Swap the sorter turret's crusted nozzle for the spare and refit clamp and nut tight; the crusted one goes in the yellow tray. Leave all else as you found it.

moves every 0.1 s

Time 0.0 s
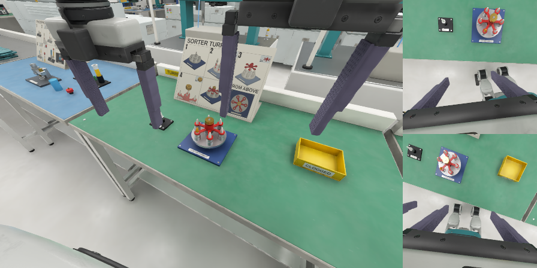C543 R527540299500600500595500468128e585486253 L462553317500600500595500468128e396489281 E519543

hold
B504500506
B514500520
B526501538
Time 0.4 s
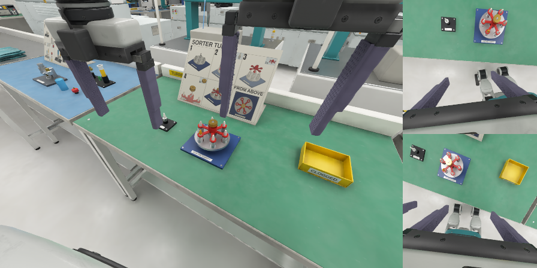C543 R527540299500600500595500468128e585486254 L462552317500600500595500468128e396489281 E519543

L499501502 B535502551
R499501502 B538502555
B535501552
B528501541
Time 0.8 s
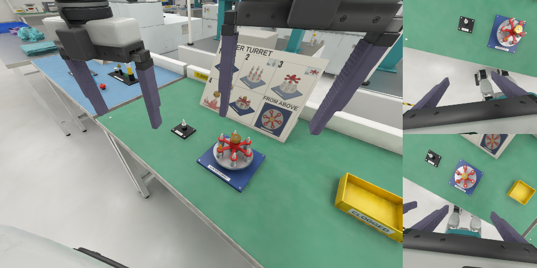C543 R527541299500600500595500468128e585486250 L461553317500600500595500468128e396489280 E519543

B516501524
hold
L501499498
R501499498
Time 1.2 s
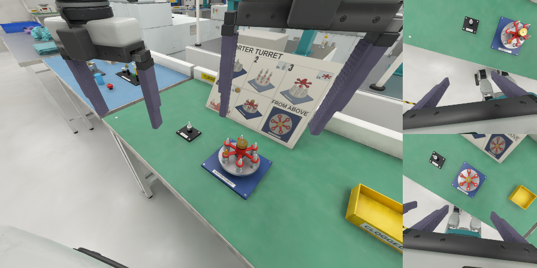C543 R527540299500600500595500468128e584486254 L462552317500600500595500468128e396489281 E519543

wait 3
L500500500
hold
hold
E499501
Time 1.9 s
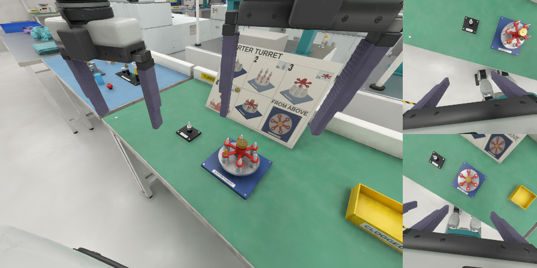C543 R527540299500600500595500468128e585486253 L462553317500600500595500468128e396489281 E519543

E488506
E472514
E462518
E470515
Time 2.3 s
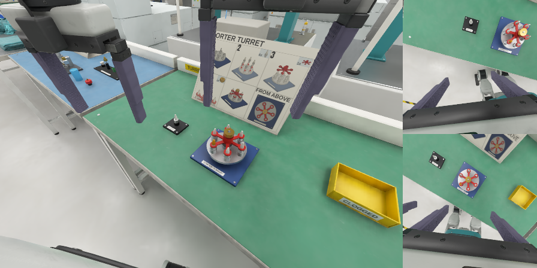C546 R519539303500600500598500479128e581484263 L452551313500600500598500479128e391487269 E512546

hold
hold
hold
hold
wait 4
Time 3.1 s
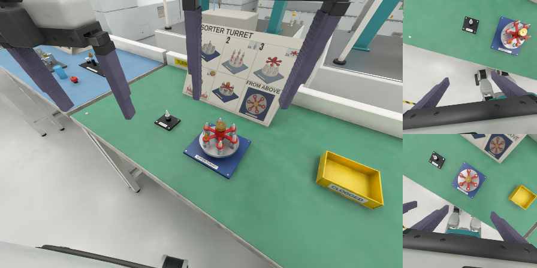C547 R516539303500600500598500482128e580484266 L449551311500600500598500483128e389487265 E510547

L498499500500499500500
L495498501501498500500
L492498502501497499500e495501493
L489498502501496499500e494501491
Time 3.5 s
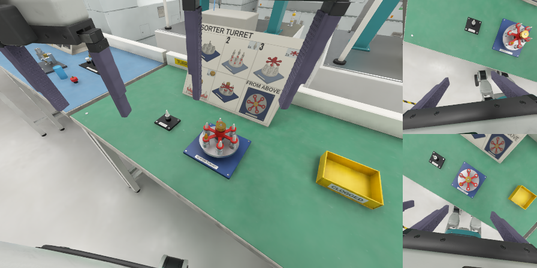C547 R516539303500600500598500482128e580484266 L446550312501600501599499486128e388487263 E510547

L487496502501496499500e493502490
L485496502501495499500e492503488
L483496502502494498500e490504486
L481496502502493497500e489506485
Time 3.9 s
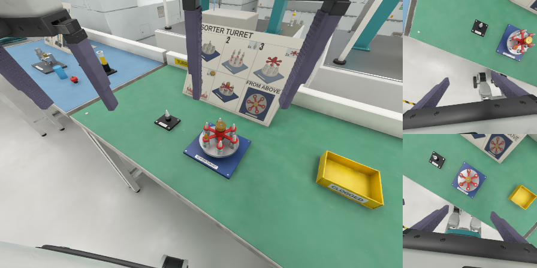C548 R516539303500600500598500482128e580484266 L440549312503600503600497493128e384489258 E510547

L480496501502492497500e488507484
L479497500502492497500e488509484
L478498500501492496500e487510483
L478499499501492495500e487513483
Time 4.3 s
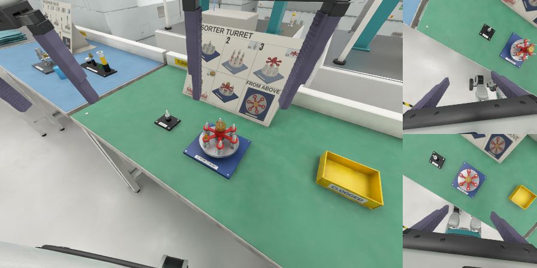C547 R516539303500600500598500482128e580484266 L429547313510599507599489507128e378494251 E510547

L479500499501493495500e487515483
L480502498501493494500e487517484
L481504498500493494500e487519485
L483507497500494493500e488521488
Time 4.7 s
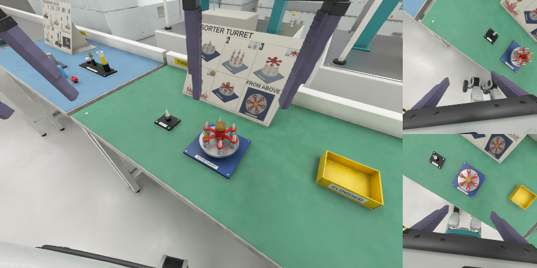C547 R516539303500600500598500482128e580484266 L421548312520598510596479517128e372502244 E510547

L487508497499495492500e488523489
L490510498499495492500e489525493
L493512499499496492500
L497512499499498492500
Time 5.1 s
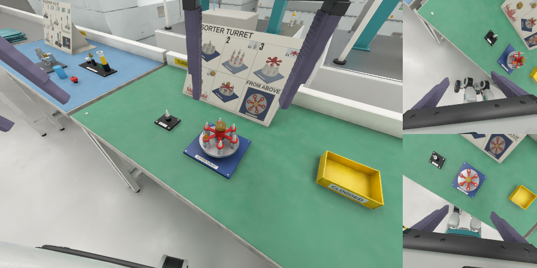C547 R516539303500600500598500482128e580484266 L417553311532594510591466524128e366514240 E510547

L501512500498500492500e493526503
L506513501498502493500e494528509
L510514503498503493500e496526512
L513512503498504494500e497525513
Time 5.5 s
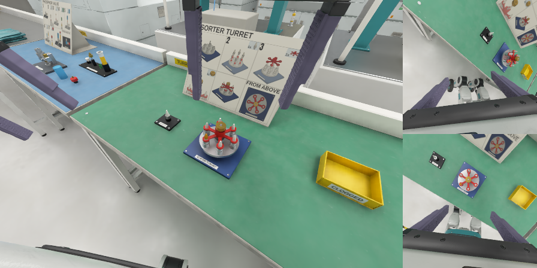C547 R516539303500600500598500482128e580484266 L420559312544590507587456522128e364525242 E510547

L515510504498505495500e499522517
L518509504499506496500e500519520
L520508504499507497500e503516521
L521507504499508498500e504513523
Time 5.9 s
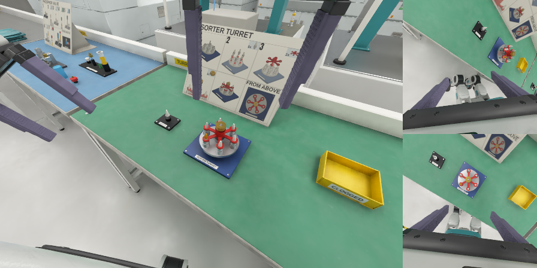C547 R516539303500600500598500482128e580484266 L428563314549587500586451514128e364534251 E510547

Re500499499 L521506505499508499500e506508524
L521503505500508501500e508504524
Re499500500 L523500505500509503500e509499528
L520501504500509504500e510495525
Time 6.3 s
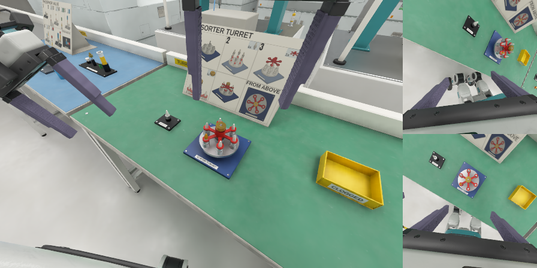C547 R516539303500600500598500482128e580484266 L437564315547588494588453505128e368536262 E510547

Re501500500 L516500503501508505500e509492521
L514499503502507506500e510488519
L512498503502507507500e509485516
L510497503502506507500e510485516
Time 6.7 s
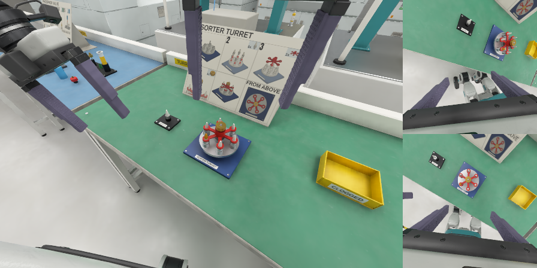C547 R516539303500600500598500482128e580484266 L444563317536593490593463492128e372531271 E510547

L507497503502505508500e509484513
L504497503502504508500e509481510
L502495503503504508500e509480508
L500495504503503509500e509481507
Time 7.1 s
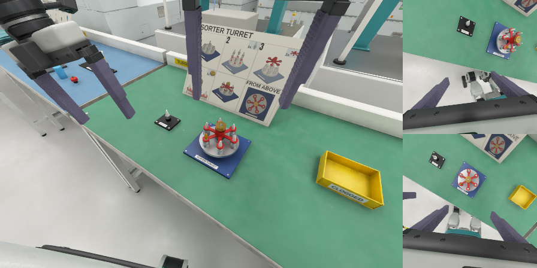C547 R516539303500600500598500482128e580484266 L445562318523597492596476484128e376523276 E510547

L498495504503502509500e508481505
L497494503503501508500e507483503
L496494503503501507500e507483501
L496495503502501507500e506484500
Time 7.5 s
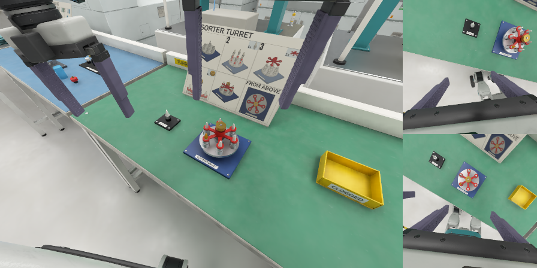C547 R516539303500600500598500482128e580484266 L444559320511599496598488482128e380514278 E510547

L496495503502500506500e506485500
L495495503502500506500e505487499
L495495502502500505500e504490499
L496496502502499504500e503492499
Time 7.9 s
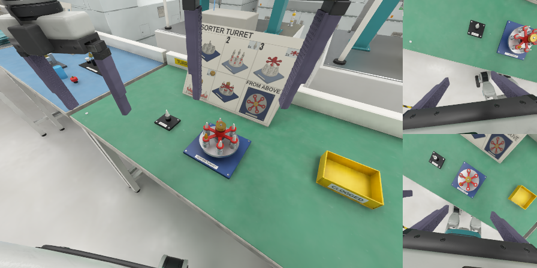C547 R516539303500600500598500482128e580484266 L442557321503600499598497482128e382509278 E510547

L497497501501499503500e502493498
L498498501501500502500e502495499
hold
L499500500
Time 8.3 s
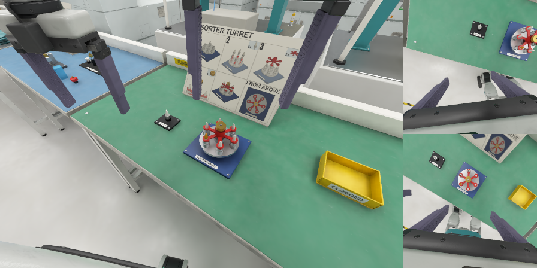C547 R516539303500600500598500482128e580484266 L441556321500600500598500482128e383507277 E510547

hold
hold
hold
R500504504500511500460 L505508505500500500460
R500509509500523500460 L511516510500500500460
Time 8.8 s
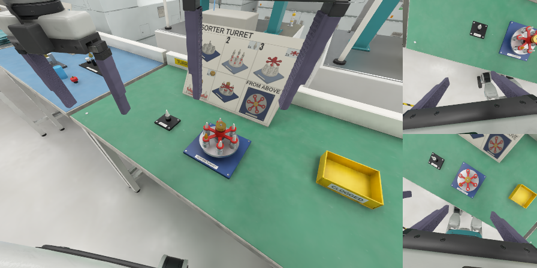C547 R516540304500600500597500476128e580484266 L442558322500600500598500482128e383507278 E510547

R499515515500535500460 L514520514500500500460
R499519519500544500500e490498501 L514521515500500500460
R499522522500548500460e488498502 L510517511500500500460
R499524524501549500460e487500504 L507511507500500500467
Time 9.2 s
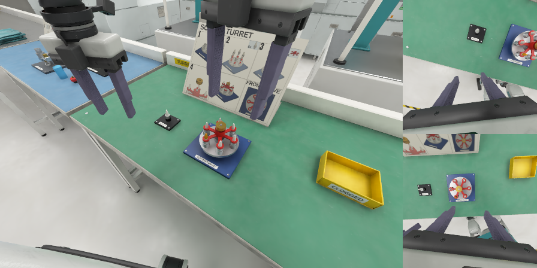C547 R516546311500600499571499429088e575483267 L447566327500600499598500482067e387507283 E510547

R498525525501549500460e486502506 L504505504
R499525525501548500460e485503507
R499525525501548500476e484505508
R499525524501549501500e483506508
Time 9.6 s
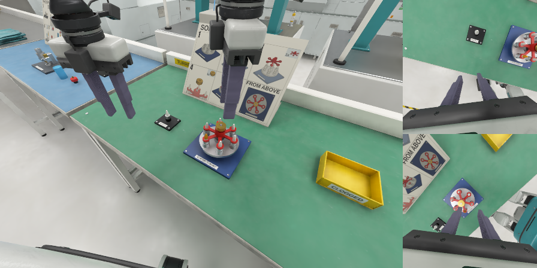C547 R515559323501600499493499400048e568485271 L448568329500600500598500482045e388508285 E510547

R499526521501549501500e484506507
R499527517501549500500e486508508
R499526511500549500500e493509508
R500524505501548500500e501509508
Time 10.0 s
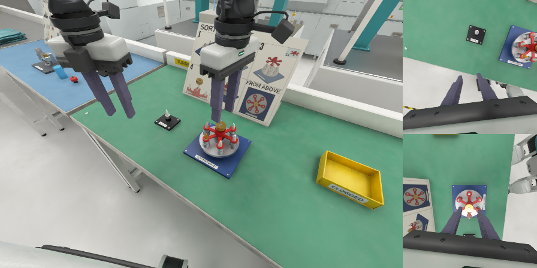C547 R515571331500600499426499433047e562489274 L448567329500600500598500482045e388507284 E510547

R500520501501549500500e502506505
R500517500500549500500e501505503
R500515500500549500500e502506504
R500513500501547500500e501503503
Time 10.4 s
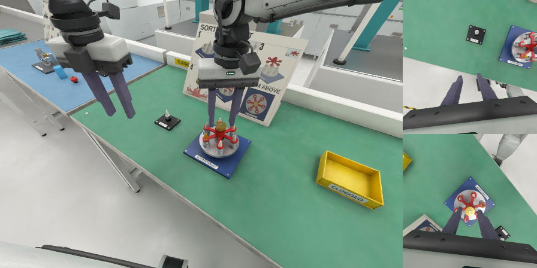C547 R515579331500600500400500502047e563492277 L448568329500600500598500482045e388508284 E510547

R500510500500538500500e501504503
R500507500500527500500e501504502
R500503500500514500500e501501501
R500500500500505500500
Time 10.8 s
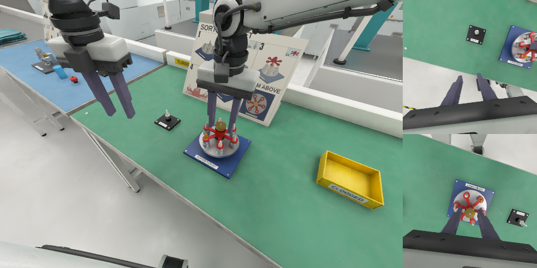C548 R515583331500600500410500544047e563493278 L448568329500600500598500482045e388508284 E510547

R500500500
hold
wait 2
R500500500500500500467
hold
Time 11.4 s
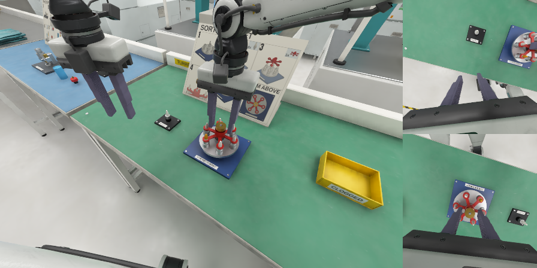C547 R515583331500600500411500545047e563493278 L448568329500600500598500482045e388508284 E510547

hold
hold
hold
hold
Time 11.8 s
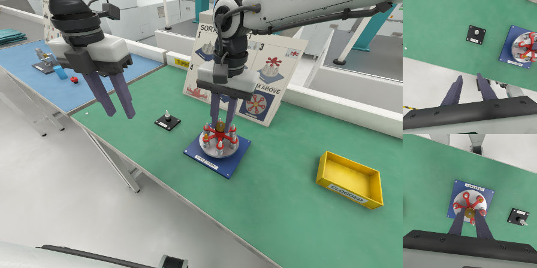C547 R515583331500600500411500545029e563493278 L448568329500600500598500482045e388508284 E510547

R500500500500487500500
R500500500500465500500
R500499500500451500500
R500499500500447500500
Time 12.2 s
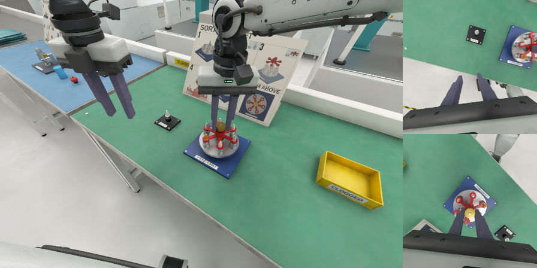C548 R515583331500600500400500501029e566496279 L448568329500600500598500482045e388508284 E510547

R500499500500446500500
R500499500500446500500e507509504
R500499500500446500500
R500499500500446500500
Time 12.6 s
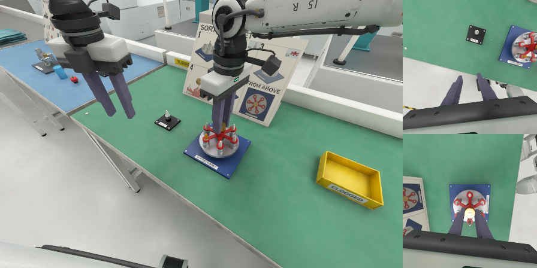C547 R515583331500600500441500420029e570501282 L448568329500600500598500482045e388508284 E510547

R500499500500446500500
R500498500500446500500
R501498500500446500500e505507502
R500498500500446500500
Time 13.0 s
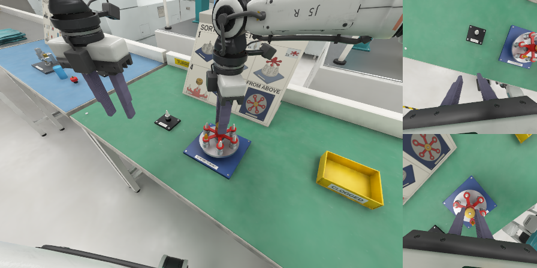C548 R515583331500600500520500402029e572506283 L448568329500600500598500482045e388508284 E510547

R500498500500446500500
R500498500500446500500
R500498500500446500500
R501498500500446500500e503506502
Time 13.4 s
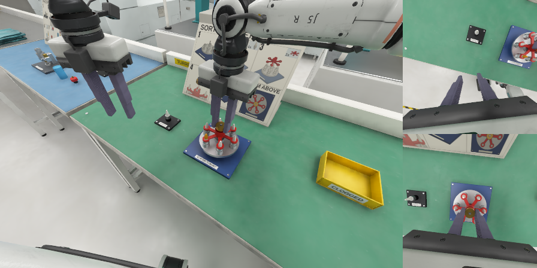C548 R515582331500600500580500441029e574510285 L448568329500600500598500482045e388508284 E510547

R501498500500446500500
R500498500500446500500
R500497500500446500500
R500497500500446500500e501504501
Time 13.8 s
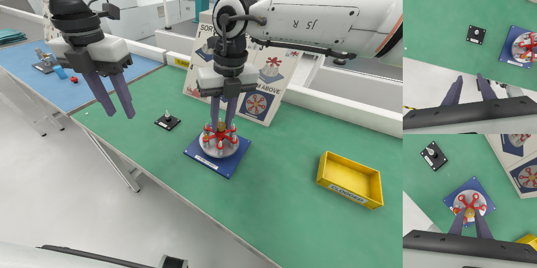C548 R515583331500600500598500520029e575514286 L448568329500600500598500482045e388508284 E510547

R501497500500459500500
R501497500500481500500
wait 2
R500500500500500500500
hold
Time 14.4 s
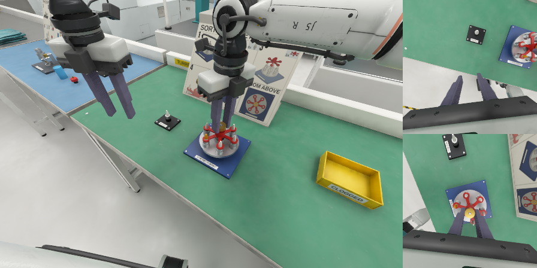C547 R515583331500600500583500555029e575515286 L448568329500600500598500482045e388508284 E510547

hold
hold
R500500500500500500510
R500500500500500500507
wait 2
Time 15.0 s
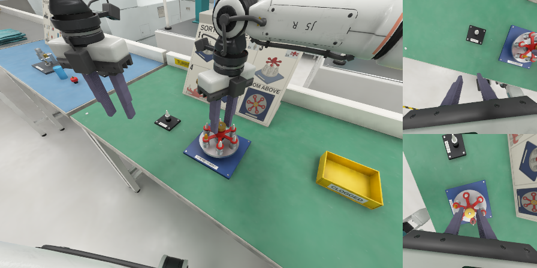C547 R515583331500600500583500555039e575515286 L448568329500600500598500482045e388508284 E510547

R500500499500502500500
R500499499500519500500
R500498500500540500500
R500498500500550500500
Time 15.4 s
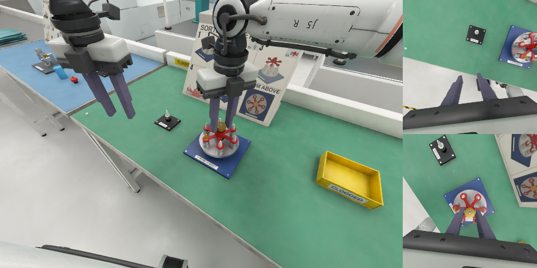C547 R515582331500600500596500527036e575514286 L448568329500600500598500482045e388508284 E510547

R500500500500552500500
R500501500500552500500e498491497
R500500500500552500500
R500500499500553500500
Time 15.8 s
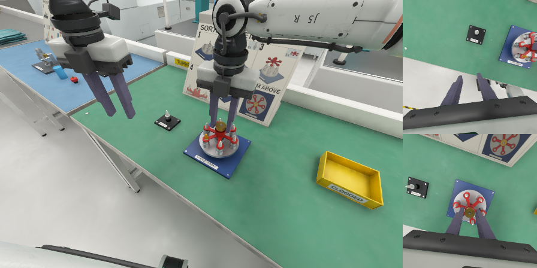C547 R515582331500600500586500449036e574510285 L448568329500600500598500482045e388508284 E510547

R500500500500553500500
R500500500500552501500e497490497
R500500500500552501500
R500500500500552500500
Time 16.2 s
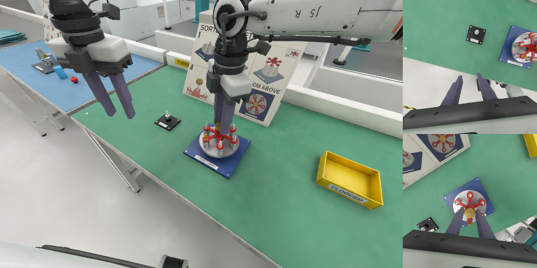C547 R515582331500600500522500402036e573506284 L448568329500600500598500482045e388508284 E510547

R500500500500552500500
R500500500500553500500e495489496
R500500500500553500500
R500500500500552500500
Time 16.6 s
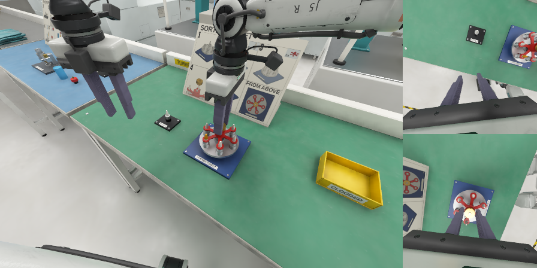C547 R515582331500600500444500417036e571502282 L448568329500600500598500482045e388508284 E510547

R500500500500552500500
R500500500500552500500e492488494
R500500500500552500500
R500500500500552500500
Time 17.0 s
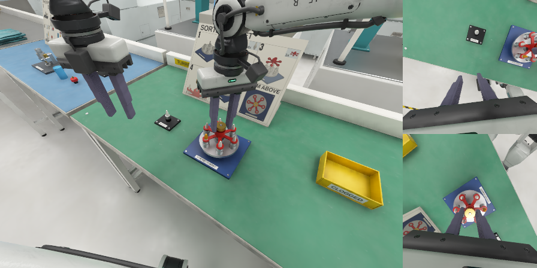C547 R515582331500600500401500483036e567498280 L448568329500600500598500482045e388508284 E510547

R500500500500553500500
R500500500500552500500
R500500500500552500500
R500500500500552500500e494495497
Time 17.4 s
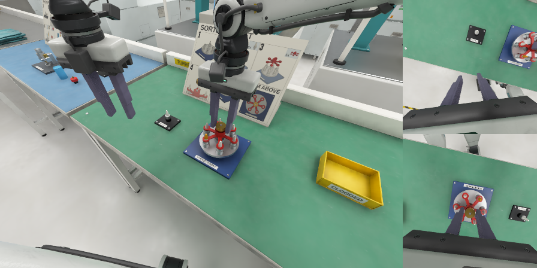C547 R515582331500600500420500560036e564493278 L448568329500600500598500482045e388508284 E510547

R500500500500552500500e499500500
R500500500500553499500e499500500
R500500500500551500500e498499500
R500500500500534500500
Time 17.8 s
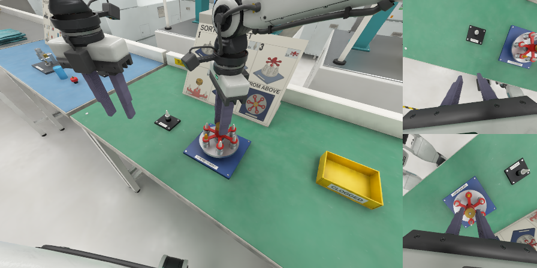C547 R515582331500600500488500599036e563493277 L448568329500600500598500482045e388508284 E510547

R501500500500513500500
hold
hold
R500500500499500500484
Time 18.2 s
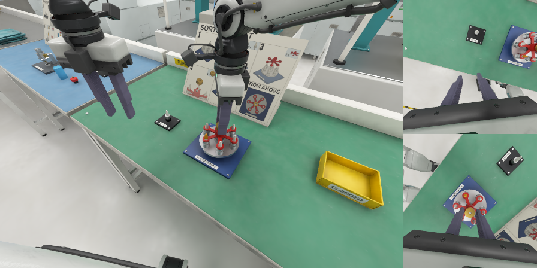C547 R515582331500600500500500600036e563492277 L448568329500600500598500482045e388508284 E510547

hold
R499501500500499500500
hold
R500500500500491500500
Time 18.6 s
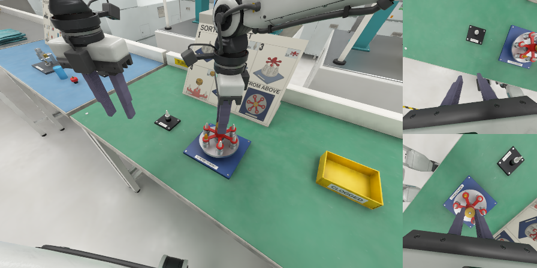C547 R515582331500600500497500600029e563493277 L448568329500600500598500482045e388508284 E510547

R500500500500470500500
R500500500500453500500
R500500499500447500500
R500500499500446500500
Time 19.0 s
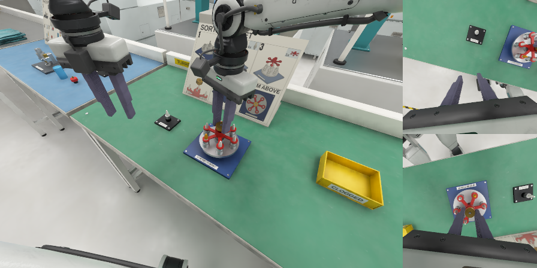C548 R515582331500600500433500574029e566496279 L448568329500600500598500482045e388508284 E510547

R500500499500446500500
R500500499500446501500
R500500499500446500500
R500500499500446500500
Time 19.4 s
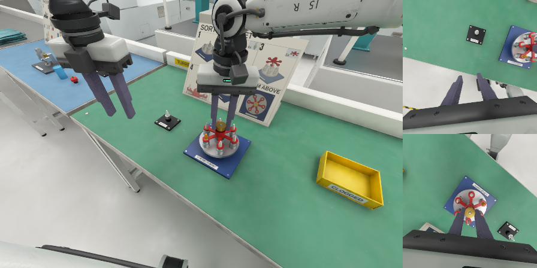C548 R515582331500600501400500500029e570502282 L448568329500600500598500482045e388508284 E510547

R500499499499446500500e506509503
R501499499499446500500
R501499499499446500500
R501499499500446500500
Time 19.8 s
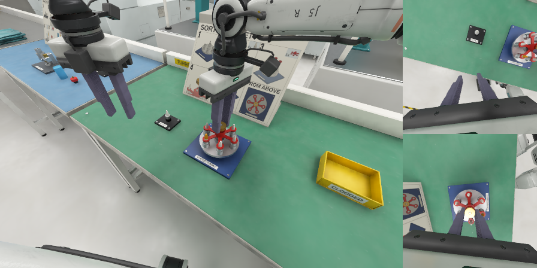C548 R515582331500600500433500425029e573506284 L448568329500600500598500482045e388508284 E510547

R501499499500446500500
R501499499500446500500e502507503
R502499499500447499500
R502499499500447499500
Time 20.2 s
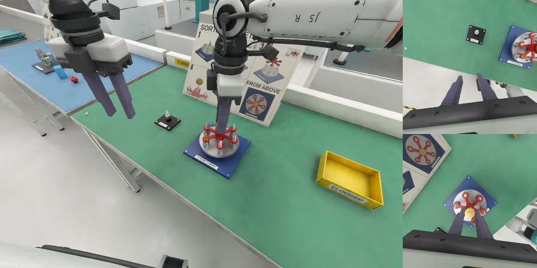C548 R515582331500600500510500401029e575510285 L448568329500600500598500482045e388508284 E510547

R502499500500446499500
R502499500500446499500
R502498500500446500500
R501498500500446500500e501504501
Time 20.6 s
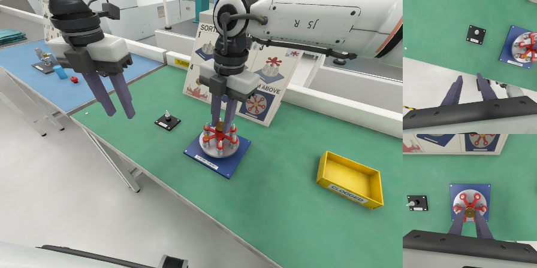C548 R515582331499600500581500441029e576514286 L448568329500600500598500482045e388508284 E510547

R501498500500446499500
R501498501500446500500
R501498501500446500500
R501498501501446500500
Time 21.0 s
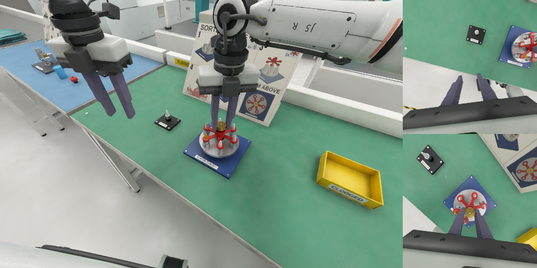C547 R515582331500600499598500521029e576517287 L448568329500600500598500482045e388508284 E510547

R501498501501446500500
R500498501501455500500e501500500
R500498501501476500500
hold
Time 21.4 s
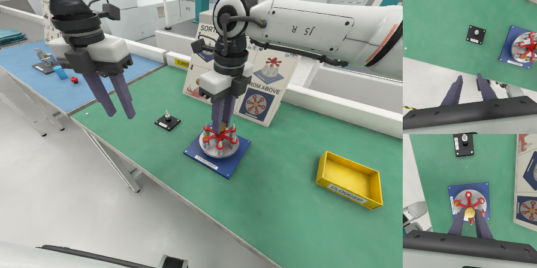C547 R515582331500600500574500567029e576519287 L448568329500600500598500482045e388508284 E510547

hold
R500500500500500500500
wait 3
R500500500500500500510
R500500500500500500507
hold
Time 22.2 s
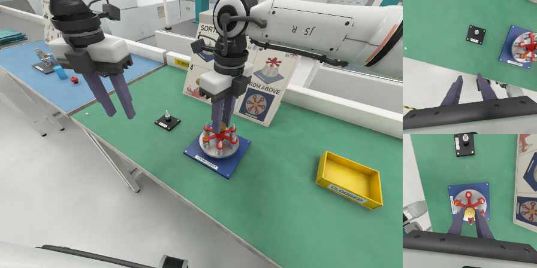C547 R515582331500600500574500568030e576519287 L448568329500600500598500482045e388508284 E510547

hold
hold
R500500500500515500500
R500499500500538500500
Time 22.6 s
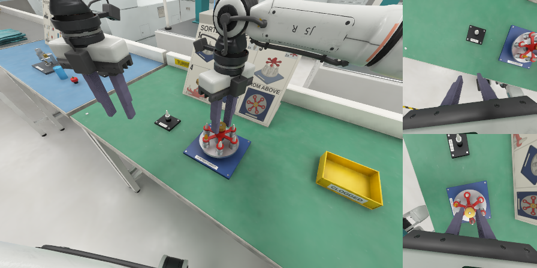C547 R515582331500600500585500553036e576519287 L448568329500600500598500482045e388508284 E510547

R500498500500550500500
R500499500500553500500
R500500500500554500500
R499500500500554500500e498491498
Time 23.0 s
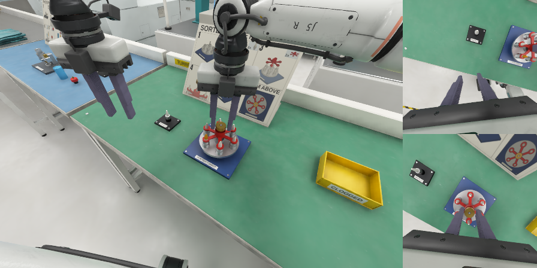C547 R515582331500600500597500474036e576516287 L448568329500600500598500482045e388508284 E510547

R500501500500554500500
R500500500500554500500
R500500500500554500500
R500500500500554500500
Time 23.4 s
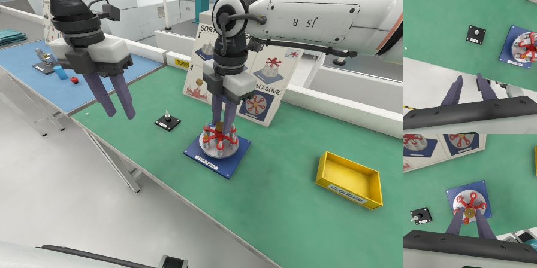C547 R515582331500600500545500411036e575513286 L448568329500600500598500482045e388508284 E510547

R500500500500554500500e498491497
R500500500500554500500
R500500500500554500500
R500500500500553500500
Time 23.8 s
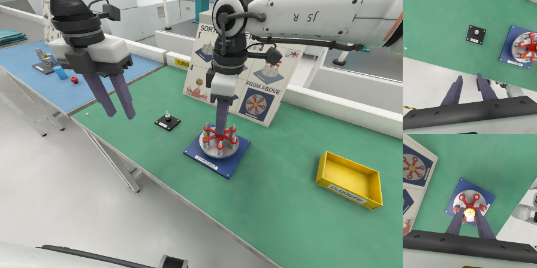C547 R515582331500600500464500407036e574510285 L448568329500600500598500482045e388508284 E510547

R500500500501553500500e497489496
R500500500501554500500
R500500500500554500500
R500500500500554501500
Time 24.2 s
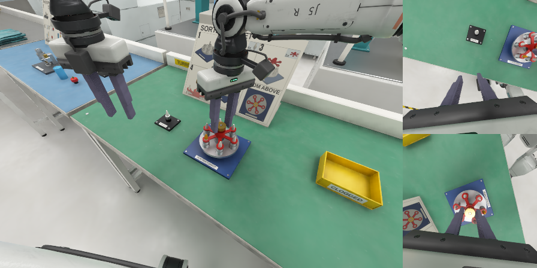C547 R515582331500600500411500454036e572505283 L448568329500600500598500482045e388508284 E510547

R500500500500554500500e495488495
R500500500500554500500
R499500500500554500500
R500500500500553500500
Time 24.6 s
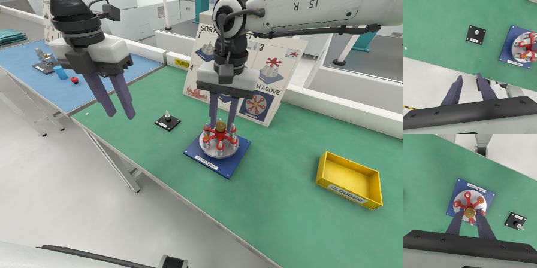C547 R515583331500600500411500545036e570501281 L448568329500600500598500482045e388508284 E510547

R500500500500553500500
R500500500500554500500
R500500500500554500500e489487493
R500500500500553500500
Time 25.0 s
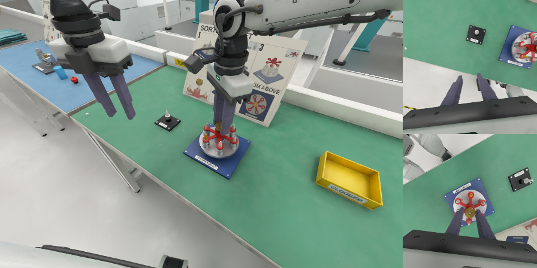C547 R515583331500600500473500596036e566496279 L448568329500600500598500482045e388508284 E510547

R500500500500539500500
R500500500500517500500
hold
R500500500500500500500
hold
R500500500500500500484
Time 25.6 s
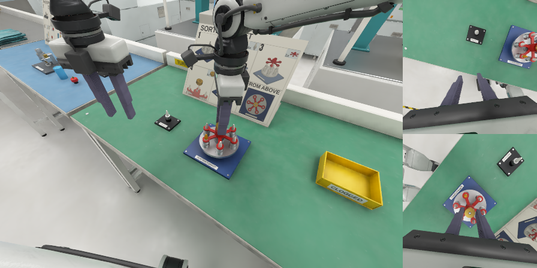C547 R515583331500600500498500600036e564494278 L448568329500600500598500482045e388508284 E510547

hold
hold
hold
hold
R500500500500485500500
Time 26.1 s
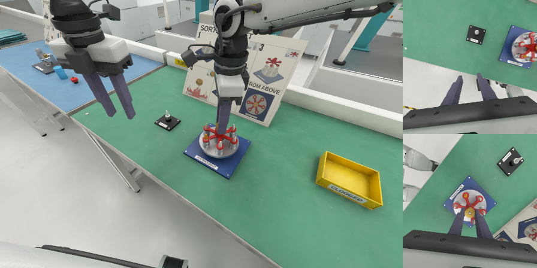C547 R515583331500600500498500600029e564494278 L448568329500600500598500482045e388508284 E510547

R500500500500463500500
R500500500500450500500
R500500499500446500500
R500500499500446500500
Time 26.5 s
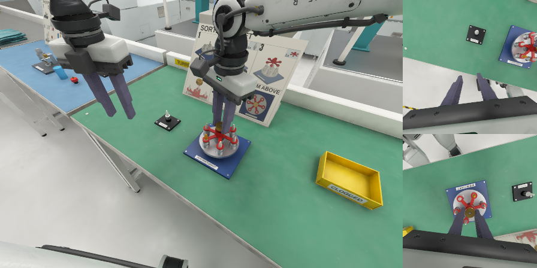C548 R515583331500600500435500576029e568498280 L448568329500600500598500482045e388508284 E510547

R500500499500446500500
R500500499500446500500
R500499499499446500500e505509504
R500499499499446500500
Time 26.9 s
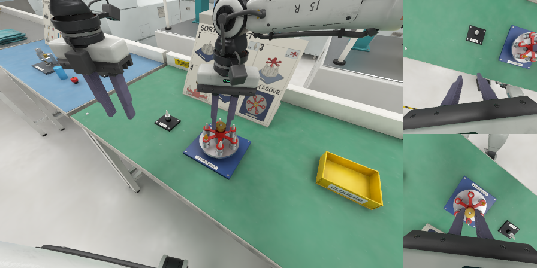C548 R515583331500600500400500503029e571503282 L448568329500600500598500482045e388508284 E510547

R500499499500446500500
R501499499500446500500
R501499499500446500500
R501499499500446500500
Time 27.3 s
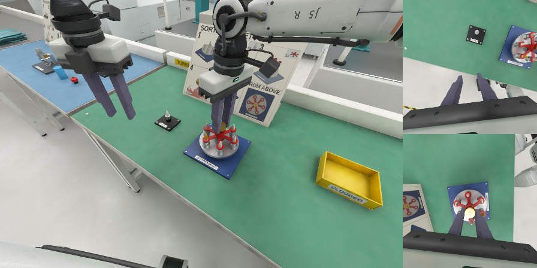C548 R515583331500600500431500428029e573508284 L448568329500600500598500482045e388508284 E510547

R501499499500446500500e502506502
R501499499500446500500
R501499499500446500500
R501499500500446500500
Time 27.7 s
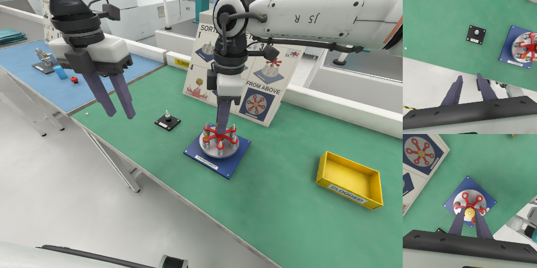C548 R515582331500600500508500400029e575511285 L448568329500600500598500482045e388508284 E510547

R501498500500446500500
R501498500500447500500
R501498500500446500500e501504501
R501498500501446500500
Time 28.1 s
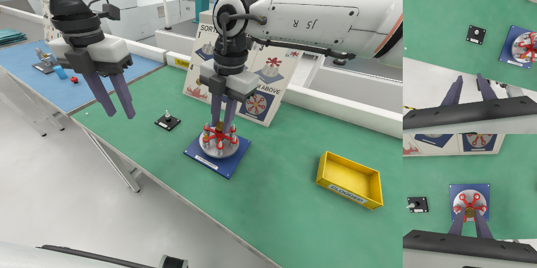C548 R515582331500600499579500439029e575515286 L448568329500600500598500482045e388508284 E510547

R501498500501446500500
R501498500500446500500
R501498500500446500500
R500498500500446500500
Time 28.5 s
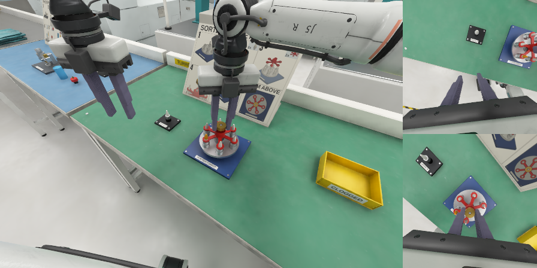C548 R515582331500600500598500518029e576518287 L448568329500600500598500482045e388508284 E510547

R500498500500446500500
R500498500500461500500e500500500
R500498500500483500500
hold
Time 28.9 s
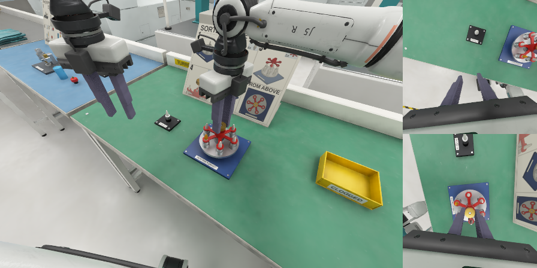C548 R515582331500600500574500568029e576519287 L448568329500600500598500482045e388508284 E510547

hold
R500500500
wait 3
R500500500500500500510
R500500500500500500507
hold
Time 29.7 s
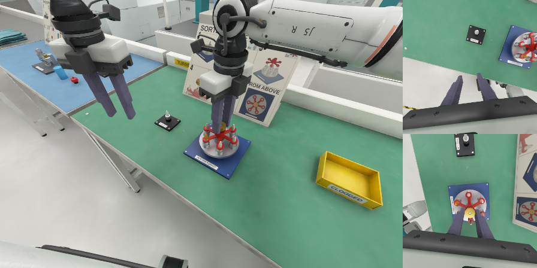C547 R515582331500600500573500568039e576519287 L448568329500600500598500482045e388508284 E510547

hold
R500500500500502500500
R500499500500521500500
R500498500500543500500
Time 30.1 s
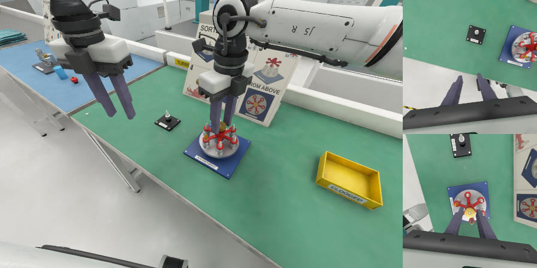C547 R515582331500600500582500557039e576519287 L448568329500600500598500482045e388508284 E510547

R500499500500552500500
R500500500500553500500
R500501500500554500500
R500500500500554500500e498491498
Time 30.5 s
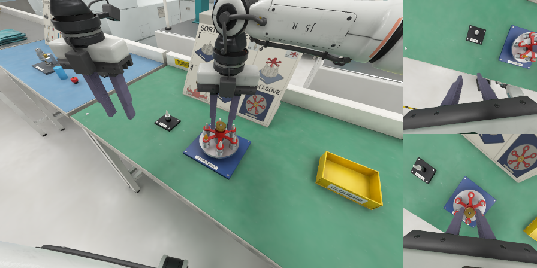C547 R515582331500600500598500479036e576517287 L448568329500600500598500482045e388508284 E510547

R500500499500554500500
R500500499500554501500
R500500500500554501500
R500500501500554500500
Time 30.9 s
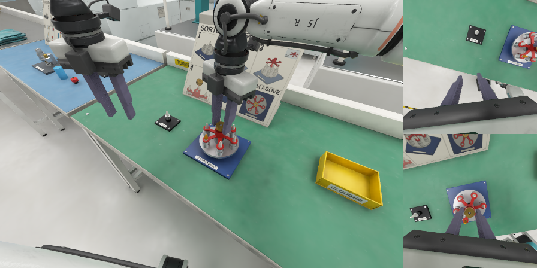C547 R515582331500600500559500419036e575513286 L448568329500600500598500482045e388508284 E510547

R500500500500554500500
R500500500500554500500e497489497
R500500500500553500500
R500500500500553500500
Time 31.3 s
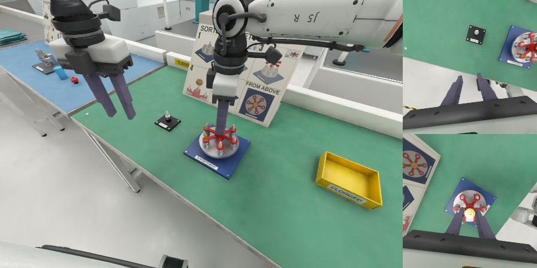C547 R515582331500600500469500405036e574509285 L448568329500600500598500482045e388508284 E510547

R500501500500554500500
R500500500500554500500
R500500500500554500500
R500500500500554500500e495488495
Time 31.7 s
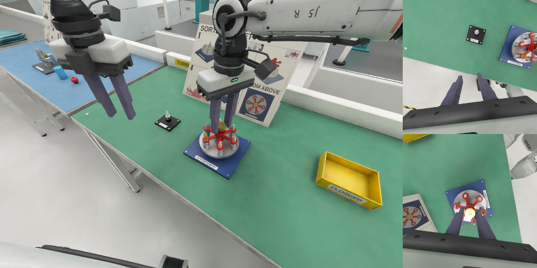C547 R515582331500600500414500450036e573506284 L448568329500600500598500482045e388508284 E510547

R500500500500554500500
R500500500500554500500
R500500500500554500500
R500500500500554500500
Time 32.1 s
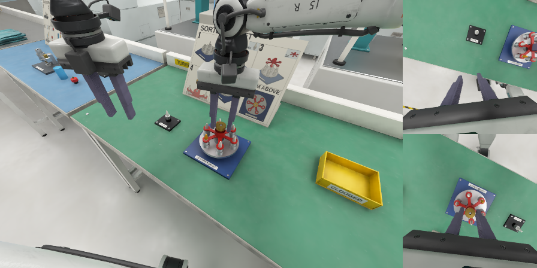C547 R515582331500600500409500541036e570501282 L448568329500600500598500482045e388508284 E510547

R500500499500553500500
R500500500500553500500e490487494
R500500500500554499500
R500500500500552500500
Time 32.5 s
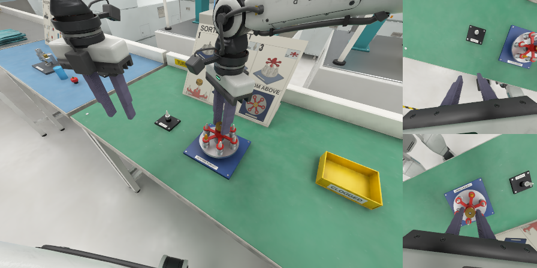C547 R515582331500600500469500595036e566496279 L448568329500600500598500482045e388508284 E510547

R500500500500533500500
R500500500500511500500
hold
hold
R500500500500500500484
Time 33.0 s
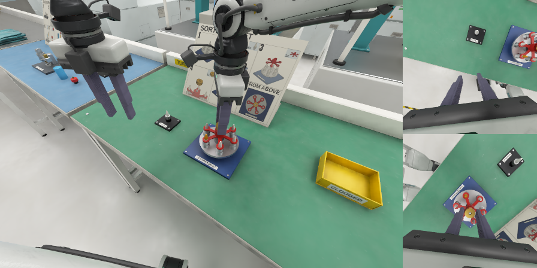C547 R515582331500600500498500600036e565494278 L448568329500600500598500482045e388508284 E510547

hold
hold
hold
R500500500500497500500
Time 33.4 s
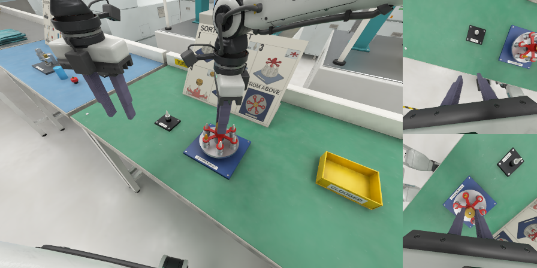C547 R515582331500600500498500600028e565494278 L448568329500600500598500482045e388508284 E510547

R500500500500479500500
R500500500500458500500
R500500500500448500500
R500499500500446500500
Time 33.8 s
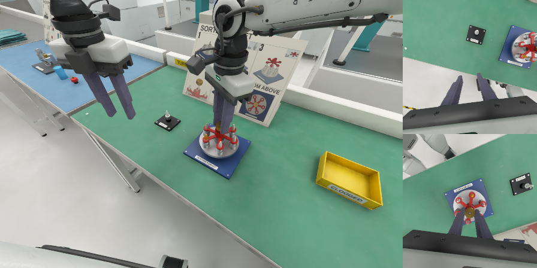C547 R515582331500600500447500585028e568498280 L448568329500600500598500482045e388508284 E510547

R500499500500446500500
R500499500500446500500
R500499499500446500500e505508503
R500499499500446500500
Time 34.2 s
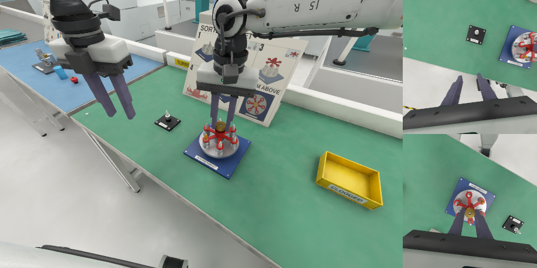C548 R515582331500600500401500517028e571502282 L448568329500600500598500482045e388508284 E510547

R500499499500446500500
R500499499500446500500
R500499499500446500500
R501499499500446500500
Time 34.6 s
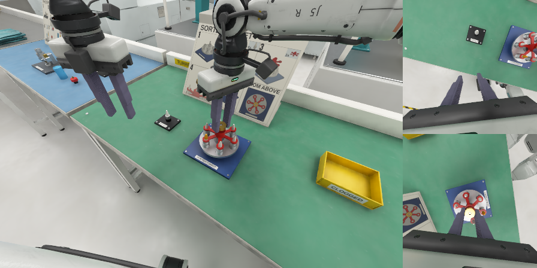C548 R515582331500600500415500447028e573507284 L448568329500600500598500482045e388508284 E510547

R501499500500446500500e502507503
R501499500500446499500
R501498500500446499500
R501498500500446500500
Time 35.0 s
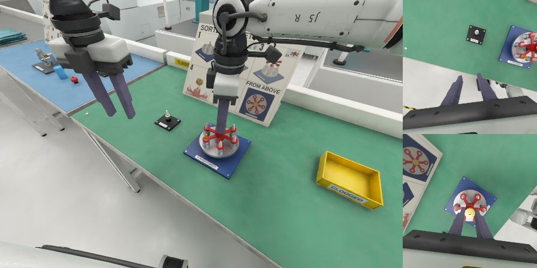C548 R515582331500600500494500400028e575511285 L448568329500600500598500482045e388508284 E510547

R501498500500446500500
R501498500500446500500
R501498500500446500500e501503501
R501498500500446499500
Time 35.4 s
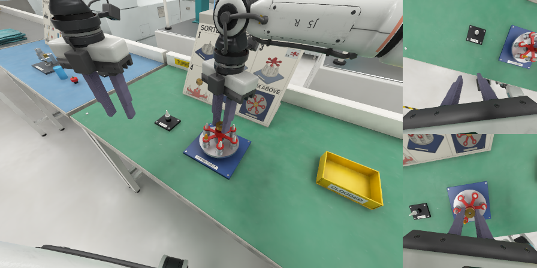C548 R515582331499600500570500428028e576514286 L448568329500600500598500482045e388508284 E510547

R501498500500446499500
R501498500500446500500
R501498500500446500500
R501498500500446500500
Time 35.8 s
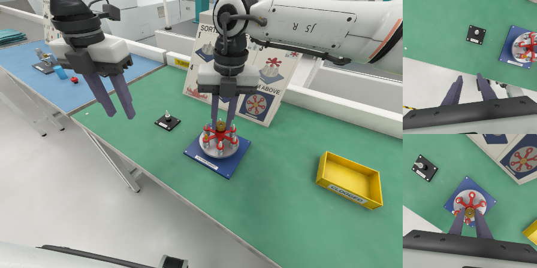C548 R515582331500600500600500504028e576518287 L448568329500600500598500482045e388508284 E510547

R500498500500446500500
R500497500500449500500
R500497500500467500500
hold
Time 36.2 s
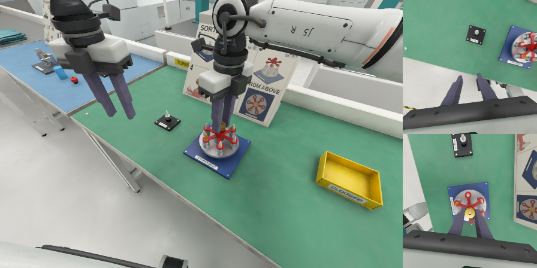C548 R515582331500600500574500567028e576520287 L448568329500600500598500482045e388508284 E510547

hold
R500498500500500500500
hold
R500500500
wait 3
R500500500500500500510
R500500500500500500508
hold
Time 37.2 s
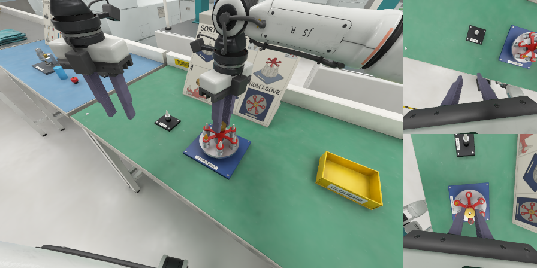C547 R515582331500600500573500568032e576520288 L448568329500600500598500482045e388508284 E510547

hold
R500500500500501500500
R500499500500516500500
R500498499500538500500
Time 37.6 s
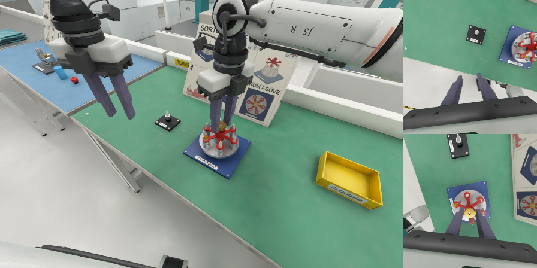C547 R515582331500600500585500553036e576520288 L448568329500600500598500482045e388508284 E510547

R500499499500551500500
R501500500500554500500
R500500501500554500500
R500500500500554500500
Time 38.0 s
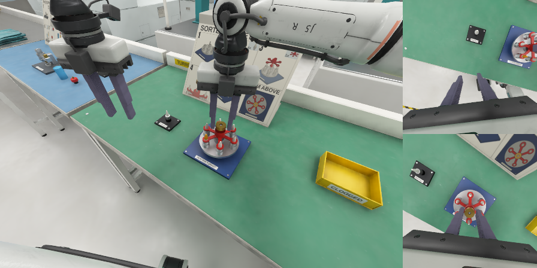C547 R515582331500600500596500473036e576518287 L448568329500600500598500482045e388508284 E510547

R500500500500554500500e499491498
R500500500500554500500
R499500500500554500500
R500501500500554500500
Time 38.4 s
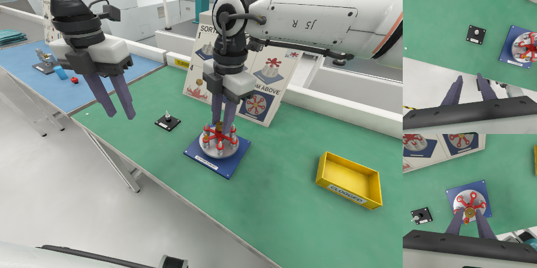C547 R515582331500600500545499411036e575515286 L448568329500600500598500482045e388508284 E510547

R500500500500554500500
R500499500500554500500
R500500500500554500500e499490496
R500500500501553500500
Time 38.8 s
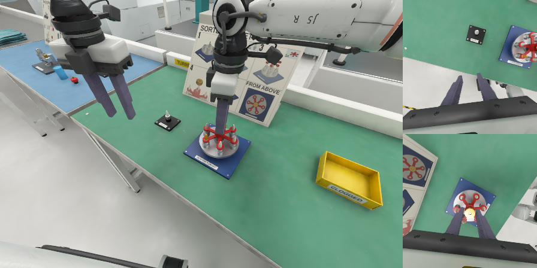C547 R515582331500600500464500407036e574511285 L448568329500600500598500482045e388508284 E510547

R500500500501553500500
R500500500500554500500
R500500500500554500500
R500500500500554500500
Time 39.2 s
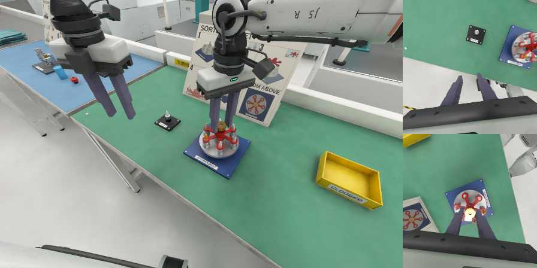C547 R515582331500600500407500464036e573508284 L448568329500600500598500482045e388508284 E510547

R500500500500554500500e496489496
R500500500500554500500
R500500500500554500500
R500501499500554500500
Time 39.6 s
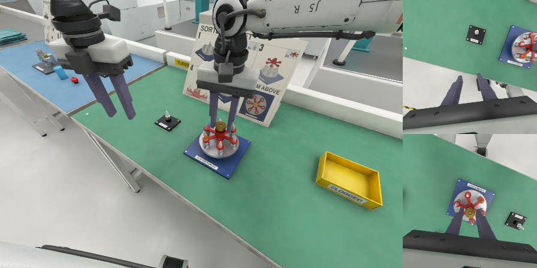C547 R515582331500600500407500536036e571504283 L448568329500600500598500482045e388508284 E510547

R500500500500554500500
R500500500500553500500e492487494
R500500500500553500500
R500500500500553500500
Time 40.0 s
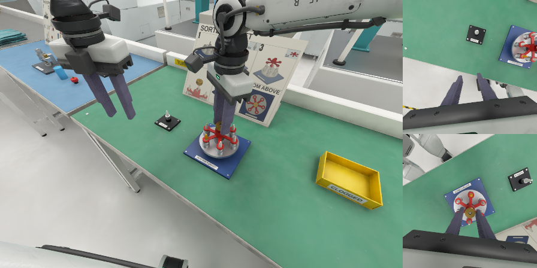C547 R515582331500600500474500596036e568498280 L448568329500600500598500482045e388508284 E510547

R500500500500538500500
R500500500500515500500
hold
R500500500500500500500
hold
R500500500500500500484
hold
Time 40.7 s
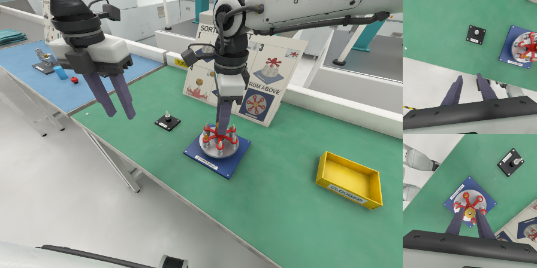C547 R515582331500600500497500600036e567497279 L448568329500600500598500482045e388508284 E510547

hold
hold
hold
hold
R500500500500499500500
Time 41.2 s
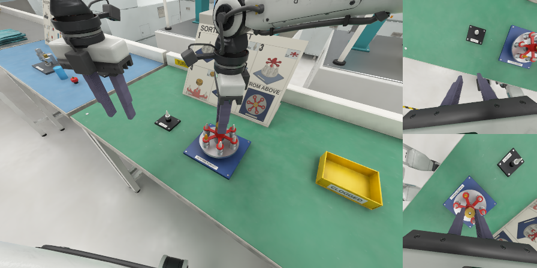C547 R515582331500600500497500600029e567497279 L448568329500600500598500482045e388508284 E510547

R500500500500483500500
R500500500500461500500
R500499500500449500500
R500499500500446500500
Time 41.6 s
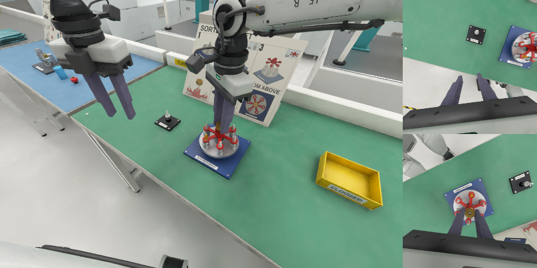C548 R515582331500600500449500586029e569500281 L448568329500600500598500482045e388508284 E510547

R500499499500446500500
R500499499500446500500
R500499499500446500500
R500499499500446500500
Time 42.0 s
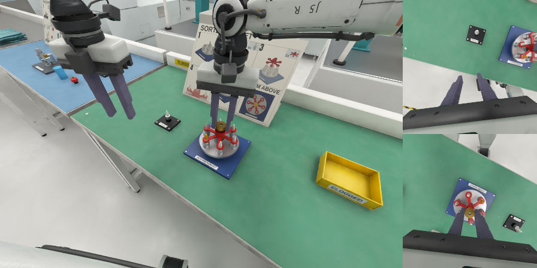C548 R515582331500600500402500520029e572505283 L448568329500600500598500482045e388508284 E510547

R500499499500446500500e503506502
R500499499500446500500
R501499499500446500500
R501498499500446500500
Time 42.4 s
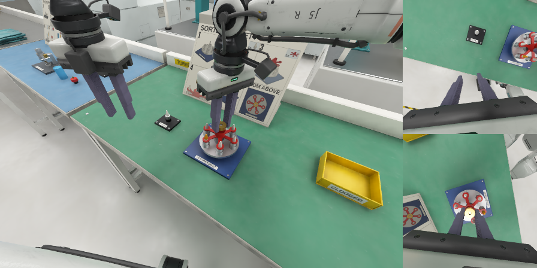C548 R515582331500600500419500441029e574509284 L448568329500600500598500482045e388508284 E510547

R501498499500446500500
R501498499500446500500
R501498499500446500500
R501498500500447500500
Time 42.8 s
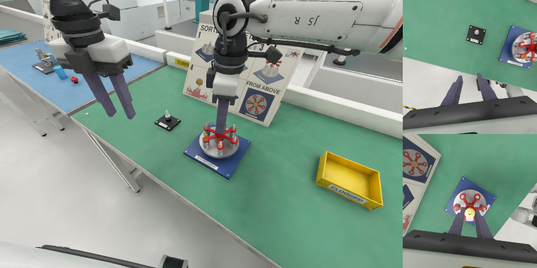C548 R515582331500600500490500400029e575513286 L448568329500600500598500482045e388508284 E510547

R501498500500447500500e501504501
R501498500500446500500
R501498500500446500500
R501498500500446500500
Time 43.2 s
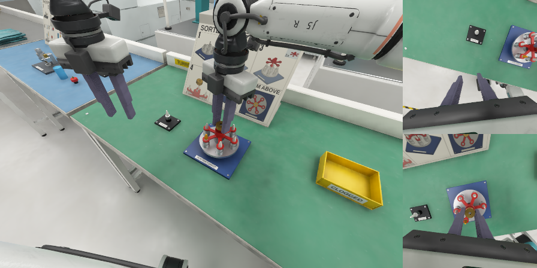C548 R515582331500600500567500426029e576516286 L448568329500600500598500482045e388508284 E510547

R501498500500446500500
R501498500500446500500
R501498500501446500500
R501497500501446500500e501500500
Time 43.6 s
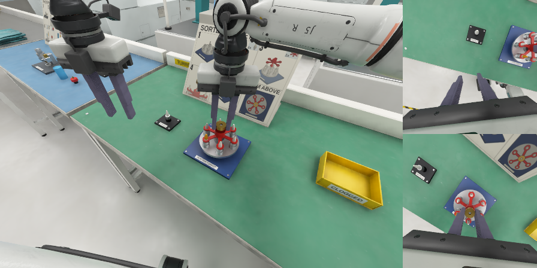C548 R515582331500600500600500500029e576519287 L448568329500600500598500482045e388508284 E510547

R500498500500446500500
R500500500500447499500
R500500500500462499500
R500500500500485500500
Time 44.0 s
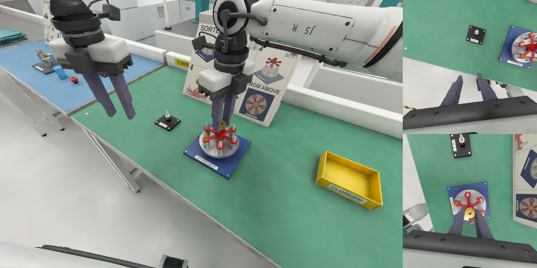C548 R515581331500600500574500567029e576520287 L448568329500600500598500482045e388508284 E510547

hold
R500500500500500500500
hold
hold
R500492499 L507500500
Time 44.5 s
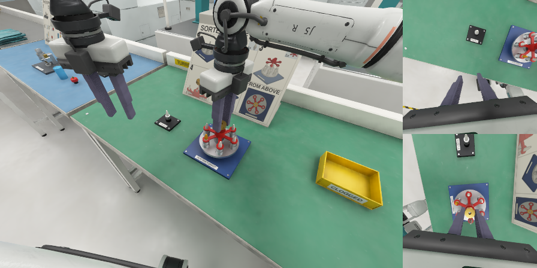C547 R515581331500600500573500569029e576520288 L448568329500600500598500482045e388508284 E510547

R500482499 L518501500
R505479495500504500500 L530501501
R511482488500509500500 L541502502
R520492479500515500500 L547502502e535488520
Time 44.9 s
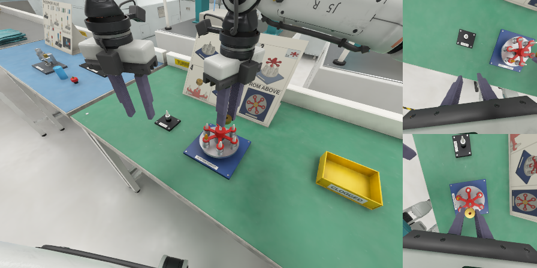C548 R519573327500600501579499561029e579516286 L464569329499600500598500482045e397505291 E510547

R529503469499520500500 L549502501e538488518
R534509463499523500500 L549502501e539491517
R536510462499524500500 L550502501e540494516
R536512461499524500500 L550503502e542496514
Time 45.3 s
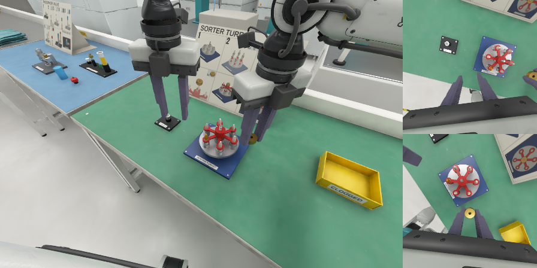C547 R534577311500600501595500530029e598516278 L486570330499600499598501482045e415501299 E510547

R535515462499524500500 L549503502
R529524469499524500500 L548502501
R520535478498524500500e522511484 L547502501
R511542487498521500500 L541506502
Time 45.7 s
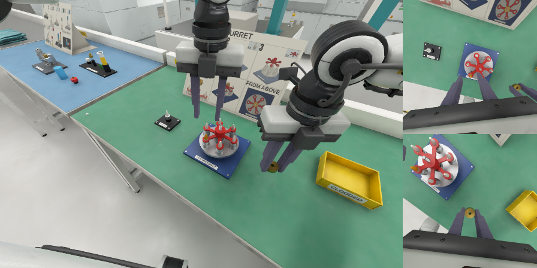C547 R545589299500600500600500493029e612520268 L507571330499600499598501482045e435501303 E510547

R504542495500515500500 L534509502
R500534499500508500500 L522517501e519506503
R500525500500503500500 L510526501e508508504
R500517500 L503528500e500510504
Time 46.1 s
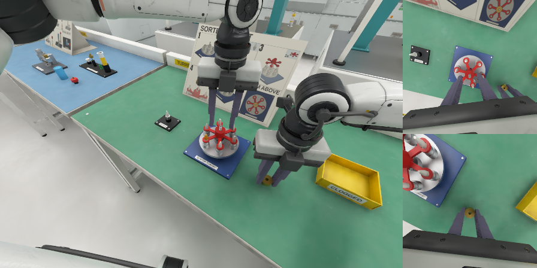C547 R545604298500600500598500482029e613527268 L515581331499600499598501482045e445504305 E510547

R500513500 L500524500
R500507500 L500518500
L500513500
R500500500 L499508500
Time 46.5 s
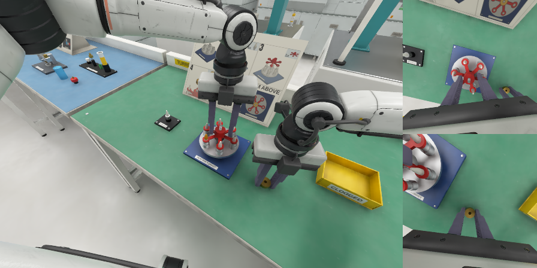C547 R545606298500600500598500482029e613528269 L515588331500600500598500482045e445508307 E510547

R500500500
L500501500
hold
hold
R500500500500500500510 L500499500500500500470
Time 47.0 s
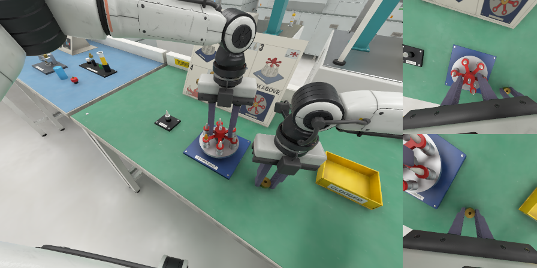C547 R545606298500600500598500482029e613528269 L515588331500600500598500482045e445508307 E510547

R500500500500500500507
hold
hold
hold
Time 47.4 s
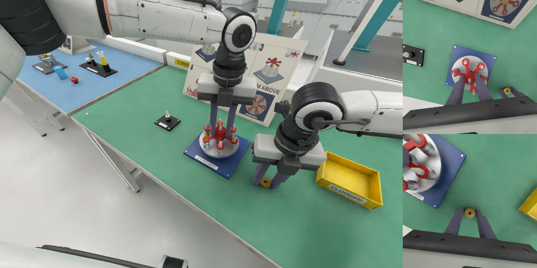C547 R545606298500600500598500482036e613528269 L515588331500600500598500482031e445508307 E510547

hold
hold
L500496500
L500489500
R500493500 L500480500
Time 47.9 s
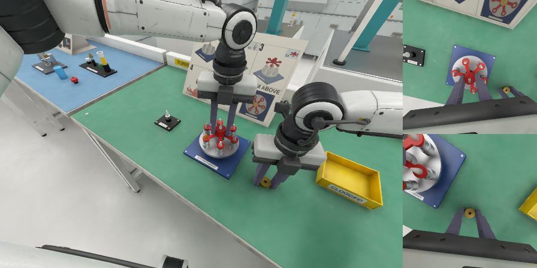C548 R545606298500600500598500482036e613528268 L515586331500600500598500482031e445507307 E510547

R500483500 L500473500
R499470500 L496470501e497485493
R498459501 L491471501
R493455505 L478480502
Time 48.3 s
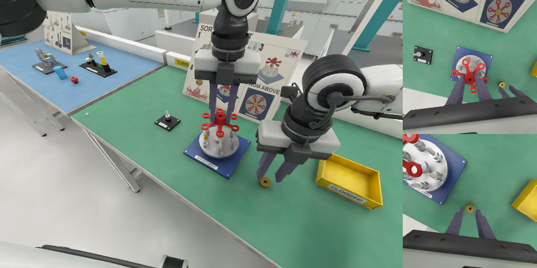C547 R545593299500600500598500482036e613523267 L513573331500600500598500482031e443502304 E510547

R486457510e485477507 L463492504
R476464516e475478515 L453500505
R467473521e467484521 L449503505
R462483525e462489523 L447504506
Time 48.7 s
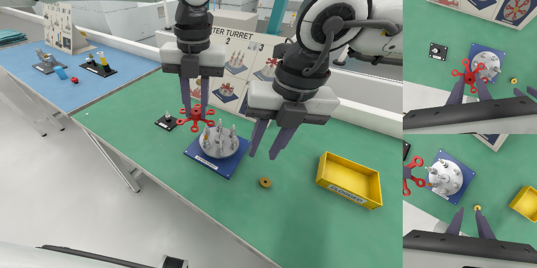C547 R537579304500600500598500482036e603514274 L497572333500600500598500482031e425502302 E510547

R461490526 L447504506
R460492527 L447503505
R459493527 L447503505e460507484
R462495525 L450508505e464508484
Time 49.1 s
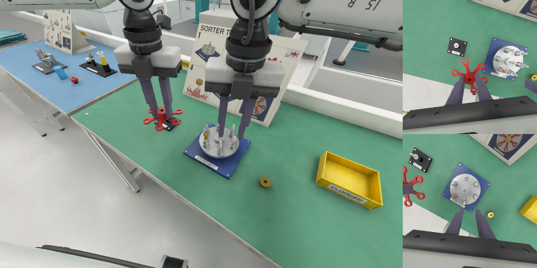C547 R517573317501600499598499482036e583512283 L470574336500600500598499482031e406505296 E510547

R467497523 L454516505e468513486
R475506518 L465529504e476516491
R483517512 L478541502e485518497
R492527507 L490544501e492517501
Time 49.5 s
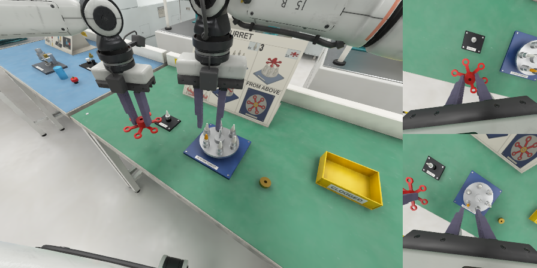C547 R505575325501600499598499482036e569514287 L454586337500600499598500482031e395512292 E510547

R498534503 L497542501e498514504
R500531501 L500534500
R500524500 L500524500
R500518500 L500517500
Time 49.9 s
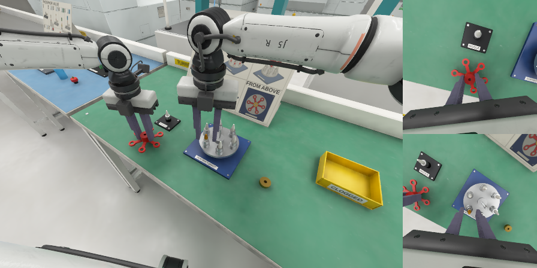C548 R504588326500600500598500482036e569520289 L453602337500600499598500482031e394517294 E510547

R500514500 L500512500
R501508500 L501507500
R500503500 L500502500
hold
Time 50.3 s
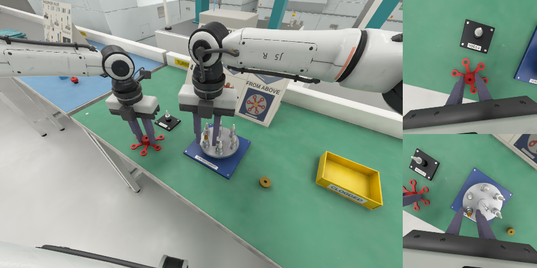C547 R504593326500600500598500482036e570522289 L453605337500600500598500482031e394519295 E510547

L500501500
hold
hold
R500500500500500500464 L500501500500500500511
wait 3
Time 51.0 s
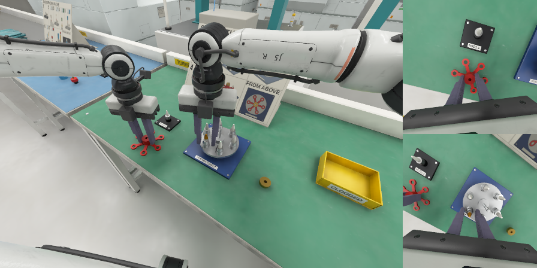C547 R504593326500600500598500482021e570522289 L453605337500600500598500482031e394519295 E510547

hold
hold
hold
hold
R500498500 L500497500
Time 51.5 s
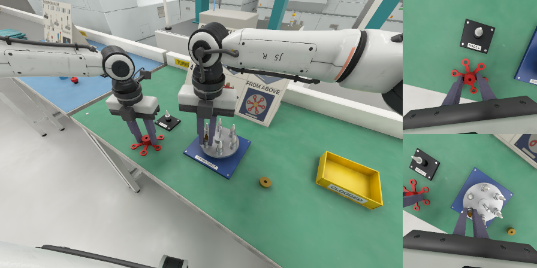C547 R504593326500600500598500482016e570522289 L453605337500600500598500482042e395519295 E510547

R500492500 L500488500
R499484500 L500477500
R499474500 L501465501
R501467500 L502460504e503483496
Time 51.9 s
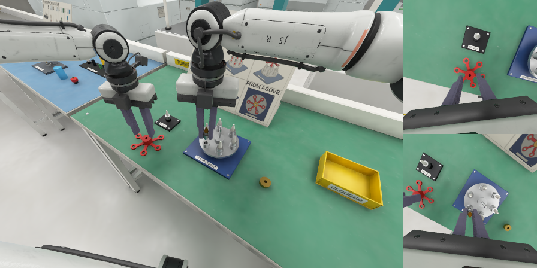C547 R504584326500600500598500482016e569519288 L454593338500600500598500482042e394516294 E510547

R503462499 L507464512
R510465498500501500500 L513474521500500500500
R522476495500504500500 L518485532
R534489491500506500500 L521493538
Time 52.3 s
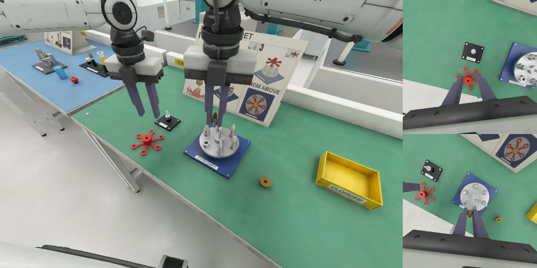C547 R511571324500600501598500479016e573512286 L460583349500600500598500482042e402511298 E510547

R545498489499507500500e542496487 L522497538
R550503487499507500500e546499483 L520500534
R551504487499507500500e547503480 L515505527
R552505487499507499500e544504478 L510510519
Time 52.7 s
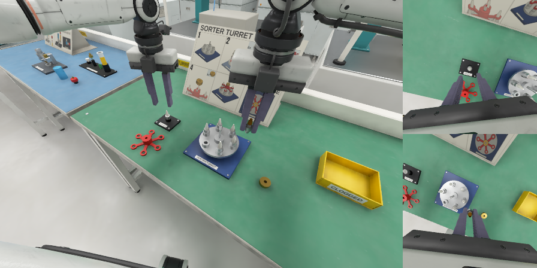C548 R533572318499600501595501468016e594512278 L467584362500600499598500482042e418513305 E510547

R552505487499508499500 L505511510
R551505487499508500500 L502510503
R551505486499508500500 L500506501
R552505486500507499500
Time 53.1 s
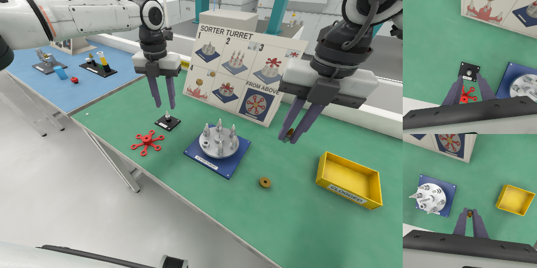C547 R556574312499600500590501457016e612515266 L468588364500600500598500482042e420516307 E510547

R552504487500507499500
R551504487499508499500e527507466 L500500500
R551505487499508499500e524507465
R551504487500507499500e522510465
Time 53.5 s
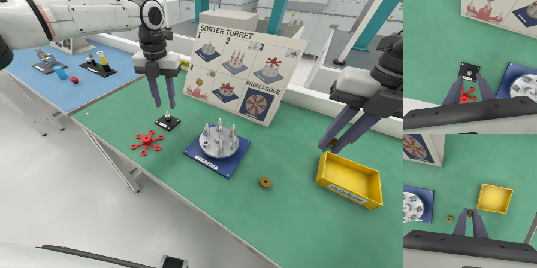C548 R580576306500600500584500446016e625519250 L468587364500600500598500482042e420516307 E510547

R551504487500507500500e518511467
R548506488499507500500e515511469
R540509490499507499500e511511475
R530514492500506499500e507509482
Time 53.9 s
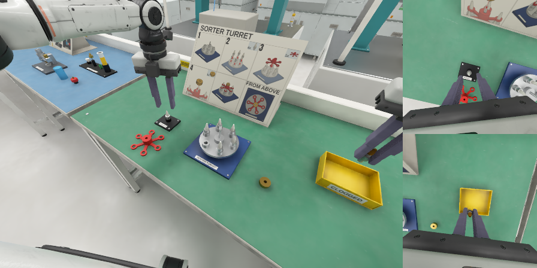C547 R599580301500600500578500438016e632524236 L468587364500600500598500482042e420515307 E510547

R520520495
R513524497
R506520499
R501513500
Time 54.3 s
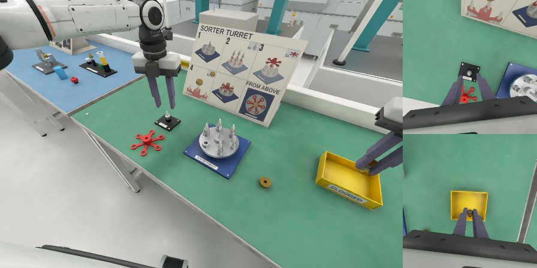C547 R604589300500600500577500437016e634528232 L468587364500600500598500482042e420516307 E510547

R500506500
R500502500
hold
hold
R499506501 L499507501500500500492
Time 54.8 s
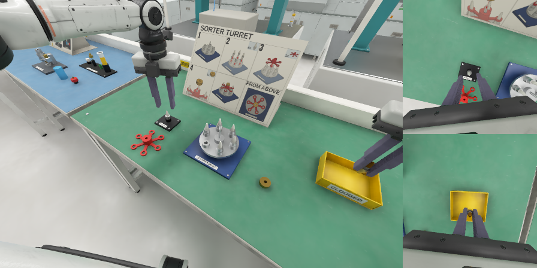C547 R604590300500600500577500437016e634529231 L468587364500600500598500482042e420516307 E510547

R499512503 L499515501
R499516502 L499519501
R500517501 L499519501e501505502
R500517500 L500518501
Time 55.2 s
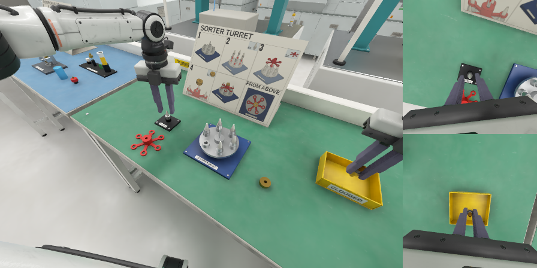C547 R604597301500600500577500437016e634531232 L468595365500600500598500482034e420519308 E510547

R500516500 L500516500
R500513500 L500514500
R500508500 L500510500
R500504500 L500505500
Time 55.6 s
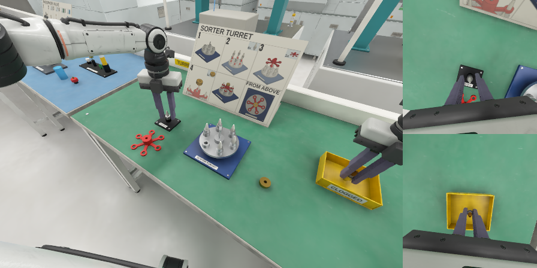C547 R604602301500600500577500437016e634532232 L468601365500600500598500482034e420521308 E510547

R500502500
hold
hold
R500500500500500500530 L500500500500500500466
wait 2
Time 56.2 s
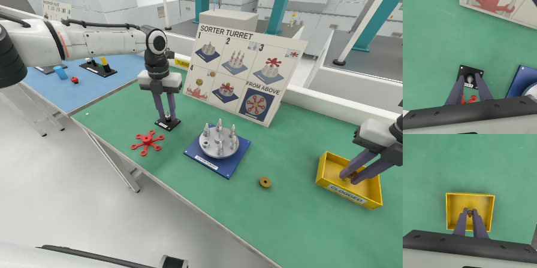C547 R604603301500600500577500437023e634532232 L468602365500600500598500482034e420521308 E510547

hold
hold
hold
R500495500 L500497500
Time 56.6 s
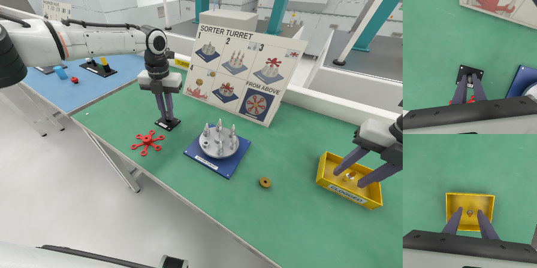C547 R604603301500600500577500437046e634532232 L468602365500600500598500482016e420521308 E510547

R500485500 L500491500
R499474500 L500481500
R499466500 L500472500
R495466499e498488503 L502464499e503483496
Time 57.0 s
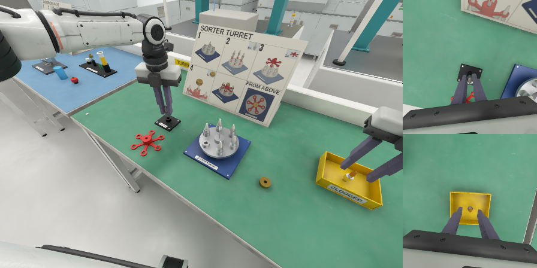C547 R603592301500600500577500437046e634530232 L468594365500600500598500482016e420518307 E510547

R487474499500498500500 L503457496e505479495
R475486499500494500500 L509457490e504479494
R463496499499490500500 L518465481e504481494
R455501499500488500500 L526477472
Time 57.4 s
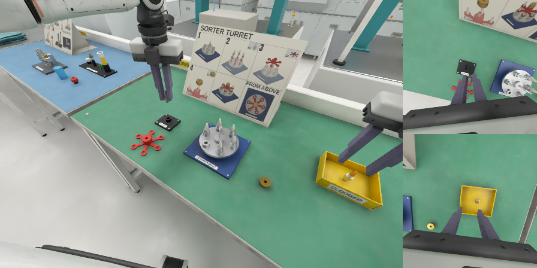C547 R593585300500600500583500444046e632526237 L472576360500600500598500482016e421509305 E510547

R452503498500487500500 L532487466
R451504497500487500500 L534493463
R450505498500488501500e484491529 L535495462e510488497
R450504498500488501500 L535495462e513487497
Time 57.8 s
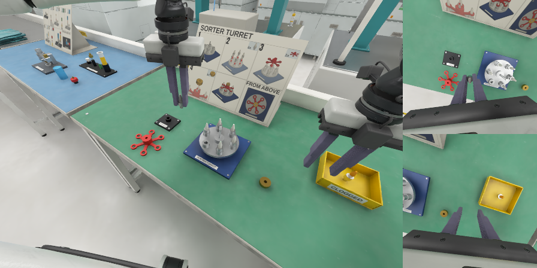C548 R571586299501600500592499461046e626523249 L487571344500600501598500482016e424503303 E510547

R451503498500487501500 L534494463e515489498
R455505498500488501500 L531497467e516492499
R463506498500489501500 L527503472e515495499
R473509499500491501500 L520513479
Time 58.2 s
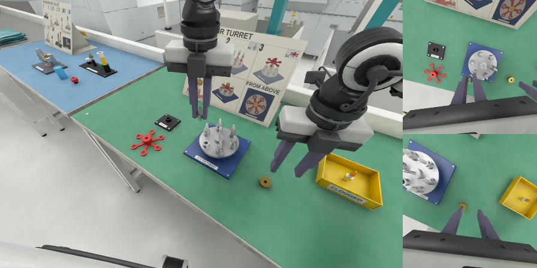C547 R553588299501600500597500476046e617520263 L500570331500600500598501482016e431500302 E510547

R480516500 L511525488
R488519500500499500500 L505532495
R495516500 L502530499
R499510499 L500522500
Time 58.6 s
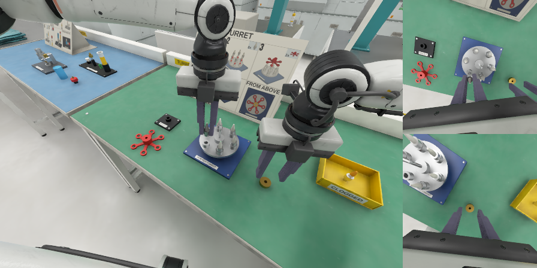C548 R545595298501600500598499482046e613523267 L504583326500600500598500482016e433504305 E510547

R500504500 L499515500
R500501500 L500510500
hold
R500500500 L500501500
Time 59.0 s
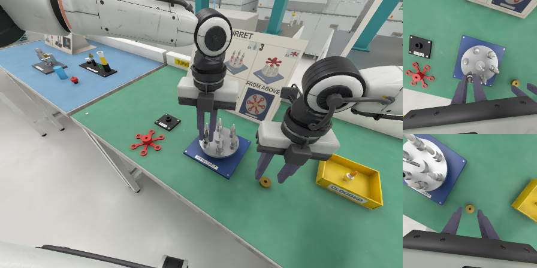C547 R545597298500600500598500482046e613523267 L504588326500600500598500482016e433506306 E510547

hold
hold
hold
L500502501e501497499
L499504501
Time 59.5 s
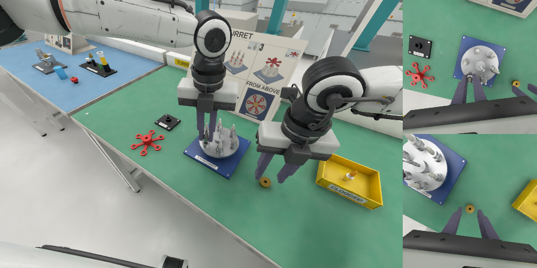C547 R545597298500600500598500482046e613523267 L504589326500600500598500482016e433506306 E510547

L499504500
L499504500
L500504500
L500505500
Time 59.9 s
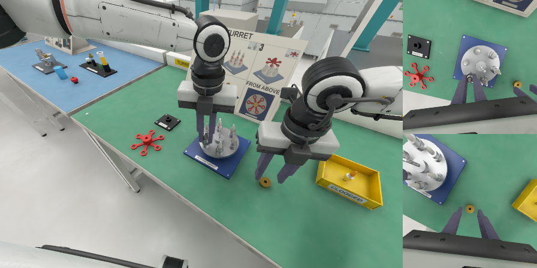C547 R545597298500600500598500482046e613523267 L504590326500600500598500482016e433506306 E510547

L500505500
L500505500
L500504500
L500504500
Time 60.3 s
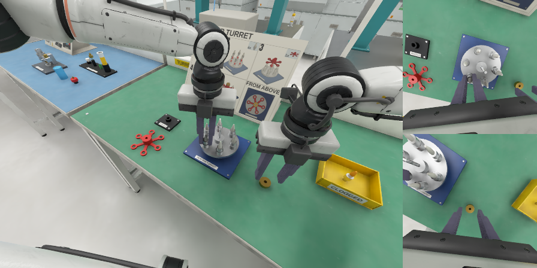C547 R545597298500600500598500482046e613523267 L504593326500600500598500482016e433508306 E510547

hold
hold
L500501500500500500526
hold
hold
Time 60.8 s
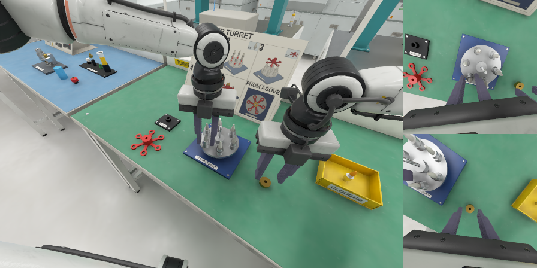C547 R545597298500600500598500482046e613523267 L504593326500600500598500482040e434508307 E510547

hold
hold
hold
L500494500
L500484500
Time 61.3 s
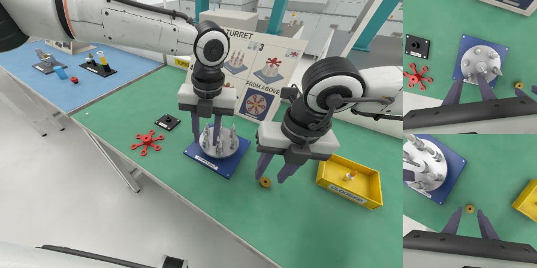C548 R545597298500600500598500482046e613523267 L504591326500600500598500482042e433507306 E510547

L500473500
L500464500
L497463501e498484492
L491470501e494486492
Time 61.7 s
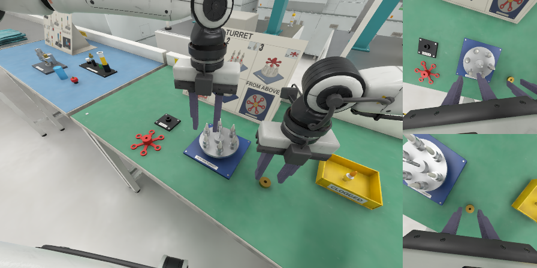C547 R545597298500600500598500482046e613523268 L503576326500600500598500482042e432502304 E510547

L481482504e484493494
L468495508e473500495
L457505510
L452508511
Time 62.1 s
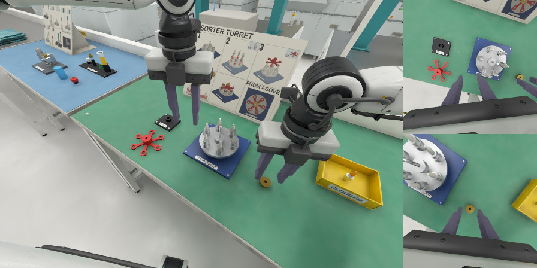C547 R545597298500600500598500482046e613523267 L487574330501600500598500482042e420501301 E510547

L451510511
L451510511e465509489
L452510511e467509487
L455511511e471511488
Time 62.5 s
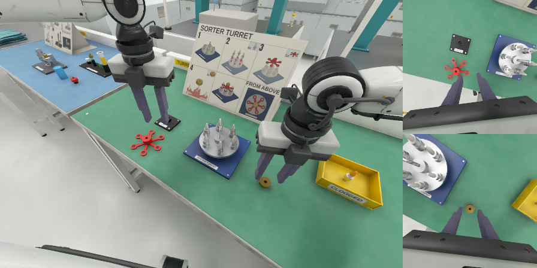C547 R545597298500600500598500482046e613523267 L466579335501600500598499482042e403506296 E510547

L462515508
L471519506
L481524505
L489527503
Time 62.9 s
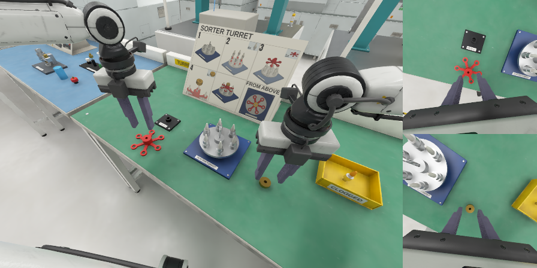C547 R545597298500600500598500482046e613523267 L454588337500600500598500482042e395512293 E510547

L494524501
L498518500
L500511500
hold
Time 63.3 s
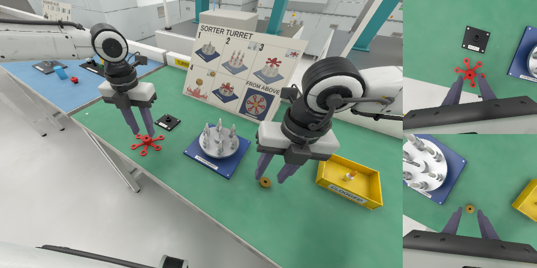C547 R545597298500600500598500482046e613523267 L453595338500600500598500482042e394516293 E510547

L500501500
hold
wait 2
R500507500 L500507501e502499501
R500515501 L500514501
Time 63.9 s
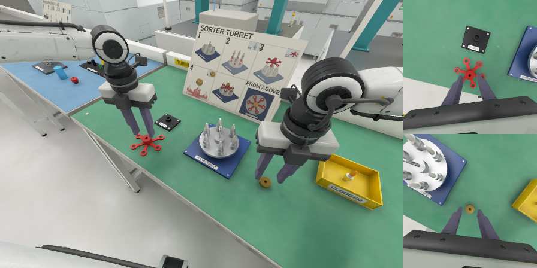C547 R545598299500600500598500482046e613524268 L453597338500600500598500482042e394516294 E510547

R501518501 L501517501
R500516500 L501517500
R500513500 L500513500
R500510500 L500509500
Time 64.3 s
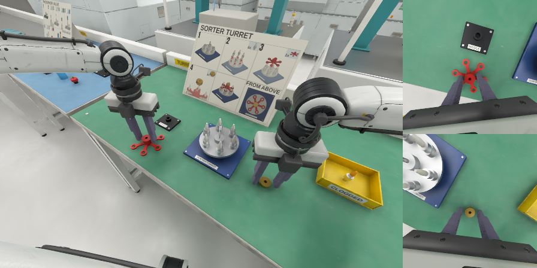C547 R545605299500600500598500482046e613528268 L453604338500600500598500482042e395518295 E510547

L500505500
R500502500 L500502500
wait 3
R500500500500500500468 L500500500500500500472
hold
hold
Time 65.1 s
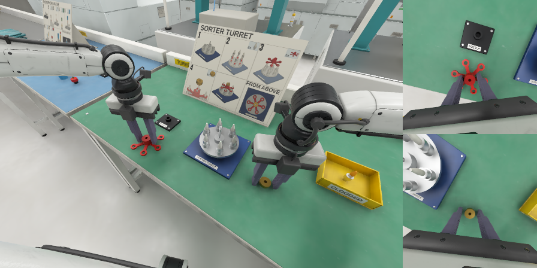C547 R545606299500600500598500482046e613528269 L454605338500600500598500482042e395519295 E510547

hold
hold
L500500500
hold
hold
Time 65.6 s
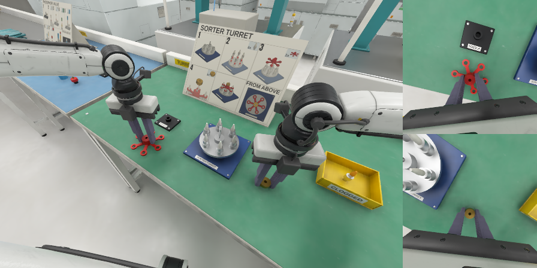C547 R545606299500600500598500482029e613528269 L454605338500600500598500482031e395519295 E510547

R500494500 L500494500
R500484500 L500483500
R503473499500497500500 L500469500
R508462498500491500500 L500457500e500483494
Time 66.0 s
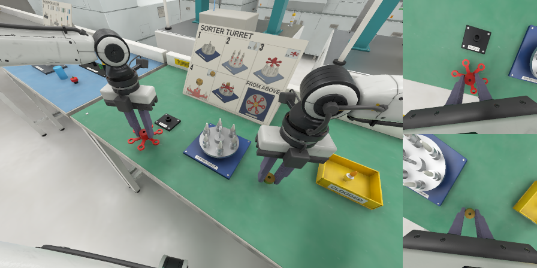C548 R546598298500600500599500486029e614525267 L453595338500600500598500482031e394517294 E510547

R517460496500484500500 L503451500e503479494
R528464495499477500500 L508451499e508479497
R531471494499473500500 L519459497
R528477495500473499500 L533470496
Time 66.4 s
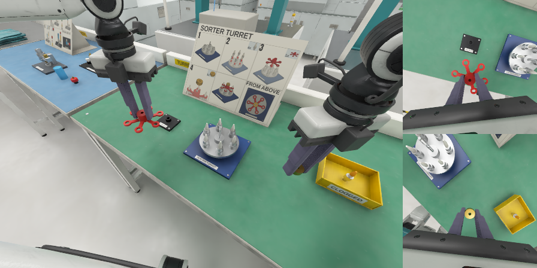C547 R558583296499600500597501522029e621521258 L460575337500600500598500482031e397508293 E510547

R521484496500476499500 L543483495
R514489498500481499500e507498489 L549493495
R508494499500488499500e503497494 L552499495e540490515
R504498499e501498497 L553500495e542492513
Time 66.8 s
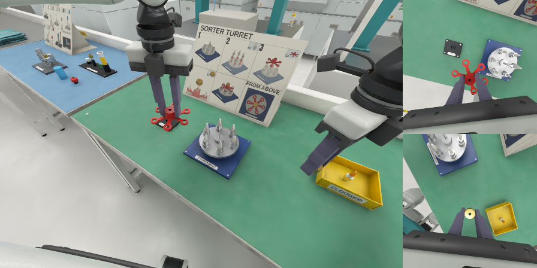C547 R563578295500600500589500545029e624521252 L482572335499600500598501482031e413503299 E510547

R501500500500499500500 L553499495e543495511
L552498494e543497509
L549498494e542497506
L544499495
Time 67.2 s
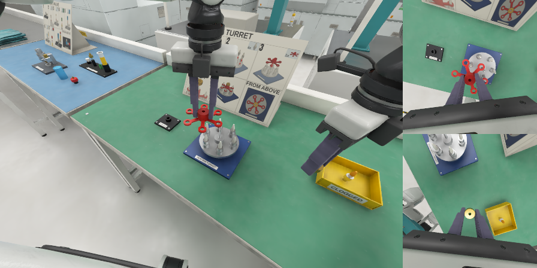C547 R563578295500600500589500546029e624520252 L504572332499600500598501482031e433501303 E510547

L535501497
L526504498
R500499500 L517508498
L508510499
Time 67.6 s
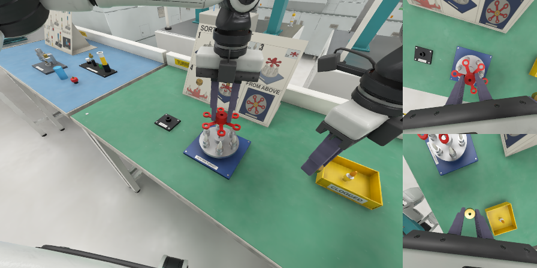C547 R563578295500600500589500546029e624520252 L515574331500600500598500482031e444502304 E510547

L502509500
hold
R500500500 L500501500
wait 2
L500501500
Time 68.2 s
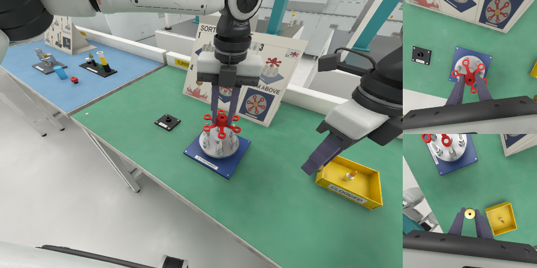C547 R563578295500600500589500546029e624520252 L515576331500600500598500482031e445504305 E510547

L499503500
L499504500500501500500
L499505500
L500505500
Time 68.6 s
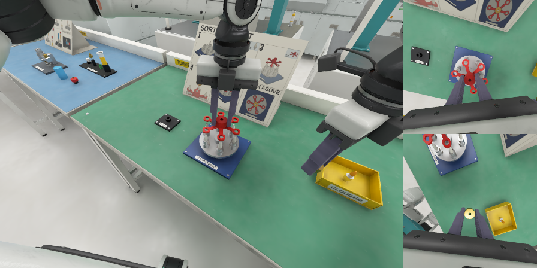C547 R563578295500600500589500546029e624520252 L515578331500600500598500481031e444504305 E510547

L500505500
L500505500
L500505500
L500505500e501498499
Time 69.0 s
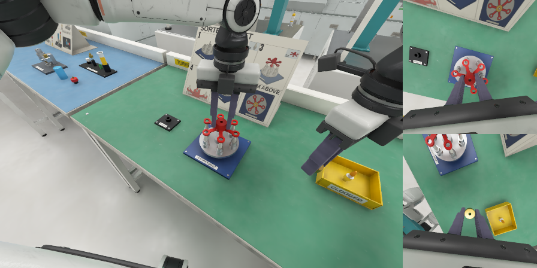C547 R563578295500600500589500546029e624520252 L515581331500600500598500481031e444505306 E510547

L500505500e501498499
L500504500
L500504500
L500505500
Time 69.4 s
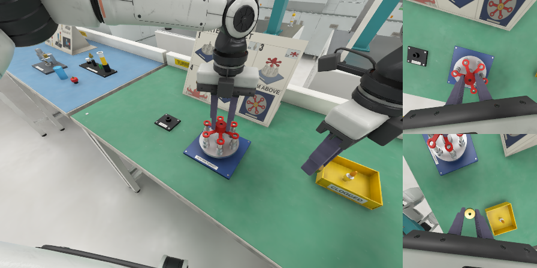C547 R563578295500600500589500546029e624520252 L515583331500600500598500481031e445505306 E510547

L500505500
L500505500
L499505500
L499505500
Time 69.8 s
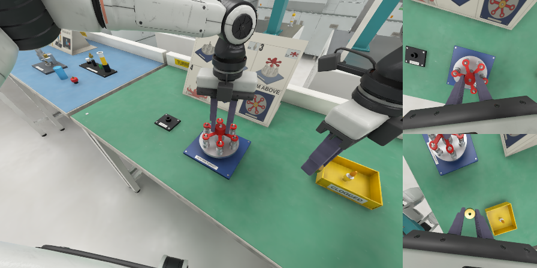C547 R563578295500600500589500546029e624520252 L515585331500600500598500481031e445506306 E510547

L500504500
L500504500
L500505500
L500505500
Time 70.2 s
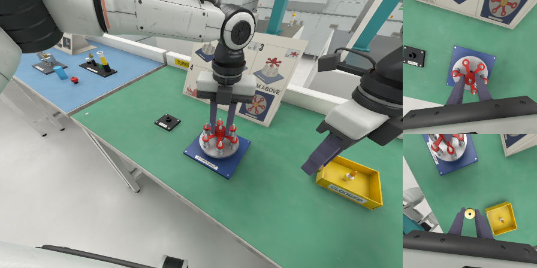C547 R563578295500600500589500546029e624520252 L515587331500600500598500481031e445507307 E510547

L500505500
L500503500
hold
hold
L500502500500500500512
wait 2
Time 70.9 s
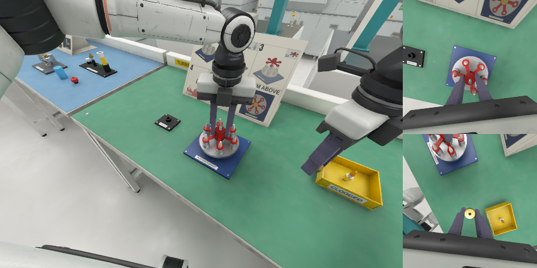C547 R563578295500600500589500546029e624520252 L515588331500600500598500481031e445508307 E510547

hold
hold
hold
L500493500
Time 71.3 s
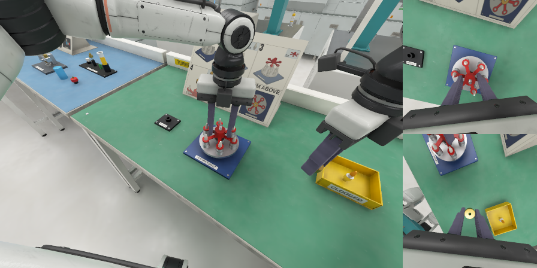C547 R563578295500600500589500546029e624520252 L515589331500600500598500481043e445508307 E510547

L500482500
R496499503 L500471500
R488498509 L498464500e498483492
R477497516 L489466499
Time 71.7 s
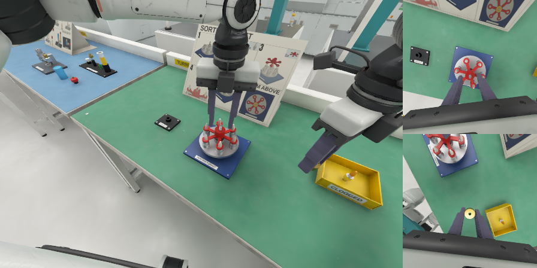C547 R562578296500600500589500546029e622520255 L515579331500600500598500481043e444503305 E510547

R468496523 L475476499
R462496528 L462487499
R460496530 L453494499
R460495530e463492530 L448496499e453497490
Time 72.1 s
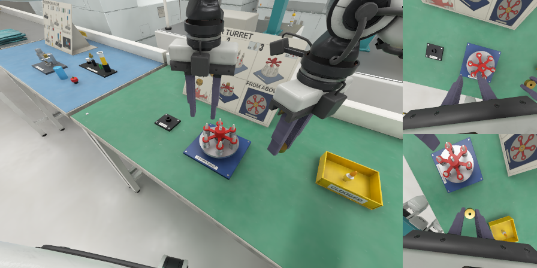C548 R545576309501600499589500546029e608517270 L499570331500600501598500481043e429500302 E510547

R460495529e461492526 L447497498e453498487
R461495529e460495524 L447497497e454503485
R462496529e458497521 L446498498e456506484
R464496527e460498517 L446498499499499501500e458508482
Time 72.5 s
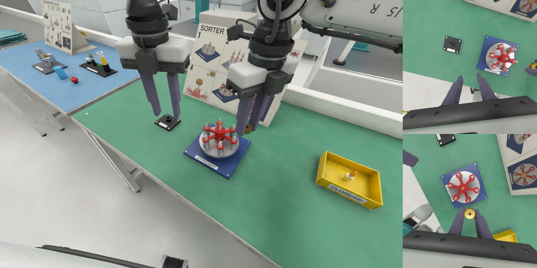C547 R527574322501600499589500546029e590514281 L475568330501600500598500481043e408501295 E510547

R469496523e465499513 L448497498e461509480
R477499518e472500509 L453497498e466510481
R484504513 L460498499e472510483
R490508509 L469499499500500501500e480507486
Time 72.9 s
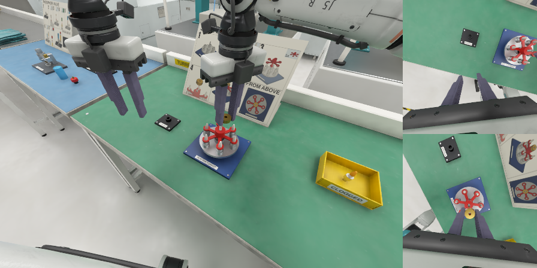C547 R516574330500600500589500546029e577515286 L454567329501600500598499482043e392506287 E510547

R495510504 L479499499
R499509501 L489499500
L496500500
hold
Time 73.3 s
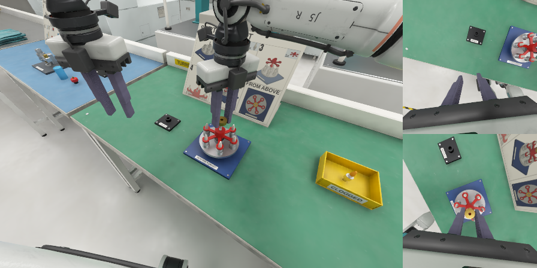C547 R515578331500600500589500546029e575516287 L448567329500600500598500482043e388507284 E510547

R500500500
L500500500
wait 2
R500500500
R500502500
R500504500
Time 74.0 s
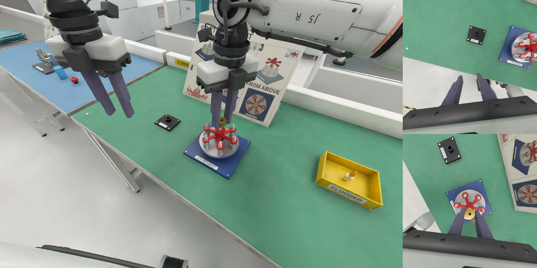C547 R515578331500600500589500546029e575517287 L448567329500600500598500482043e388507284 E510547

R500505500
R500505500
R500504500
R500504500
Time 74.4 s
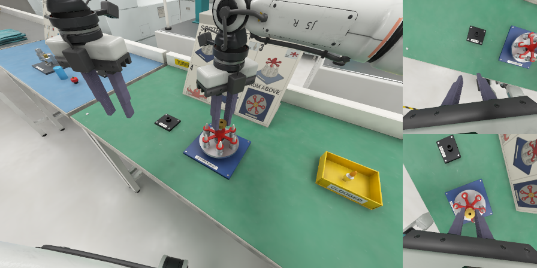C547 R515580331500600500589500546029e576518287 L448567329500600500598500482043e388507284 E510547

R500505500
R500505500
R500504500
R500503500
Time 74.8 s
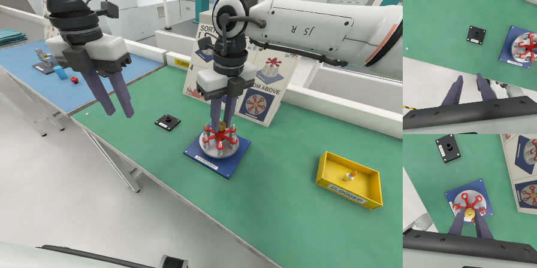C547 R515582331500600500589500546029e576519287 L448567329500600500598500482043e388507284 E510547

R500501500499500500500
hold
hold
R500501500500523500500
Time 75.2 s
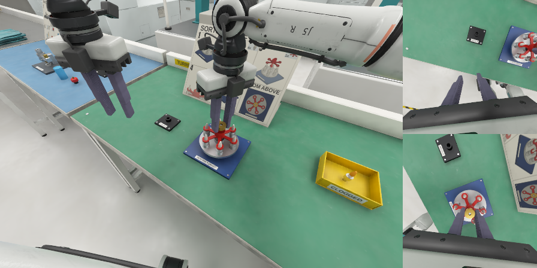C547 R515582331500600500591500541029e575519287 L448567329500600500598500482043e388507284 E510547

R500501500500546500500
R500501499500554500500
R500501499500554500500
R500501499500554500500e499492498
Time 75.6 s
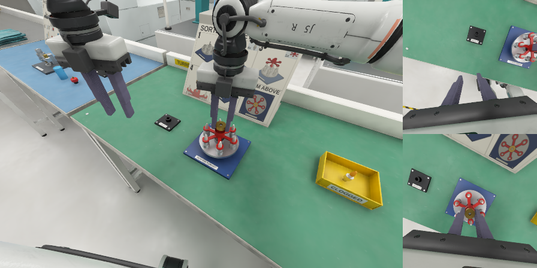C547 R515582331500600500592500461029e575517287 L448567329500600500598500482043e388507284 E510547

R500501499500554500500
R500501499500554500500
R500501499500554500500
R499501500500554500500
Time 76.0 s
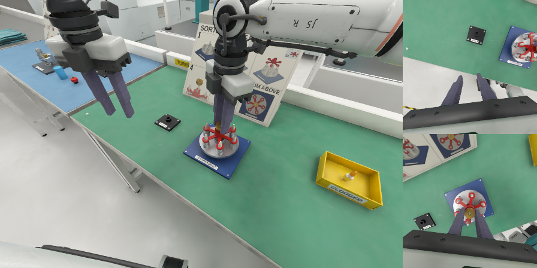C547 R515582331500600500533500405029e575514286 L448567329500600500598500482043e388507284 E510547

R499501500500554500500e497490497
R499501500500554500500
R499501500500554500500
R499501500500554500500
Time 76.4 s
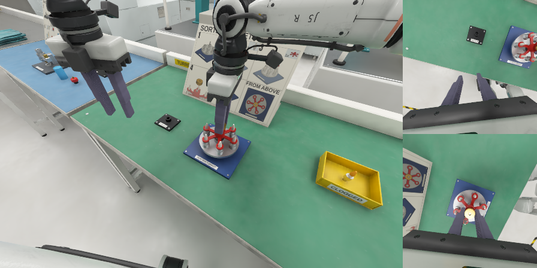C547 R515582331500600500452500412029e574510285 L448567329500600500598500482043e388507284 E510547

R499501500500554500500
R499501500500554500500
R499501500500554500500e494488496
R499502500500554500500
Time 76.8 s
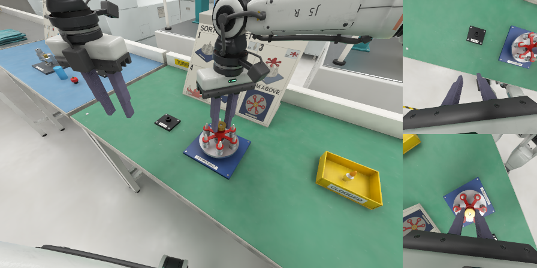C547 R515583331500600500405500467029e572506283 L448567329500600500598500482043e388507284 E510547

R499502500500554500500
R499502501500554500500
R499502501500554500500
R500502501500554500500
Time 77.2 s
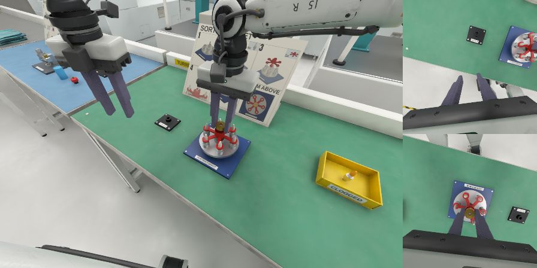C547 R515583331500600500418500557029e570501282 L448567329500600500598500482043e388507284 E510547

R500502501500554500500
R500502501500554500500e490488494
R500502500500554500500
R500502500500554500500
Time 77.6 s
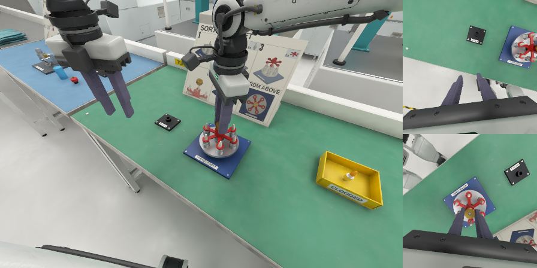C547 R515582331500600500488500599029e566496279 L448567329500600500598500482043e388507284 E510547

R500502500500550500500
R500502500500530500500
R500502500500510500500
hold
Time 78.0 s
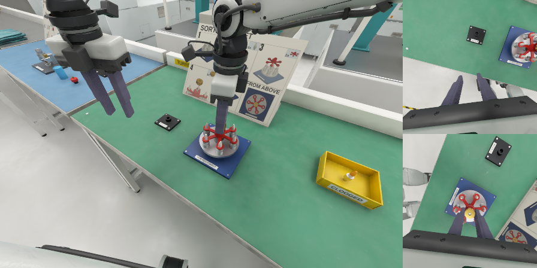C547 R515582331500600500525500597029e563493278 L448567329500600500598500482043e388507284 E510547

hold
R500500500500500500500
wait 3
R500500500500500500510
R500500500500500500507
hold
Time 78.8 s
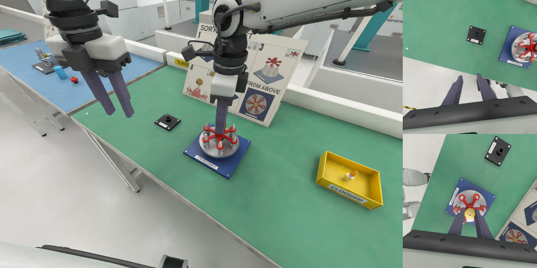C547 R515582331500600500526500597038e563493278 L448567329500600500598500482043e388507284 E510547

hold
R500500500500498500500
R500501500500480500500
R501501499500459500500
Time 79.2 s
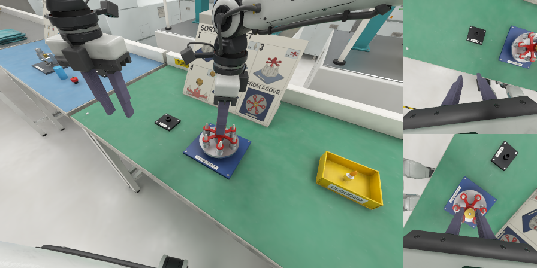C547 R515583331500600500504500600036e564494278 L448567329500600500598500482043e388507284 E510547

R501501499500449500500
R500500500500447500500
R499500500500447500500
R500500500500447500500
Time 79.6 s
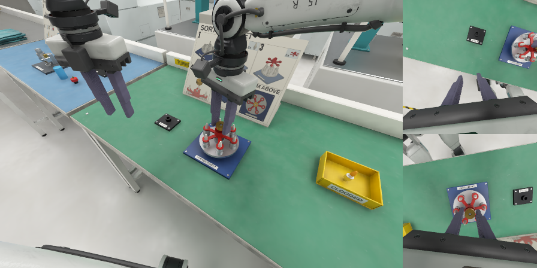C547 R515583331500600500430500571036e569499281 L448567329500600500598500482043e388507284 E510547

R501500500500447500500
R500500501500447500500
R500500501500447500500e504508503
R500500500500447500500
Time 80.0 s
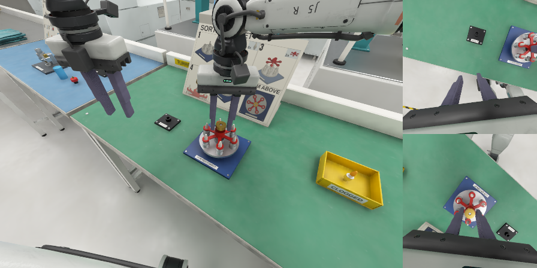C547 R515582331500600500400500497036e571504283 L448567329500600500598500482043e388507284 E510547

R500500499500447500500
R500501500500447500500
R500501500500447501500
R500500500500447501500
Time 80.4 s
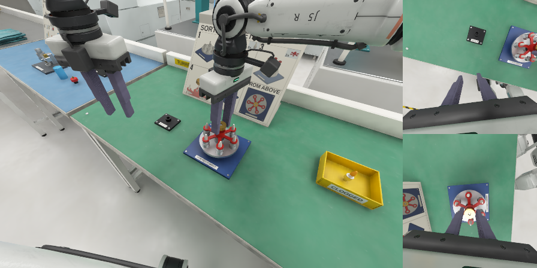C547 R515583331500600500434500425036e574509284 L448567329500600500598500482043e388507284 E510547

R500500500500447500500
R500500500500447500500e501505502
R500500500500447500500
R500500500500447500500
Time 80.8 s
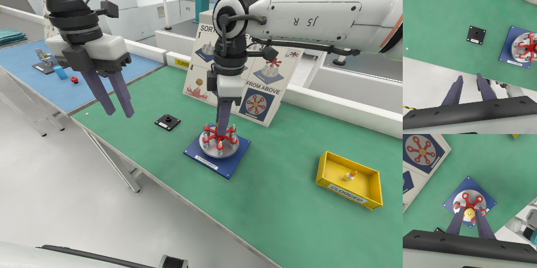C547 R515583331500600500511500401036e575512285 L448567329500600500598500482043e388507284 E510547

R500500500500447500500
R500500501500447500500
R500500500500447500500
R500500500500447500500
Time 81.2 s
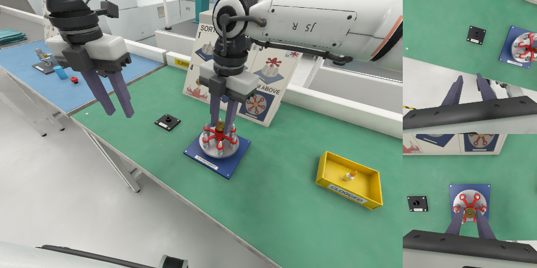C547 R515583331500600500580500440036e575516287 L448567329500600500598500482043e388507284 E510547

R500500499500447500500
R500500500500448500500e501503500
R500500500500465500500
R500500500500487500500
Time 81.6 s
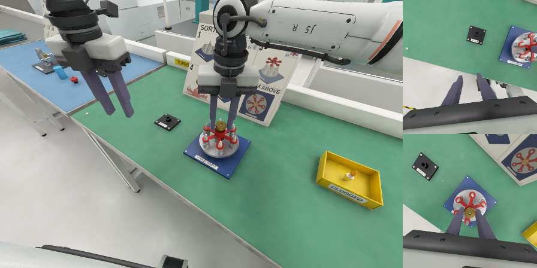C547 R515582331500600500600500498036e576517287 L448567329500600500598500482043e388507284 E510547

hold
hold
R500500500500501500484
hold
hold
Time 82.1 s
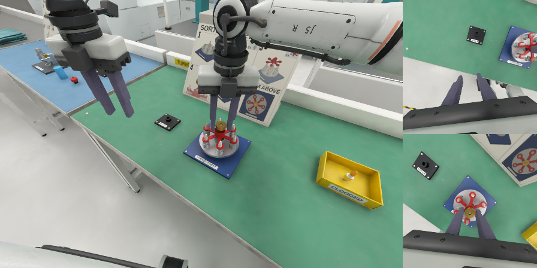C547 R515583331500600500600500498036e576518287 L448567329500600500598500482043e388507284 E510547

hold
hold
hold
R500500500500508500500
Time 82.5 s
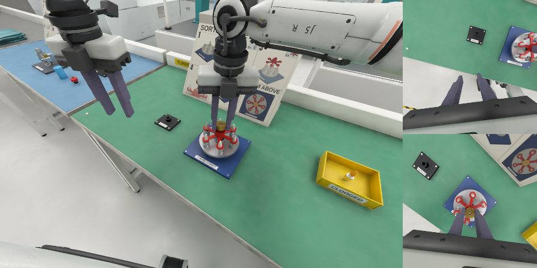C547 R515583331500600500600500498028e576518287 L448567329500600500598500482043e388507284 E510547

R500500500500528500500
R500500500500545500500
R500500500500551500500
R500500500500551500500
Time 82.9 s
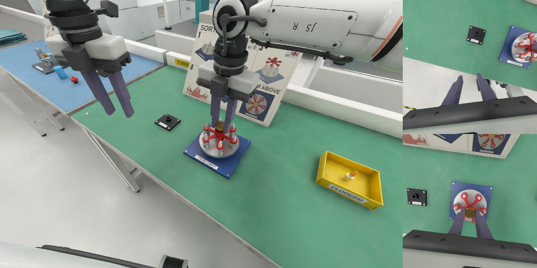C547 R515583331500600500576500435028e576516287 L448567329500600500598500482043e388507284 E510547

R501500500500551500500e498491498
R501500500500552500500
R501500500500552500500
R501500500499551500500
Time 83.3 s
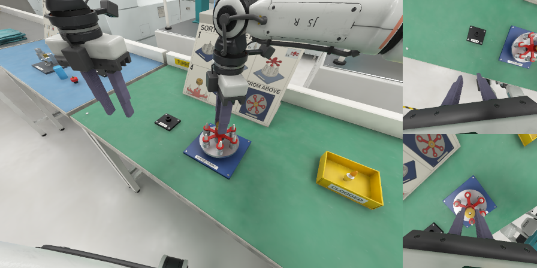C548 R515582331500600500506500400028e575513286 L448567329500600500598500482043e388507284 E510547

R501500499499551500500
R501500499500552500500
R501500499499552499500e495489497
R501500499499551500500
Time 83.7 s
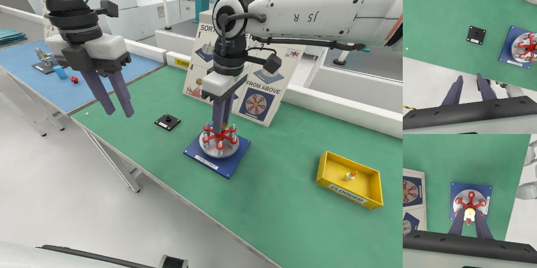C548 R515583331500600500440500420028e574509285 L448567329500600500598500482043e388507284 E510547

R501500499500551500500
R501500498499551500500
R500500498499551500500
R500500498499551500500
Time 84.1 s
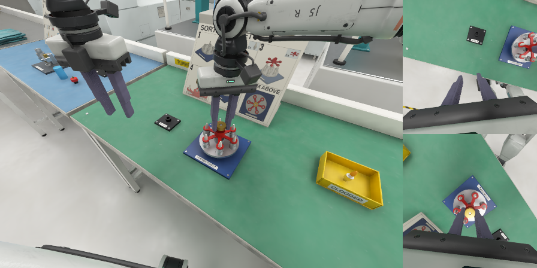C548 R515583331500600500400500496028e573505283 L448567329500600500598500482043e388507284 E510547

R500500498499552500500
R500500498499552500500e492487495
R500500498499551500500
R499500498499551500500
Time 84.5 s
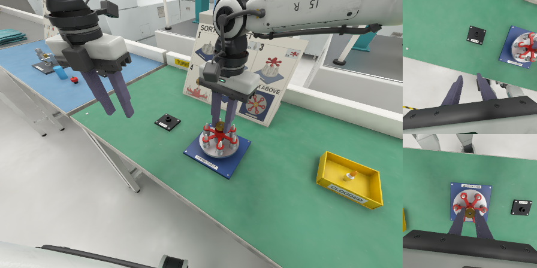C547 R515583331500600500427500569028e570500281 L448567329500600500598500482043e388507284 E510547

R499500498499551500500
R499500498499551500500
R499500499499551500500
R499500499499551500500
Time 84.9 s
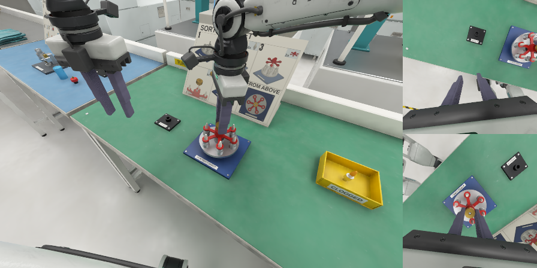C547 R515583331500600500498500600028e566496279 L448567329500600500598500482043e388507284 E510547

R499500499500551500500
R499500499500543500500
R499500500499523500500
hold
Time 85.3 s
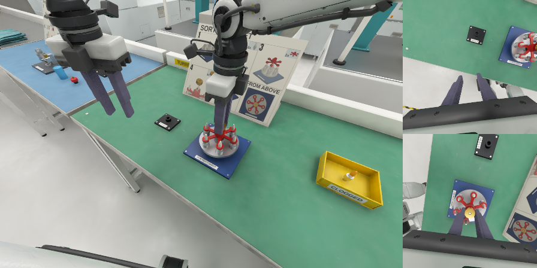C547 R515583331500600500547500588028e563493278 L448567329500600500598500482043e388507284 E510547

R499500500
R499500500500500501500
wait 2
R499500500500499500510
R499500500500499500508
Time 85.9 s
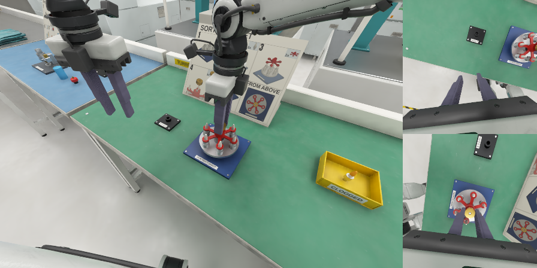C547 R515583331501600500547500588028e563493277 L448567329500600500598500482043e388507284 E510547

hold
hold
hold
hold
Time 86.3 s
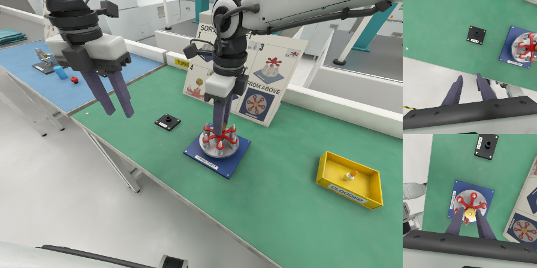C547 R515583331500600500546500589036e563493278 L448567329500600500598500482043e388507284 E510547

R501500500500492500500
R500500500500472500500
R500500500500455500500
R500500500500449500500
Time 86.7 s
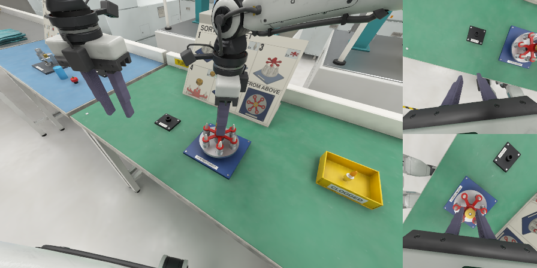C547 R515583331500600500499500600036e565495279 L448567329500600500598500482043e388507284 E510547

R500500500500449500500
R500500500500449500500e507509504
R500500500500449500500
R500500500500449500500
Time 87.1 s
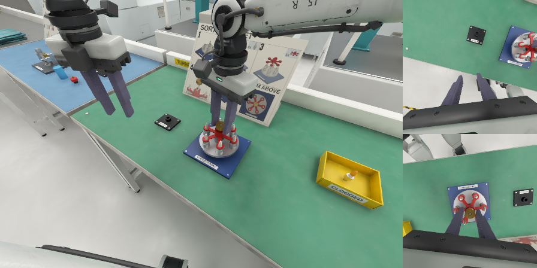C547 R515583331500600500428500569036e569500281 L448567329500600500598500482043e388507284 E510547

R500501500500449501500
R500500500500449501500
R500500500500449500500
R500500500500449500500e503507503
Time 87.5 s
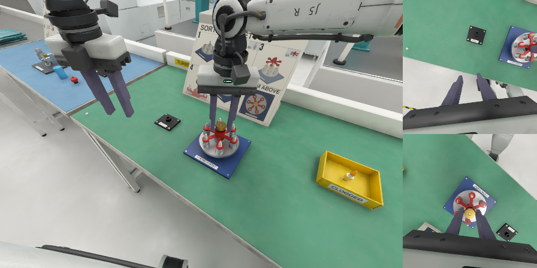C547 R515583331500600500400500497036e572505283 L448567329500600500598500482043e388507284 E510547

R500500500500449500500
R500500500500449500500
R500501500500449500500
R500500500500449500500
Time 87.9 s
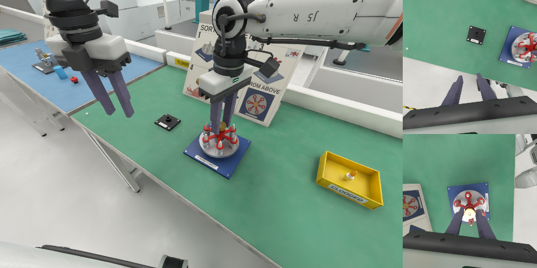C547 R515583331500600500425500434036e573509284 L448567329500600500598500482043e388507284 E510547

R500500500500448500500
R500500500500449500500
R500500500500449501500e502505502
R500500500500449500500
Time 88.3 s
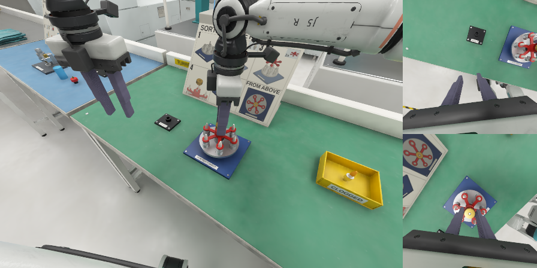C547 R515583331500600500504500400036e575512285 L448567329500600500598500482043e388507284 E510547

R500500500500449500500
R500501500500449500500
R500500500500449500500
R500500500500449500500
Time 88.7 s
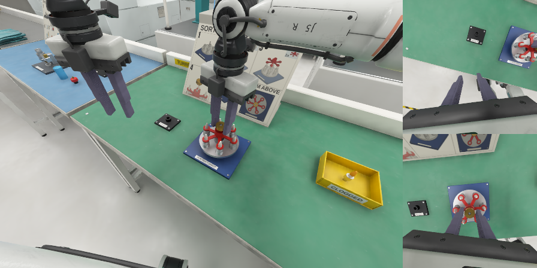C547 R515583331500600500574500433036e576516286 L448567329500600500598500482043e388507284 E510547

R500500500500449500500
R500500500500449500500
R500500500500457500500e499502501
R500500500500477500500
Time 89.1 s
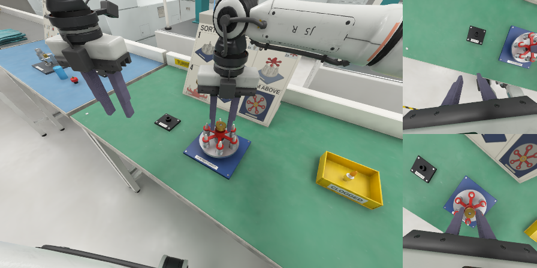C547 R515583331500600500600500495036e576518287 L448567329500600500598500482043e388507284 E510547

hold
hold
R500501500500500500484
hold
R500500500
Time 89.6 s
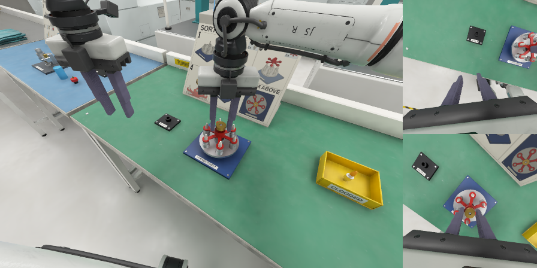C547 R515583331500600500600500497036e576518287 L448567329500600500598500482043e388507284 E510547

hold
hold
hold
R500500500500502500500
R500500500500518500500
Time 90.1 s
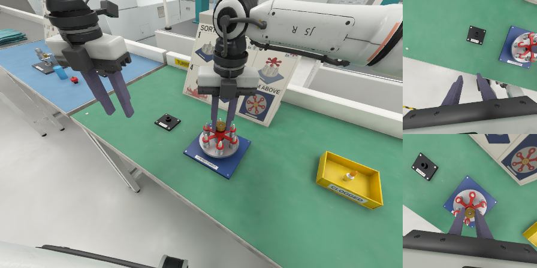C547 R515583331500600500600500492028e576518287 L448567329500600500598500482043e388507284 E510547

R500500500500539500500
R500500500500549500500
R500500500500551500500
R500500500500551500500
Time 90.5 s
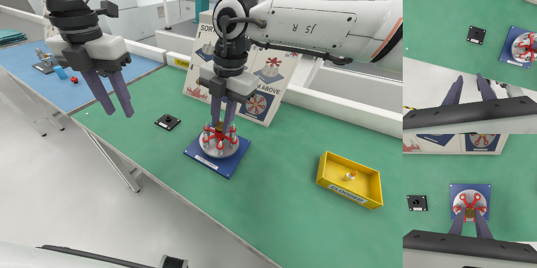C547 R515583331500600500568500426028e576516287 L448567329500600500598500482043e388507284 E510547

R501500500500551500500e498491498
R501500500499551500500
R501500500499551500500
R501500500500552500500
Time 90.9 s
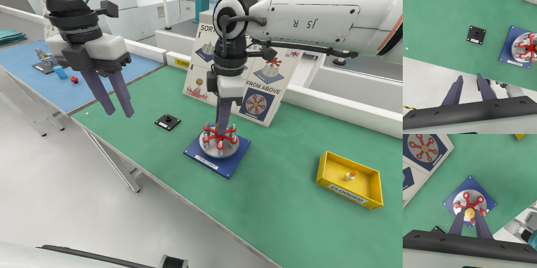C547 R515583331499600500495500400028e575513286 L448567329500600500598500482043e388507284 E510547

R501500499500552499500
R501500499499551499500e496490497
R501500499499551500500
R501499499500551500500
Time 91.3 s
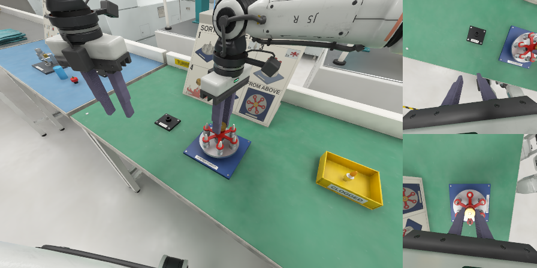C547 R515583331500600500425500434028e574509285 L448567329500600500598500482043e388507284 E510547

R501499499500551500500
R500499498499552500500
R500499498499552500500
R500499498499551500500e494488496
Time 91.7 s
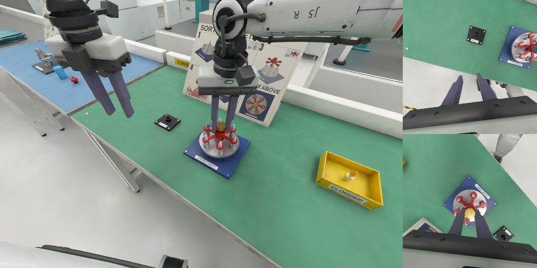C548 R515583331500600500400500507028e572506283 L448567329500600500598500482043e388507284 E510547

R500499498499551500500
R500499498500551500500
R500499498500551500500
R499499498499551500500
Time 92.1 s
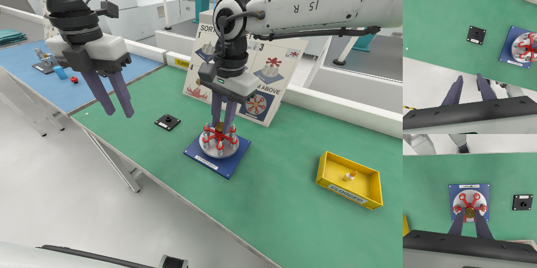C548 R515583331500600500435500576028e570501281 L448567329500600500598500482043e388507284 E510547

R499499499499551500500
R499499499499551500500
R499499499499552500500e488487493
R499499499499552500500
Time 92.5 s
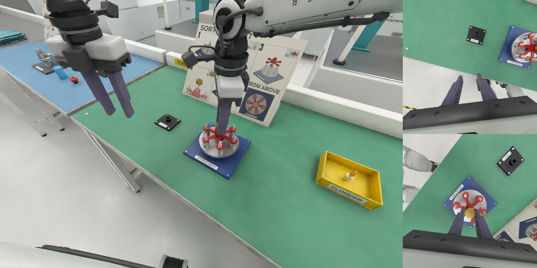C547 R515583331499600500499500600028e566496279 L448567329500600500598500482043e388507284 E510547

R499499499500550499500
R499499499500533500500
R499499500500512500500
hold
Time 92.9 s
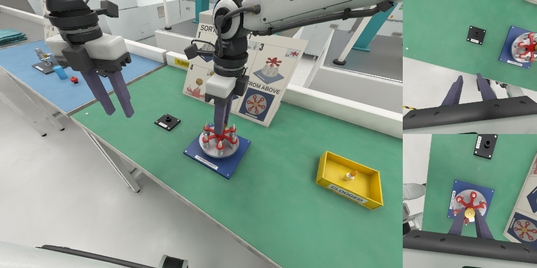C547 R515583331500600500547500588028e563493277 L448567329500600500598500482043e388507284 E510547

hold
R499499500500500500510
R499499500500500500508
hold
hold
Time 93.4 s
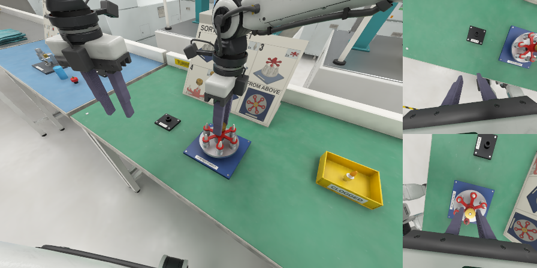C547 R515583331500600500548500588036e563493277 L448567329500600500598500482043e388507284 E510547

R501500500500491500500
R501500500500471500500
R500501500500455500500
R500501500500450500500
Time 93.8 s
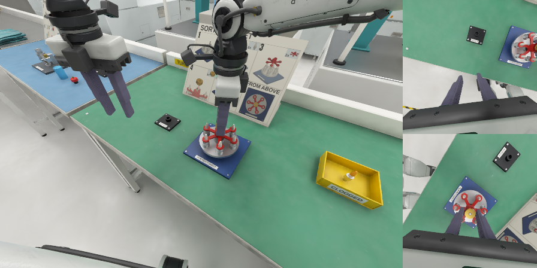C547 R515583331500600500500500600036e565495279 L448567329500600500598500482043e388507284 E510547

R501500500500449500500
R500500500500448500500
R500500500500449500500
R500500500500449500500
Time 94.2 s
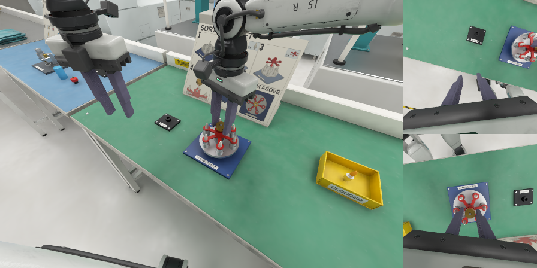C547 R515583331500600500436500577036e569500281 L448567329500600500598500482043e388507284 E510547

R500501500500449500500
R500500500500449500500
R500500500500449500500
R500500500500449500500e504508503
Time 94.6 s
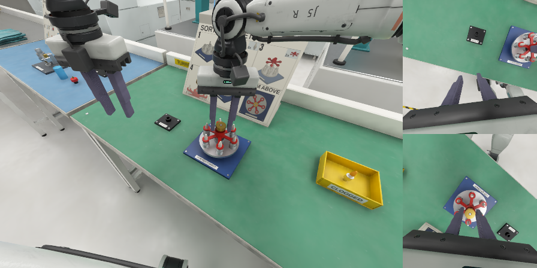C547 R515583331500600500400500498036e572505283 L448567329500600500598500482043e388507284 E510547

R499500500500449501500
R500500500500449501500
R500501500500449500500
R500501500500449500500
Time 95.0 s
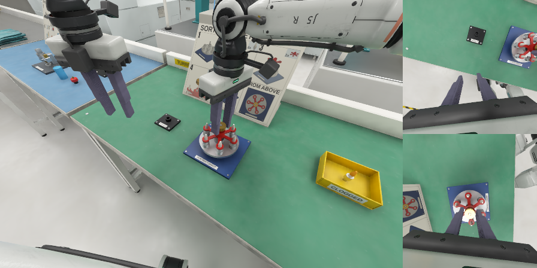C547 R515583331500600500431500427036e574510285 L448567329500600500598500482043e388507284 E510547

R499500500500449500500e502505501
R500500500500449500500
R500500500500448500500
R501500500500449500500
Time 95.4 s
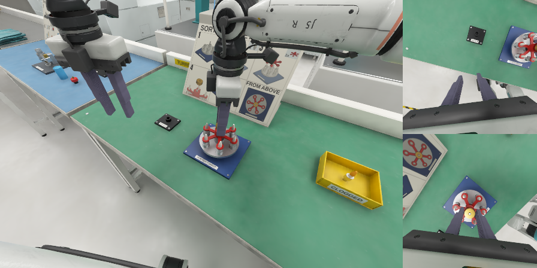C547 R515583331500600500504500400036e575513286 L448567329500600500598500482043e388507284 E510547

R500500500500449500500
R499500500500449500500
R500500500500449500500
R500500500500449500500e501504501
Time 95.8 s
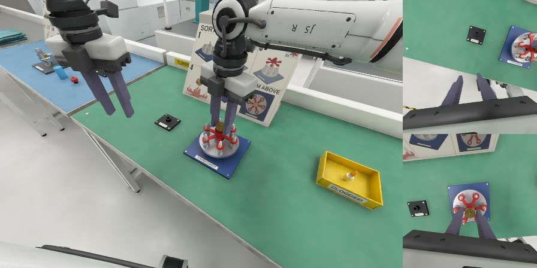C547 R515583331500600500567500426036e576516287 L448567329500600500598500482043e388507284 E510547

R501501500500449500500
R500500500500448500500
R500500500500457500500
R500500500500478500500
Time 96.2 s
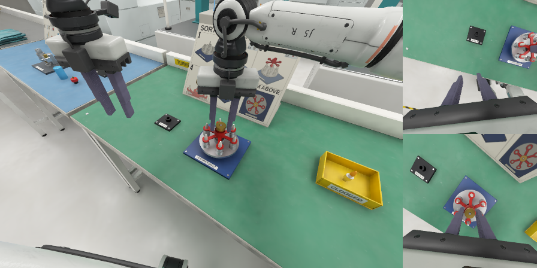C547 R515583331500600500600500494036e576519287 L448567329500600500598500482043e388507284 E510547

R500500500500494500500
hold
hold
R500500500500500500484
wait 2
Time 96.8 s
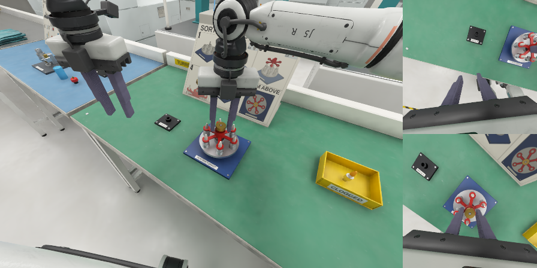C547 R515583331500600500600500496036e576519287 L448567329500600500598500482043e388507284 E510547

hold
hold
hold
R500500500500509500500
R500500500500529500500
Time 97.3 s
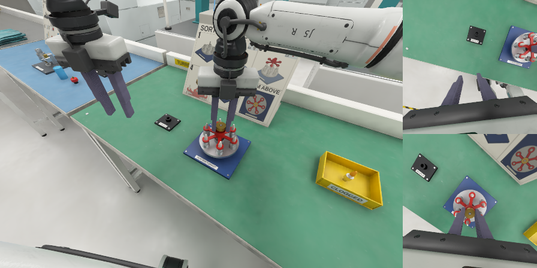C547 R515583331500600500600500491029e576519287 L448567329500600500598500482043e388507284 E510547

R500500500500545500500
R500500500500550500500e498492498
R500500500499551500500
R500500500499551500500
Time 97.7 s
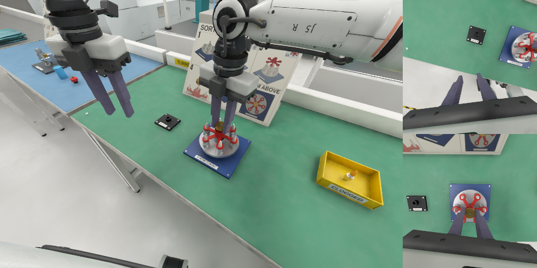C547 R515583331500600500567500426029e576516286 L448567329500600500598500482043e388507284 E510547

R500500500500551500500
R500500500500552499500
R501500499500552499500e497490498
R500500499500551500500
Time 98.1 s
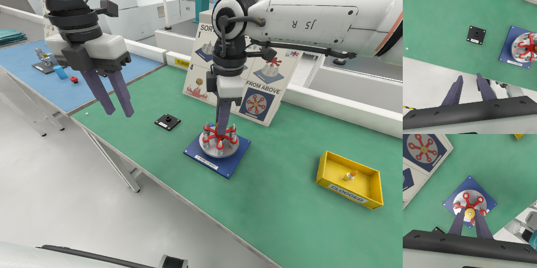C548 R515583331500600500494500400029e575513286 L448567329500600500598500482043e388507284 E510547

R500500499500551500500
R500500499500551500500
R500500499500551500500
R500500499500551500500e496489496
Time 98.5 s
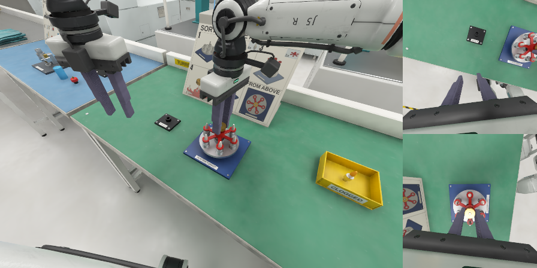C548 R515583331500600500425500434029e574510285 L448567329500600500598500482043e388507284 E510547

R500500499500551500500
R500500499500552500500
R500500499499552500500
R500500499499551500500
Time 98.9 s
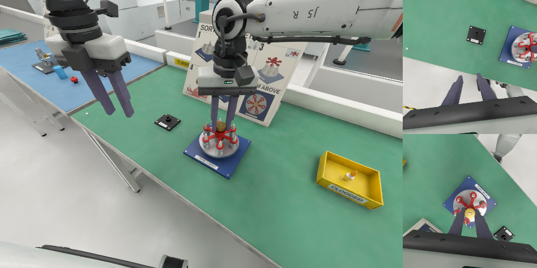C548 R515583331500600500400500508029e572505283 L448567329500600500598500482043e388507284 E510547

R500500499500551500500
R500500499500551500500e494487495
R500500499500551500500
R500500499500551500500
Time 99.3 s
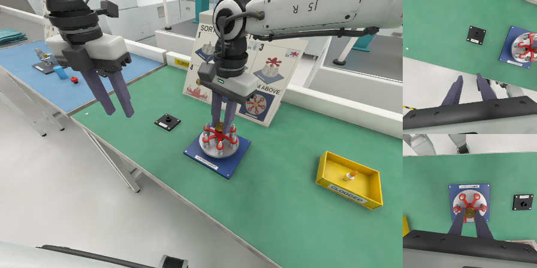C548 R515584331500600500428500570029e570501281 L448567329500600500598500482043e388507284 E510547

R500500499500551500500
R499500499500551500500
R499500499500551500500
R499500499499551500500
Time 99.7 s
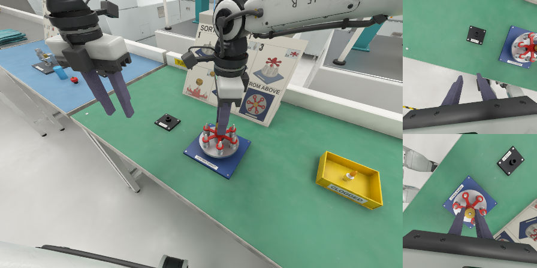C547 R515584331500600500509500600029e566496279 L448567329500600500598500482043e388507284 E510547

R499500499499543500500
R500500499500523500500
hold
hold
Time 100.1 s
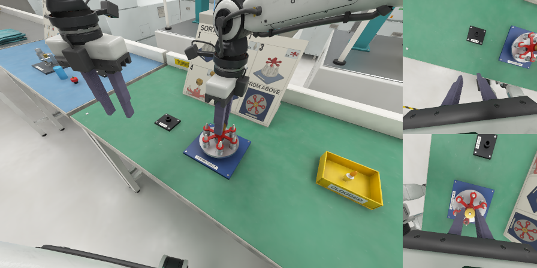C548 R515584331500600500548500588029e564494278 L448567329500600500598500482043e388507284 E510547

R499500500499500500510
R499500500499500500507
R499500500500499500500
hold
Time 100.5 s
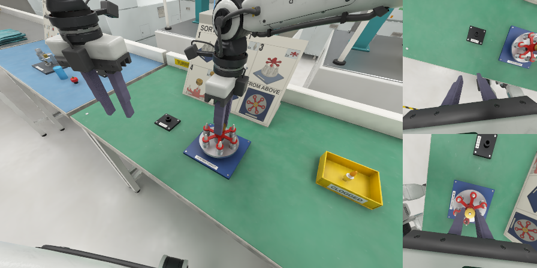C547 R515584331500600500548500588029e564494278 L448567329500600500598500482043e388507284 E510547

hold
hold
R501500500500499500500
R501500500500482500500
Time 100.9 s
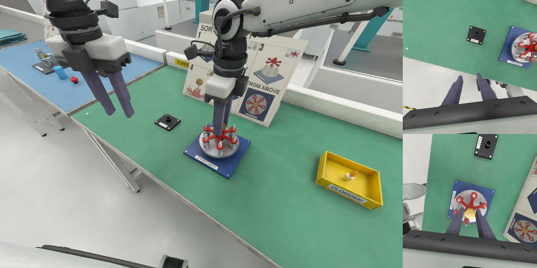C547 R515584331500600500543500590036e564494278 L448567329500600500598500482043e388507284 E510547

R500500500500461500500
R500500500500451500500
R501500500500449500500
R500500500500449500500
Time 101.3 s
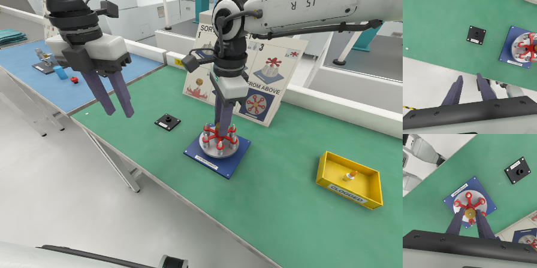C547 R515584331500600499471501596036e568499281 L448567329500600500598500482043e388507284 E510547

R500500500500449500500e506508503
R500500500500449500500
R500500500500448501500
R500500501500448501500
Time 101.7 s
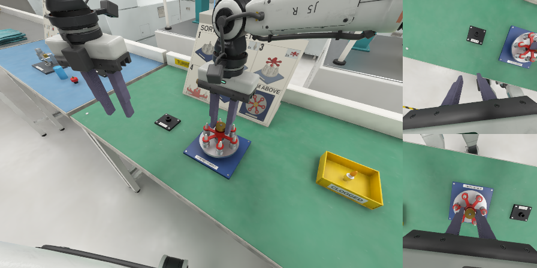C547 R515583331500600499411500545036e571503282 L448567329500600500598500482043e388507284 E510547

R500500500501449500500
R500500500501449500500
R500500500500449500500
R500501500500449500500e503507503
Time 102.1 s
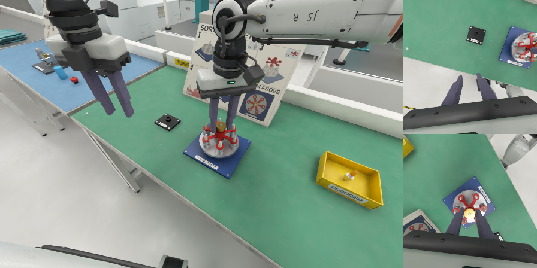C547 R515583331500600500405500468036e573507284 L448567329500600500598500482043e388507284 E510547

R500500500500449500500
R500500500500449500500
R500501500500448500500
R500500500500448500500
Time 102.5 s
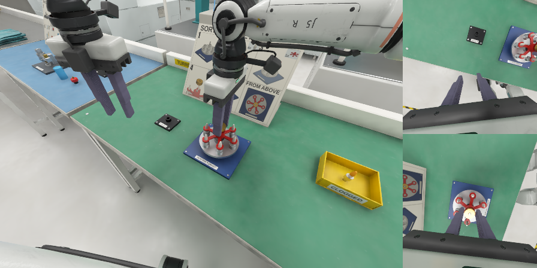C547 R515584331500600500448500415036e574511285 L448567329500600500598500482043e388507284 E510547

R500500500500449500500
R500500500500449500500
R500500500500449500500e501505501
R500500500500449500500
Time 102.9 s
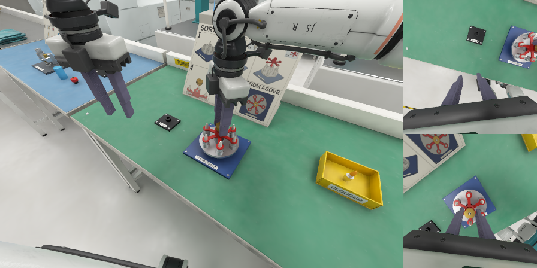C547 R515583331500600500534500406036e575514286 L448567329500600500598500482043e388507284 E510547

R500500500500448500500
R500500500500448500500
R500500500500449500500
R500500500500449500500
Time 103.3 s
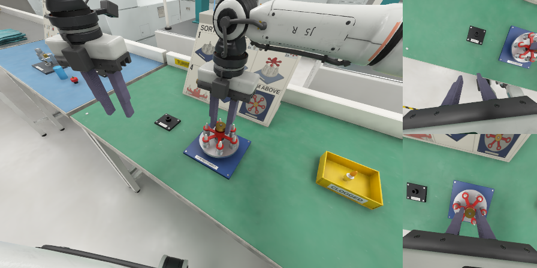C547 R515583331500600500591500459036e576518287 L448567329500600500598500482043e388507284 E510547

R500501500500450500500
R500501500500466500500
hold
R500499500500498499500
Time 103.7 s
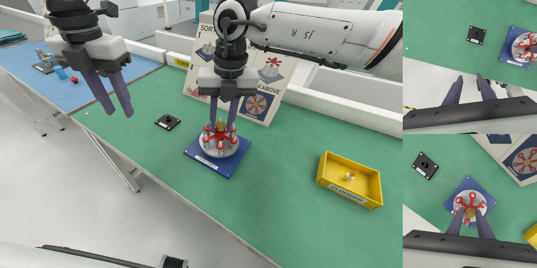C547 R515584331499600500600501497036e576520287 L448567329500600500598500482043e388507284 E510547

hold
R500500500500500500478
hold
hold
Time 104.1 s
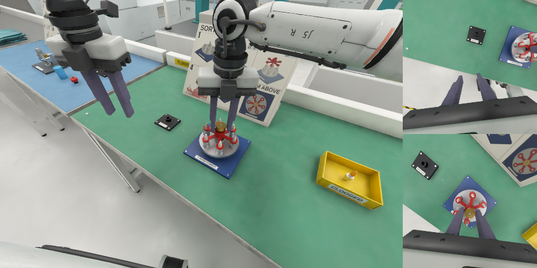C547 R515583331500600500600500498036e576519287 L448567329500600500598500482043e388507284 E510547

hold
hold
hold
R500500500500502500500e498496500
R500500500500518500500
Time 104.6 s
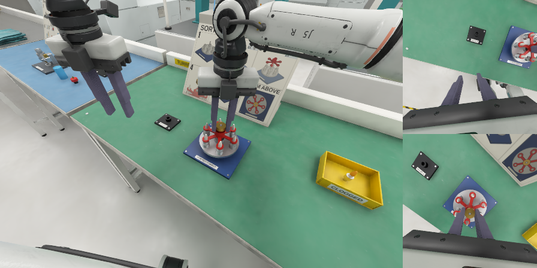C547 R515584331500600500600500497029e576519287 L448567329500600500598500482043e388507284 E510547

R500500500500539500500
R500500500500549500500
R500500500500551500500
R500500500500551500500
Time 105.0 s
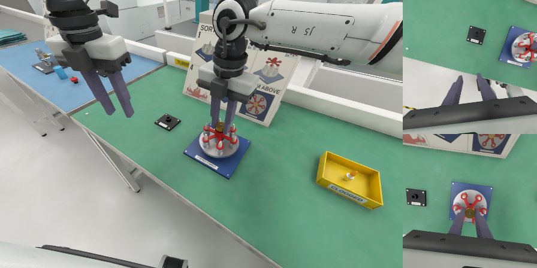C547 R515584331500600500575500434029e576517287 L448567329500600500598500482043e388507284 E510547

R500500500500551500500e498491498
R500500500500551500500
R501500500500552500500
R501500499500552500500
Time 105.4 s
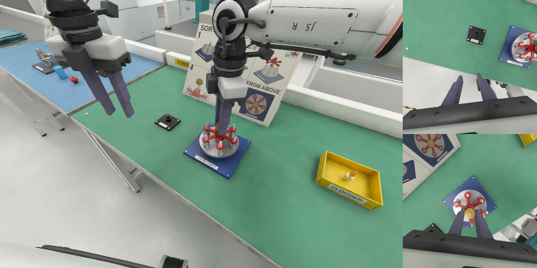C547 R515584331500600500516500401029e575514286 L448567329500600500598500482043e388507284 E510547

R501500499499551500500
R501500499499551500500
R500500499499551500500e496490497
R500500499499551500500
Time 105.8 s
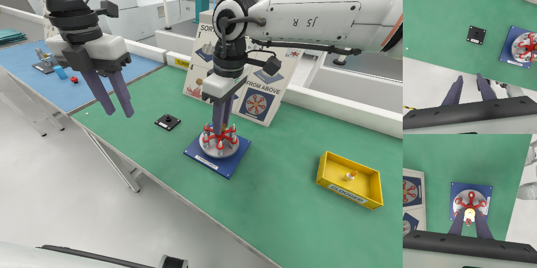C547 R515584331500600500433500426029e574510285 L448567329500600500598500482043e388507284 E510547

R500500499499551500500
R500500499499551500500
R500500499500551500500
R500500499500552500500
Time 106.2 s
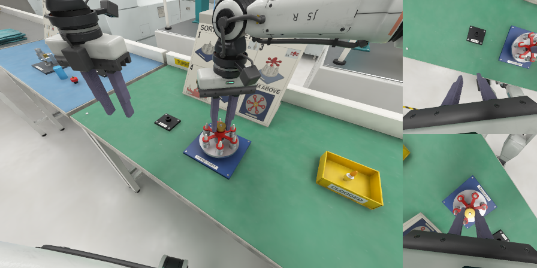C548 R515584331500600500400500496029e573506284 L448567329500600500598500482043e388507284 E510547

R500500499500552500500
R500500499499551500500e494488495
R500500499499551500500
R500500499500551500500
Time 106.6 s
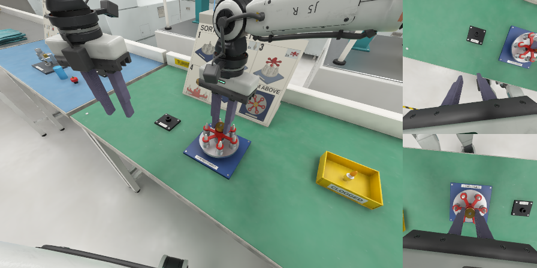C547 R515584331500600500427500569029e570502282 L448567329500600500598500482043e388507284 E510547

R499500499500551500500
R499500499500551500500
R499500499500552500500
R499500499499552500500
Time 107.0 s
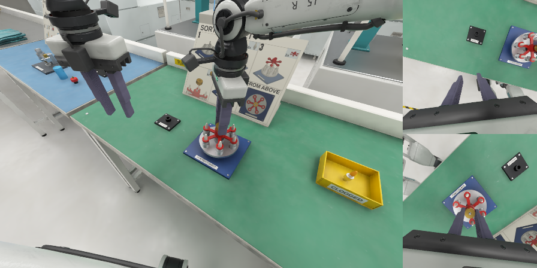C547 R515584331500600500497500600029e567497280 L448567329500600500598500482043e388507284 E510547

R499500499499551500500
R500500499500535499500
R500500499500513500500
R500500499
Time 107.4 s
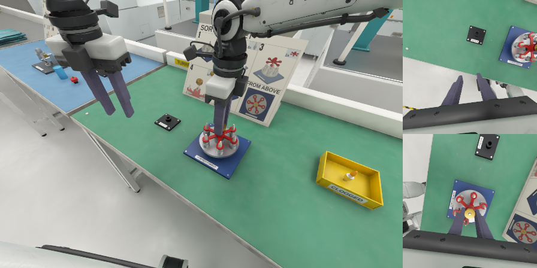C548 R515584331500600500545500589028e564495278 L448567329500600500598500482043e388507284 E510547

hold
R500500499499501500516
hold
hold
hold
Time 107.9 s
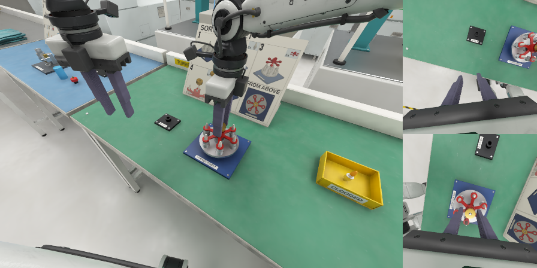C547 R515584331500600500546500589044e564495278 L448567329500600500598500482043e388507284 E510547

hold
R500492501
R501481500
R504470497
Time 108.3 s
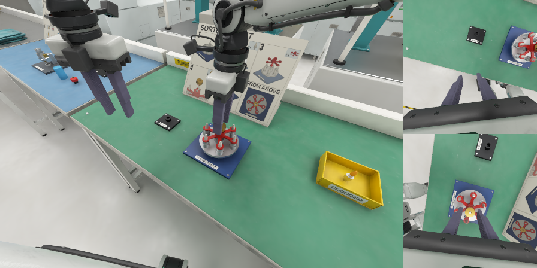C548 R515580331500600499546501589044e564493278 L448567329500600500598500482043e388507284 E510547

R508464493
R516468487500494500500
R524477481500487500500
R530483476500485500500
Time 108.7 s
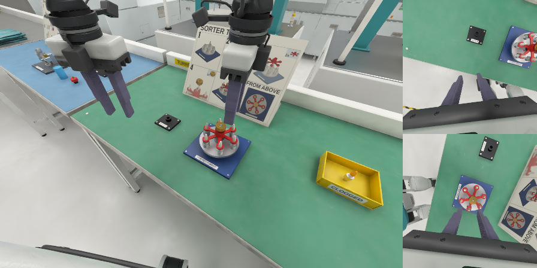C547 R522566325500600500537500593044e573486271 L448567329500600500598500482043e388507284 E510547

R533486473500485500500
R530488475499487499500
R525490479499489499500
R518493485499492500500
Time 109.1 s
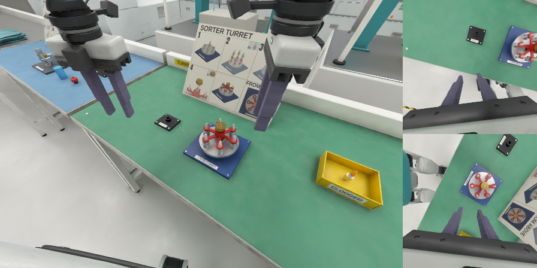C547 R535561314500600500518500598044e587483261 L448567329500600500598500482043e388507284 E510547

R513495490499495500500e510497489
R507498495e503497494
hold
hold
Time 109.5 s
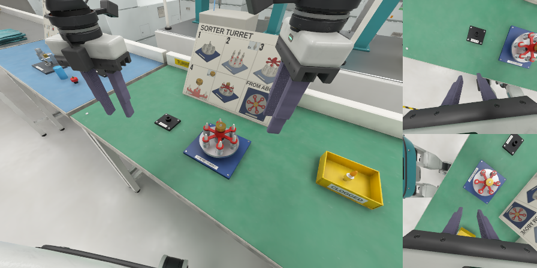C547 R538559312500600500513500599044e590482258 L448567329500600500598500482043e388507284 E510547

hold
hold
hold
hold
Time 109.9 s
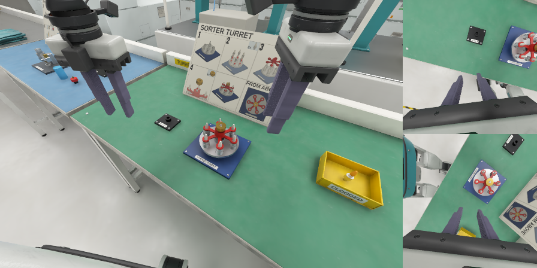C547 R538559312500600499513501599044e590482258 L448567329500600500598500482043e388507284 E510547

hold
hold
hold
hold
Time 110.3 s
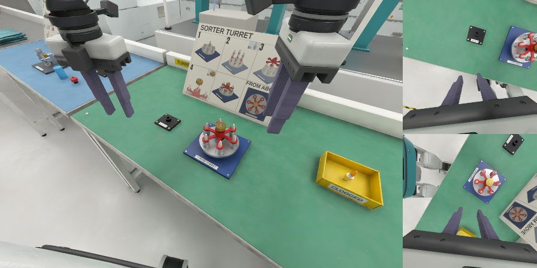C547 R538559312500600499513501599044e590482258 L448567329500600500598500482043e388507284 E510547

done
